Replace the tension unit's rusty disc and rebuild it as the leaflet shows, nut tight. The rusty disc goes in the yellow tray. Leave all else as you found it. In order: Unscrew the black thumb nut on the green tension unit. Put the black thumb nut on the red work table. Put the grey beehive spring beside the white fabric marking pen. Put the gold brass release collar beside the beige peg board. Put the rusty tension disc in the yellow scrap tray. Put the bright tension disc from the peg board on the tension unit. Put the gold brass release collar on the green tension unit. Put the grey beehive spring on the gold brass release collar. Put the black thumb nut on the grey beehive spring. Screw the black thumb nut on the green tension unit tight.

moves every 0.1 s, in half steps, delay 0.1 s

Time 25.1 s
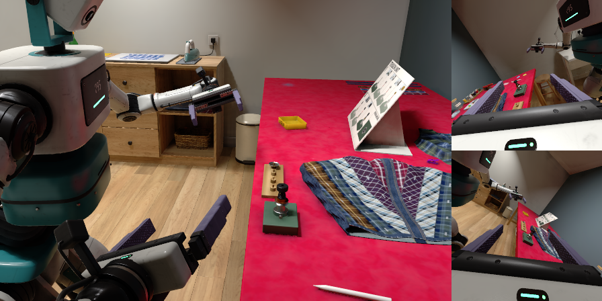C521 R485578380528507596587456478128e402603339 L495578517511507401405531491128e414591579

hold
B505500500
B518500500
B534500500
B544500500
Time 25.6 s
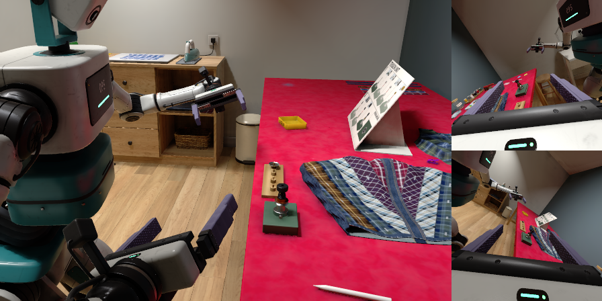C521 R490578380528507596587456478128e405603339 L499578517511507401405531491128e417591579

B545500500
B536500500
B521500500
hold
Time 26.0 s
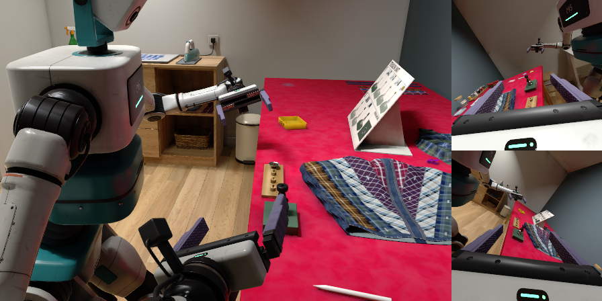C521 R508578381527507596587457478128e423603340 L517579518511507401405531492128e435591580

hold
hold
hold
hold
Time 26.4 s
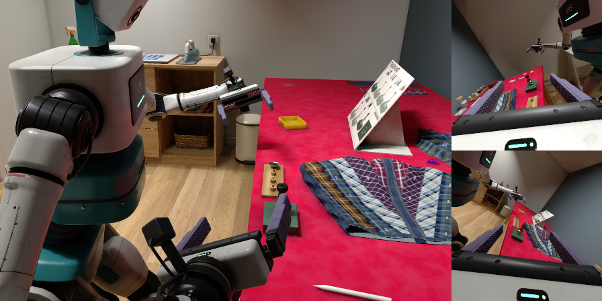C521 R508578381528507596587456478128e425603340 L517578518511507401405531491128e437591580

hold
L504502486503496502460
L509504468509488505460
L516506442517480510460
L522510420524470514500
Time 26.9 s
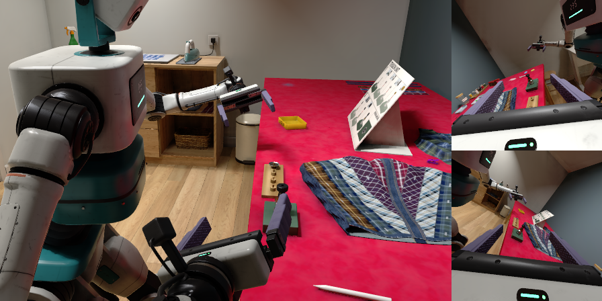C521 R508578381528507596587456478128e424603340 L518579515515510402405530489128e435590581

L526512406527464518500
L527510404525462520471
L524508412523464520500
L520508419519466518500
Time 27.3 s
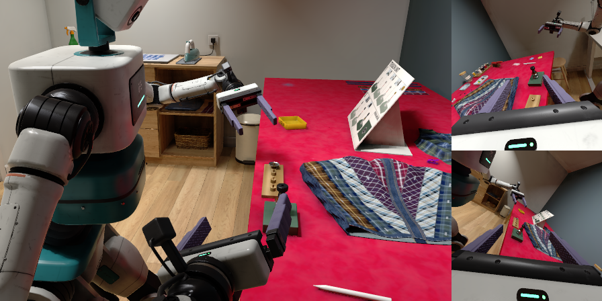C521 R508578381528507596587456478128e425603340 L524581496535532412407521471088e435581586

L518508422517468519500e583504477
L519506421516466521500e611534447
L522506420517464522500e634538419
L525506415518460525500
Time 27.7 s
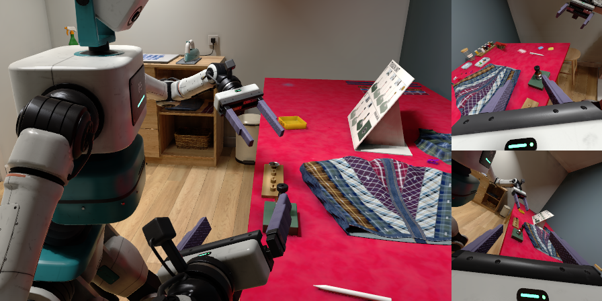C521 R508578381528507596587456478128e425603340 L528583478548549427414512451082e453580581

L525506410517458526500
L522506408514456527500
L518506415512458526500
L512504433510468522500
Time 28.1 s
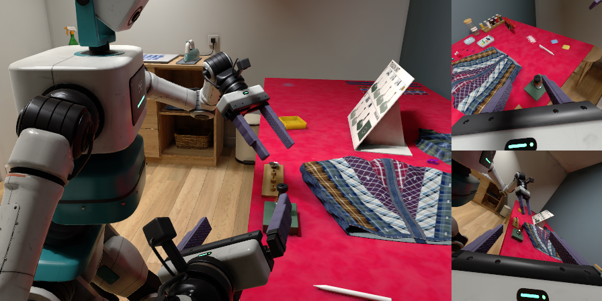C521 R508578381528507596587456478128e425603340 L533585459555567451431504428082e485581554

L507504453507478516500
L503504472504486509500
L502502485501492505500
L501500494
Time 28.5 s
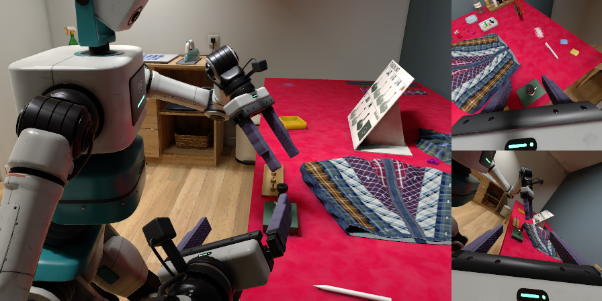C521 R508578381528507596587456478128e425603340 L535585448554576465445501416082e496575534

hold
hold
hold
hold
L499500497501512503460
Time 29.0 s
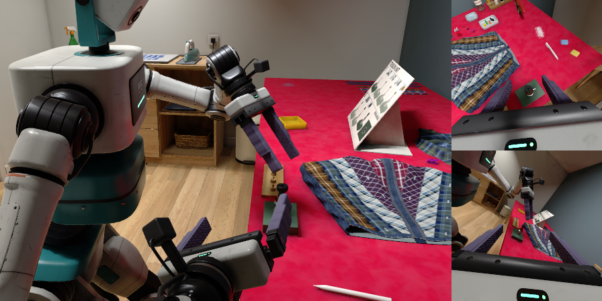C521 R508578381528507596587456478128e425603340 L535585447554577466446500416082e497575532

L496502495504528505460
L494506494508552507460
L491508492510572511500
L490506494514584511477
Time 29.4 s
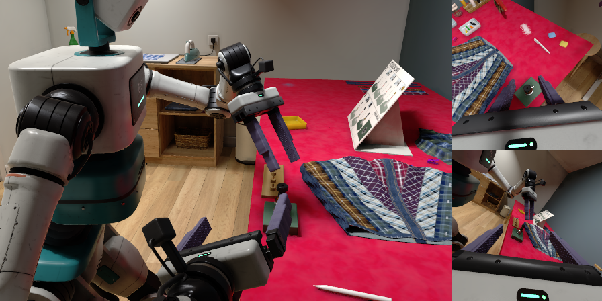C521 R508578381528507596587456478128e425603340 L534586446539581456425501434052e496574536

L489506496517590507500e511478486
L489506498518592506500e516472470
L487508502518592501500e520464454
L489508503518592497500e522446450
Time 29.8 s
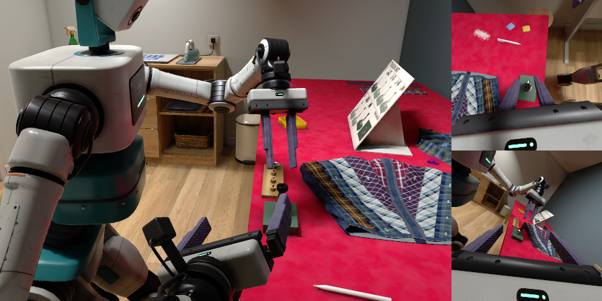C521 R508578381528507596587456478128e424603340 L532588445502588453400500496040e498569534

L492508505519594495500e519422456
L498506508517592491500e517406456
Re500500500 L498506511516590489500e508414451
L501506510514590485500e502424450
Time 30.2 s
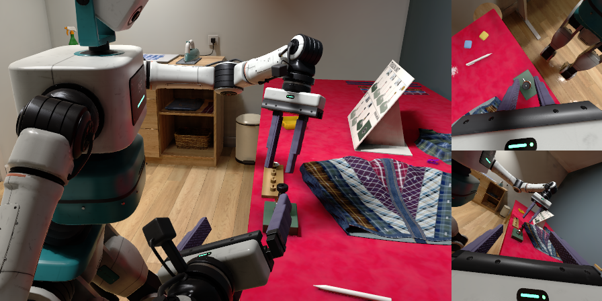C521 R508578381528507596587456478128e424603340 L530590446479594472421500561040e503553523

L504506509510592483500e498436452
L507506509508592482500e495456457
L507506504505592480500e496472463
L508506502502592480500
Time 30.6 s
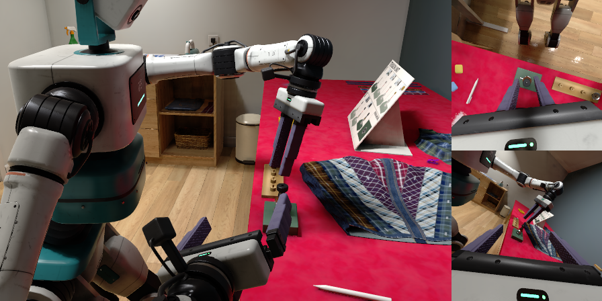C521 R508578381528507596587456478128e424602340 L531591448480598495478500598040e502540513

L510504503500592481500
L509506501495590481500
L510508499493586484500
L507510497494570487500
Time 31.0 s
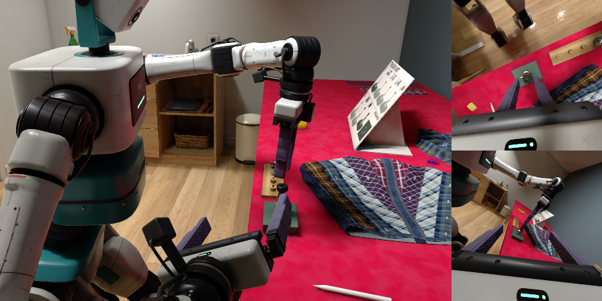C521 R508578381528507596587456478128e425603340 L533592448494600503545500589040e502538511

L504512498493550491500
L501512498496526495500
L502512501498508499500
L500508500500502500500
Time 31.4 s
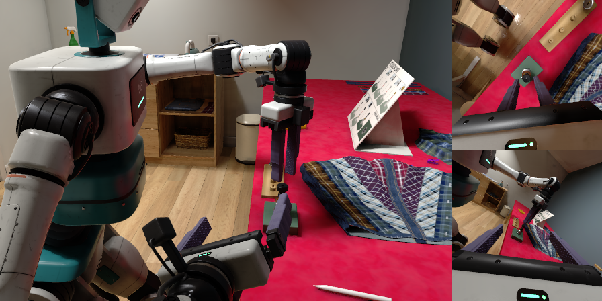C521 R508578381528507596587456478128e425603340 L534595448500600500570500571040e502539515

L500504500
hold
hold
hold
L500510500
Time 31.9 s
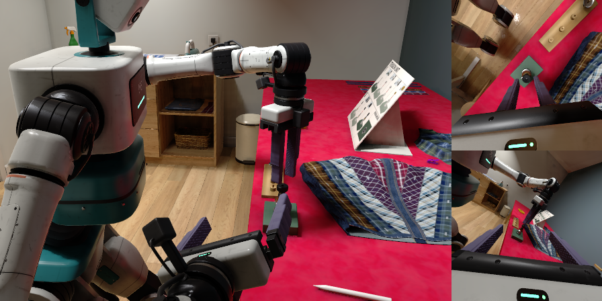C521 R508578381528507596587456478128e425603340 L534595448500600500571500571040e502540515

L498522499
L500530500
L500532500
L500524500
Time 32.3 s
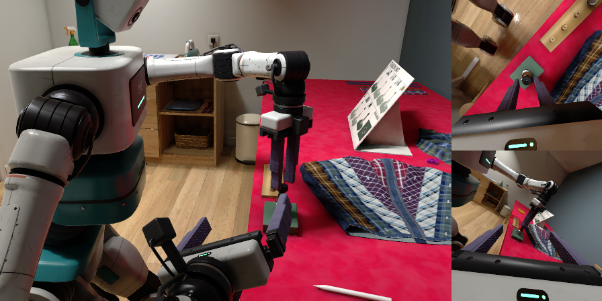C521 R508578381528507596587456478128e425603340 L534600448500600500571500571040e503542516

L500514500
L500506500
L500502500500500500460
hold
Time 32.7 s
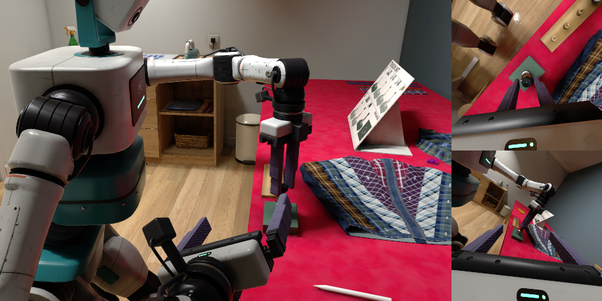C521 R508578381528507596587456478128e425603340 L534603448500600500571500571040e503544516

hold
hold
L500500500
hold
L500500500500494500500
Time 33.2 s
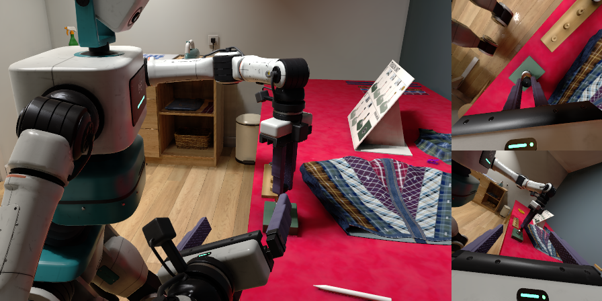C521 R508578381528507596587456478128e425603340 L534603448500600500571500571025e503544516

L500500500500466500500
L500500500500432500500
L500500500500404500500
L500500500500388500500
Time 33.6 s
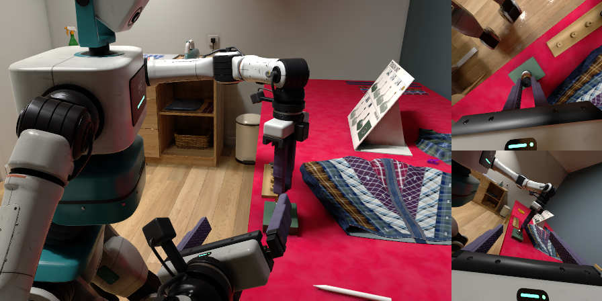C521 R508578381528507596587456478128e425603340 L534603448500600500550500586024e503544516

L500500500500382500500
L500500500500380500500
L500500500500380500500
L500500500500382500500
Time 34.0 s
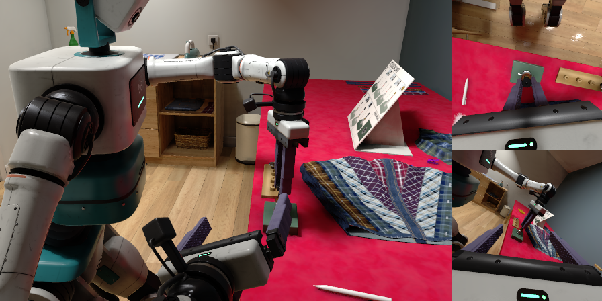C521 R508578381528507596587456478128e425603340 L534603448500600500467500594024e503543516

L498500499500382500500
L500500500500380500500
L500500500500380500500
L500500500500382500500
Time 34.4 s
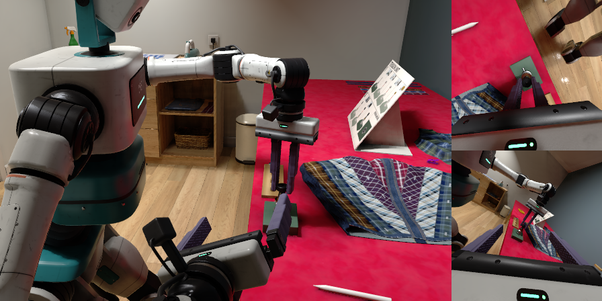C521 R508578381528507596587456478128e425603340 L534603448500600500406500533024e503543516

L500500500500382500500
L500500500500380500500
L500500500500380500500
L501500498500380500500
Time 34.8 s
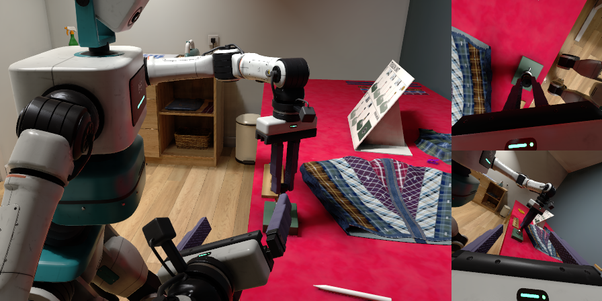C521 R508578381528507596587456478128e425603340 L533603448500600500415500447024e503542516

L501500498500380500500
L500500500500382500500
L500500500500382500500e501502498
L500500500500380500500
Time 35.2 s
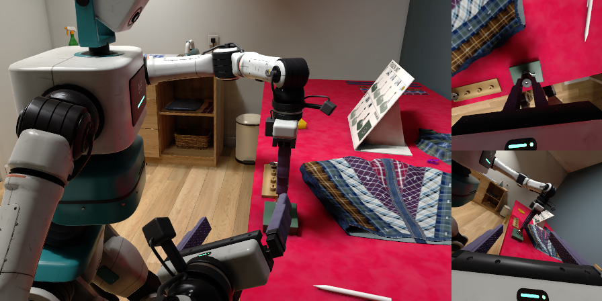C521 R508578381528507596587456478128e425603340 L533603448500600500489500401024e503541516

L500500500500380500500
L500500500500380500500
L500500500500380500500
L500500500500386500500
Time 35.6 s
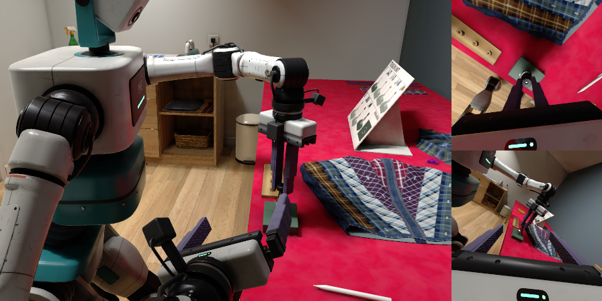C521 R508578381528507596587456478128e425603340 L533603448500600500571500429024e503541516

L500500500500410500500
L500500500500438500500
L500500500500466500500
hold
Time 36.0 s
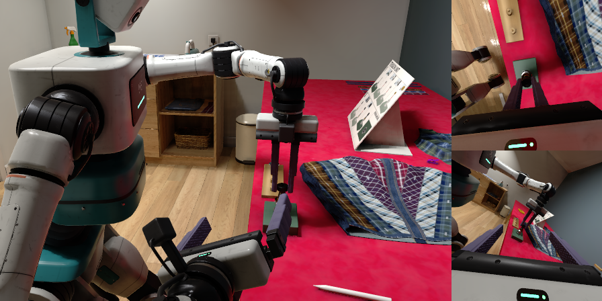C521 R508578381528507596587456478128e425603340 L533603448500600500599500490024e502540516

hold
L500500500500500500510
hold
hold
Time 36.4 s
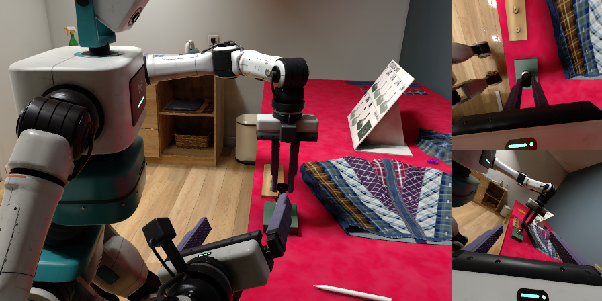C521 R508578381528507596587456478128e425603340 L533603448500600500600500495024e502540516

hold
L500500500500506500500
L500500500500536500500
L500500500500570500500
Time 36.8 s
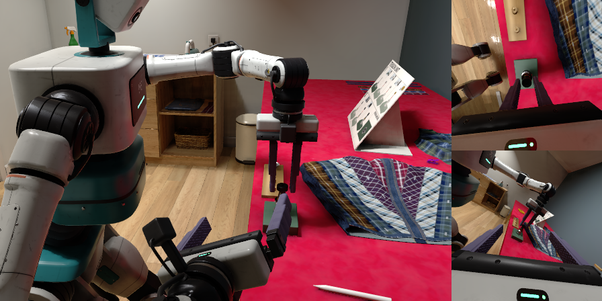C521 R508578381528507596587456478128e425603340 L533603448500600500600500490034e502540516

L500500500500596500500
L500500500500610500500
L500500500500618500500
L500500500500620500500
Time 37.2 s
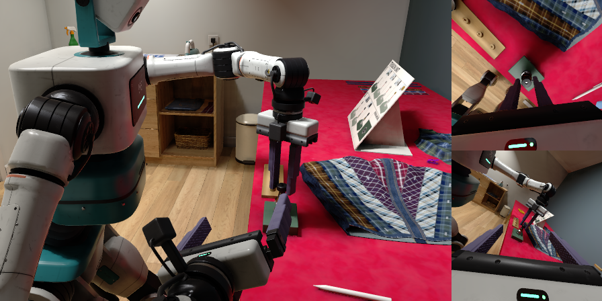C521 R508578381528507596587456478128e425603340 L533603448500600500567500426034e503541516

L500500500500618500500
L500500500500618500500
L500500500500620500500
L500502500500620500500
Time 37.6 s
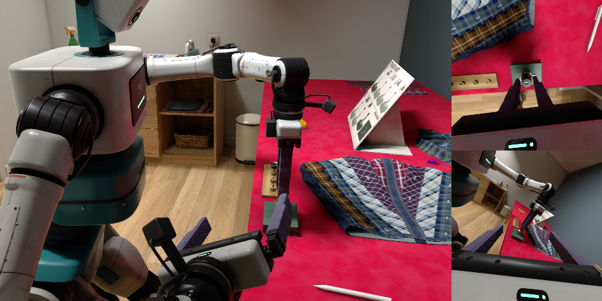C521 R508578381528507596587456478128e425603340 L533603448500600500483500401034e503542516

L500502500500618500500
L500500500500618500500
L500498500500620500500
L500500500500620500500
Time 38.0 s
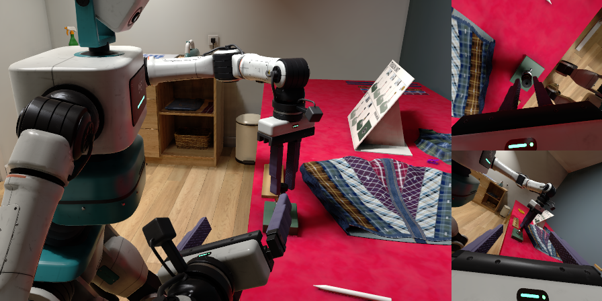C521 R508578381528507596587456478128e425603340 L534603448500600500413500451034e503542516

L500500500500620500500
L500500500500618500500
L500500500500618500500
L500500500500620500500
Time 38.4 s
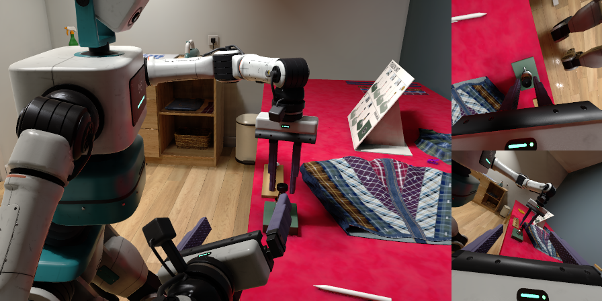C521 R508578381528507596587456478128e425603340 L533603448500600500407500538034e503543516

L500500500500620500500
L500500500500618500500
L500500500500618500500
L500500500500618500500
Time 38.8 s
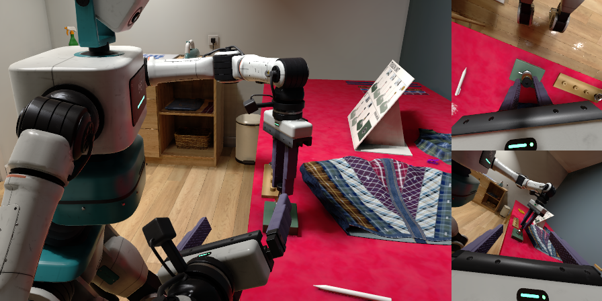C521 R508578381528507596587456478128e425603340 L533603448500600500472500596034e503543516

L500500500500620500500
L500500500500616500500
L500500500500590500500
L500500500500562500500
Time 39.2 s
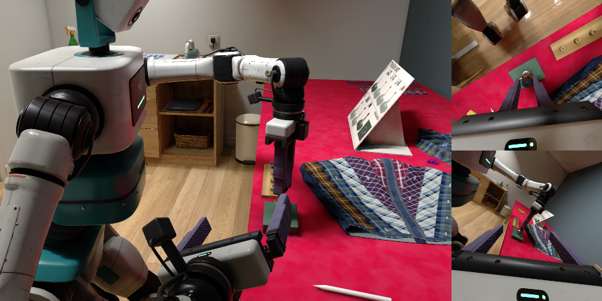C521 R508578381528507596587456478128e425603340 L533603448500600499555501584034e503544516

L500500500500532500500
hold
hold
L500500500501500498465
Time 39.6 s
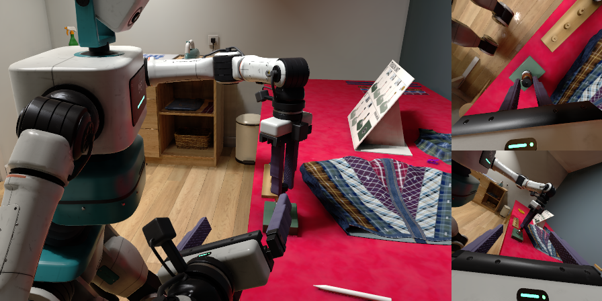C521 R508578381528507596587456478128e425603340 L533603448500600499571501571034e503544516

hold
L500500500500500500500
hold
hold
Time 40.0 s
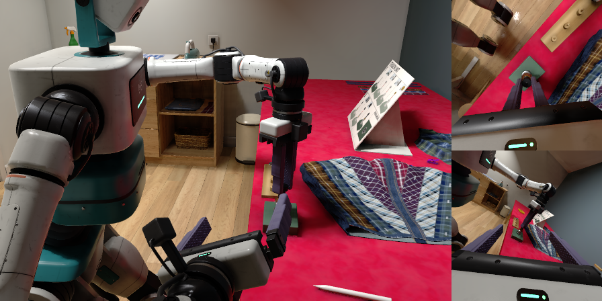C521 R508578381528507596587456478128e425603340 L534603448500600500571500571025e503544516

hold
L500500500500494500500
L500500500500466500500
L500500500500432500500
L500500500500404500500
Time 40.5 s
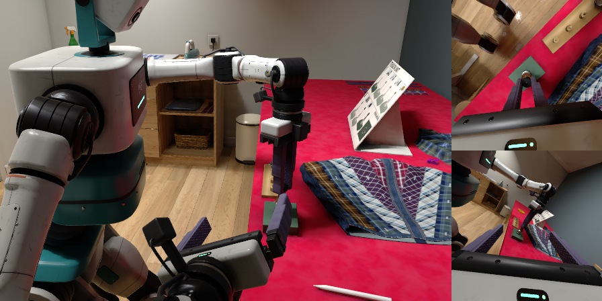C521 R508578381528507596587456478128e425603340 L534603448500600500563500578024e503544516

L500500500500388500500
L500500500500382500500
L500500500500382500500
L500500500500382500500
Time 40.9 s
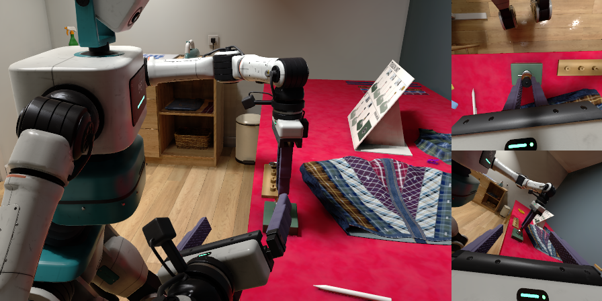C521 R508578381528507596587456478128e425603340 L534603448500600500488500599024e503543516

L500500500500380500500
L500500500500380500500
L500500500500380500500
L500500500500382500500
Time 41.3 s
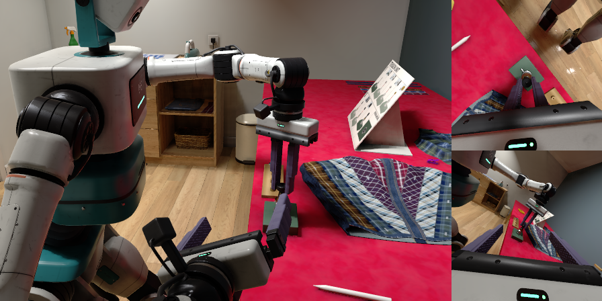C521 R508578381528507596587456478128e425603340 L534603448500600500415500553024e503543516

L500500500500382500500
L500500500498380499500
L500500500498380499500
L500500500500380500500
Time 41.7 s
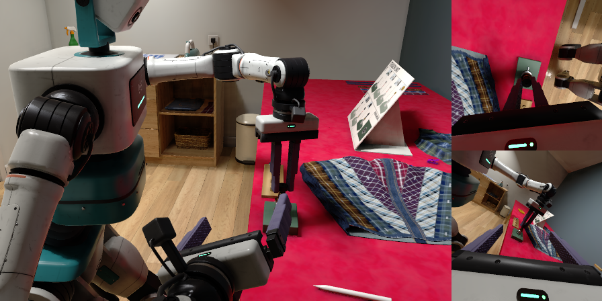C521 R508578381528507596587456478128e425603340 L533603448500600500406500467024e503542516

L500500500500382500500
L500500500500382500500
L500500500500380500500e501502498
L500500500500380500500
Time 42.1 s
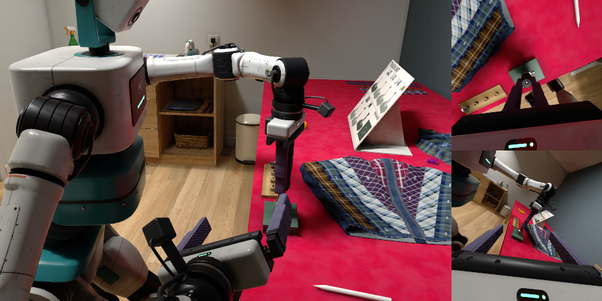C521 R508578381528507596587456478128e425603340 L533603448500600500467500406024e503541516

L500500500500380500500
L500500500500380500500
L500500500500382500500
L500500500500382500500
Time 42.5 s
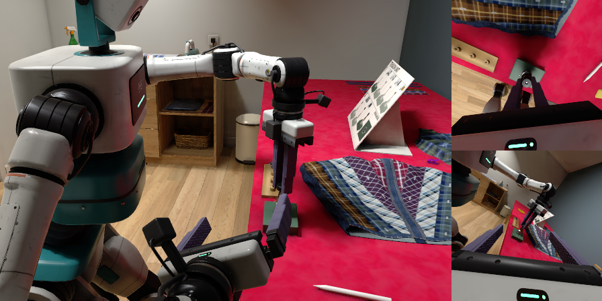C521 R508578381528507596587456478128e425603340 L533603448500600500554500416024e503541516

L500500500500386500500
L500500500500408500500
L500500500500436500500
L500500500500468500500
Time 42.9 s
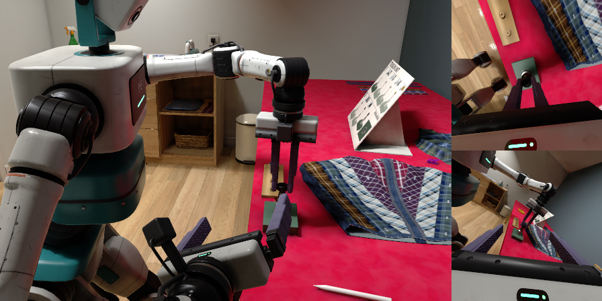C521 R508578381528507596587456478128e424603340 L533603448500600500598500480024e502540516

L500500500500490500500
hold
hold
L500500500500500500510
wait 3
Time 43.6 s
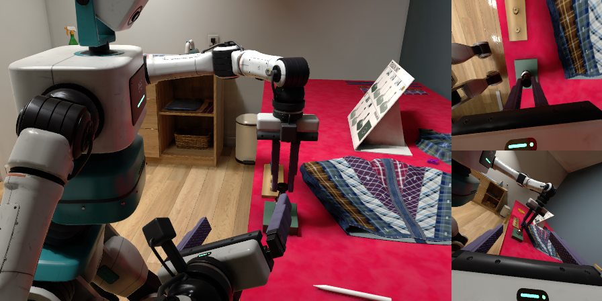C521 R508578381528507596587456478128e425603340 L533603448500600500600500495024e502540516

hold
hold
L500500500500518500500
L500500500500552500500
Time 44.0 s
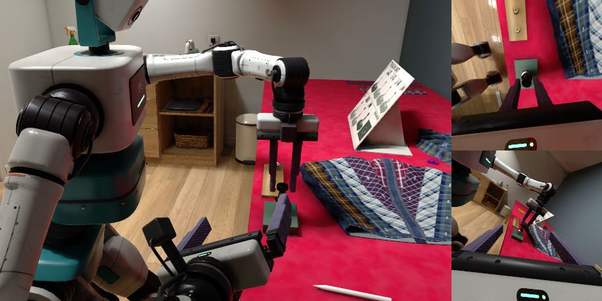C521 R508578381528507596587456478128e425603340 L533603448500600500600500495034e502540516

L500500500500584500500
L500502500500606500500
L500502500500616500500
L500500500500618500500
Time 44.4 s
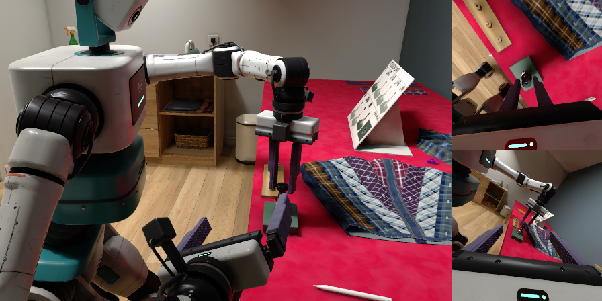C521 R508578381528507596587456478128e425603340 L534603448500600500581500442034e503541516

L500500500500618500500
L500500500500620500500
L501500498500620500500
L501500498498618499500
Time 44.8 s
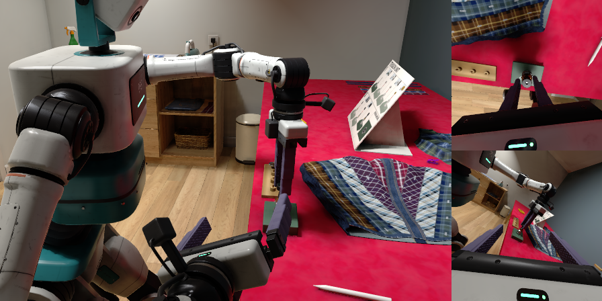C521 R508578381528507596587456478128e425603340 L533603448500600500505500400034e503542516

L500500500500618500500
L499500502500620500500
L500500500500620500500
L500500500500618500500
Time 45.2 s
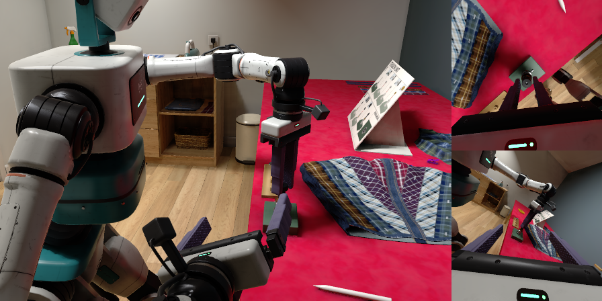C521 R508578381528507596587456478128e425603340 L533603448500600500425500433034e503542516

L500500500500618500500
L500500500500620500500
L500500500500620500500
L500500500500618500500
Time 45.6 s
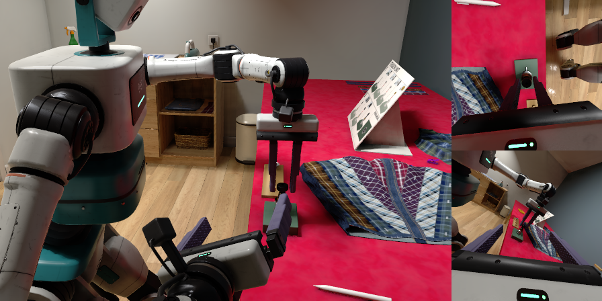C521 R508578381528507596587456478128e425603340 L533603448500600500401500517034e503543516

L500500500500618500500
L500500500502620501500
L500500500502620501500
L500500500500618500500
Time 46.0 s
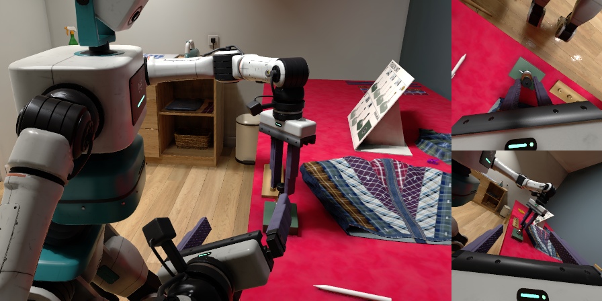C521 R508578381528507596587456478128e425603340 L534603448500600500452500588034e503543516

L500500500500618500500
L500500500500620500500
L500500500500604500500
L500502500500576500500
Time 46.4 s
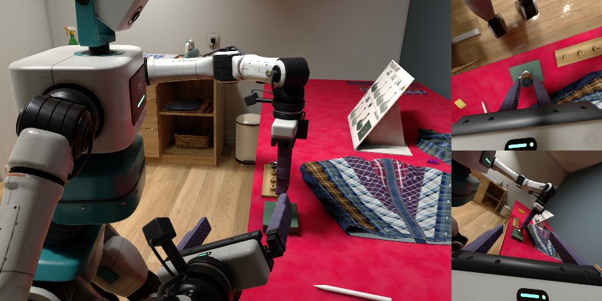C521 R508578381528507596587456478128e425603340 L534603448500600500538500592034e503544516

L500500500500546500500
L500500500500520500500
hold
hold
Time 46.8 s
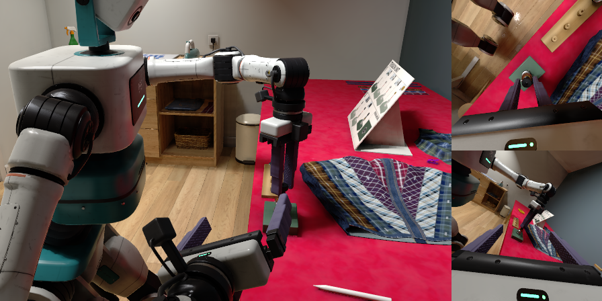C521 R508578381528507596587456478128e425603340 L533603448500600500571500571034e503544516

L500500500500500500466
hold
hold
hold
L500500500500494500500
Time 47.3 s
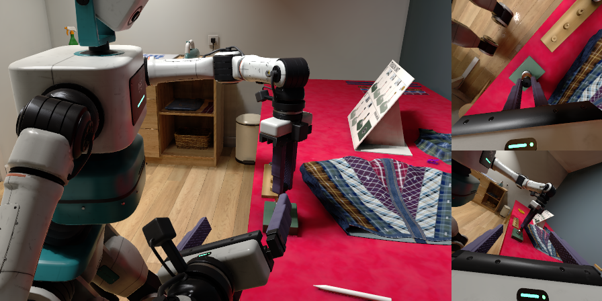C521 R508578381528507596587456478128e425603340 L533603448500600500571500571024e503544516

L500500500500464500500
L500500500500432500500
L500500500500404500500
L500500500500388500500
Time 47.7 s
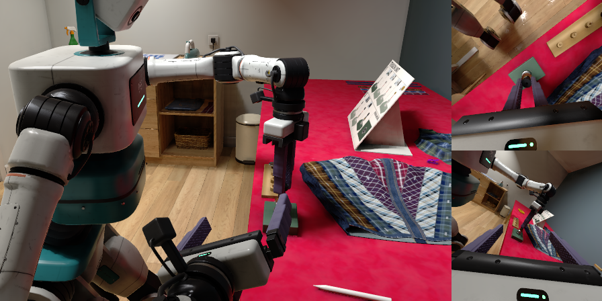C521 R508578381528507596587456478128e425603340 L533603448500600500550500587024e503544516

L500500500500382500500
L500500500500382500500
L500500500500382500500
L500500500500380500500
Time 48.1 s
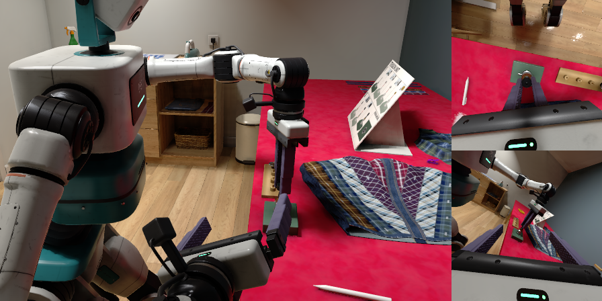C521 R508578381528507596587456478128e425603340 L533603448500600500467500594024e503543516

L500500500500380500500
L500500500500382500500
L500500500500382500500
L500500500500380500500
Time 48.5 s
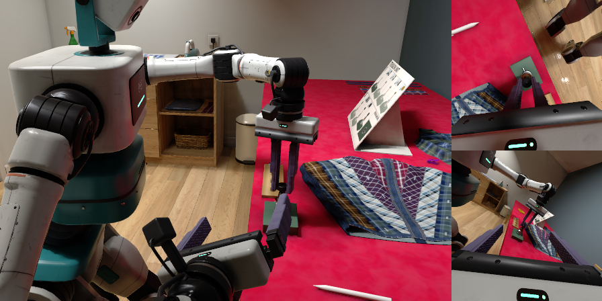C521 R508578381528507596587456478128e425603340 L533603448500600500406500533024e503542516

L500500500500380500500
L500500500500380500500
L500500500500380500500e500504500
L500500500500382500500
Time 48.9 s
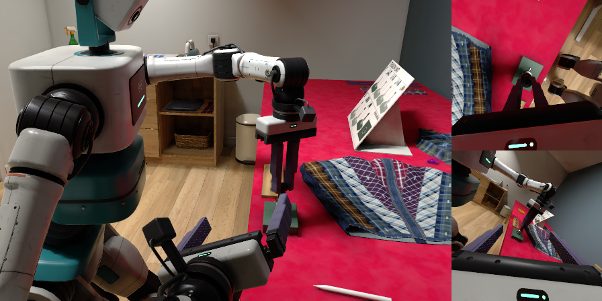C521 R508578381528507596587456478128e424603340 L533603448500600500415500447024e503542516

L500500500500382500500
L500500500500380500500
L500500500500380500500
L500500500500380500500
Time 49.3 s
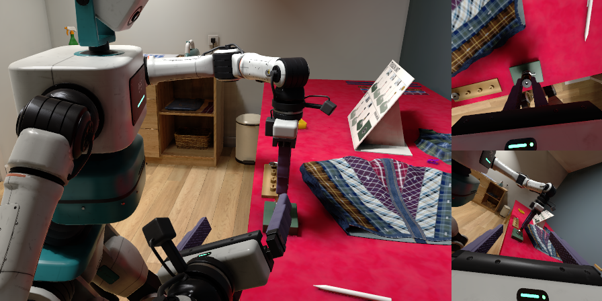C521 R508578381528507596587456478128e425603340 L533603448500600500489500401024e503542516

L500500500500382500500
L500500500500382500500
L500500500500380500500
L500500500500384500500
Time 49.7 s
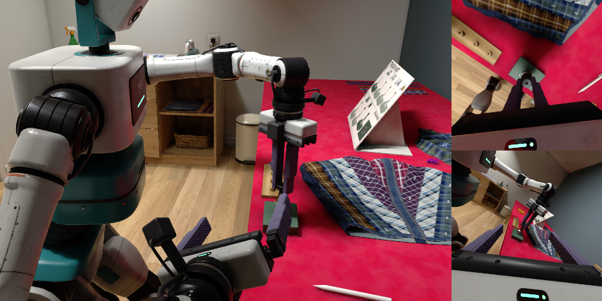C521 R508578381528507596587456478128e425603340 L533603448500600500571500429024e503541516

L500500500500408500500
L500500500500438500500
L500500500500468500500
hold
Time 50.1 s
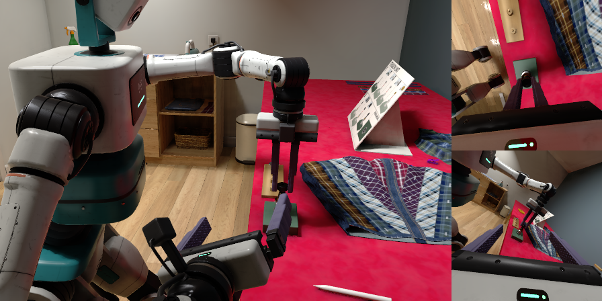C521 R508578381528507596587456478128e425603340 L533603448500600500600500490024e502540516

hold
L500500500500500500510
hold
hold
hold
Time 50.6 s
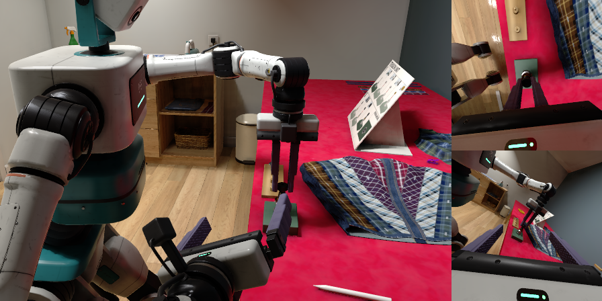C521 R508578381528507596587456478128e425603340 L533603448500600500600500495024e503540516

hold
hold
L500500500500506500500
L500500500500534500500
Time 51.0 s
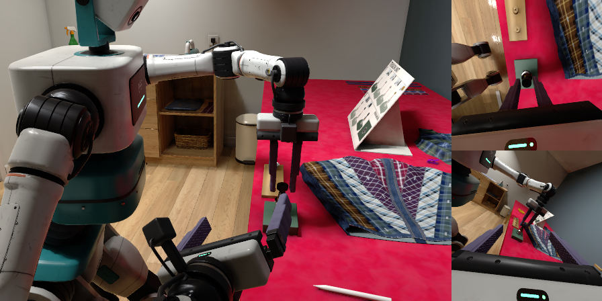C521 R508578381528507596587456478128e425603340 L534603448500600500600500494034e503540516

L500500500500568500500
L500500500500596500500
L500500500500612500500
L500500500500618500500
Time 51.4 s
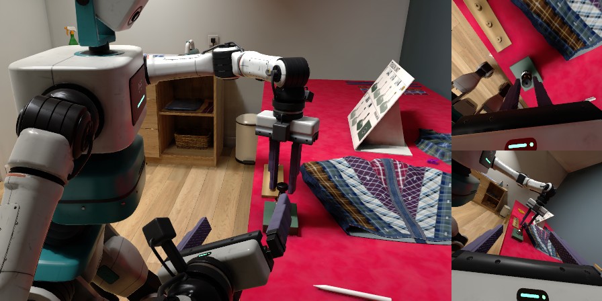C521 R508578381528507596587456478128e425603340 L534603448500600500581500442034e503541516

L500500500500618500500
L500500500500620500500
L500500500500620500500
L500500500500618500500
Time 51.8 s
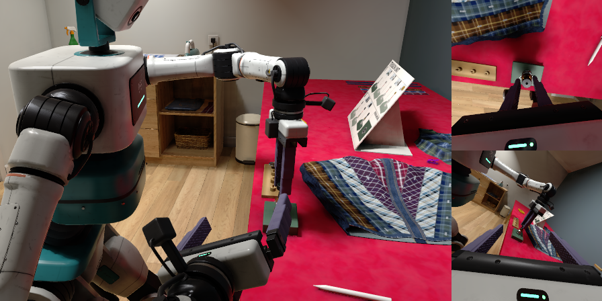C521 R508578381528507596587456478128e425603340 L533603448500600500505500400034e503541516

L500500500500618500500
L500500500500620500500
L500500500500620500500
L500500500500618500500
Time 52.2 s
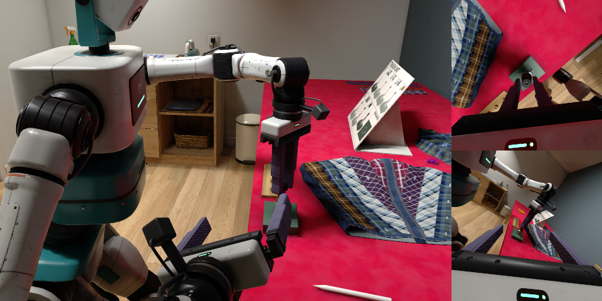C521 R508578381528507596587456478128e425603340 L533603448500600500425500433034e503542516

L500500500500618500500
L500500500499620502500
L500500500499620502500
L500500500500618500500
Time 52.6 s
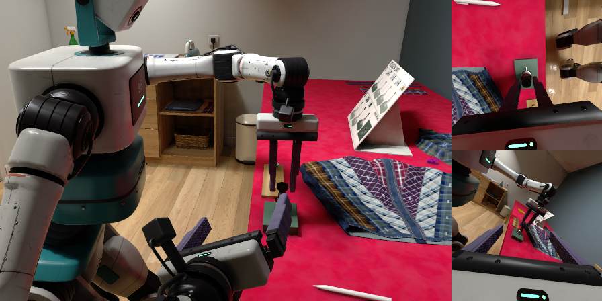C521 R508578381528507596587456478128e425603340 L533603448500600500401500517034e503543516

L500500500500618500500
L500500500500620500500
L500500500500620500500
L500500500500618500500
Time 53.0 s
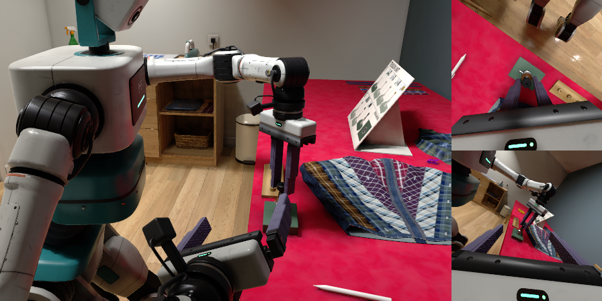C521 R508578381528507596587456478128e425603340 L533603448500600500452500588034e503543516

L500500500500618500500
L500500500500620500500
L500500500500614500500
L500500500500590500500
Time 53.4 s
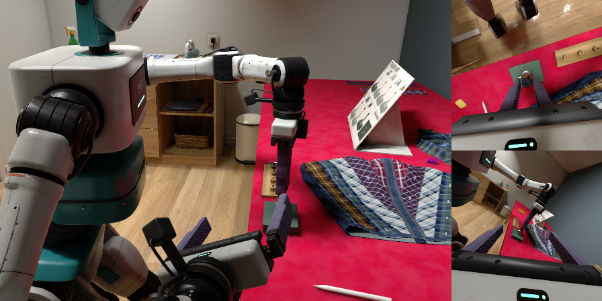C521 R508578381528507596587456478128e425603340 L533603448500600500538500593034e503544516

L500500500500562500500
L500500500501534498500
hold
hold
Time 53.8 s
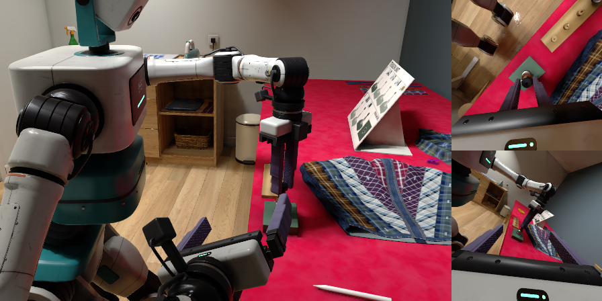C521 R508578381528507596587456478128e425603340 L533603448500600500571500570034e503544516

hold
L500500500500500500466
hold
hold
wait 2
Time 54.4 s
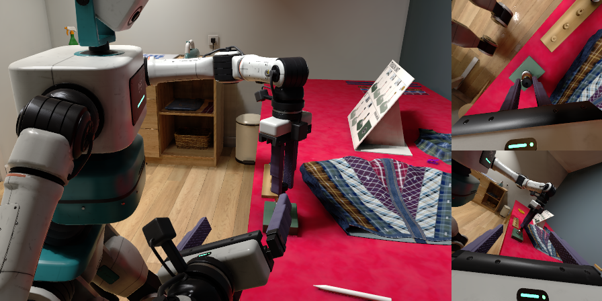C521 R508578381528507596587456478128e425603340 L533603448501600500571500570024e503544516

hold
L500500500500480500500
L500500500499448502500
L500500500499420502500
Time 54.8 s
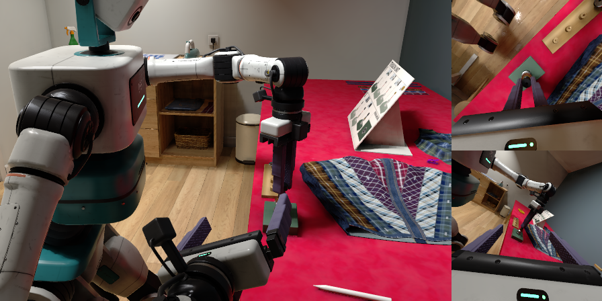C521 R508578381528507596587456478128e425603340 L533603448501600500563500578023e503544516

L500500500500402500500
L500500500500392500500
L500500500499390502500
L500500500500390500500
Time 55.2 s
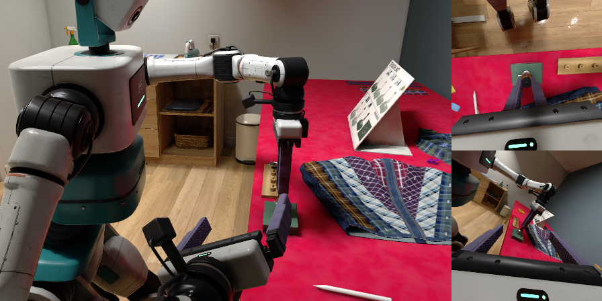C521 R508578381528507596587456478128e425603340 L533603448500600500493500600023e503543516

L500500500500392500500
L500500500500392500500
L500500500500390500500
L500500500500390500500
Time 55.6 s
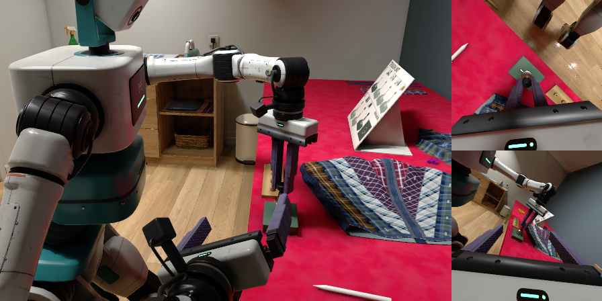C521 R508578381528507596587456478128e425603340 L533603448500600500422500563023e503543516

L500500500500392500500
L500500500500392500500
L500500500500390500500
L500500500500390500500
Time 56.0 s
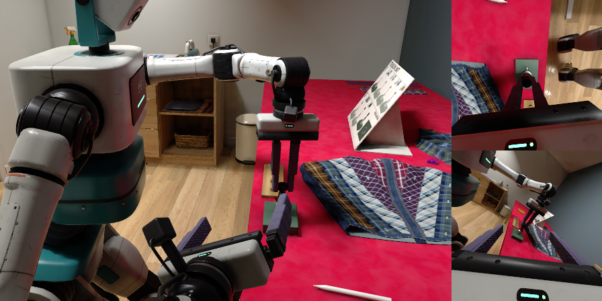C521 R508578381528507596587456478128e425603340 L533603448500600500401500486023e503542516

L500500500500390500500
L500500500500392500500e500506504
L500500500500392500500
L500500500500390500500
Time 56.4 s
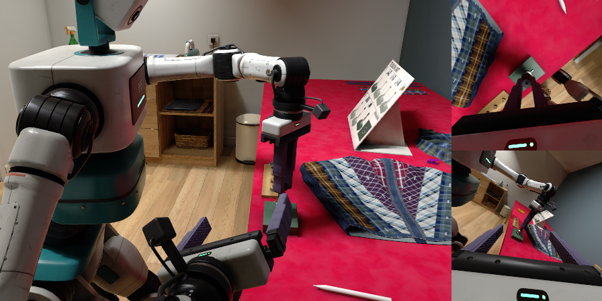C521 R508578381528507596587456478128e424603340 L534603448500600500443500418023e503542516

L500500500501390498500
L500500500500390500500
L500500500500392500500
L500500500501392498500
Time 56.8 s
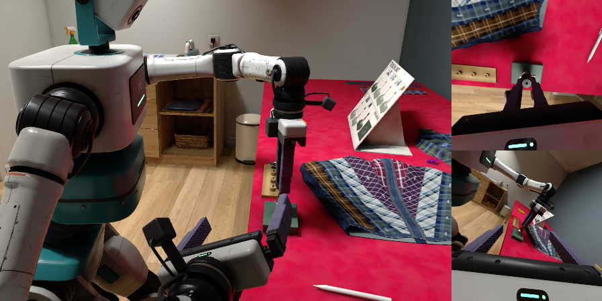C521 R508578381528507596587456478128e424603340 L534602448500600500522500402023e503542516

L500500500500390500500
L500500500500390500500
L500500500500390500500
L500500500500404500500
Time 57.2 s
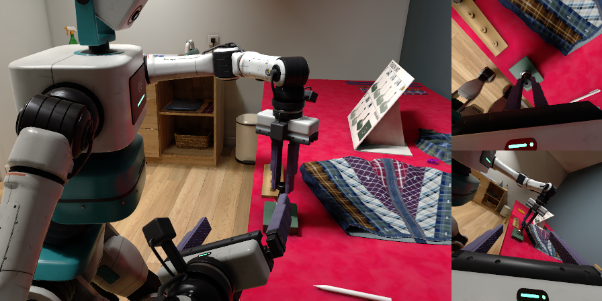C521 R508578381528507596587456478128e424603340 L534602448500600500586500449023e503541517

L500500500500426500500
L500500500500454500500
L500500500500480500500
hold
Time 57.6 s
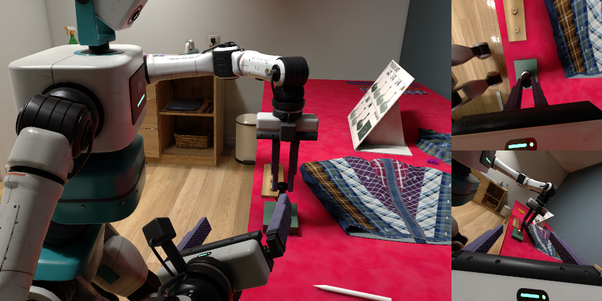C521 R508578381528507596587456478128e424603340 L534602448500600500600500494023e503540517

hold
L500500500500500500511
hold
hold
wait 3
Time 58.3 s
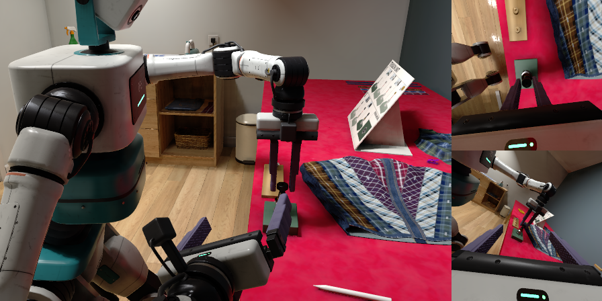C521 R508578381528507596587456478128e424603340 L533602448500600500600500495034e503540517

L500500500500506500500
L500500500500536500500
L500500500500568500500
L500500500500592500500
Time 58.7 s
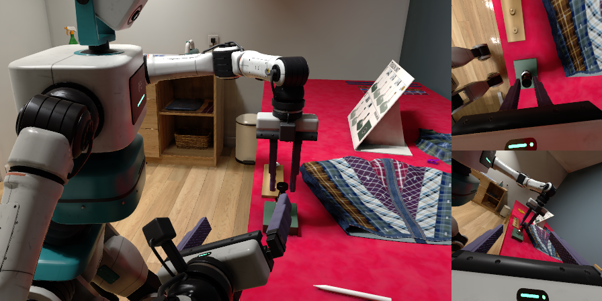C521 R508578381528507596587456478128e424603340 L533602448500600500599500484034e503541517

L500500500500604500500
L500500500500610500500
L501500498500612500500
L501500498500612500500
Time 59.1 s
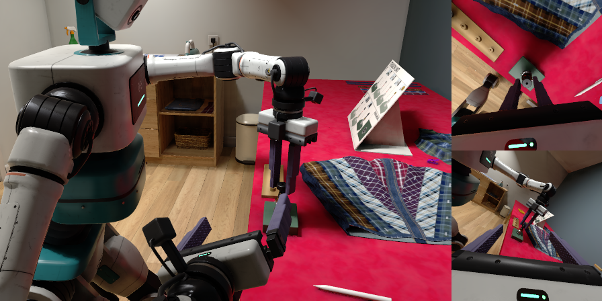C521 R508578381528507596587456478128e424603340 L533602448500600500561500421034e503541516

L500500500500612500500
L500500500500612500500
L500500500500612500500
L500500500500612500500
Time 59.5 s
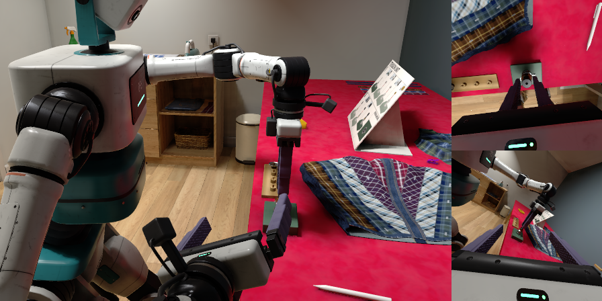C521 R508578381528507596587456478128e424603340 L534602448500600500481500402034e503542516

L500500500500612500500
L498500499500610500500
L500500500500610500500
L500500500500612500500
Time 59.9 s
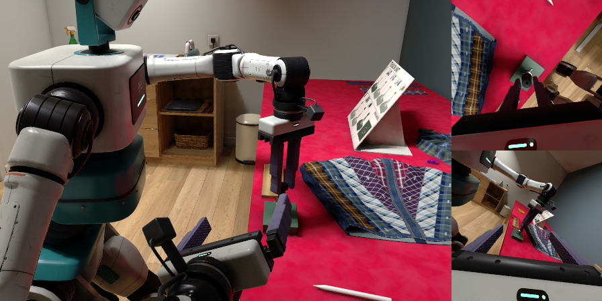C521 R508578381528507596587456478128e424603340 L534602448500600500415500448034e503542516

L500500500500612500500
L500500500500612500500
L500500500499612502500
L500500500499610502500
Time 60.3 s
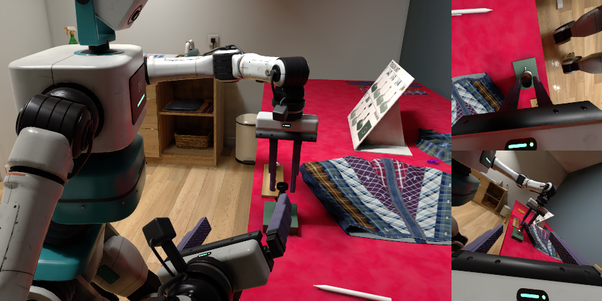C521 R508578381528507596587456478128e424603340 L534602448500600500404500529034e503543516

L500502500500610500500
L500502500500612500500
L500500500500608500500
L500498500500586500500
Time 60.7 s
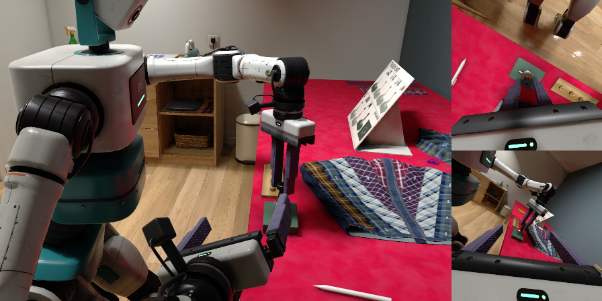C521 R508578381528507596587456478128e424603340 L534603448500600500458500591034e503543516

L500500500500560500500
L500500500500532500500
hold
hold
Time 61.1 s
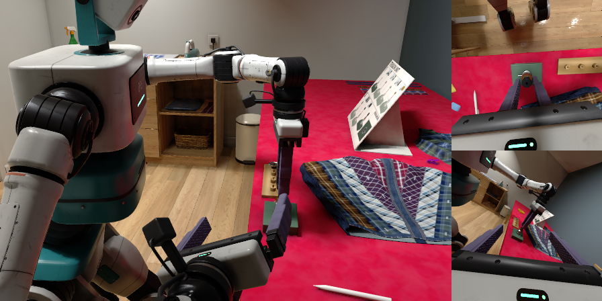C521 R508578381528507596587456478128e424603340 L534603448500600500505500600034e503543516

L500500500500500500466
hold
hold
L500500500
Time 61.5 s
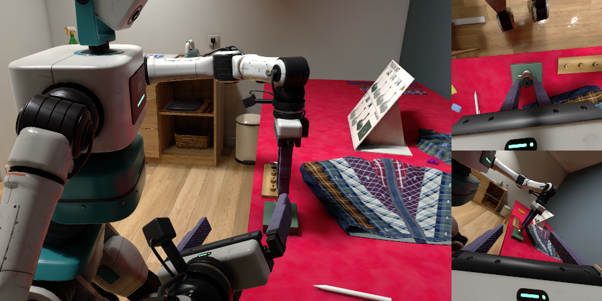C521 R508578381528507596587456478128e424603340 L534602448500600500505500600024e503543516

L500500500500494500500
L500500500500464500500
L500500500500432500500
L500500500500408500500
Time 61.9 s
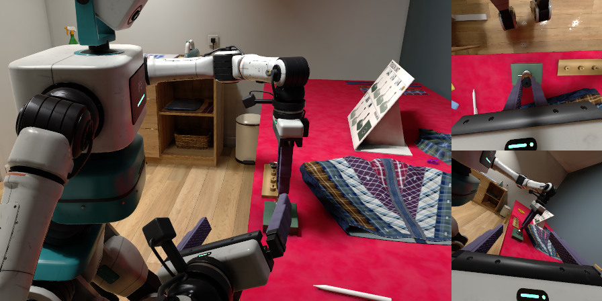C521 R508578381528507596587456478128e424603340 L534602448500600500494500600023e503543516

L500500500500396500500
L500500500500390500500
L500500500500388500500
L500500500500388500500
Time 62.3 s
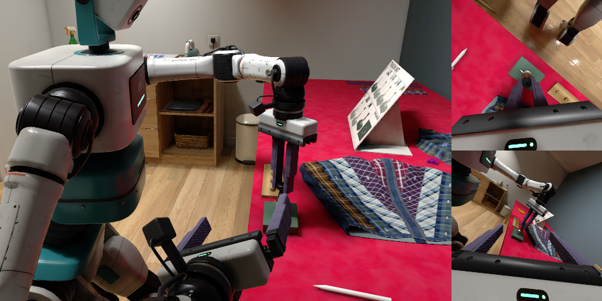C521 R508578381528507596587456478128e424603340 L534602448500600500428500569023e503543516

L500500500500388500500
L500500500500388500500
L500500500500388500500
L500500500500388500500
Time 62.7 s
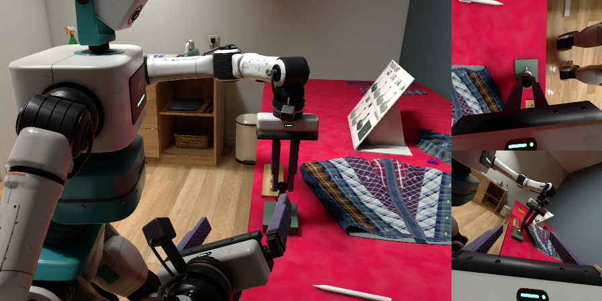C521 R508578381528507596587456478128e424603340 L533602448500600500400500492023e503542516

L500500500500388500500
L500500500500390500500
L500500500500390500500
L500500500500388500500
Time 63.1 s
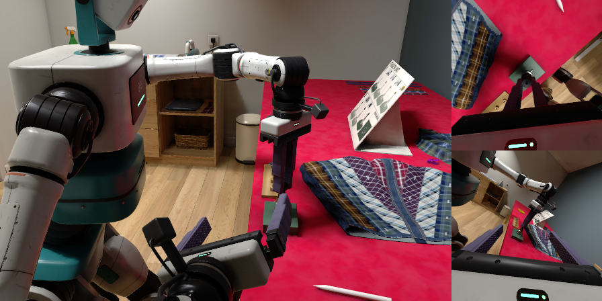C521 R508578381528507596587456478128e424603340 L533602448500600500439500420023e503542516

L500500500500388500500
L500500500500388500500
L500500500500388500500e500506500
L500500500500388500500
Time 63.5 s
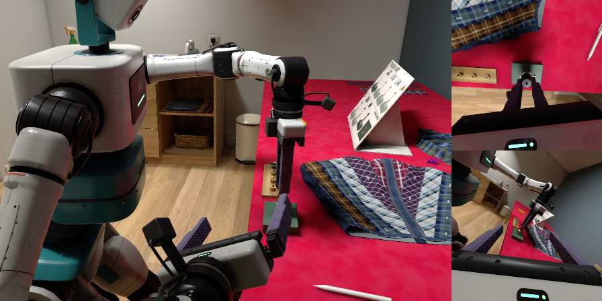C521 R508578381528507596587456478128e424603340 L533602448500600500519500402023e503541516

L500500500500388500500
L500500500500388500500
L500500500500394500500
L500500500500414500500
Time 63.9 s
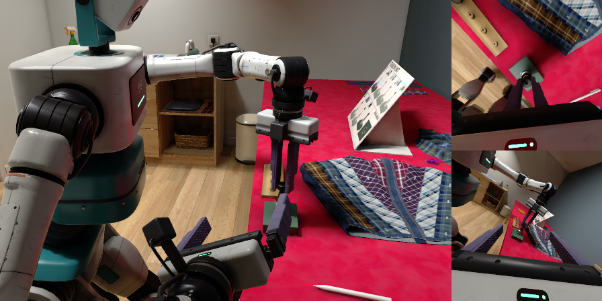C521 R508578381528507596587456478128e425603340 L533602448500600500586500449023e503541516

L500500500500438500500
L500498500500468500500
L500496500500490500500
L500496500
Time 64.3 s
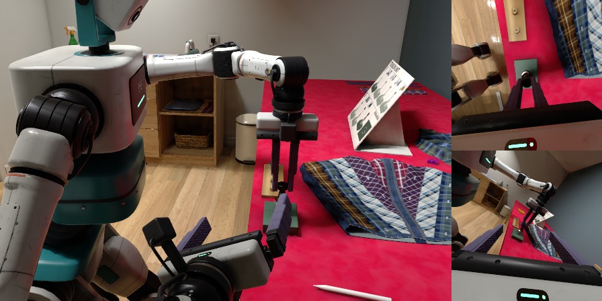C521 R508578381528507596587456478128e425603340 L533602448500600500600500494023e503540516

hold
hold
L500488500500508500500
L501474498500516500500
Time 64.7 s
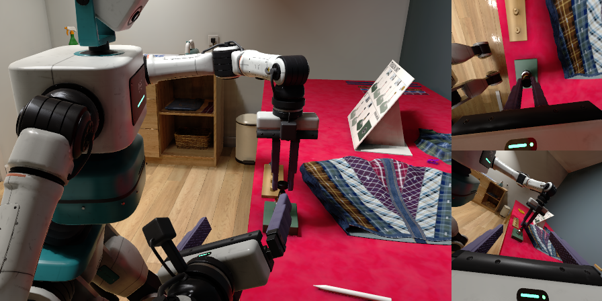C521 R508578381528507596587456478128e425603340 L533602448500600500600500495023e503540516

L499462495500526500500
L495458488500536500500
L493466465500556500500
L486480441500574500500
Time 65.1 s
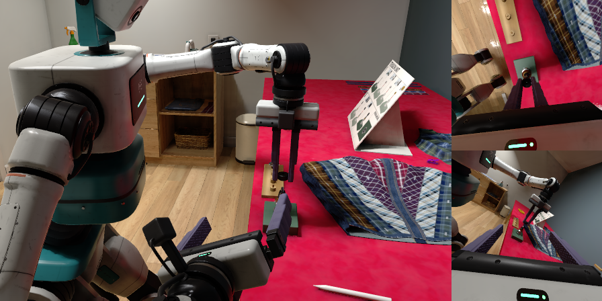C521 R508578381528507596587456478128e425603340 L533594447500600500597500476023e502537515

L480498423502584501500
L481514419500584500500
L485544431498570499500
L489574452499550497500
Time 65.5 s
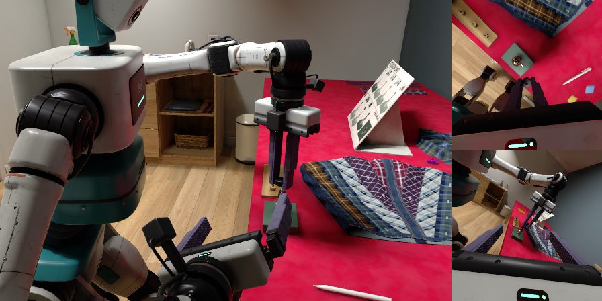C521 R508578381528507596587456478128e424603340 L530593432499600501567501426023e500536499

L495592474498528499500
L497596489498512499500
L499586497
L500570500
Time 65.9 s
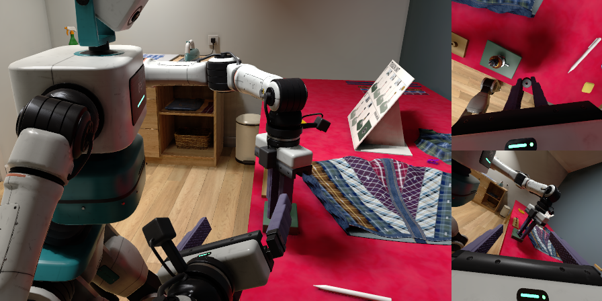C521 R508578381528507596587456478128e425603340 L528612425500600500546501411023e500546494

L502548501
L500530500
L500518500
L500512500
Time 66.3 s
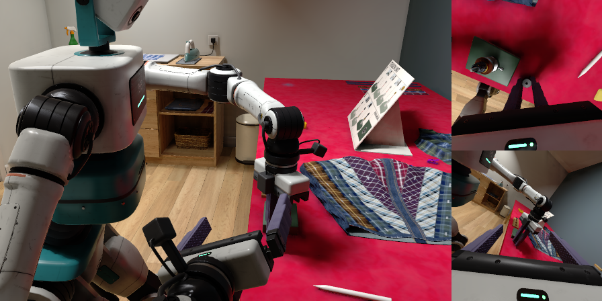C521 R508578381528507596587456478128e424603340 L528623425500600500546500411023e500552494

L500506500
hold
hold
L500502500500500500518
hold
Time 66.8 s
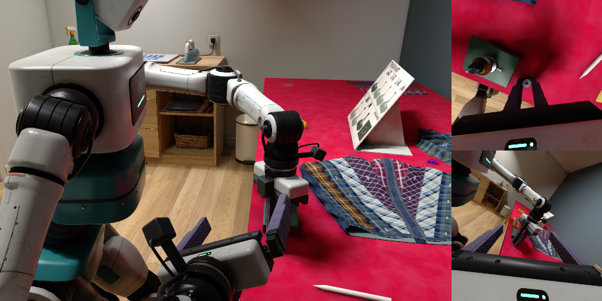C521 R508578381528507596587456478128e424603340 L528624424500600500546500411023e500552494

hold
hold
L500496500
L500482500
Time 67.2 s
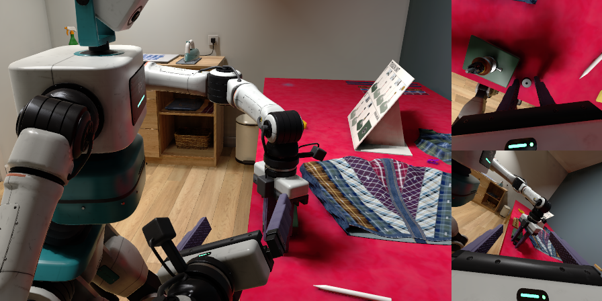C521 R508578381528507596587456478128e424603340 L528624424500600500546500411041e500552494

L500456500
L502428501
L501408505501504498500
L502400508503510495500
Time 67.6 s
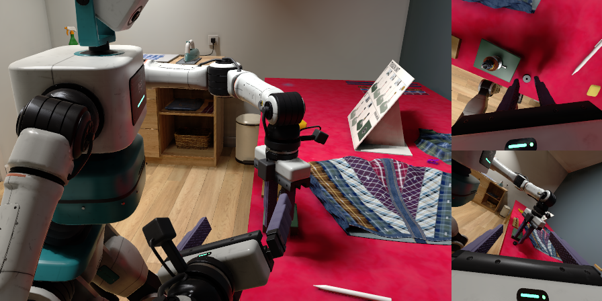C521 R508578381528507596587456478128e425603340 L528613425500600500546500411041e500548494

L505408519505522487491
L511424532509538477500
L516448544509550468500
L518478548508558463500
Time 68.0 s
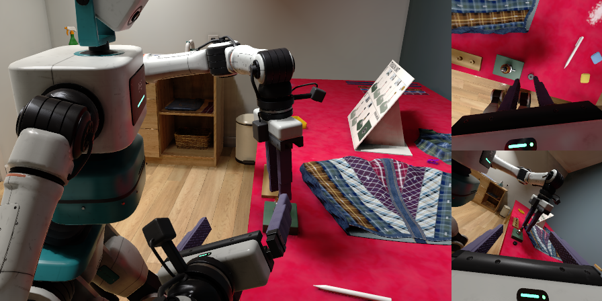C521 R508578381528507596587456478128e425603340 L530594430514599503525499403032e500536498

L520496549503560460500
L519498546498562460500
L514500543494562459500
L512502539490560462500
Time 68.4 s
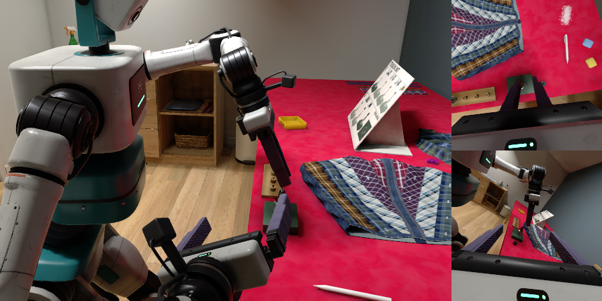C521 R508578381528507596587456478128e425603340 L534592440544589490479500402032e501531519

L507510532488550470500
L504520521491536480500
L503524511494520490500
L501518505498508496500
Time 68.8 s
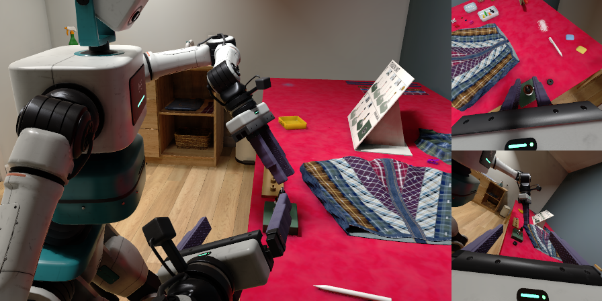C521 R508578381528507596587456478128e425603340 L536595446554578468448500414032e497537542

L499512502
hold
hold
hold
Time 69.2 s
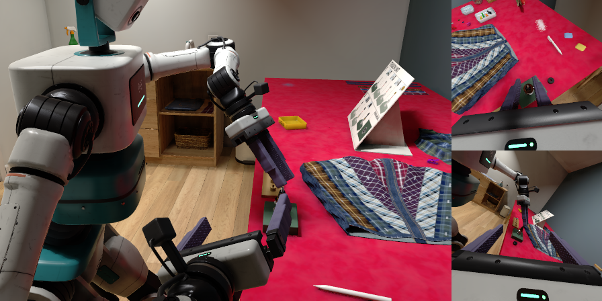C521 R508578381528507596587456478128e424603340 L536597447554577466447500415032e497539545

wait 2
L500512500
L500524500
L498532499
L498532499
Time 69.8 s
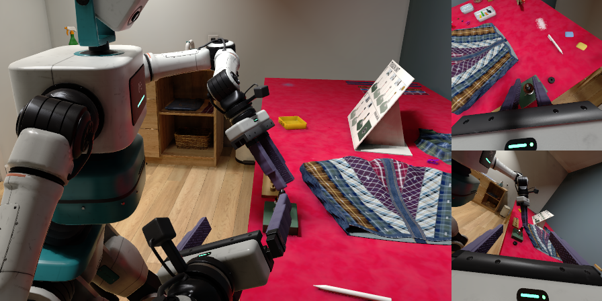C521 R508578381528507596587456478128e424603340 L536600447554577466447500415032e497541544

L500524500
L502514501
hold
L500502500
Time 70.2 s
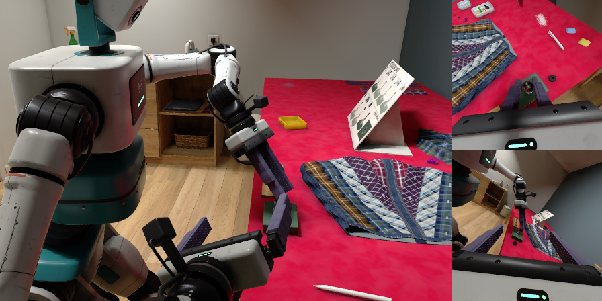C521 R508578381528507596587456478128e425603340 L536605447554577466447500415032e498544544

L500502500500500500481
hold
L500500500
hold
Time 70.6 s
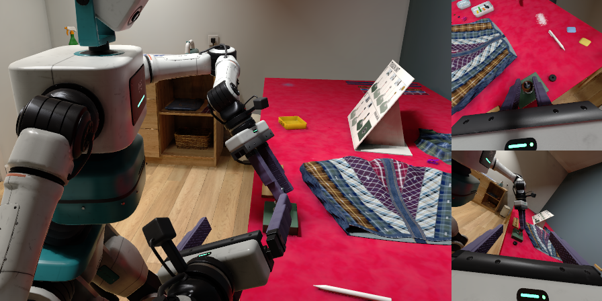C521 R508578381528507596587456478128e425603340 L536605447554577466447500415026e498544544

hold
hold
L500500500500500500492
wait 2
L500486500
L500470500
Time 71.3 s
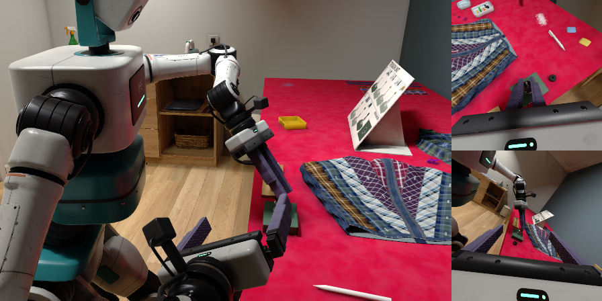C521 R508578381528507596587456478128e425603340 L536605447554577466447500415018e498544544

L500458500
L499452497
L501450487500502500500
L504452470500504500500
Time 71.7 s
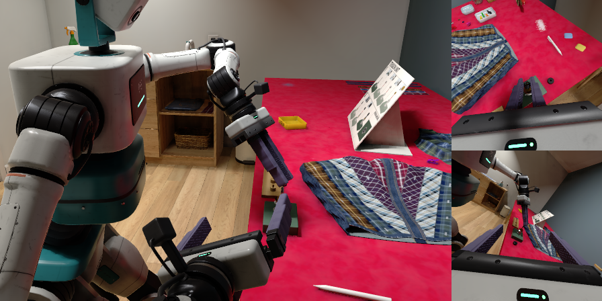C521 R508578381528507596587456478128e425603340 L536596446554577466447500415018e497540544

L506468439500508500500e513480450
L507486409500514500500e519486425
L508496393500516500500e519496413
L510500390498516499500e515506411
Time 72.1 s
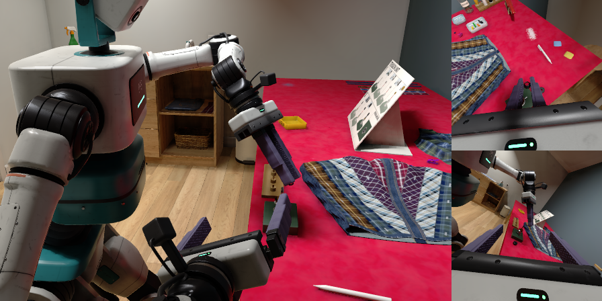C521 R508578381528507596587456478128e425603340 L537590431551578463441500420018e500536534

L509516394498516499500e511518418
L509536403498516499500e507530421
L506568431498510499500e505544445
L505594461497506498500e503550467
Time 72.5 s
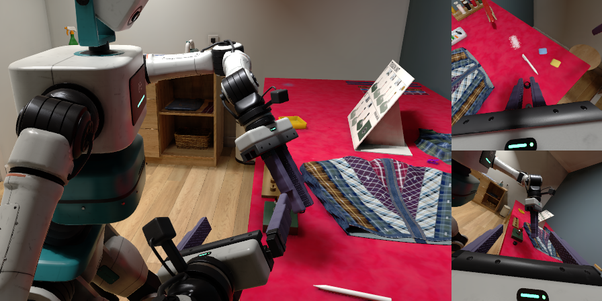C521 R508578381528507596587456478128e425603340 L539595409546578457432500427018e502539515

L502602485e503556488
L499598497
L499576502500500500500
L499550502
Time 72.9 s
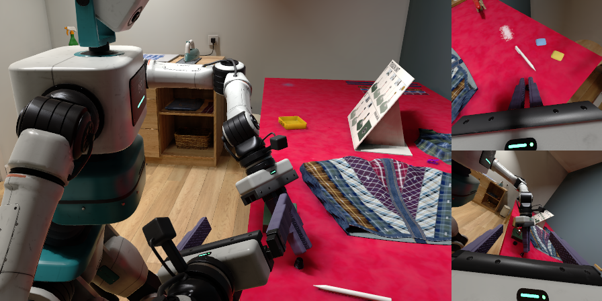C521 R508578381528507596587456478128e425603340 L539616406546577455431500428010e503550510

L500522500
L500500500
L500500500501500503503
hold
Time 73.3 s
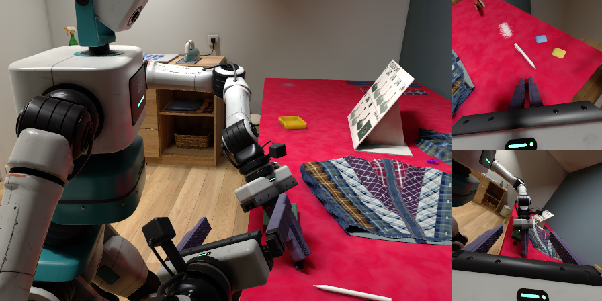C521 R508578381528507596587456478128e425603340 L539618406546577455431500428010e503553510

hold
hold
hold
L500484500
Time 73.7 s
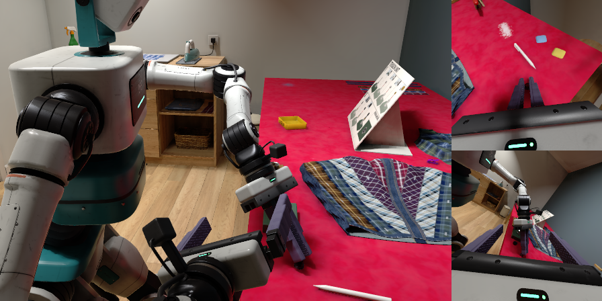C521 R508578381528507596587456478128e425603340 L539618406546576455431499428014e503553510

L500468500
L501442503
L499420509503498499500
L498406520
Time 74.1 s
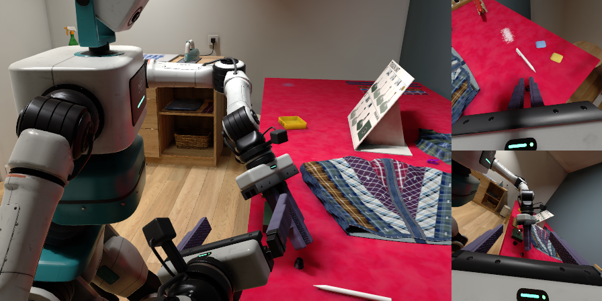C521 R508578381528507596587456478128e425603340 L539609406546576455431499428014e503549511

L497410533500496500516e497446528
L497434561500490500500e495454551
L493464586502486501500e493468570
L492486600502486501500
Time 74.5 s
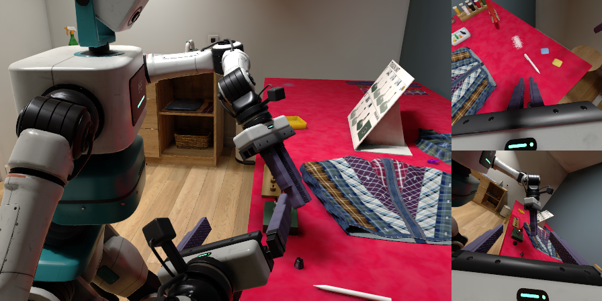C521 R508578381528507596587456478128e425603340 L538592416549577458435500424014e502538518

L493500603502486501500
L491508602502486501500
L492512595502486501500
L495522571501488503500
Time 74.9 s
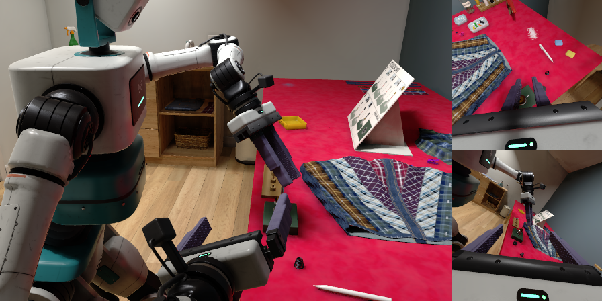C521 R508578381528507596587456478128e425603340 L536592438553577464443501418030e499536536

L497528545
L498526520502496501500
L500516504
L500510500500500500500
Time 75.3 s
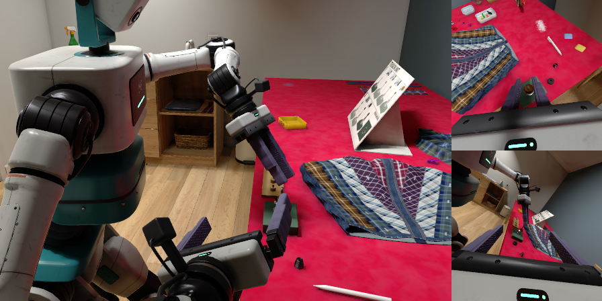C521 R508578381528507596587456478128e425603340 L536596447554577467447500415030e497539544

hold
hold
hold
hold
L500512500e500496496
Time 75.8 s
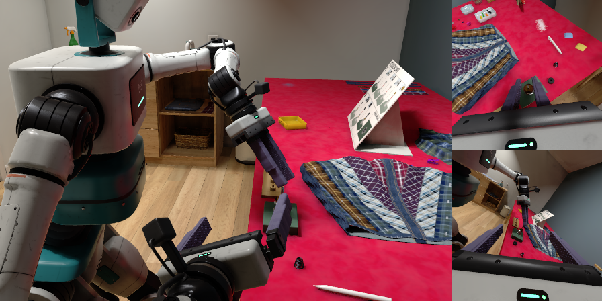C521 R508578381528507596587456478128e425603340 L536597447554577466447500415030e497540545

L500526500e502508497
L498534499e503520499
L498538499e503520499
L500528500e502518497
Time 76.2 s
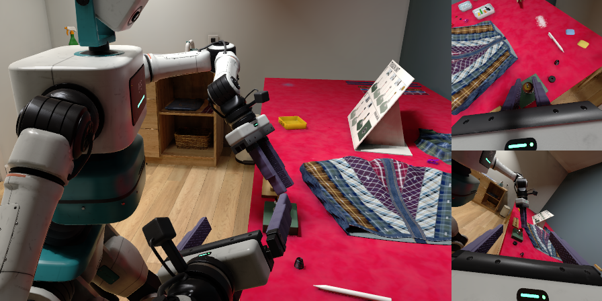C521 R508578381528507596587456478128e425603340 L536603447554577466447500415030e497542544

L502516501e501510498
L500508500
hold
hold
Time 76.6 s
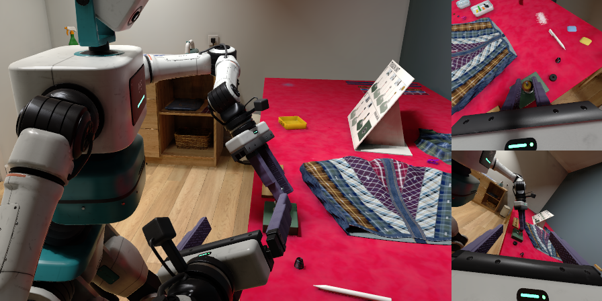C521 R508578381528507596587456478128e425603340 L536606447554577466447500415030e498544544

L500500500500500500483
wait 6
L500500500500500500493
hold
hold
L500488500
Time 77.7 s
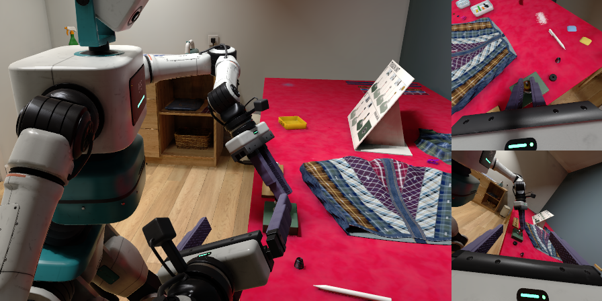C521 R508578381528507596587456478128e425603340 L536606447554577466447500415018e498544544

L500474500
L500462500
L500458500
L500454500
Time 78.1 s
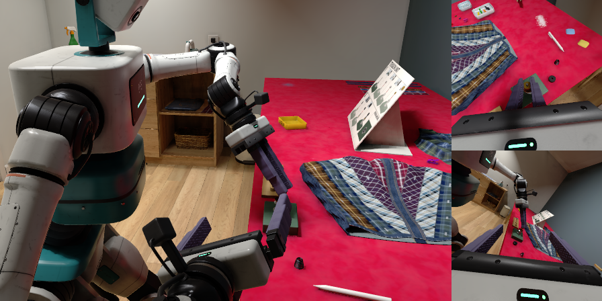C521 R508578381528507596587456478128e425603340 L536601447554577466447500415018e497542544

L504454505
L517460526500494500500
L533468550500486500500
L545482569500482500500e479488539
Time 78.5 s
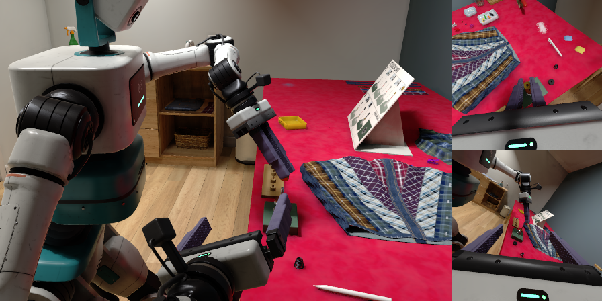C521 R508578381528507596587456478128e425603340 L537592449555577467448500414018e496537546

L551500579500480500500e477496542
L549530574501480498500
L540558561501484498500
L525580540500490500500
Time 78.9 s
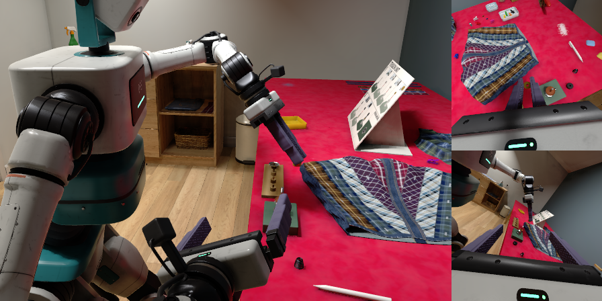C521 R508578381528507596587456478128e425603340 L547592465559577475461500408018e492537555

L511590521500494500500
L503590507
L500580500e505538496
L500558500
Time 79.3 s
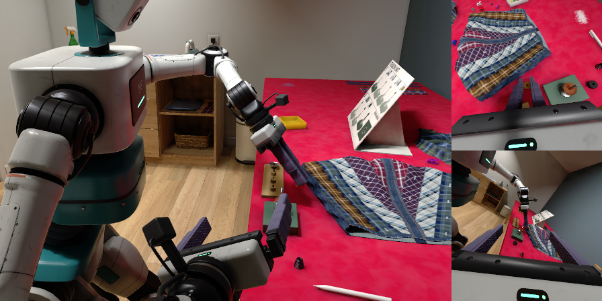C521 R508578381528507596587456478128e425603340 L551611470560577479466501406018e491548557

L498536499
L498522499
L500514500
hold
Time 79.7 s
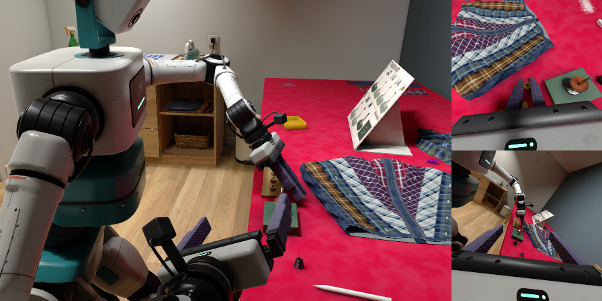C521 R508578381528507596587456478128e425603340 L551620470560577479466501406018e492553556

hold
hold
L500500500500500500515
hold
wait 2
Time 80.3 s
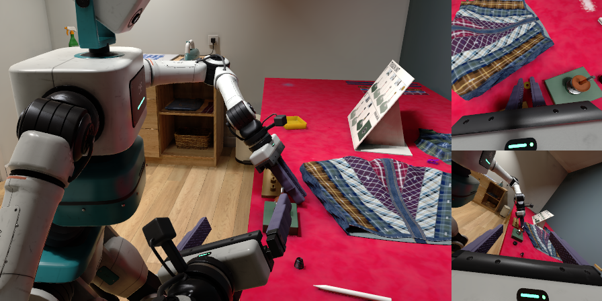C521 R508578381528507596587456478128e425604340 L551621470560577479466501406018e492553556

hold
hold
L500492500
L500478500
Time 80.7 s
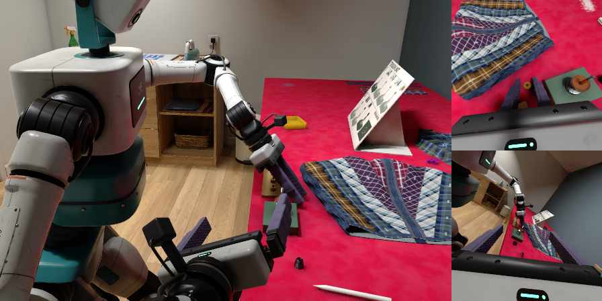C521 R508578381528507596587456478128e425604340 L551621470560577479466501406033e492553556

L500454500
L499428497
L495410492500502500500e498444499
L490402485500504500500
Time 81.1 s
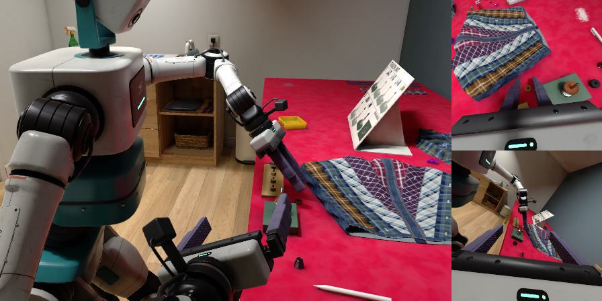C521 R508578381528507596587456478128e425604340 L551609470560577478466500406033e492549557

L480412467500508500511
L464436444500514500500
L453464426500520500500
L447490417502522501500e521486457
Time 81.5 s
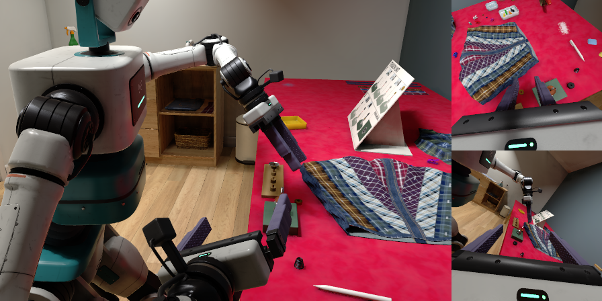C521 R508578381528507596587456478128e425603340 L545592461558577473458500409044e492538554

L454510429500518500500e520498454
L467524450500512500500e515506471
L483526474499508502500
L494520490
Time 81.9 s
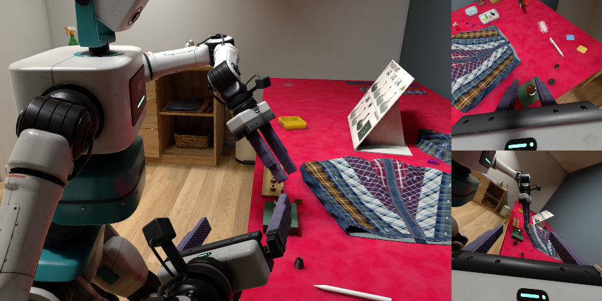C521 R508578381528507596587456478128e425603340 L536595447554577467448501415044e496537545

L498512499
L500506500
L500502500
hold
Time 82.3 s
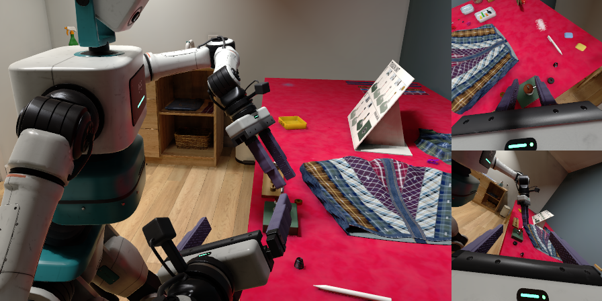C521 R508578381528507596587456478128e425603340 L536597447554577467447500415044e497539544

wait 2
L500508500
L500520500
L500532500
L500538500
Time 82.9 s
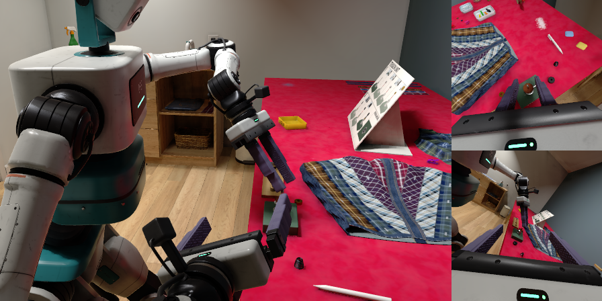C521 R508578381528507596587456478128e425603340 L536600447554577466447500415044e497540544

L500536500
L499530502
L499520502
L500510500
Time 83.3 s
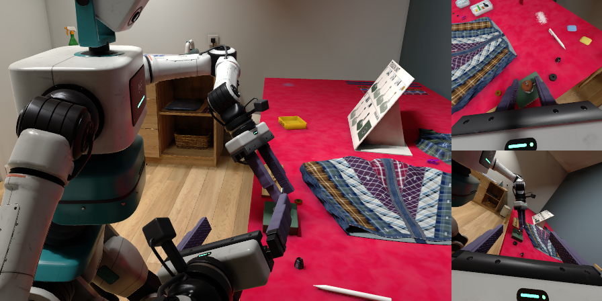C521 R508578381528507596587456478128e425603340 L536607447554577467447500415044e498545544

L500504500
hold
hold
L500500500500500500481
hold
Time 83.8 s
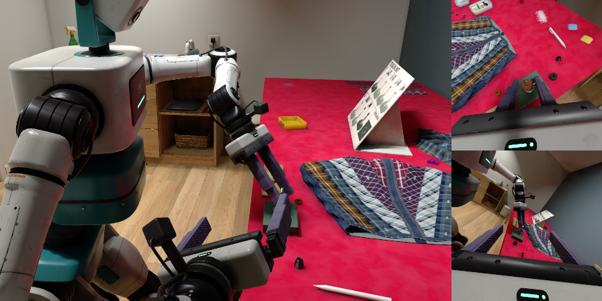C521 R508578381528507596587456478128e425603340 L536608447554577466447500415044e498546544

hold
hold
hold
hold
L500486500500500500490
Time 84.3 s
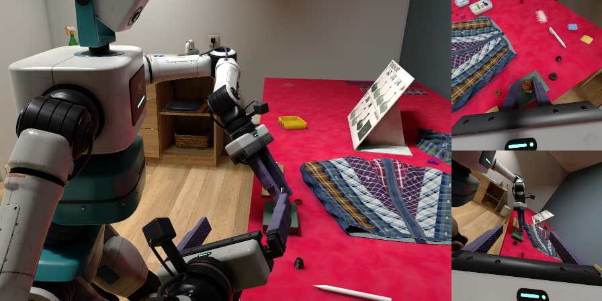C521 R508578381528507596587456478128e425603340 L536608447554577466447500415031e498546544

L500472500
L500462500e497472501
L500456500e496466502
L501452498
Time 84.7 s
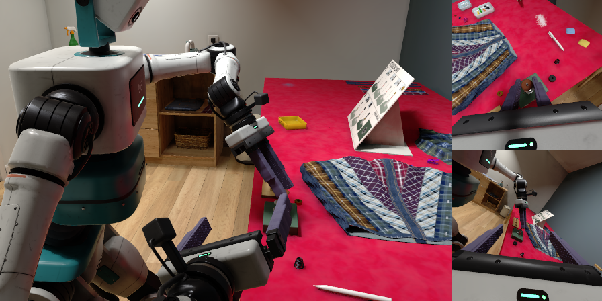C521 R508578381528507596587456478128e425603340 L536602447554577466447500415031e497543544

L501452503
L505456524500496500500
L511462548498490499500
L518478576499486497500
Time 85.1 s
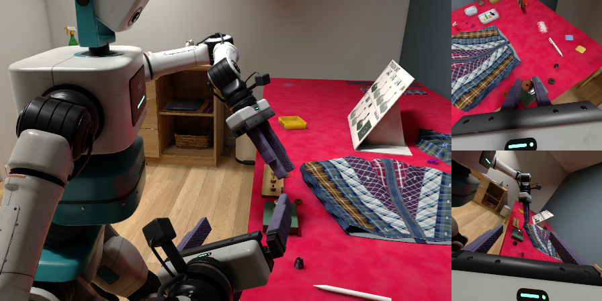C521 R508578381528507596587456478128e425603340 L536592450555577467449500414031e496537546

L521494594501482498500
L522502604500480500500e457500568
L523504607500480500500
L523502607499480497500
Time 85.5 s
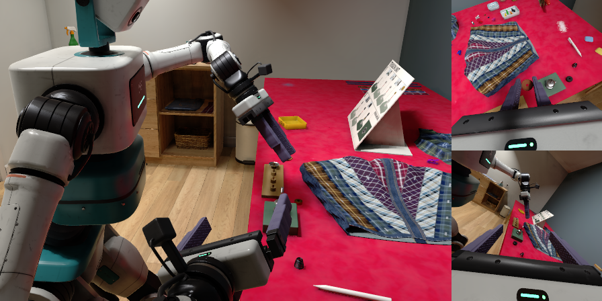C521 R508578381528507596587456478128e425603340 L541590471559576475461500408031e488536560

L523504607501478498500
L523504607500478500500
L524502605500480500500e445504549
L523502607501480498500
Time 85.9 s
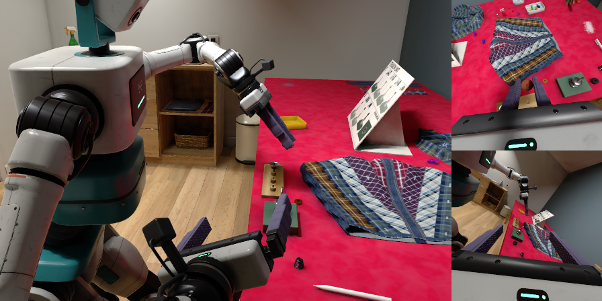C521 R508578381528507596587456478128e425603340 L546591494563576484475500403031e477540573

L523502607501478498500
L521504606501478498500
L521502606501480498500
L523500607501480498500e450508529
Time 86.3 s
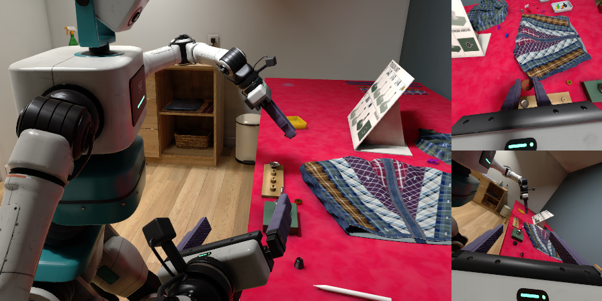C521 R508578381528507596587456478128e425603340 L550592517566575494491500400031e465542582

L523502607499480497500e454502522
L520502607501480498500
L520502607501480498500
L521504606501478498500
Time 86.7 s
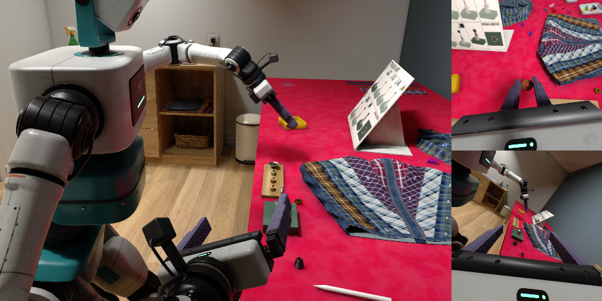C521 R508578381528507596587456478128e425603340 L555592541567574504505500400031e454543588

L521502606501478498500
L521500606501480498500
L520502607501480498500
L520504607501480498500
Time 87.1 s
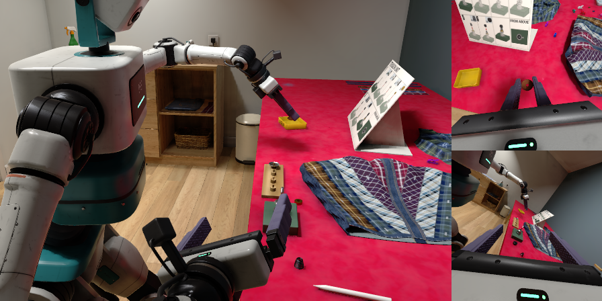C521 R508578381528507596587456478128e425603340 L559592564566574514521500402031e449545590

L520502607501478498500e495498501
L520500607501478498500e500498500
L521500606502480497500e505500499
L521502606502480497500e509498496
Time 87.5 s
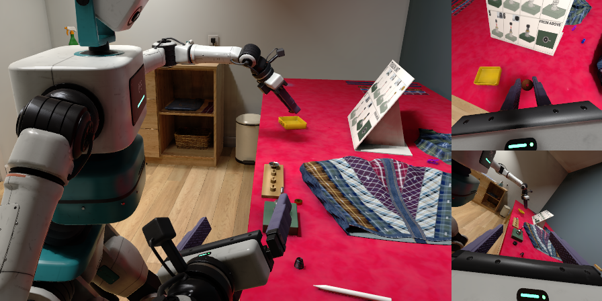C521 R508578381528507596587456478128e425603340 L564593588564573524536500407031e448546590

L520502607501480498500
L518502606501480498500
L519506605501480498500
L519512605504478498500
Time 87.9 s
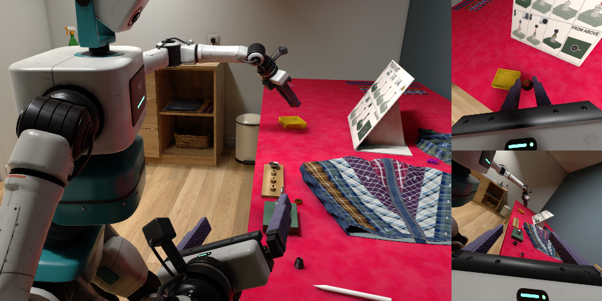C521 R508578381528507596587456478128e425603340 L568594611560572534549500413031e451546589

L519520602504480498500
L518536592501482498500
L514550578501484498500
L509554547
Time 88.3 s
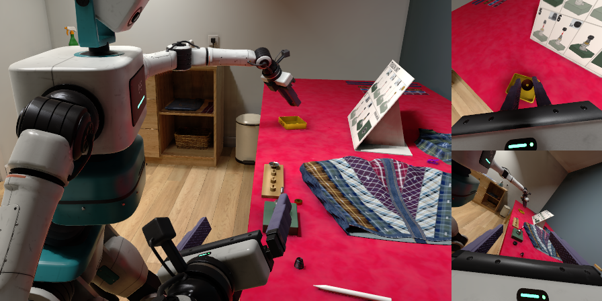C521 R508578381528507596587456478128e425603340 L572600632555572542561500421031e460547585

L504548516503496499500
L502534501
L501520498
L501510498
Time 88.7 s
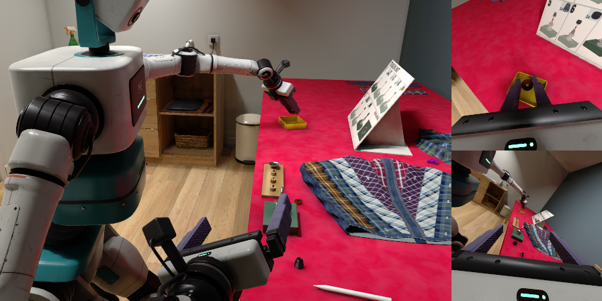C521 R508578381528507596587456478128e425603340 L572609637554571545564501423031e465551583

hold
hold
hold
L502508501
L504518505
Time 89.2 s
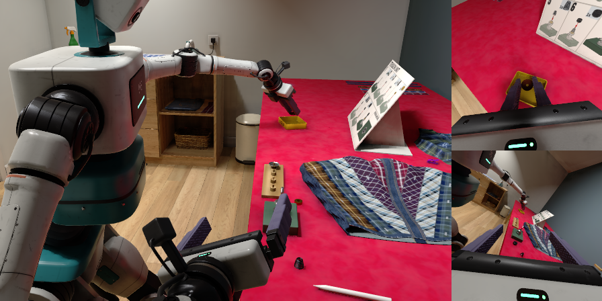C521 R508578381528507596587456478128e425603340 L572610636554571545564500423031e465552583

L503534507
L503542507
L502536504
L502526501
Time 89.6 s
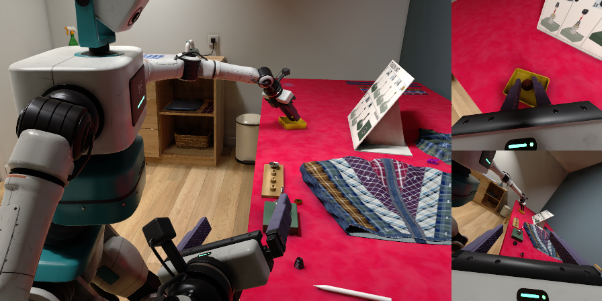C521 R508578381528507596587456478128e425603340 L573617638554571545563500423031e467555581

L500516500
L500510500
hold
hold
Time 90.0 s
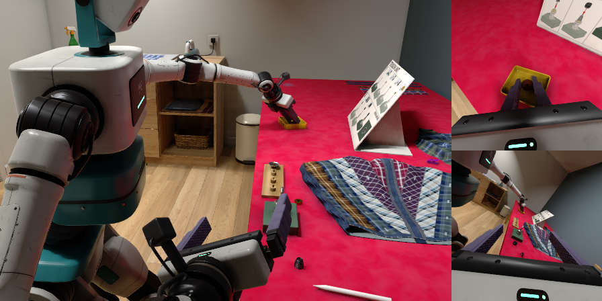C521 R508578381528507596587456478128e425603340 L573620638554571545564500423031e468557580

hold
L500500500500500500512
hold
hold
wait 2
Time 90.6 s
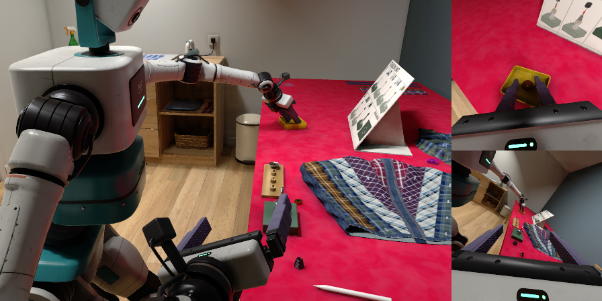C521 R508578381528507596587456478128e425603340 L573620638554571545564500423043e468557580

hold
L500492500
L500478500
L500452500
L499422497e487462511
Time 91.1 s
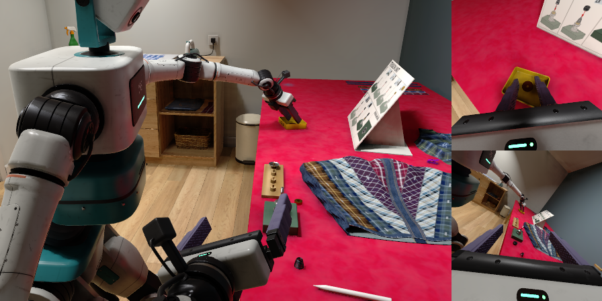C521 R508578381528507596587456478128e425603340 L573617638554571545564501423043e468556581

L497404493500502500500e483456513
L497398486e482458510
L491404472499504502500
L485418447499508502500
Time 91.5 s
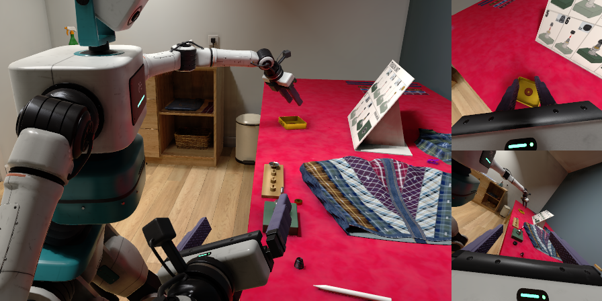C521 R508578381528507596587456478128e424603340 L573596635555571544563500422043e464548583

L479444425499512502500
L474476406497516501500
L472498395496516502500
L471504392498516503500
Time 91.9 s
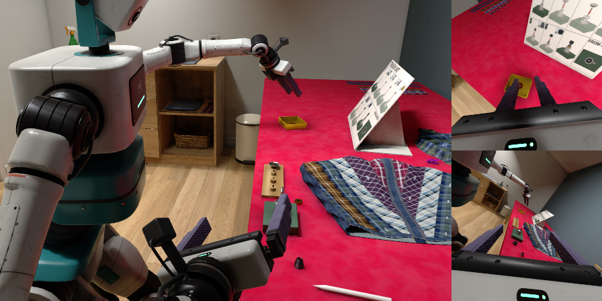C521 R508578381528507596587456478128e425603340 L568586618558572538555500416043e455544588

L472504390498518503500
L471504392498518503500
L469504391498518503500
L469504391498518503500e484496504
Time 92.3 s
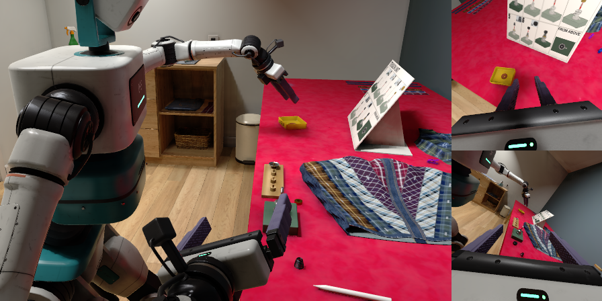C521 R508578381528507596587456478128e425603340 L561587595561573531544501410043e447545590

L470504389496518502500e492496502
L470506389496518502500e495496501
L469506391498518503500
L469504391498518503500
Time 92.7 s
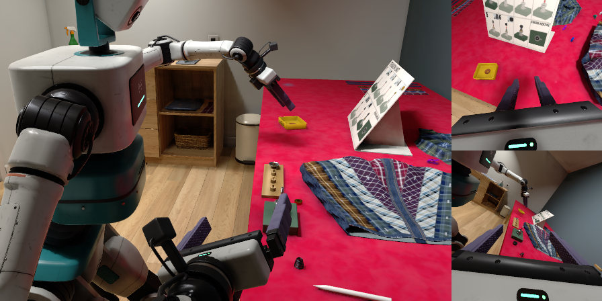C521 R508578381528507596587456478128e425603340 L555587571564574522532500405043e445544591

L469504391498518503500
L469504391498518503500
L469504391500518504500
L470502394500518504500e537484485
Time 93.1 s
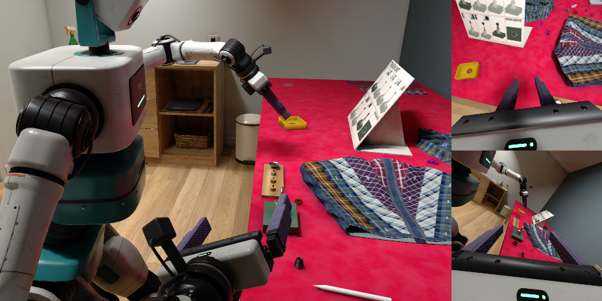C521 R508578381528507596587456478128e425603340 L548587547565575513519501402043e448543590

L471512397498516503500e541486482
L472530402498516503500e541494482
L477558421498514503500
L486580450499508502500
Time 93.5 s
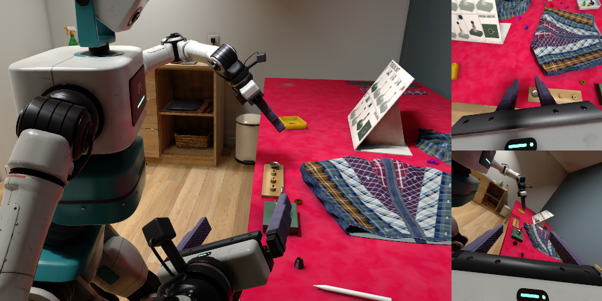C521 R508578381528507596587456478128e425603340 L542592526564577505507501400043e457541586

L490584473500504500500
L495572488
L499548497
L501528503
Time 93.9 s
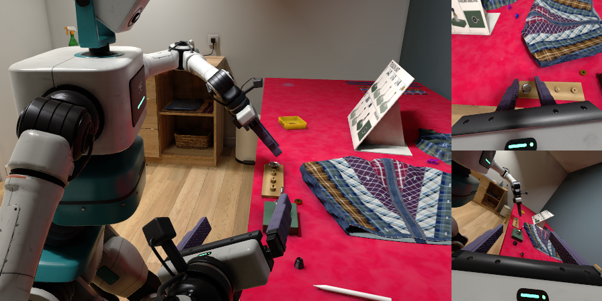C521 R508578381528507596587456478128e425603340 L540608520564577503504501400043e462547584

L502514501
hold
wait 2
L499500502
hold
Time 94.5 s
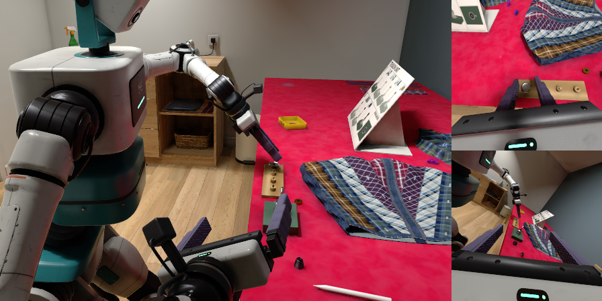C521 R508578381528507596587456478128e425603340 L540611520564577503504501400043e462549584

hold
hold
L500508504
L501516510
L502524508e496502502
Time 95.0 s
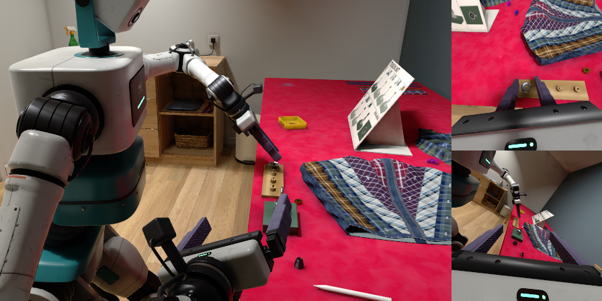C521 R508578381528507596587456478128e425603340 L540612521564577503504501400043e462549584

L501526503
L500520500
L500512500
L500506500
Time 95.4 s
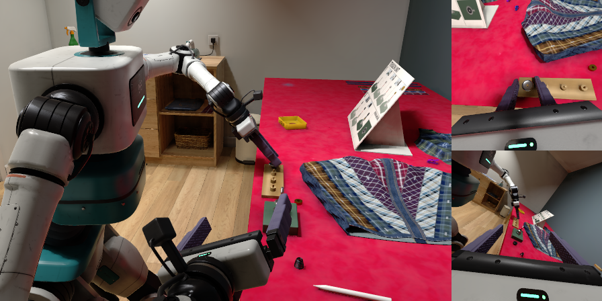C521 R508578381528507596587456478128e425603340 L541617522564577503504501400043e462550584

hold
hold
L500500500499500502482
hold
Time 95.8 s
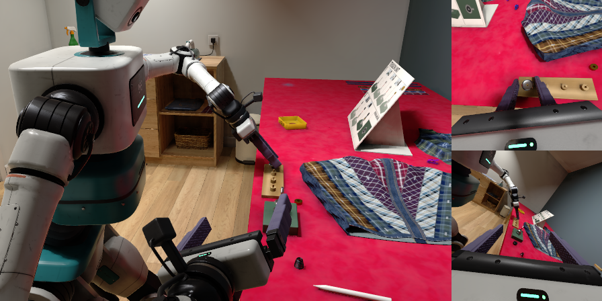C521 R508578381528507596587456478128e425603340 L541617522564577503504501400043e462550584

hold
hold
hold
hold
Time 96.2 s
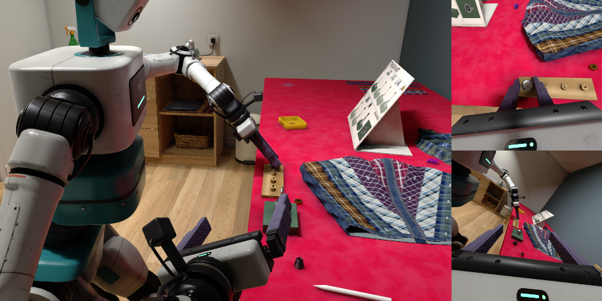C521 R508578381528507596587456478128e425603340 L541617522564577503504500400031e462550584

hold
L500500500500500500492
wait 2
L500486500
L498468499
L498446499
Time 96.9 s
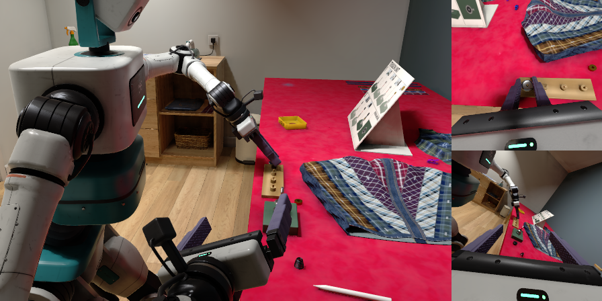C521 R508578381528507596587456478128e425603340 L541615522564577503504500400030e462550585

L500428496500502500500
L501414487500504500500e502464497
L498408471500506500500e510456492
L497426442500512500500
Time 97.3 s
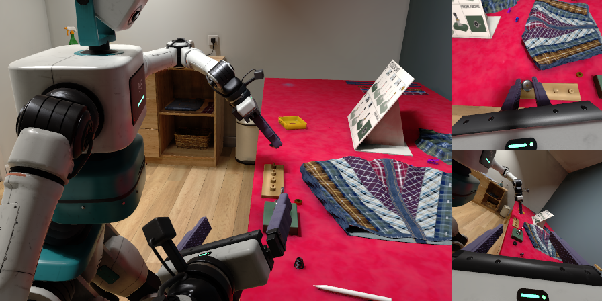C521 R508578381528507596587456478128e425603340 L540599520564577501502500400030e461544585

L495452418500518500500
L495474402500522500500
L495492395500526500500
L494502392500526500500e560488450
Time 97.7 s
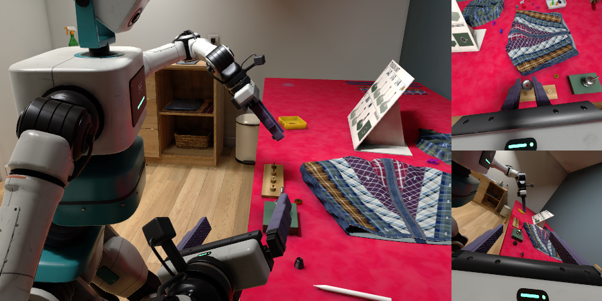C521 R508578381528507596587456478128e425603340 L539590501563577493488500401030e470538579

L494502389500526500500e559484444
L492502388498526499500e555492442
L493502391498526499500e550496439
L493502391498526499500e548496435
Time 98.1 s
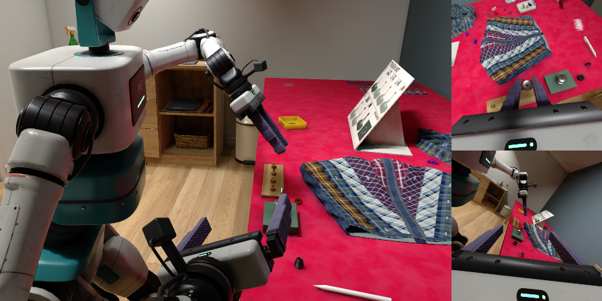C521 R508578381528507596587456478128e425603340 L538590477561577481469501405030e483535566

L493502391500524500500e546496430
L492504395500524500500e541500431
L493510403498524499500e532506438
L494520431498516499500
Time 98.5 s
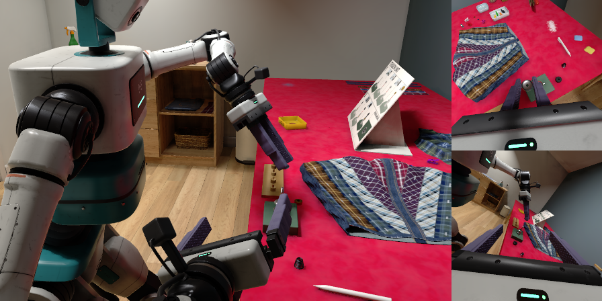C521 R508578381528507596587456478128e425603340 L536591454556577470452501412030e493534551

L496530463497510501500
L499526486
L499516497
L500508500
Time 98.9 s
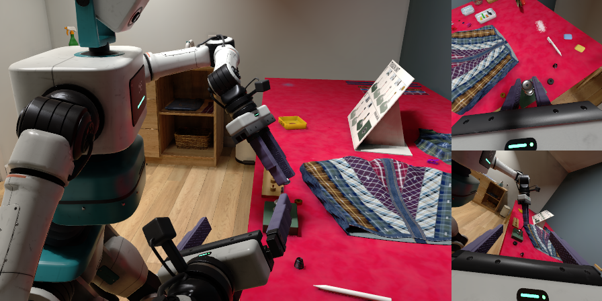C521 R508578381528507596587456478128e425603340 L536596447554577466447500415030e497538545

hold
hold
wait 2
L497502501
L497506501
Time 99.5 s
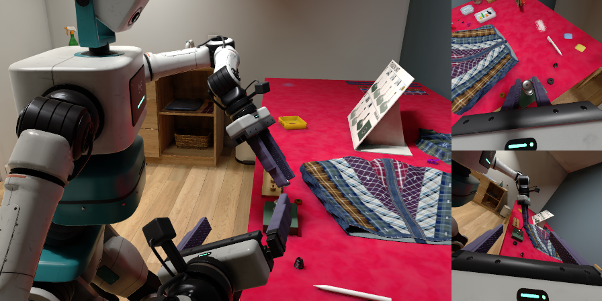C521 R508578381528507596587456478128e425603340 L536597447554577466447500415030e497538545

L499510502
L500510500
L500510500
L500508500
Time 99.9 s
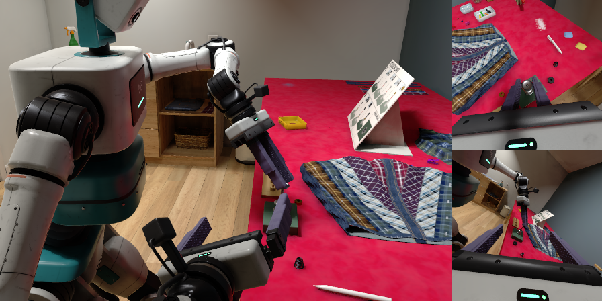C521 R508578381528507596587456478128e425603340 L536599447554577466447500415030e497539545

hold
L500502500
hold
hold
L501510498
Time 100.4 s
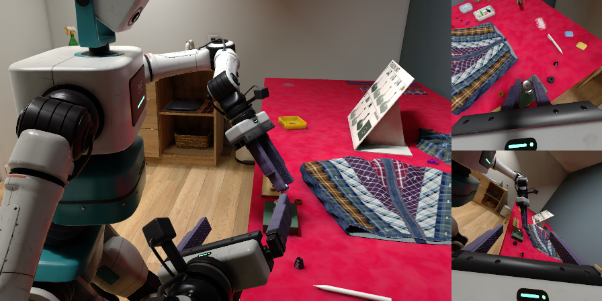C521 R508578381528507596587456478128e425603340 L536600447554577466447500415030e497540545

L501522498
L500530500
L500532500
L500526500
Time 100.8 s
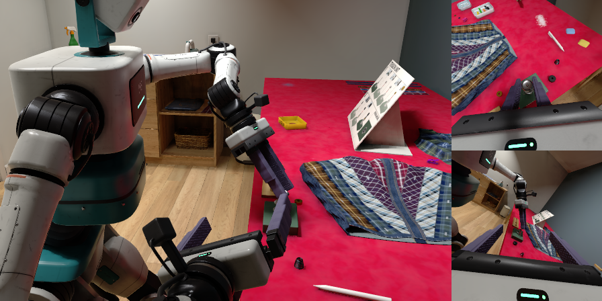C521 R508578381528507596587456478128e425603340 L536605447554577466447500415030e497543544

L500516500
hold
L500502500
hold
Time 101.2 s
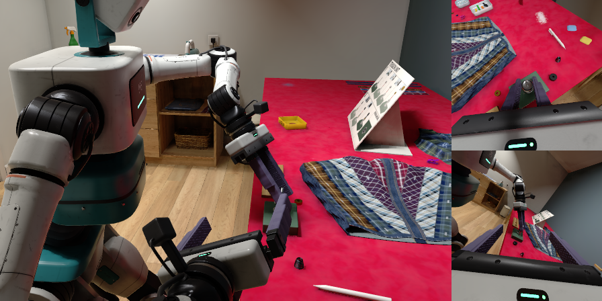C521 R508578381528507596587456478128e425603340 L536608447554577466447500415030e498545544

hold
L500500500500500500515
hold
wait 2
L500494500
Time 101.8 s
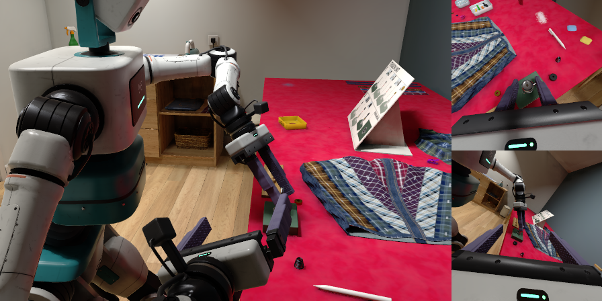C521 R508578381528507596587456478128e425603340 L536608447554577466447500415045e498545544

L500482500e499482497
L500464500
L500446500
L507442511502496501500
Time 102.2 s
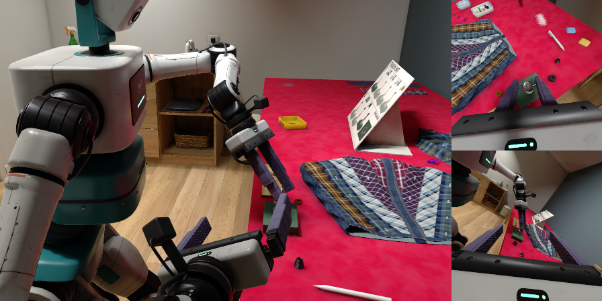C521 R508578381528507596587456478128e425603340 L536604446554577466447500415045e497542544

L520448533503492499500
L536464556500486500489
L549484574498482499500e477492542
L551514579500480500500
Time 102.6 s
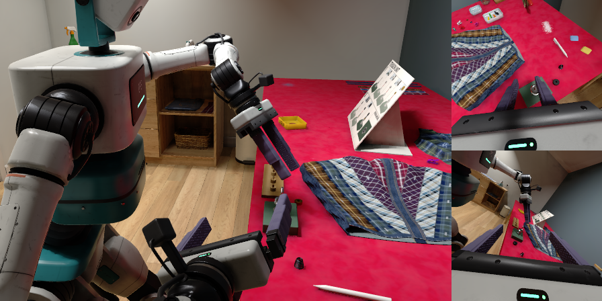C521 R508578381528507596587456478128e425603340 L540593453556577469452500412045e495537549

L548540572500480500500
L536562556500484500500
L520578533
L508576514501496498500
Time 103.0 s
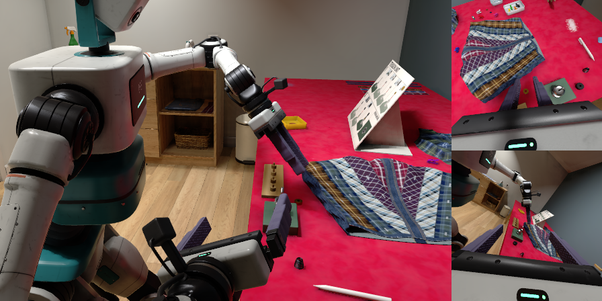C521 R508578381528507596587456478128e425603340 L550600468559577477464500407034e491541556

L504558505e504526498
L500538500
L500522500
L499512502
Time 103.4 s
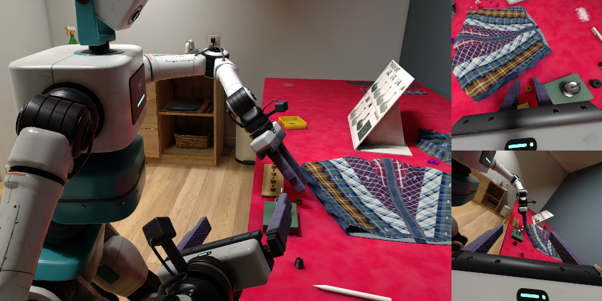C521 R508578381528507596587456478128e424602340 L551613470560577478466500406034e492548556

L500502500
hold
hold
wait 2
L500510500
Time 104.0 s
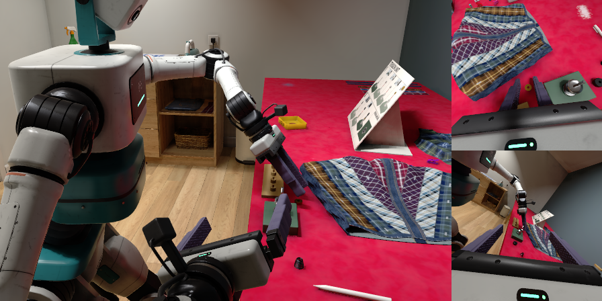C521 R508578381528507596587456478128e424603340 L551615470560577478466500406034e492549556

L500520500
L500526500
L500524500
L500518500
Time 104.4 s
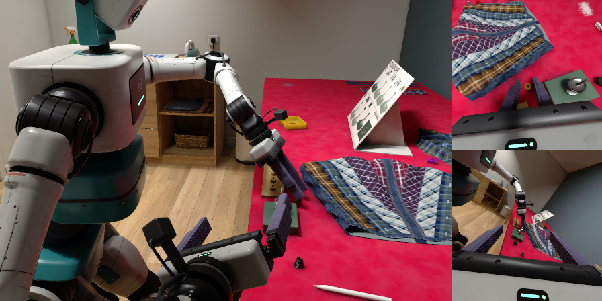C521 R508578381528507596587456478128e424603340 L551618470560577478466500406034e492551556

L500512500
hold
L500502500
hold
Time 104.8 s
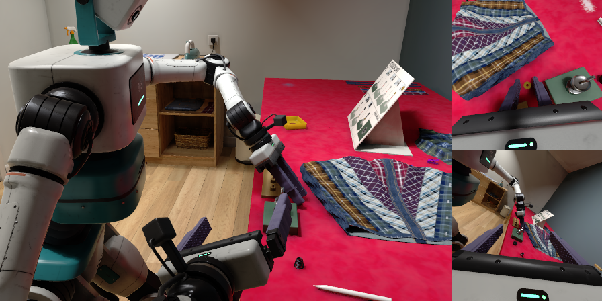C521 R508578381528507596587456478128e424603340 L551621470560577478466500406034e492553556

L500500500500500500479
hold
hold
hold
hold
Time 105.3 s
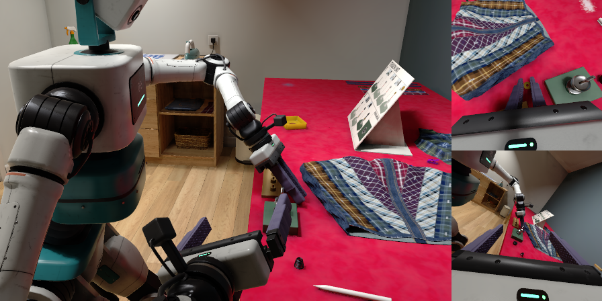C521 R508578381528507596587456478128e424603340 L551621470560577478466500406018e492553556

hold
L500500500500500500492
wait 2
L500486500
L500466500
Re500502500 L498436499e498458503
L498414496e497446505
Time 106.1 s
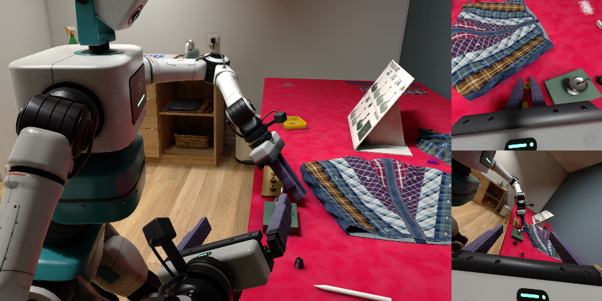C521 R508578381528507596587456478128e424603340 L551618470560577478466500406018e492551556

L493400489502504501500e498440496
L485402477501506503500
L471418455499512502500
L458442433500516500500
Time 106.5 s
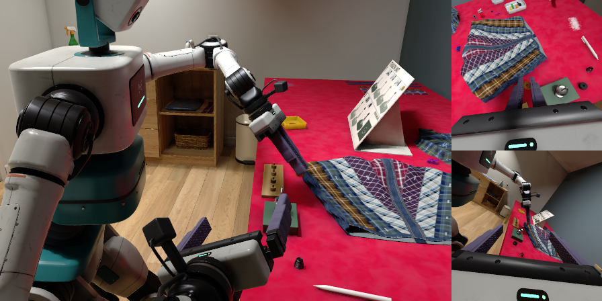C521 R508578381528507596587456478128e425603340 L549598468559577477464500407018e491539556

L448472418501520498500
L447496417500522500500e520490454
L461518437497518501500e515502467
L478530463498510499500
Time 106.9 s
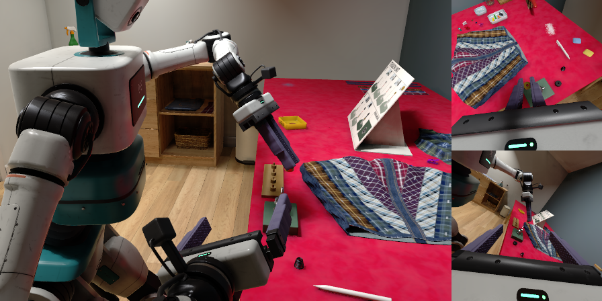C521 R508578381528507596587456478128e425603340 L539590452556577469451501413018e495534547

L489528484500504500500
L496516495
L500508500
hold
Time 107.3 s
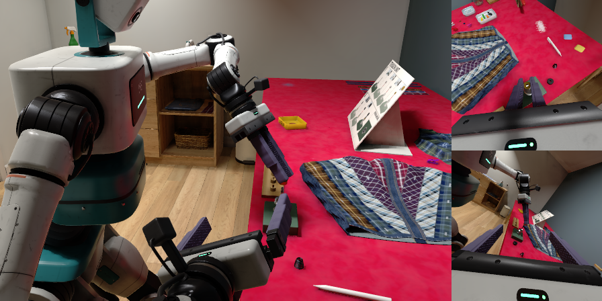C521 R508578381528507596587456478128e425603340 L536595446554577466447500415018e497537544

hold
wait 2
L499504502
L499506502
L500508500
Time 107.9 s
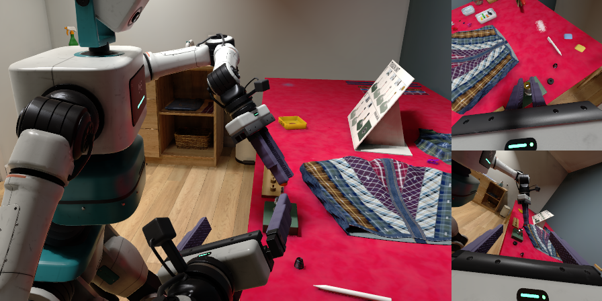C521 R508578381528507596587456478128e425603340 L536596447554577466447500415018e497537544

L500510500
L500512500
L500510500
hold
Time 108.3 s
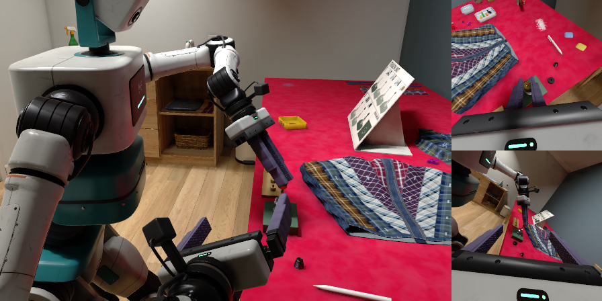C521 R508578381528507596587456478128e425603340 L536598447554577466447500415018e497538544

hold
hold
L500510500
L499520497
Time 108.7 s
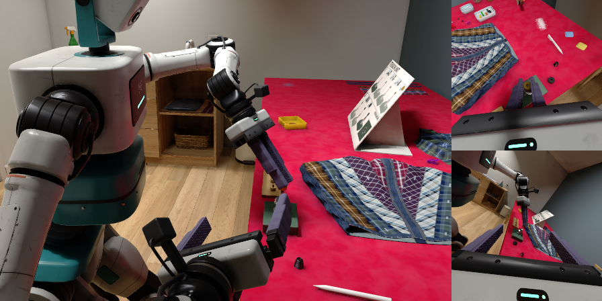C521 R508578381528507596587456478128e425603340 L536599447554577466447500415018e497539544

L501530498
L500532500
L499524502
L498514499
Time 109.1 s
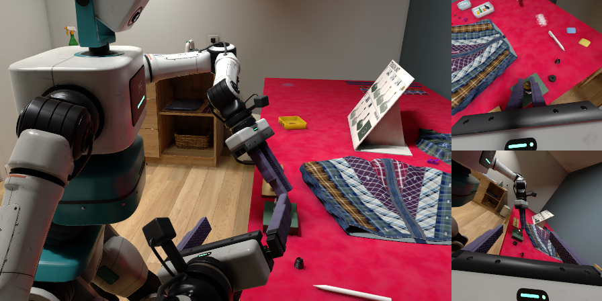C521 R508578381528507596587456478128e425603340 L536605447554577466447500415018e497542544

L500508500
hold
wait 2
L500500500500500500512
hold
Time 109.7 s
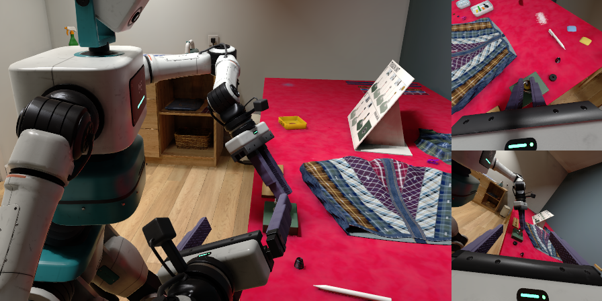C521 R508578381528507596587456478128e425603340 L536606447554577466447500415018e498544544

hold
hold
L500498500
L500486500
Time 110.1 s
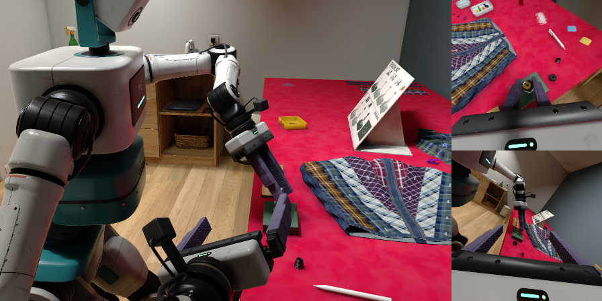C521 R508578381528507596587456478128e425603340 L536606447554577466447500415030e498544544

L500472500
L500454500e495466504
L501444494
L503450464500506500500
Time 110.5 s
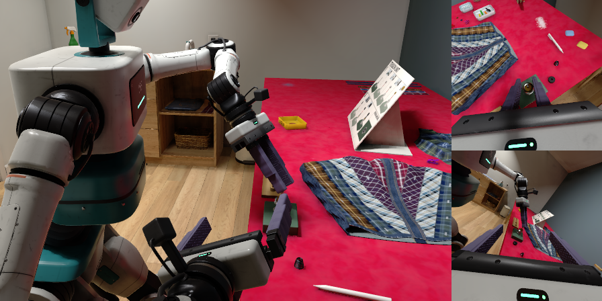C521 R508578381528507596587456478128e425603340 L536599447554577466447500415030e497540544

L506464431500510500505
L509482410500512500500
L510494401500514500500
L511502399500516500500e514500418
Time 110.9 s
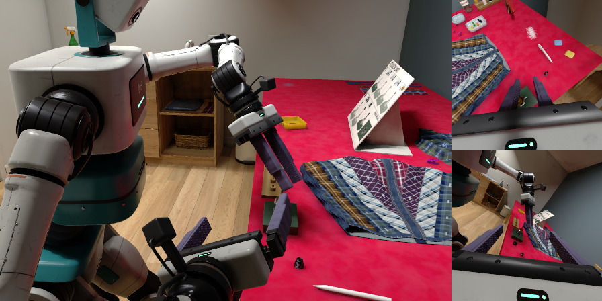C521 R508578381528507596587456478128e425603340 L537592431551577463441500419035e500536534

L510508401498516499500
L508528412498514499500
L507552425498510499500
L506572450498506499500
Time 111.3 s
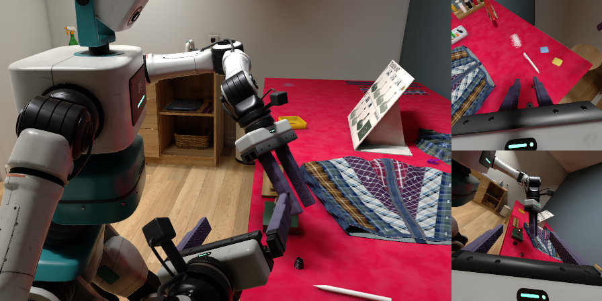C521 R508578381528507596587456478128e425603340 L539597411547578457432500426035e502538516

L502582473498504499500
L501570491
L501550498
L500530500
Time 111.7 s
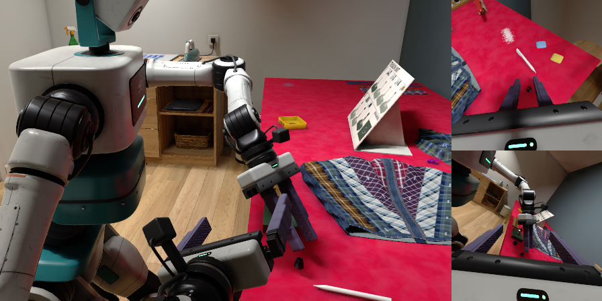C521 R508578381528507596587456478128e425603340 L540612406546577456431500428035e503548509

L499518502
hold
L500502500
hold
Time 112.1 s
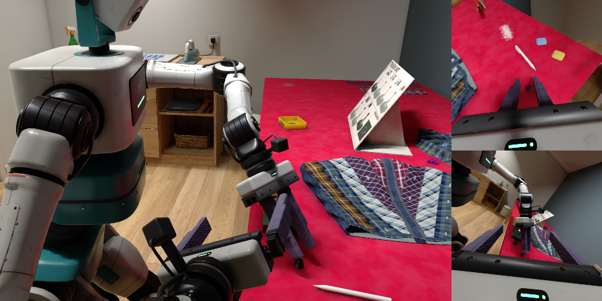C521 R508578381528507596587456478128e425603340 L540615406546577456431500428035e503550509

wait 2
L499510502
L497520501
L497528501
L498530499
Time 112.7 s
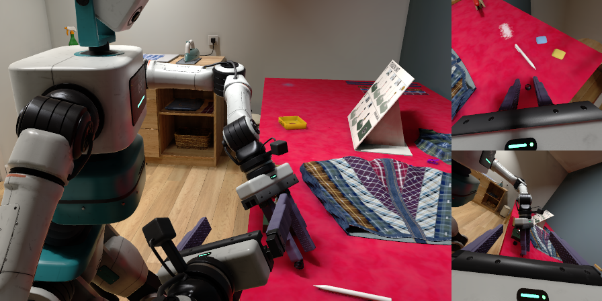C521 R508578381528507596587456478128e425603340 L539617406546577456431500428035e503552509

L500522500e499506497
L500512500
L500506500
L500504500
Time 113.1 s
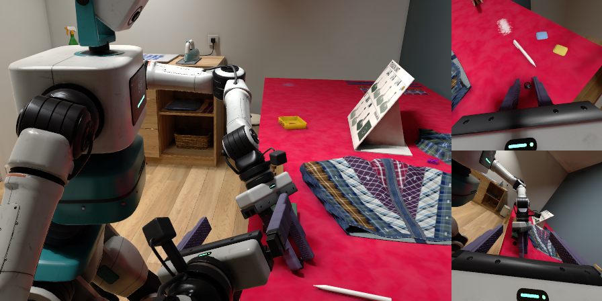C521 R508578381528507596587456478128e425603340 L539622406546577456431500428035e503554509

hold
L500500500500500500478
hold
hold
hold
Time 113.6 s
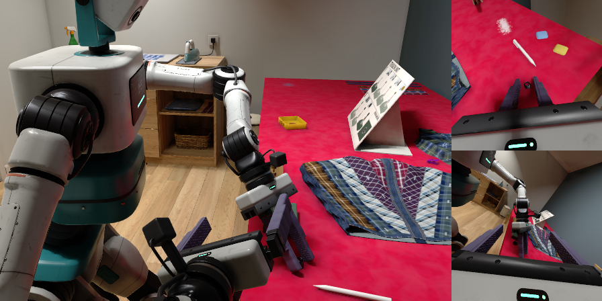C521 R508578381528507596587456478128e425603340 L539622406546577456431500428035e503554509

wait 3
L500500500500500500493
hold
hold
L500484500
L500464500
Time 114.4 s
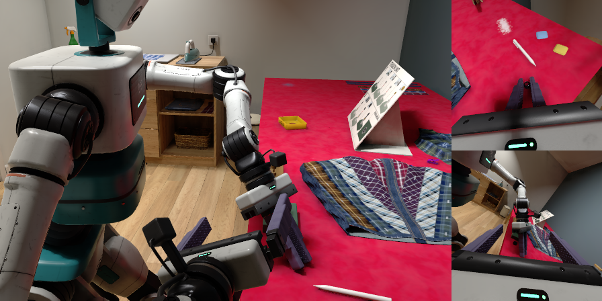C521 R508578381528507596587456478128e425603340 L539622406546577456431500428018e503554509

L499434502
L500410504
L499398513
L498398527500496500500e496438526
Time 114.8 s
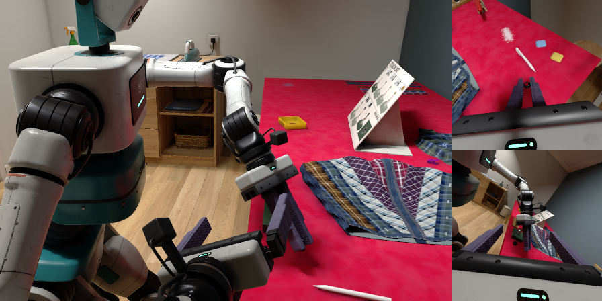C521 R508578381528507596587456478128e425603340 L539609406546577456431500428018e503547510

L494418553500492500500e494442545
L493444579502488501500e492458568
L495472599502486501500
L494492608500484500500
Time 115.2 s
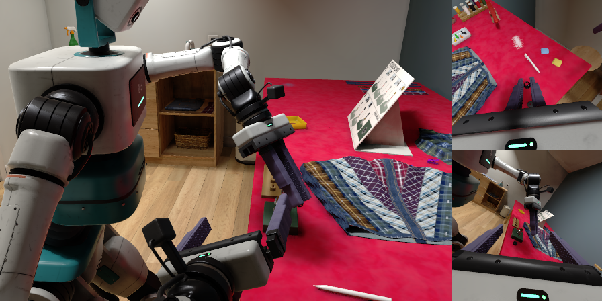C521 R508578381528507596587456478128e425603340 L538591417549577458435500424018e502535520

L490506610500484500500
L491514606502484501500
L494524578502488501500
L497534547501492503500
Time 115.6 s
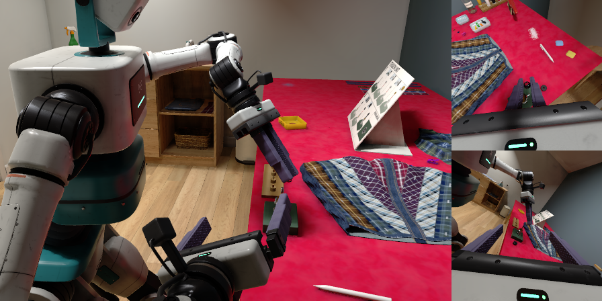C521 R508578381528507596587456478128e425603340 L536591440553576464444500417018e498535540

L498530522
L499520506e499500502
L500510500e500496496
L500504500e501504498
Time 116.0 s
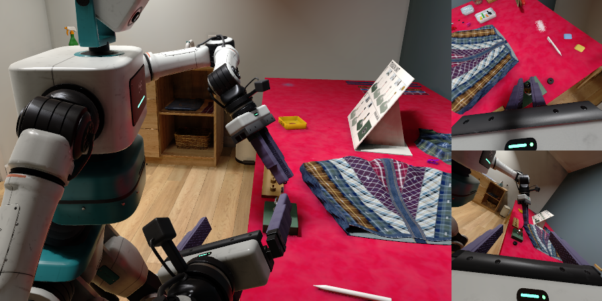C521 R508578381528507596587456478128e425603340 L536596447554577466447500415018e497538545

Le501506498
L500502500
hold
hold
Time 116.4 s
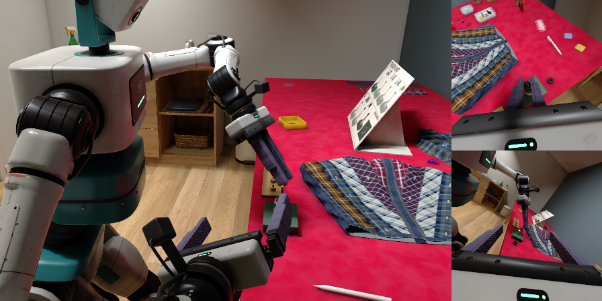C521 R508578381528507596587456478128e425603340 L536597447554577466447500415018e497538545

hold
L500502500
L500506500
L500508500
L500510500
L500510500
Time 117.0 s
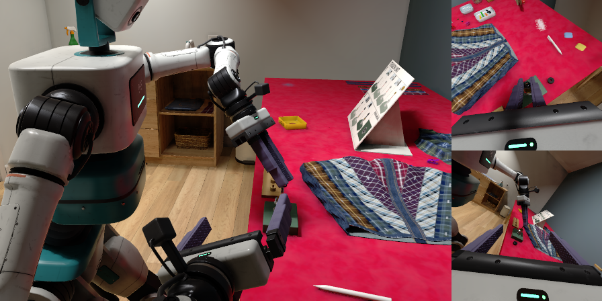C521 R508578381528507596587456478128e425603340 L536598447554577466447500415018e497539545

L500508500
hold
hold
hold
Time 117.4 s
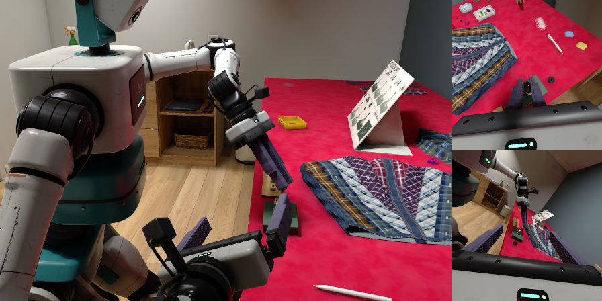C521 R508578381528507596587456478128e425603340 L536600447554577466447500415018e497540545

L498508499
L498518499
L500524500
L500522500
L500518500
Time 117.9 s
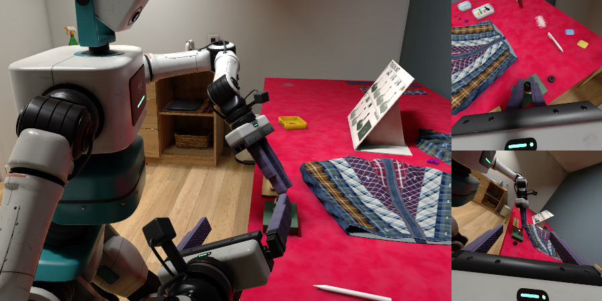C521 R508578381528507596587456478128e425603340 L536603447554577466447500415018e497542544

L500512500
hold
hold
L500500500
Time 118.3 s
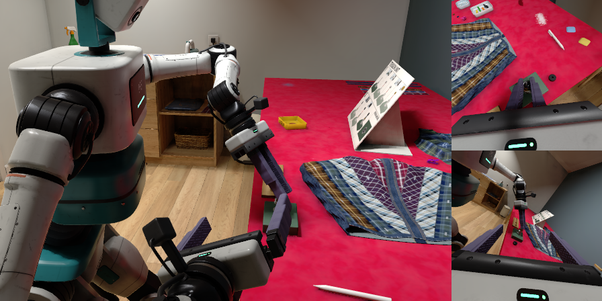C521 R508578381528507596587456478128e425603340 L535606447554577466447500415018e497544544

hold
L500500500500500500514
hold
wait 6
L500498500
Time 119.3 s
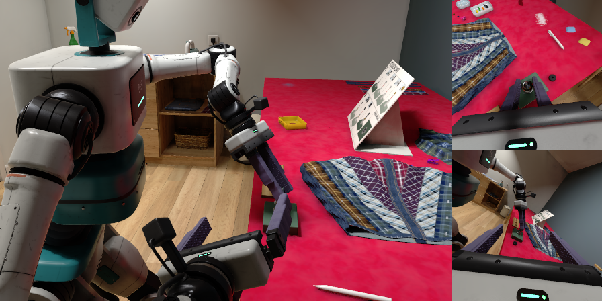C521 R508578381528507596587456478128e425603340 L535606447554577466447500415032e497544544

L500486500e498482499
L500470500e498474496
L499452497502496501500
L499440495504490505506
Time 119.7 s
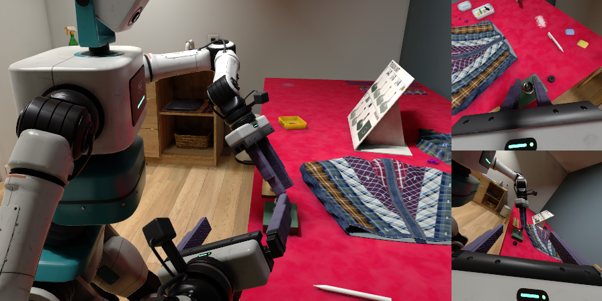C521 R508578381528507596587456478128e425603340 L535601447554577466447500415032e497541544

L497456482509470520500
L493480468514448531500
L488498458514438539500
L482502457509436540500
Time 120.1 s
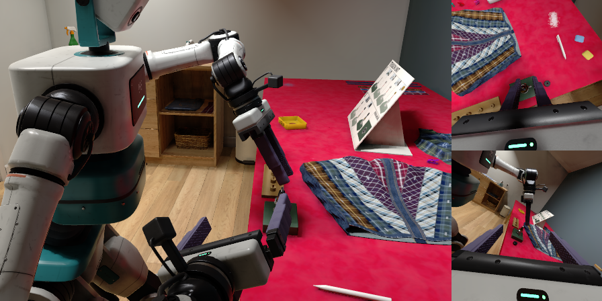C521 R508578381528507596587456478128e425603340 L534593441546588486472500404038e500533530

L480504456503438541500
L481508454499438541500
L483522450493438540500
L485542451490442536500
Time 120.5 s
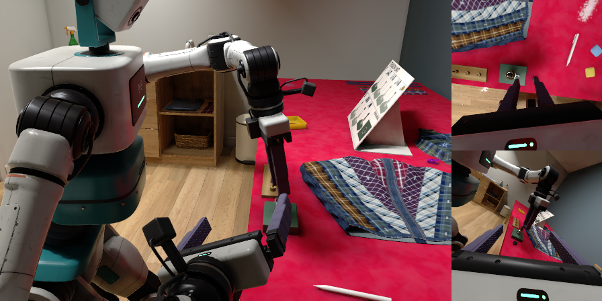C521 R508578381528507596587456478128e425603340 L530595431518598504520500402038e500533504

L491570464490458524500
L496586479493476512500
L501576491497490505500
L500556496
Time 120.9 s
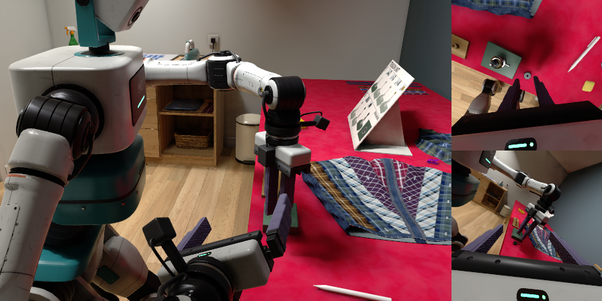C521 R508578381528507596587456478128e425603340 L528610425500600501546501411038e500543494

L502534501498500499500
L502518501
L502506501
L500502500
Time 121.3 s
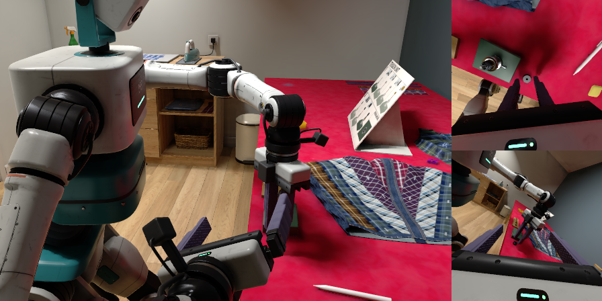C521 R508578381528507596587456478128e425603340 L528617425500600500546500411038e500548494

hold
hold
hold
L500510500
L500522500
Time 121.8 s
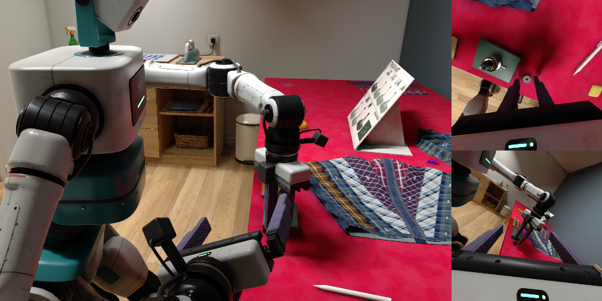C521 R508578381528507596587456478128e425603340 L528617425500600500546500411038e500548494

L500530500
L500530500
L501520498
L500512500
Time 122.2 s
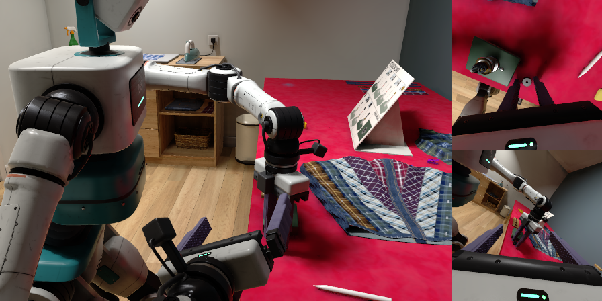C521 R508578381528507596587456478128e425603340 L528623425500600500546500411038e500551494

L500506500
hold
hold
L500500500500500500462
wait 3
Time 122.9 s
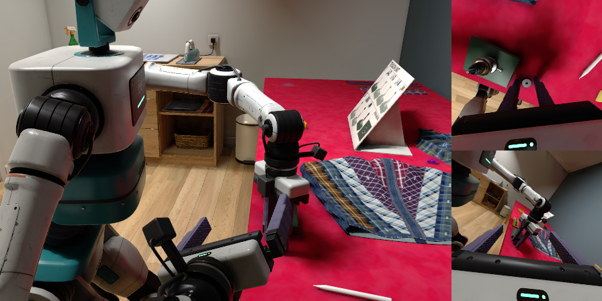C521 R508578381528507596587456478128e425603340 L528624425500600500546500411038e500552494

hold
hold
hold
hold
L500488500
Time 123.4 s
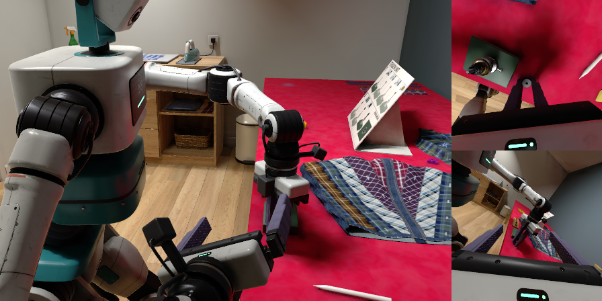C521 R508578381528507596587456478128e425603340 L528624425500600500546500411023e500552494

L500470500
L499444502
L501422503500498500500
L501408505500492500500
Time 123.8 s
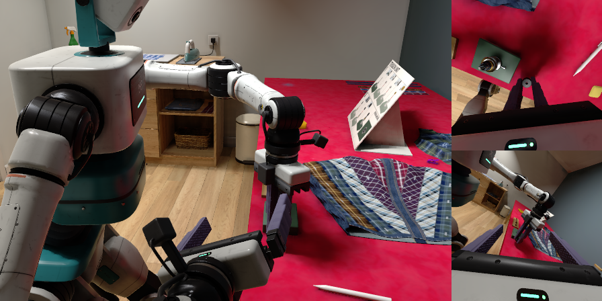C521 R508578381528507596587456478128e425603340 L528615425500600500546500411023e500548495

L503406511500484500500
L505412526502464501500
L508426545502444501500
L514456559500428500500
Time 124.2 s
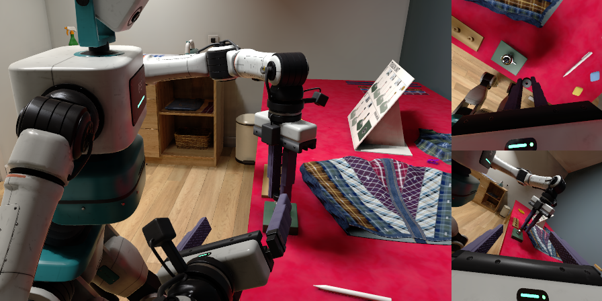C521 R508578381528507596587456478128e425603340 L529596429500600500563500422023e500538497

L516486567500416500500
L516504570501412503500
L515512565501418503500
L510524546500444500500
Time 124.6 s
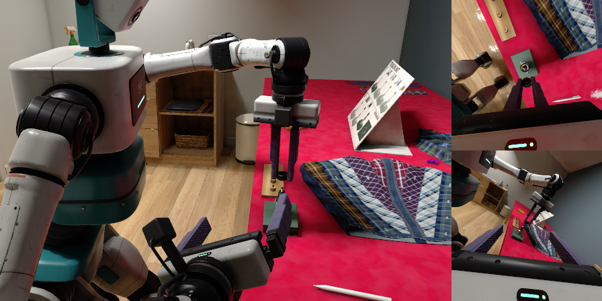C521 R508578381528507596587456478128e425603340 L532593443500600500596500474023e501534510

L505532524500470500500
L502526508502488501500
L501516503
hold
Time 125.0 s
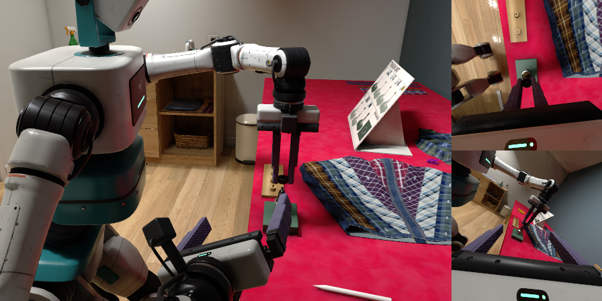C521 R508578381528507596587456478128e425603340 L533598448500600500600500494023e502537516

L500502500
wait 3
L499504497
L499506497
L500510500
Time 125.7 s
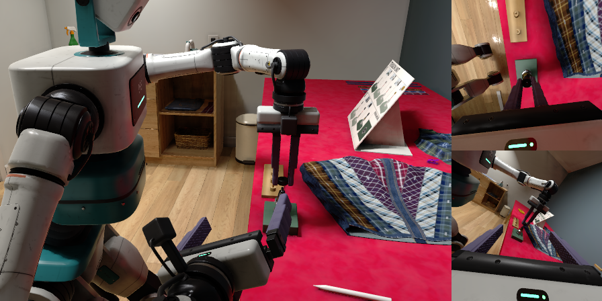C521 R508578381528507596587456478128e425603340 L533599448500600500600500494023e502537516

L500512500
L500514500
L500510500
L500506500
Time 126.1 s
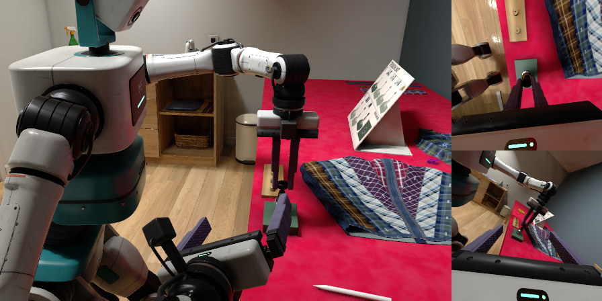C521 R508578381528507596587456478128e425603340 L533601448500600500600500494023e502538516

hold
L500502500500498500500
hold
hold
L500502500500536500500
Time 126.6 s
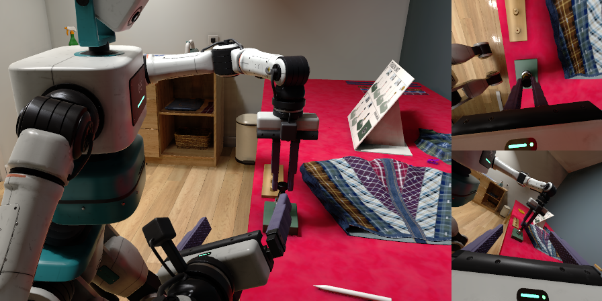C521 R508578381528507596587456478128e425603340 L533602448500600500600500495023e502539516

L500502500500572500500
L500502500500598500500
L498502499500612500500
L498502499500618500500
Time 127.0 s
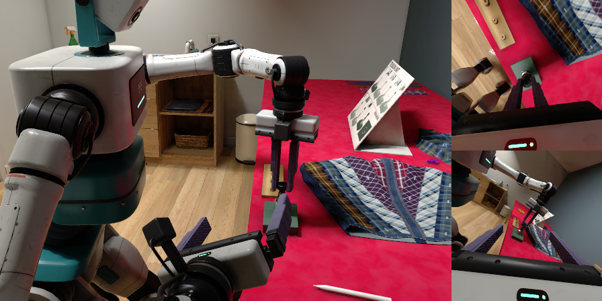C521 R508578381528507596587456478128e425603340 L534602448500600500587500451023e502539516

L498502499500620500500
L498502499500620500500
L497502501500620500500
L499502502502620501500
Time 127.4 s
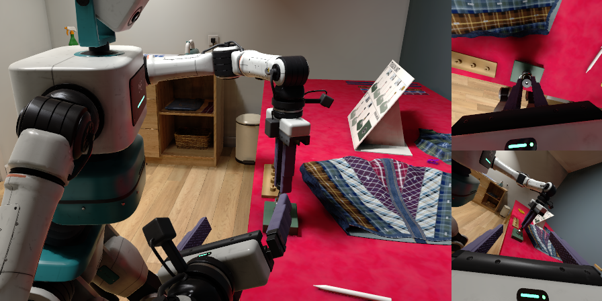C521 R508578381528507596587456478128e425603340 L534602448501600500517500401023e503540516

L499502502502620501500
L499502502502620501500
L499502502502620501500
L499502502502620501500
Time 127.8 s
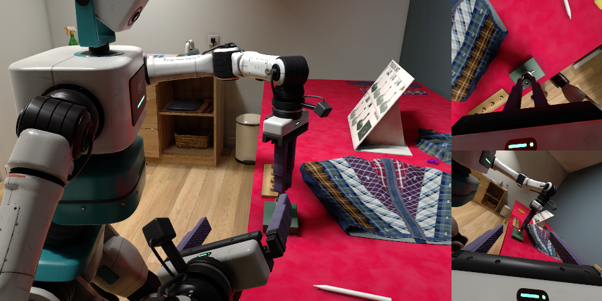C521 R508578381528507596587456478128e425603340 L534602448500600500433500425023e503541516

L499502502502618501500
L499502502502618501500
L499502502502620501500
L499502502502620501500
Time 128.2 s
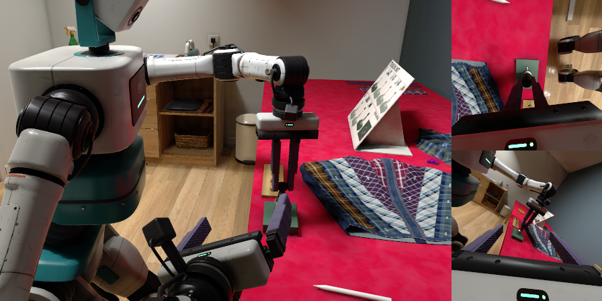C521 R508578381528507596587456478128e425603340 L533602448500600500400500505023e503542516

L499502502500620500500
L501502503500618500500
L501502503503618499500
L502502501501620498500
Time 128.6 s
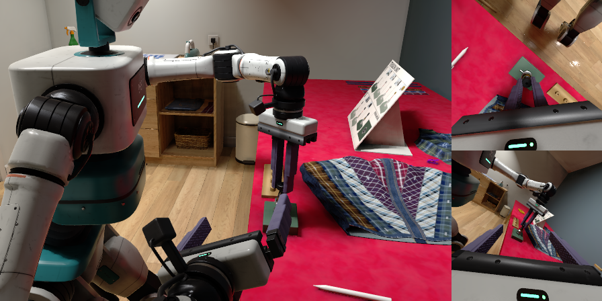C521 R508578381528507596587456478128e425603340 L533602448500600500442500582023e503543516

L502502501500620500500
L502502501500618500500
L502502501501614498500
L502502501501592498500
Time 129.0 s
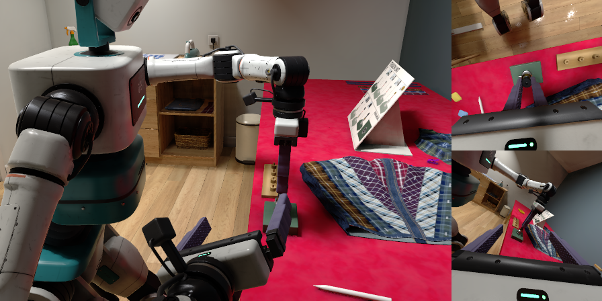C521 R508578381528507596587456478128e425603340 L533602448500600500528500596023e503543516

L500502500500562500500
L500502500500532500500
hold
hold
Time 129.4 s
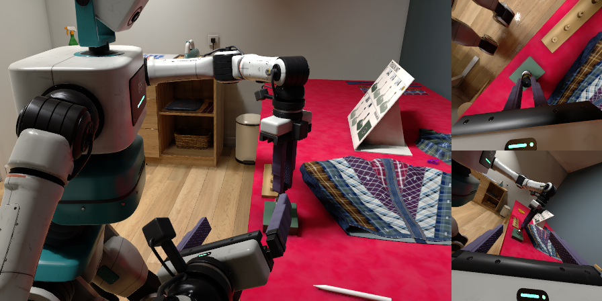C521 R508578381528507596587456478128e425603340 L533602448500600500570500571023e503543516

L500502500500500500511
hold
hold
hold
hold
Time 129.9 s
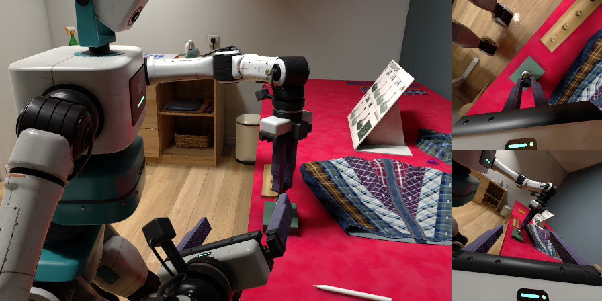C521 R508578381528507596587456478128e425603340 L533602448500600500571500570034e503543516

hold
L500498500500494500500
L500498500500464500500
L501500498500430500500
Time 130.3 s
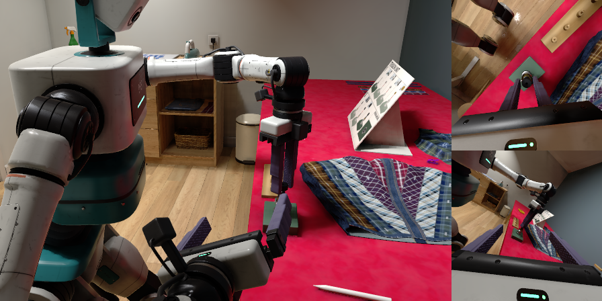C521 R508578381528507596587456478128e425603340 L533602448500600500567500574034e503544516

L500500500500404500500
L500500500500390500500
L500500500500384500500
L500500500500380500500
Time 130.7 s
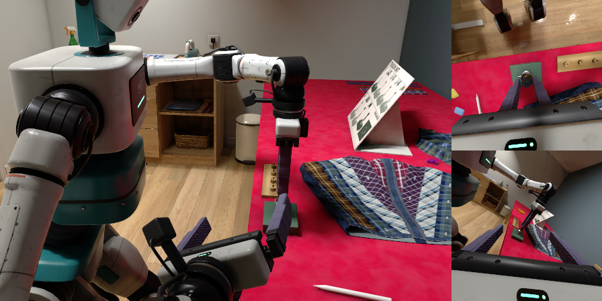C521 R508578381528507596587456478128e425603340 L533602448500600500500500600034e503543516

L500500500500380500500
L500500500500382500500
L500500500500382500500
L500500500500380500500
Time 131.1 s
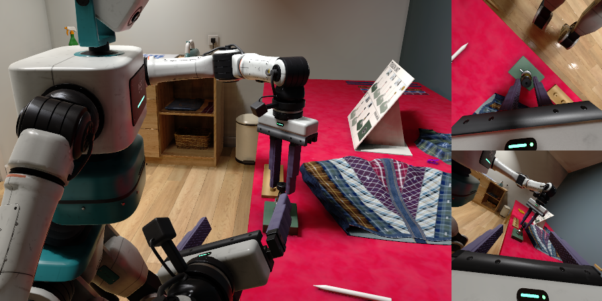C521 R508578381528507596587456478128e425603340 L533602448500600500422500563034e503542516

L500500500500380500500
L500500500500382500500
L500500500501382498500
L500500500501380498500
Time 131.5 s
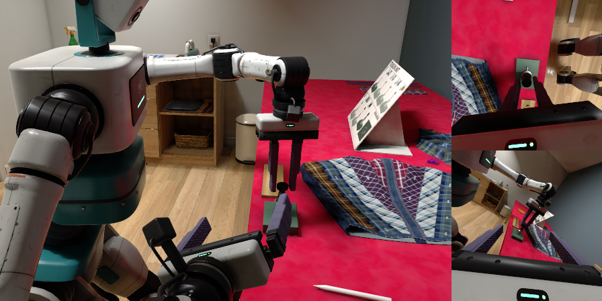C521 R508578381528507596587456478128e425603340 L533602448500600500402500478034e503542516

L500500500500380500500
L500500500498382499500
L500500500498382499500
L500500500500380500500
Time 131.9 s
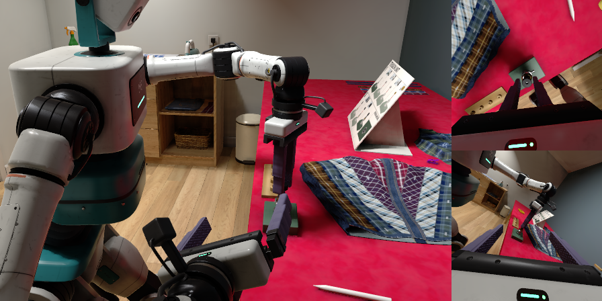C521 R508578381528507596587456478128e425603340 L533602448500600500456500410034e503541516

L500500500500380500500
L500500500500382500500
L500498500500382500500
L500498500500380500500
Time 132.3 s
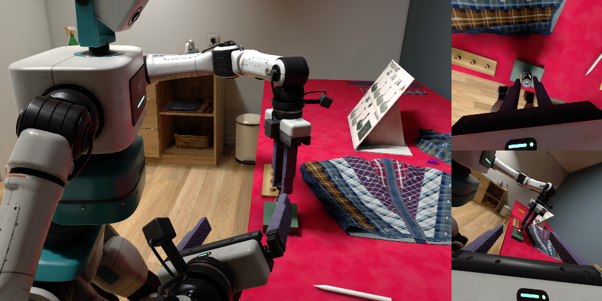C521 R508578381528507596587456478128e425603340 L533602448500600500543500410034e502540516

L500500500500380500500
L500502500500386500500
L500500500500408500500e501504498
L500500500500438500500
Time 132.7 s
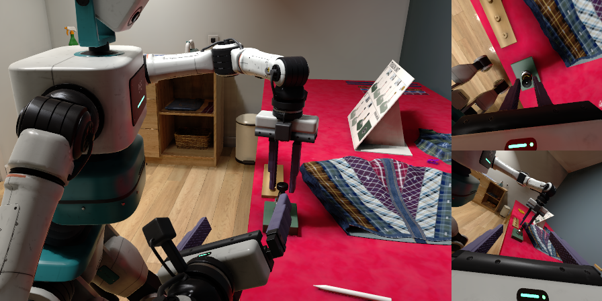C521 R508578381528507596587456478128e425603340 L534602448500600500597500474034e502538516

L500500500500468500500
L500500500
hold
hold
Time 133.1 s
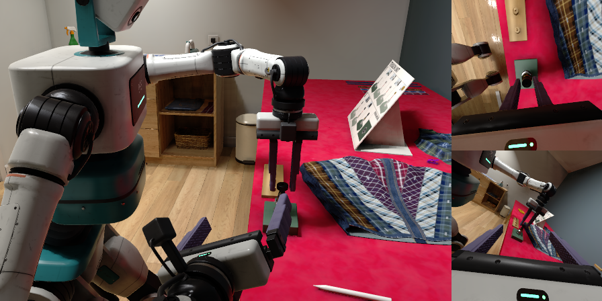C521 R508578381528507596587456478128e425603340 L533602448500600500600500495034e502539516

L500500500500500500466
hold
hold
hold
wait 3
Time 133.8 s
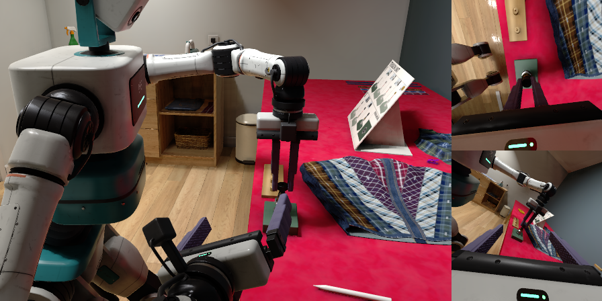C521 R508578381528507596587456478128e425603340 L533602448500600500600500495023e502539516

hold
L500500500500518500500
L500500500500552500500
L500500500500584500500
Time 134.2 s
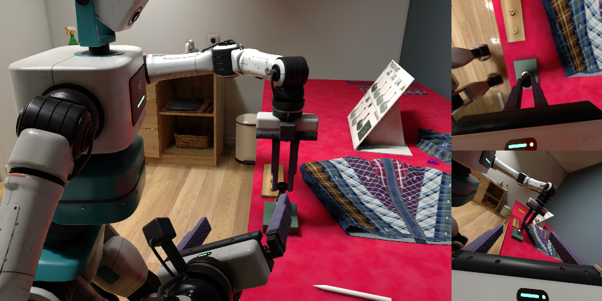C521 R508578381528507596587456478128e425603340 L534602448500600500599500484023e502539516

L500500500500606500500
L500500500500616500500
L500500500502618501500
L500500500502618501500
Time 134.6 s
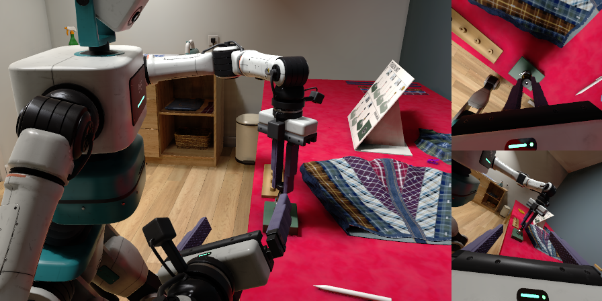C521 R508578381528507596587456478128e425603340 L534602448500600500558500418023e502540517

L500500500500618500500
L500500500500620500500
L500500500502620501500
L500500500502620501500
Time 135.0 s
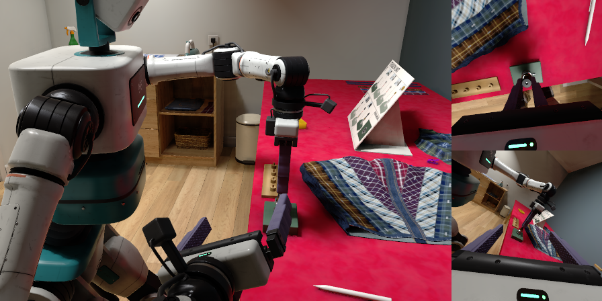C521 R508578381528507596587456478128e425603340 L534602448500600500472500404023e503541516

L500500500500620500500
L499500502500618500500
L499500502500618500500
L499500502500620500500
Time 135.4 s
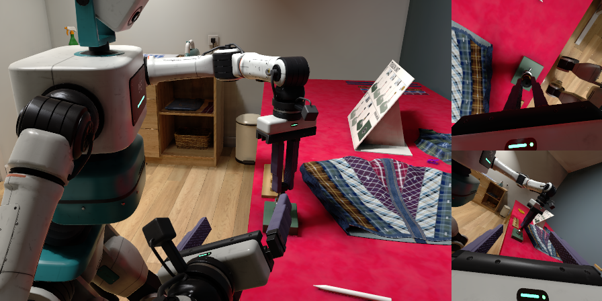C521 R508578381528507596587456478128e425603340 L534602448500600500408500462023e503542516

L500500500500620500500
L500500500500618500500
L500500500500618500500
L500500500500620500500
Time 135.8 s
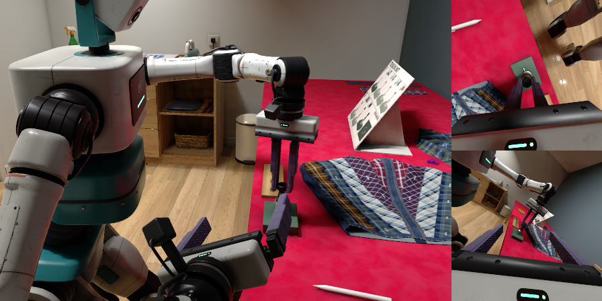C521 R508578381528507596587456478128e425603340 L533602448500600500412500548023e503543516

L502500501500620500500
L502500501500620500500
L502500501500618500500
L500500500500618500500
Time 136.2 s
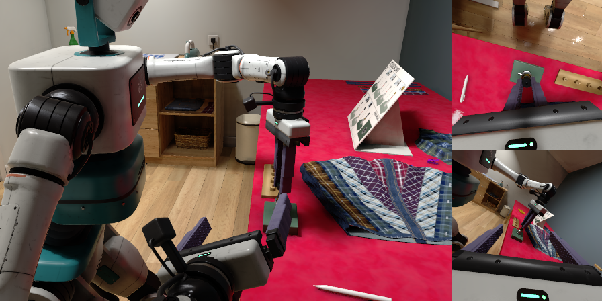C521 R508578381528507596587456478128e425603340 L533602448500600500483500599023e503543516

L500500500500620500500
L500500500500606500500
L500500500500578500500
L500500500500546500500
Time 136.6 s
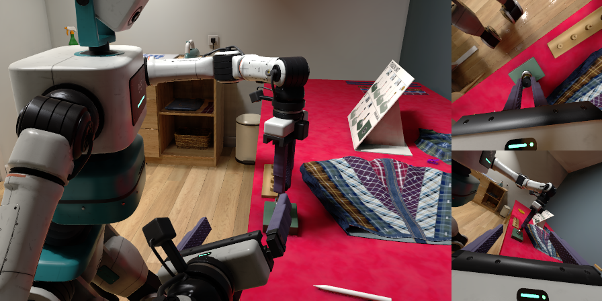C521 R508578381528507596587456478128e425603340 L533602448500600500560500580023e503543516

L500500500500520500500
hold
hold
L500500500500500500511
hold
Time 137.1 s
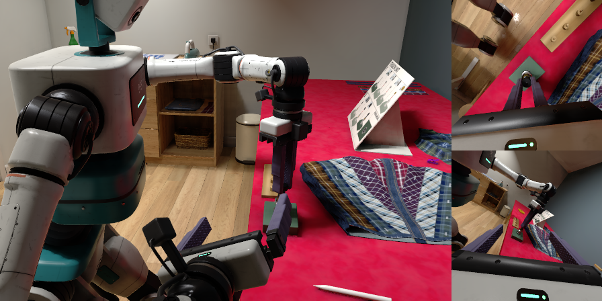C521 R508578381528507596587456478128e425603340 L533602448500600500571500570023e503544516

hold
hold
L500500500500494500500
L500500500500464500500
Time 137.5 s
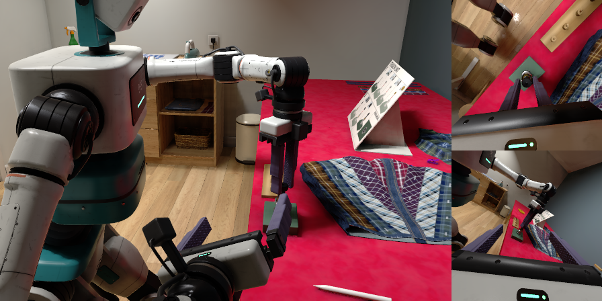C521 R508578381528507596587456478128e425603340 L533602448500600500571500571034e503544516

L500500500500430500500
L500500500500404500500
L500500500500390500500
L500500500500382500500
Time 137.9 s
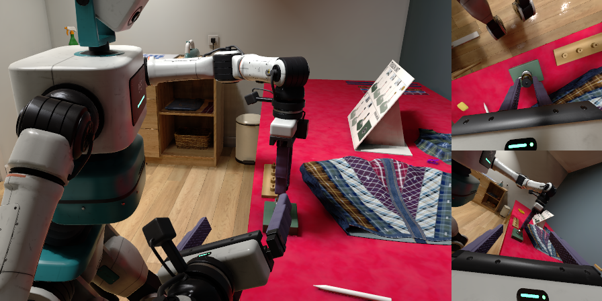C521 R508578381528507596587456478128e425603340 L533602448500600500522500598034e503543516

L500500500500380500500
L500500500500382500500
L501500498500382500500
L501500498500380500500
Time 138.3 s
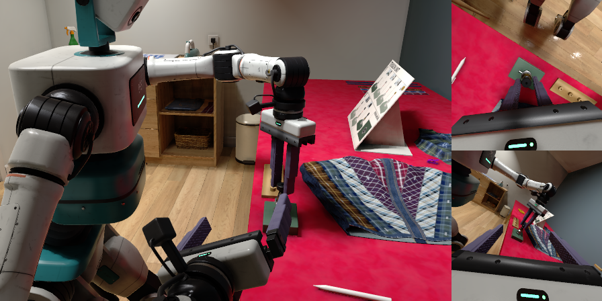C521 R508578381528507596587456478128e425603340 L533602448500600500438500578034e503543516

L500500500501380498500
L500500500501382498500
L500500500498382499500
L500500500498380499500
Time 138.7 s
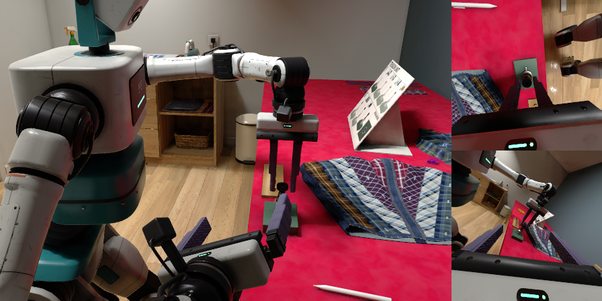C521 R508578381528507596587456478128e425603340 L534603448500600501400500500034e503542516

L499500502500380500500
L500500500500382500500
L500500500500382500500
L500500500500380500500
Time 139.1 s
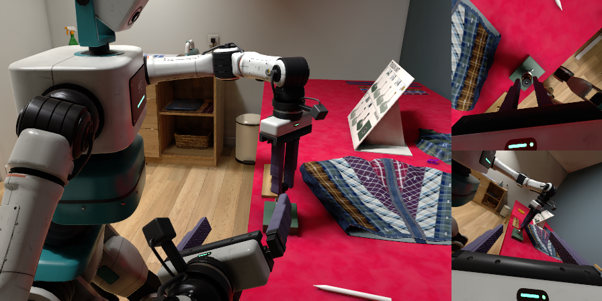C521 R508578381528507596587456478128e425603340 L534603448500600500438500422034e503541516

L500500500500380500500
L500500500500382500500
L500500500500382500500
L500500500501380498500
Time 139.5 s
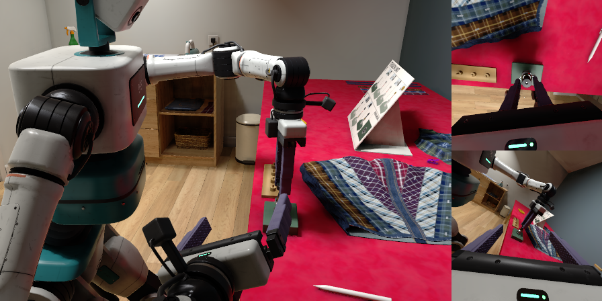C521 R508578381528507596587456478128e425603340 L534603448500600500522500402034e503540516

L500500500501380498500
L500500500500382500500
L500500500500386500500
L500500500500408500500
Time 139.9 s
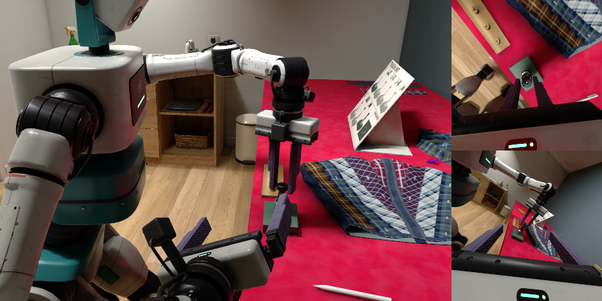C521 R508578381528507596587456478128e425603340 L534603448500600500590500456034e502539516

L500500500500438500500
L500500500500468500500e501506498
hold
hold
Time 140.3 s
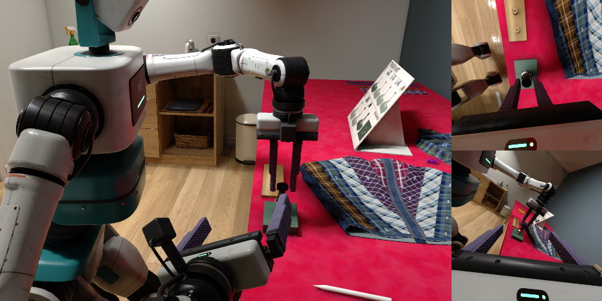C521 R508578381528507596587456478128e425603340 L534603448500600500600500495034e502539516

hold
L500500500500500500466
hold
hold
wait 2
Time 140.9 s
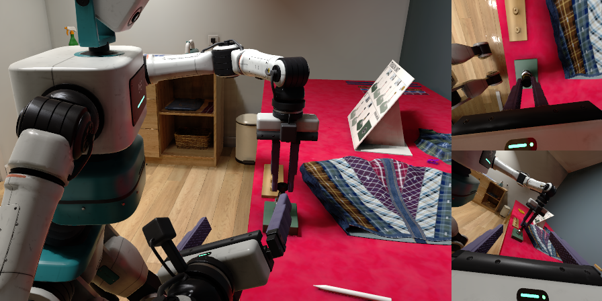C521 R508578381528507596587456478128e425603340 L533603448500600500600500495024e502539516

hold
L500500500500518500500
L500500500500552500500
L500500500500584500500
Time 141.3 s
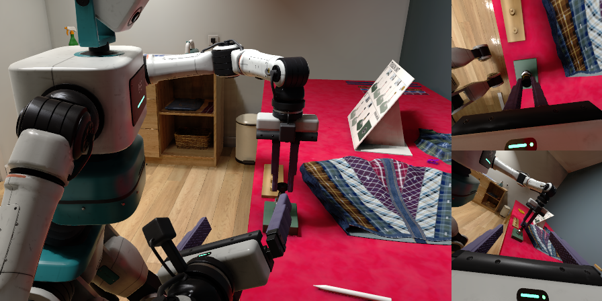C521 R508578381528507596587456478128e425603340 L533603448500600500599500484023e502539516

L500500500500604500500
L500500500500616500500
L500500500500620500500
L500500500500618500500
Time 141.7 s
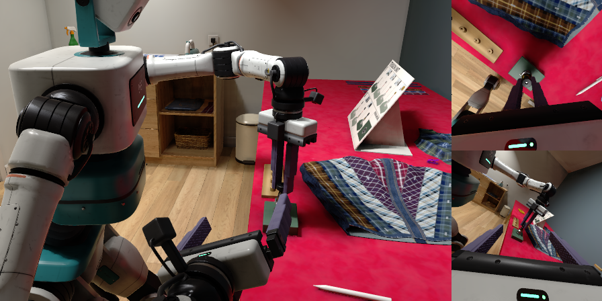C521 R508578381528507596587456478128e425603340 L533603448500600500558500418023e502540516

L500500500502618501500
L500500500502620501500
L500500500500620500500
L500500500500620500500
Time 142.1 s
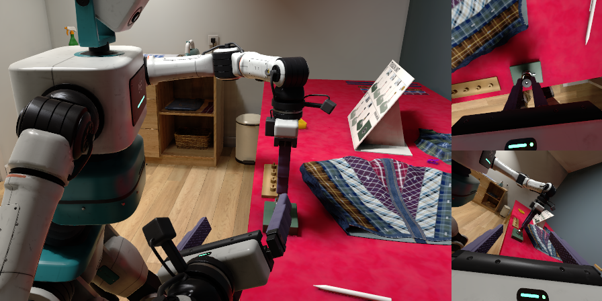C521 R508578381528507596587456478128e425603340 L533603448500600500472500404023e503541516

L500500500500618500500
L500500500500618500500
L500500500500620500500
L500500500500620500500
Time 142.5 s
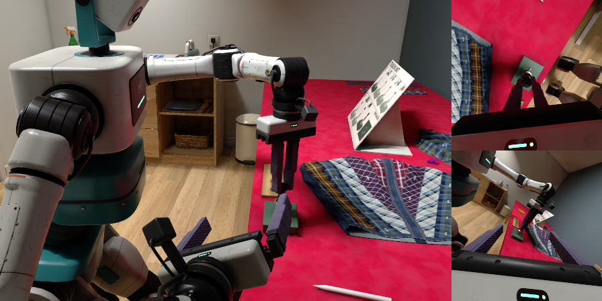C521 R508578381528507596587456478128e425603340 L533603448500600500408500462023e503542516

L500500500500620500500
L500500500500620500500
L500500500500618500500
L500500500500618500500
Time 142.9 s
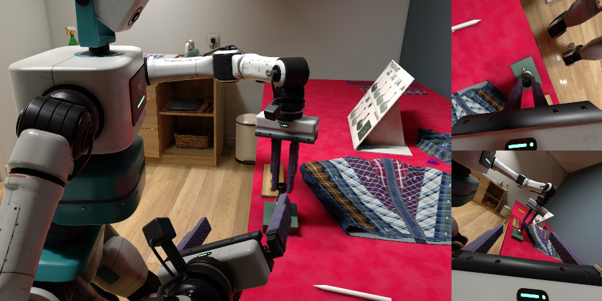C521 R508578381528507596587456478128e425603340 L533603448500600500413500549023e503543516

L500500500500620500500
L500500500500620500500
L500500500500620500500
L500500500500618500500
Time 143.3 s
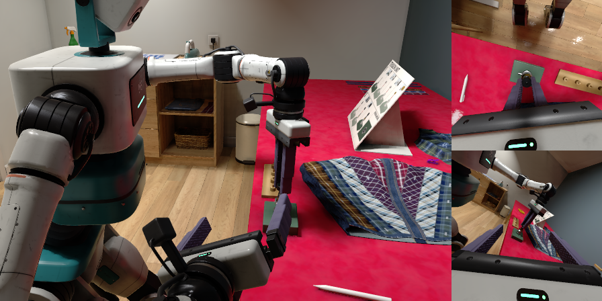C521 R508578381528507596587456478128e425603340 L534603448500600500483500599023e503543516

L500500500500618500500
L500500500500604500500
L500500500500578500500
L500500500500548500500
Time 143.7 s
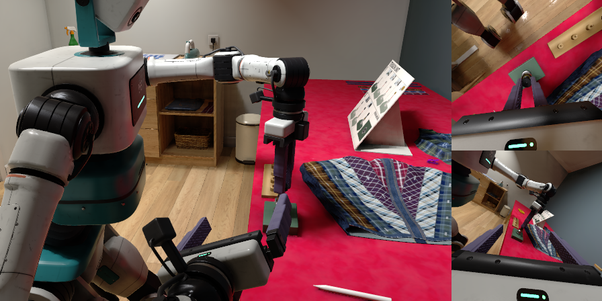C521 R508578381528507596587456478128e425603340 L534603448500600500560500580023e503544516

L500500500500520500500
hold
hold
L500500500500500500511
hold
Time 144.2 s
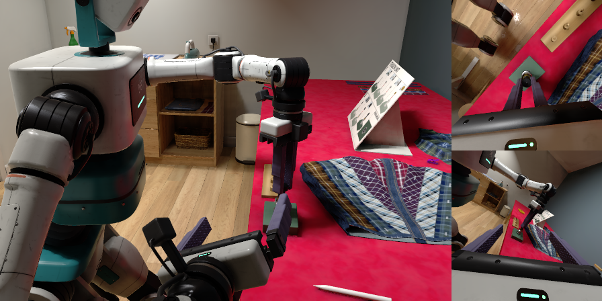C521 R508578381528507596587456478128e425603340 L534603448500600500571500571023e503544516

hold
hold
L500500500500494500500
L500500500500466500500
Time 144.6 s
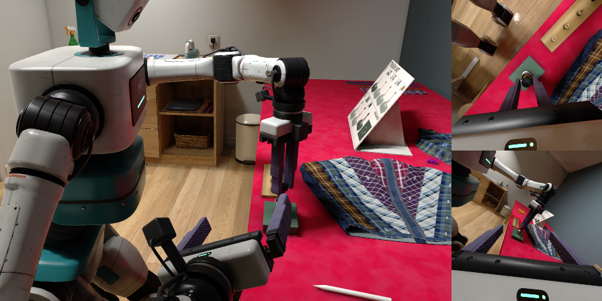C521 R508578381528507596587456478128e425603340 L534603448500600500570500571034e503544516

L500500500500432500500
L500500500500404500500
L500500500500388500500
L500500500500382500500
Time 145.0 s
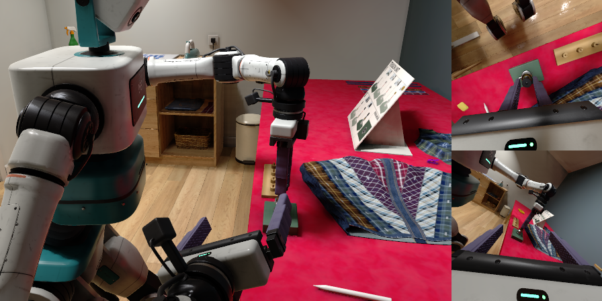C521 R508578381528507596587456478128e425603340 L534603448500600500522500598034e503543516

L500500500500382500500
L500500500500382500500
L500500500500380500500
L500500500500380500500
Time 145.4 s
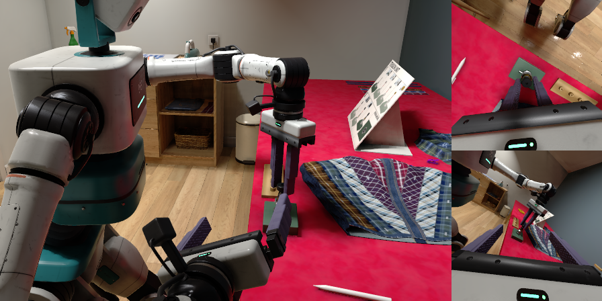C521 R508578381528507596587456478128e425603340 L533603448500600500438500578034e503543516

L500500500500380500500
L500500500500382500500
L500498500500382500500
L500498500500380500500
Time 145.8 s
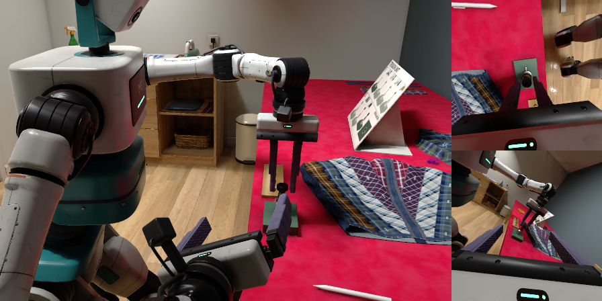C521 R508578381528507596587456478128e425603340 L534603448500600500400500500034e503542516

L500500500500380500500
L500502500501382498500
L500500500501382498500
L500500500500380500500
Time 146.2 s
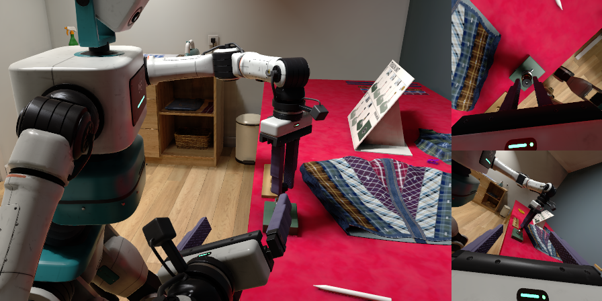C521 R508578381528507596587456478128e425603340 L534603448500600500438500422034e503541516

L500500500500380500500
L500500500500382500500
L500500500500382500500
L500500500500380500500
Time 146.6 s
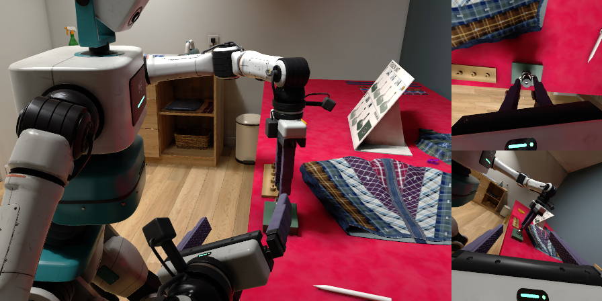C521 R508578381528507596587456478128e425603340 L533603448500600500522500402034e502540516

L500500500501380498500
L500500500501382498500e500502500
L500500500500386500500
L500500500500408500500
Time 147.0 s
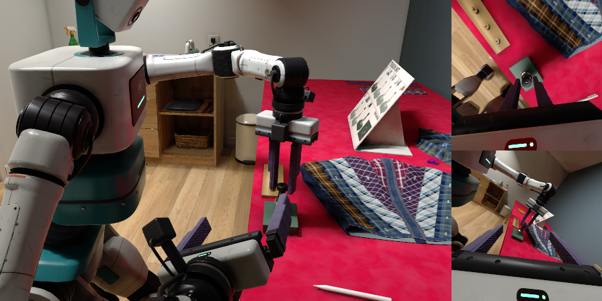C521 R508578381528507596587456478128e425603340 L533603448500600500590500456034e502540516

L500500500500438500500
L500500500500468500500
hold
hold
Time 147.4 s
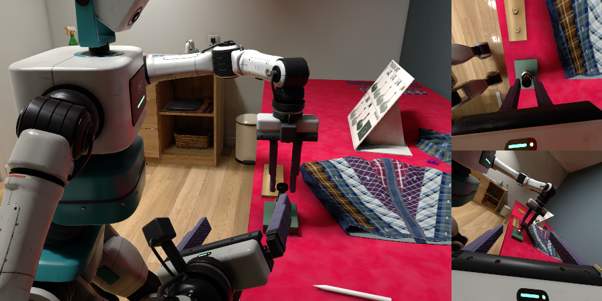C521 R508578381528507596587456478128e425603340 L534603448500600500600500495034e502540516

hold
L500500500500500500466
hold
hold
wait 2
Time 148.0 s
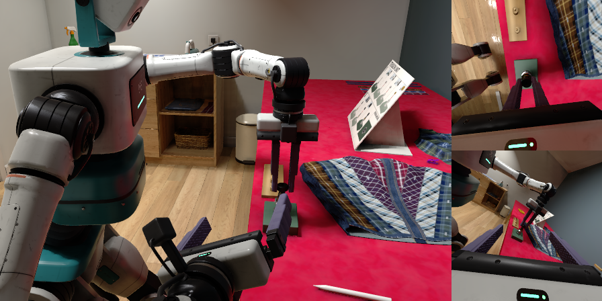C521 R508578381528507596587456478128e425603340 L533603448500600500600500495024e502540516

hold
L500500500500518500500
L500500500500552500500
L500500500500584500500
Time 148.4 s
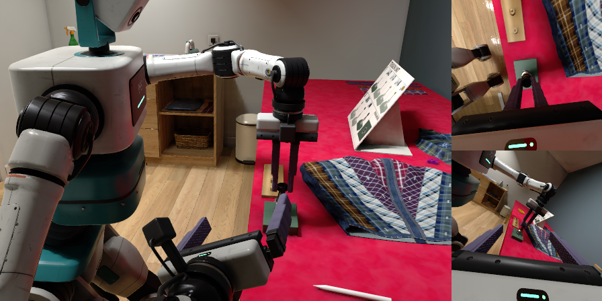C521 R508578381528507596587456478128e425603340 L533603448500600500599500484023e502540516

L500500500500606500500
L500500500500616500500
L500500500500618500500
L500500500500618500500
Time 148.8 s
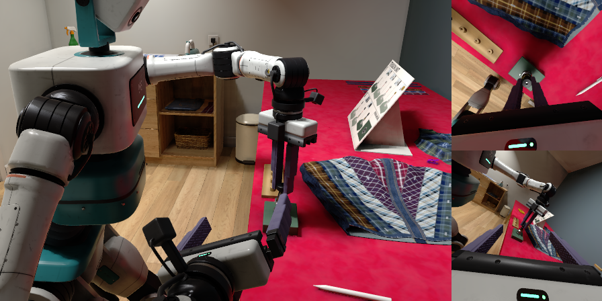C521 R508578381528507596587456478128e425603340 L534603448500600500558500418023e502541516

L500500500500620500500
L500500500500620500500
L500500500500618500500
L500500500502618501500
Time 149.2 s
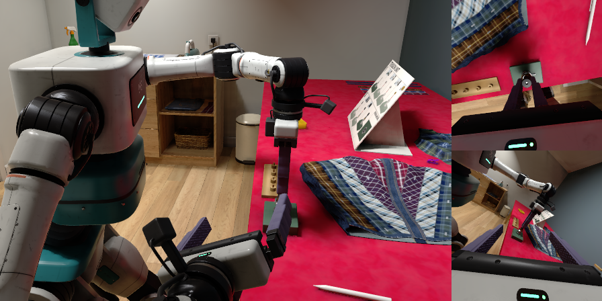C521 R508578381528507596587456478128e425603340 L534603448500600500472500404023e503541516

L500500500502620501500
L500500500500620500500
L500500500500620500500
L500500500502618501500
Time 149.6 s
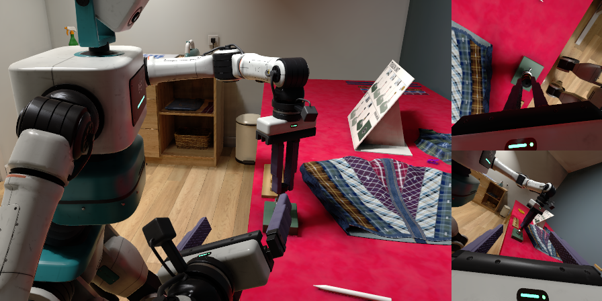C521 R508578381528507596587456478128e425603340 L534603448500600500408500462023e503542516

L500500500500618500500
L500500500500620500500
L500500500500620500500
L500500500500620500500
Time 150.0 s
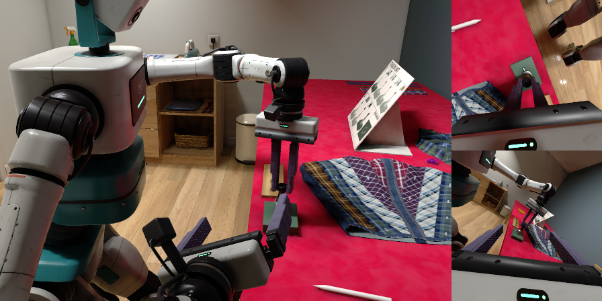C521 R508578381528507596587456478128e425603340 L533603448500600500413500548023e503543516

L500500500500618500500
L500500500500618500500
L500500500500620500500
L500500500500620500500
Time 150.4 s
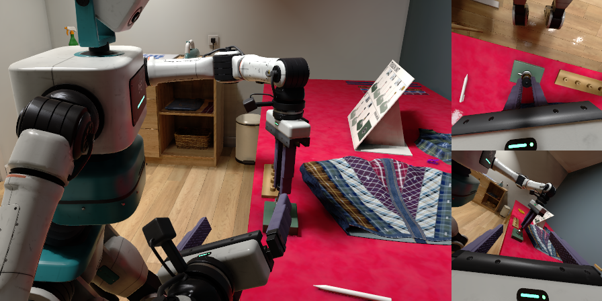C521 R508578381528507596587456478128e425603340 L533603448500600500483500599023e503543516

L500500500500620500500
L500500500500604500500
L500500500500578500500
L500500500500548500500
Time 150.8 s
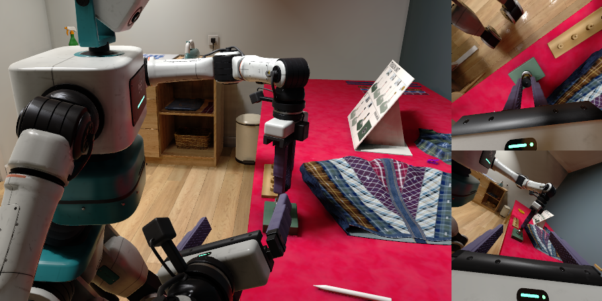C521 R508578381528507596587456478128e425603340 L533603448500600500560500580023e503544516

hold
L500500500500504500500
hold
hold
L500500500500500500511
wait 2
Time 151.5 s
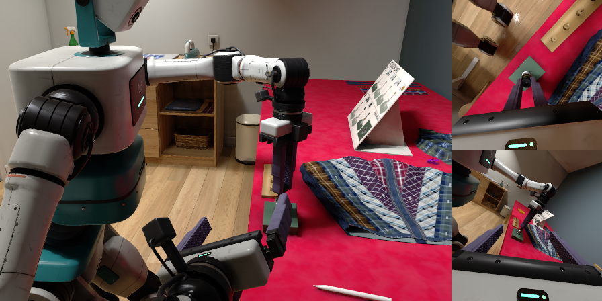C521 R508578381528507596587456478128e425603340 L533603448500600500571500570023e503544516

hold
hold
hold
L500500500500480500500
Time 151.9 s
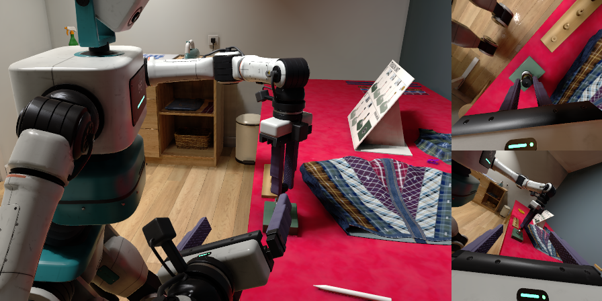C521 R508578381528507596587456478128e425603340 L533603448500600500571500570034e503544516

L500500500500448500500
L500500500500418500500
L500500500500396500500
L500500500500384500500
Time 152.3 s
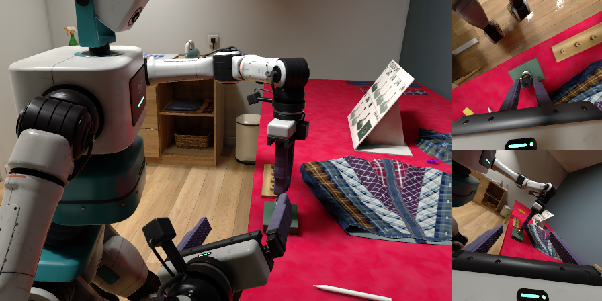C521 R508578381528507596587456478128e425603340 L533603448500600500533500595034e503544516

L500500500500380500500
L500500500500380500500
L500500500500382500500
L502500501500382500500
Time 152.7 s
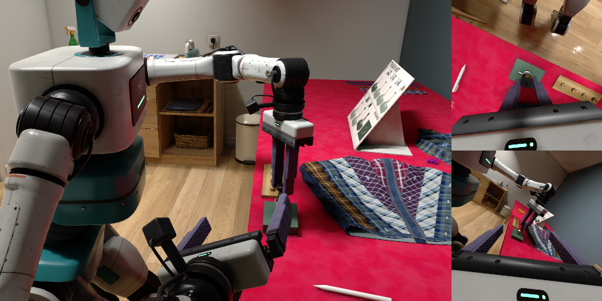C521 R508578381528507596587456478128e425603340 L533603448500600500447500585034e503543516

L502500501500380500500
L500500500500380500500
L500500500500382500500
L500500500500382500500
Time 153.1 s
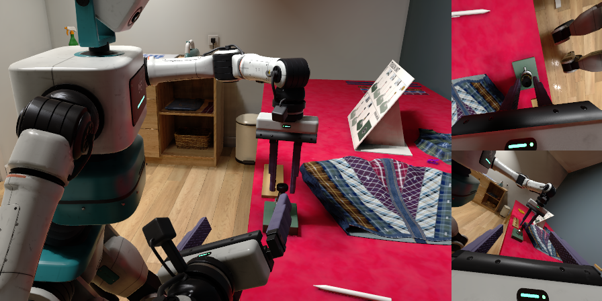C521 R508578381528507596587456478128e425603340 L534603448500600500401500511034e503543516

L500500500500380500500
L500500500501380498500
L500498500501382498500
L499498497500382500500
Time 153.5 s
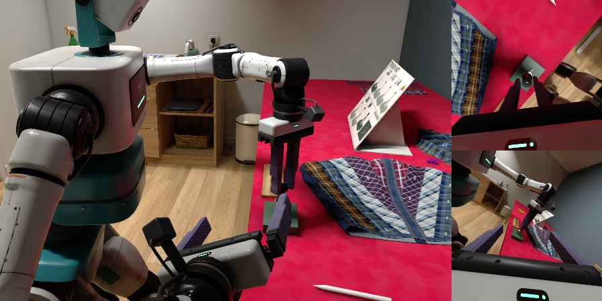C521 R508578381528507596587456478128e425603340 L534603448500600500429500429034e503542516

L500500500500380500500
L500502500500380500500
L500500500500382500500
L500500500500382500500
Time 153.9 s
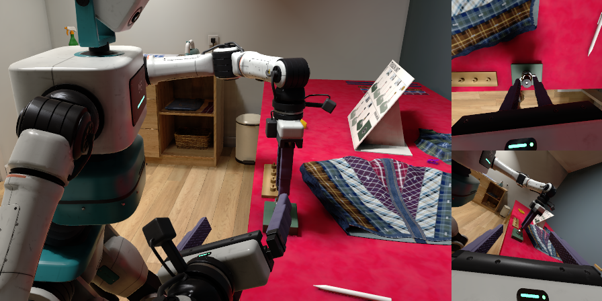C521 R508578381528507596587456478128e425603340 L534603448500600500511500401034e503541516

L500500500500380500500
L500500500500380500500e501502498
L500500500500382500500
L500500500500396500500
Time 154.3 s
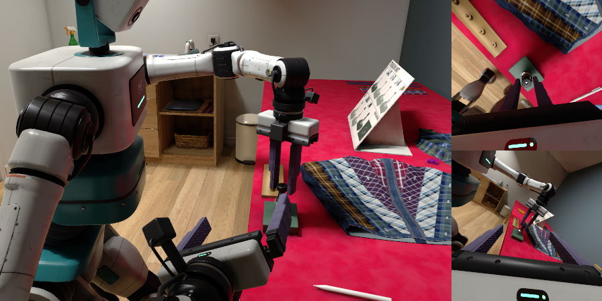C521 R508578381528507596587456478128e425603340 L534603448500600500585500447034e502540516

L500500500500422500500
L500500500500454500500
L500500500500480500500
hold
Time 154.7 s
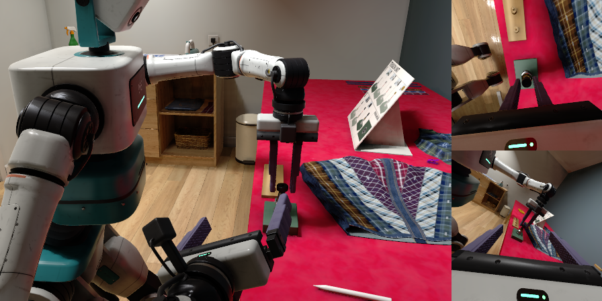C521 R508578381528507596587456478128e425603340 L534603448500600500600500494034e502540516

hold
L500500500500502500466
hold
hold
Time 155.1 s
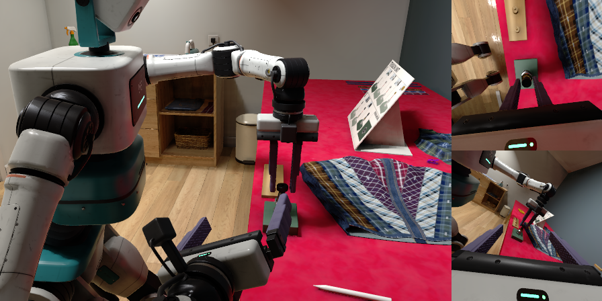C521 R508578381528507596587456478128e425603340 L534603448500600500600500494034e502540516

hold
hold
hold
L500500500500504500500
L500500500500534500500
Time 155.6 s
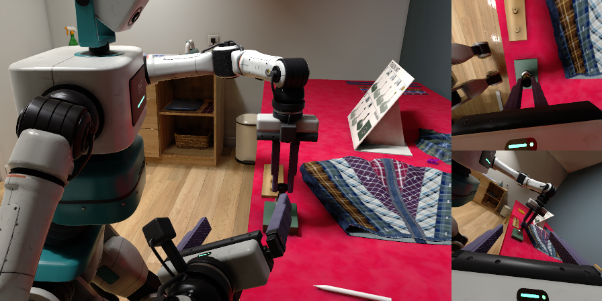C521 R508578381528507596587456478128e425603340 L533603448500600500600500494023e502540516

L500500500500568500500
L500500500500590500500
L500500500500600500500
L500500500500604500500
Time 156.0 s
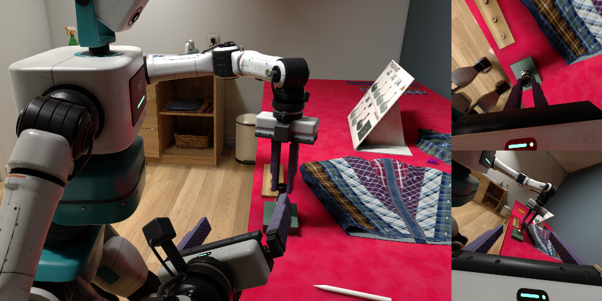C521 R508578381528507596587456478128e425603340 L533603448500600500588500452023e502540516

L502500501500606500500
L502500501500606500500
L502500501500604500500
L500500500500604500500
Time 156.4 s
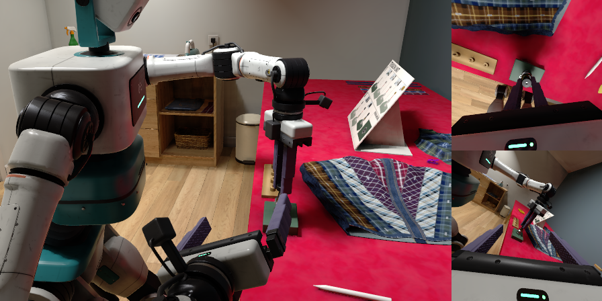C521 R508578381528507596587456478128e425603340 L533603448500600500528500404023e503541516

L500500500500606500500
L500500500500606500500
L500500500500606500500
L500500500500606500500
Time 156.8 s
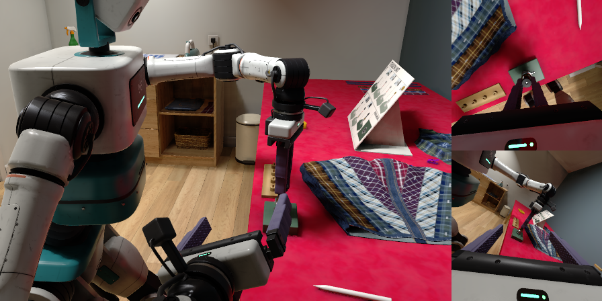C521 R508578381528507596587456478128e425603340 L533603448500600500451500413023e503542516

L500500500500606500500
L500500500500606500500
L500500500500606500500
L500502500500604500500
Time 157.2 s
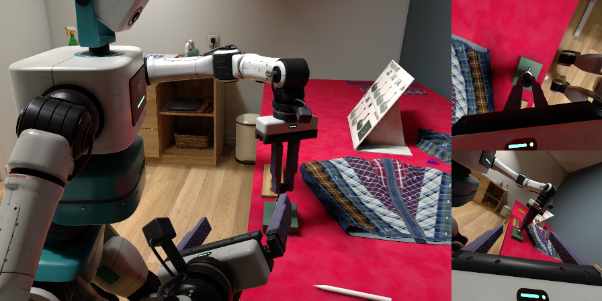C521 R508578381528507596587456478128e425603340 L533603448500600500404500474023e503543516

L500504500500604500500
L500506500500600500500
L500508500500594500500
L500510500500586500500
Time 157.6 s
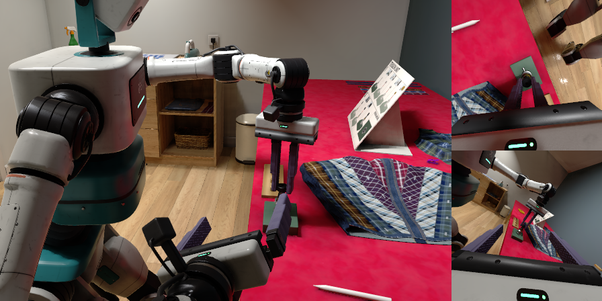C521 R508578381528507596587456478128e425603340 L534603448500600500412500548023e503543516

L500510500500576500500
L500510500500564500500
L500508500500552500500
L500506500500540500500
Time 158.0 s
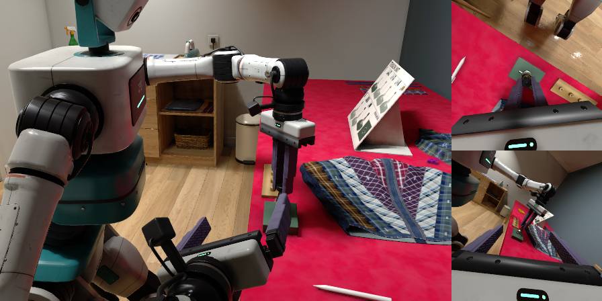C521 R508578381528507596587456478128e425603340 L534603448500600500450500587023e503543516

L500504500500530500500
L500502500502520501500
hold
L500502500500504500500
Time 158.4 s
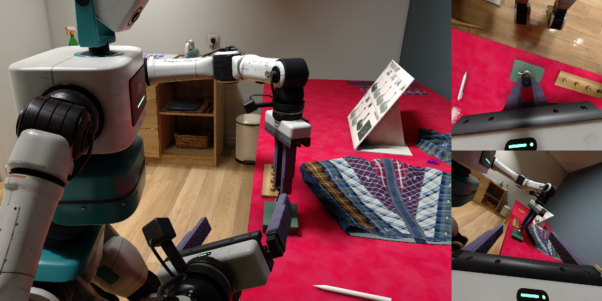C521 R508578381528507596587456478128e425603340 L534603448500600500469500595023e503543516

hold
hold
L500506500500516500500
L500510500500528500500
L500506500500536500500
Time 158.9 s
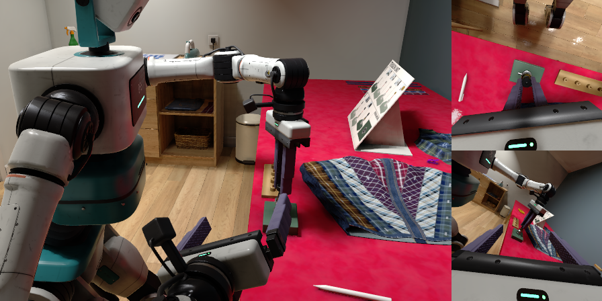C521 R508578381528507596587456478128e425603340 L534603448500600500473500596024e503543516

L500502500500538500500
L500502500500526500500
hold
hold
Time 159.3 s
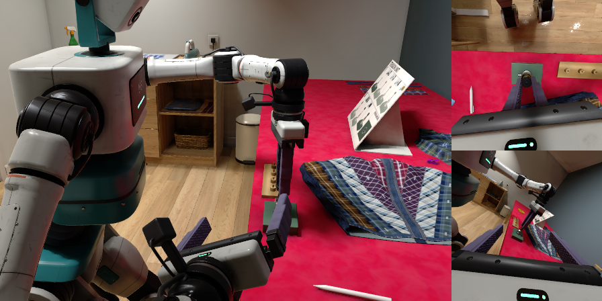C521 R508578381528507596587456478128e425603340 L534603448501600500495500600025e503544516

L500500500501502503519
hold
L500500500500502500500
hold
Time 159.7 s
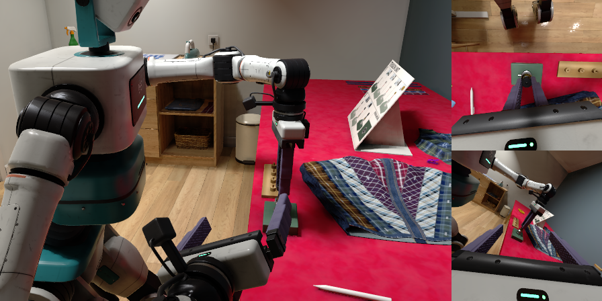C521 R508578381528507596587456478128e425603340 L534603448500600500496500600025e503544516

hold
hold
L500498500
L500488500
L498472499
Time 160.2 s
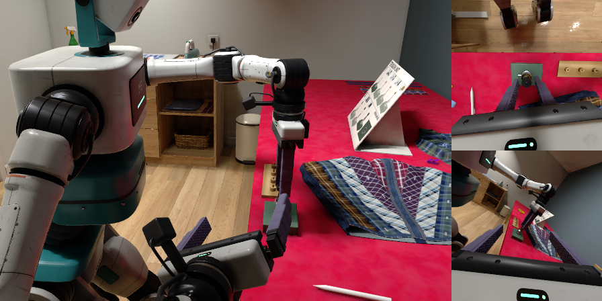C521 R508578381528507596587456478128e425603340 L534603448500600500497500600044e503544516

L497448501500496500500
L495430501500486504526
L486430503498460511500
L478444506497434517500e494468506
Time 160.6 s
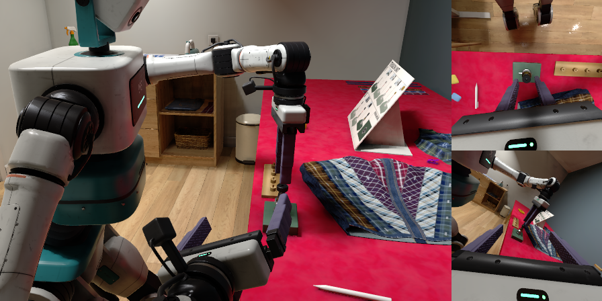C521 R508578381528507596587456478128e425603340 L533593448499600500492500600044e502538515

L476456505493424519500e494470522
L477466503492428518500e495482532
L483476501492444514500e497496533
L487484502492462509500e498498527
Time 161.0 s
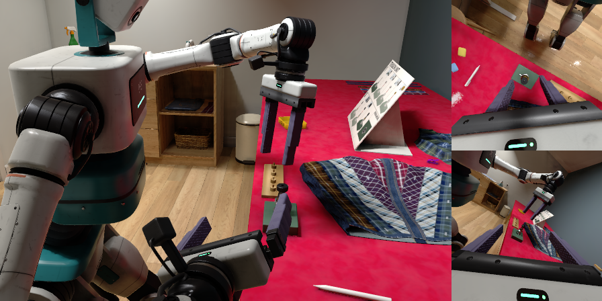C521 R508578381528507596587456478128e425603340 L528583449488599492444500583070e501532519

L493492500494476506500
L496496500498486503500
hold
hold
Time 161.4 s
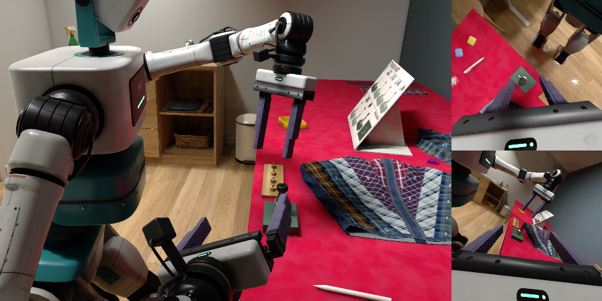C521 R508578381528507596587456478128e425603340 L526580449486598485427500569070e501532523

L500500500500500500500
hold
hold
hold
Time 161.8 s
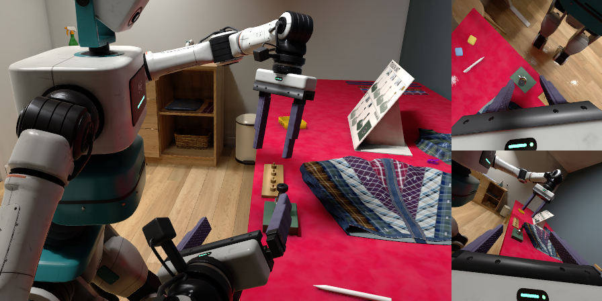C521 R508578381528507596587456478128e425603340 L526580449486598485427500568070e501532523

hold
hold
hold
hold
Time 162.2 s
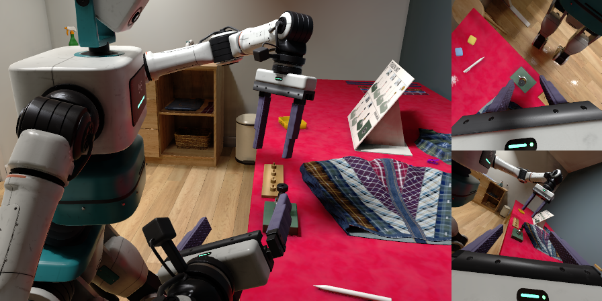C521 R508578381528507596587456478128e425603340 L526580449486598485427500568070e501532523

done
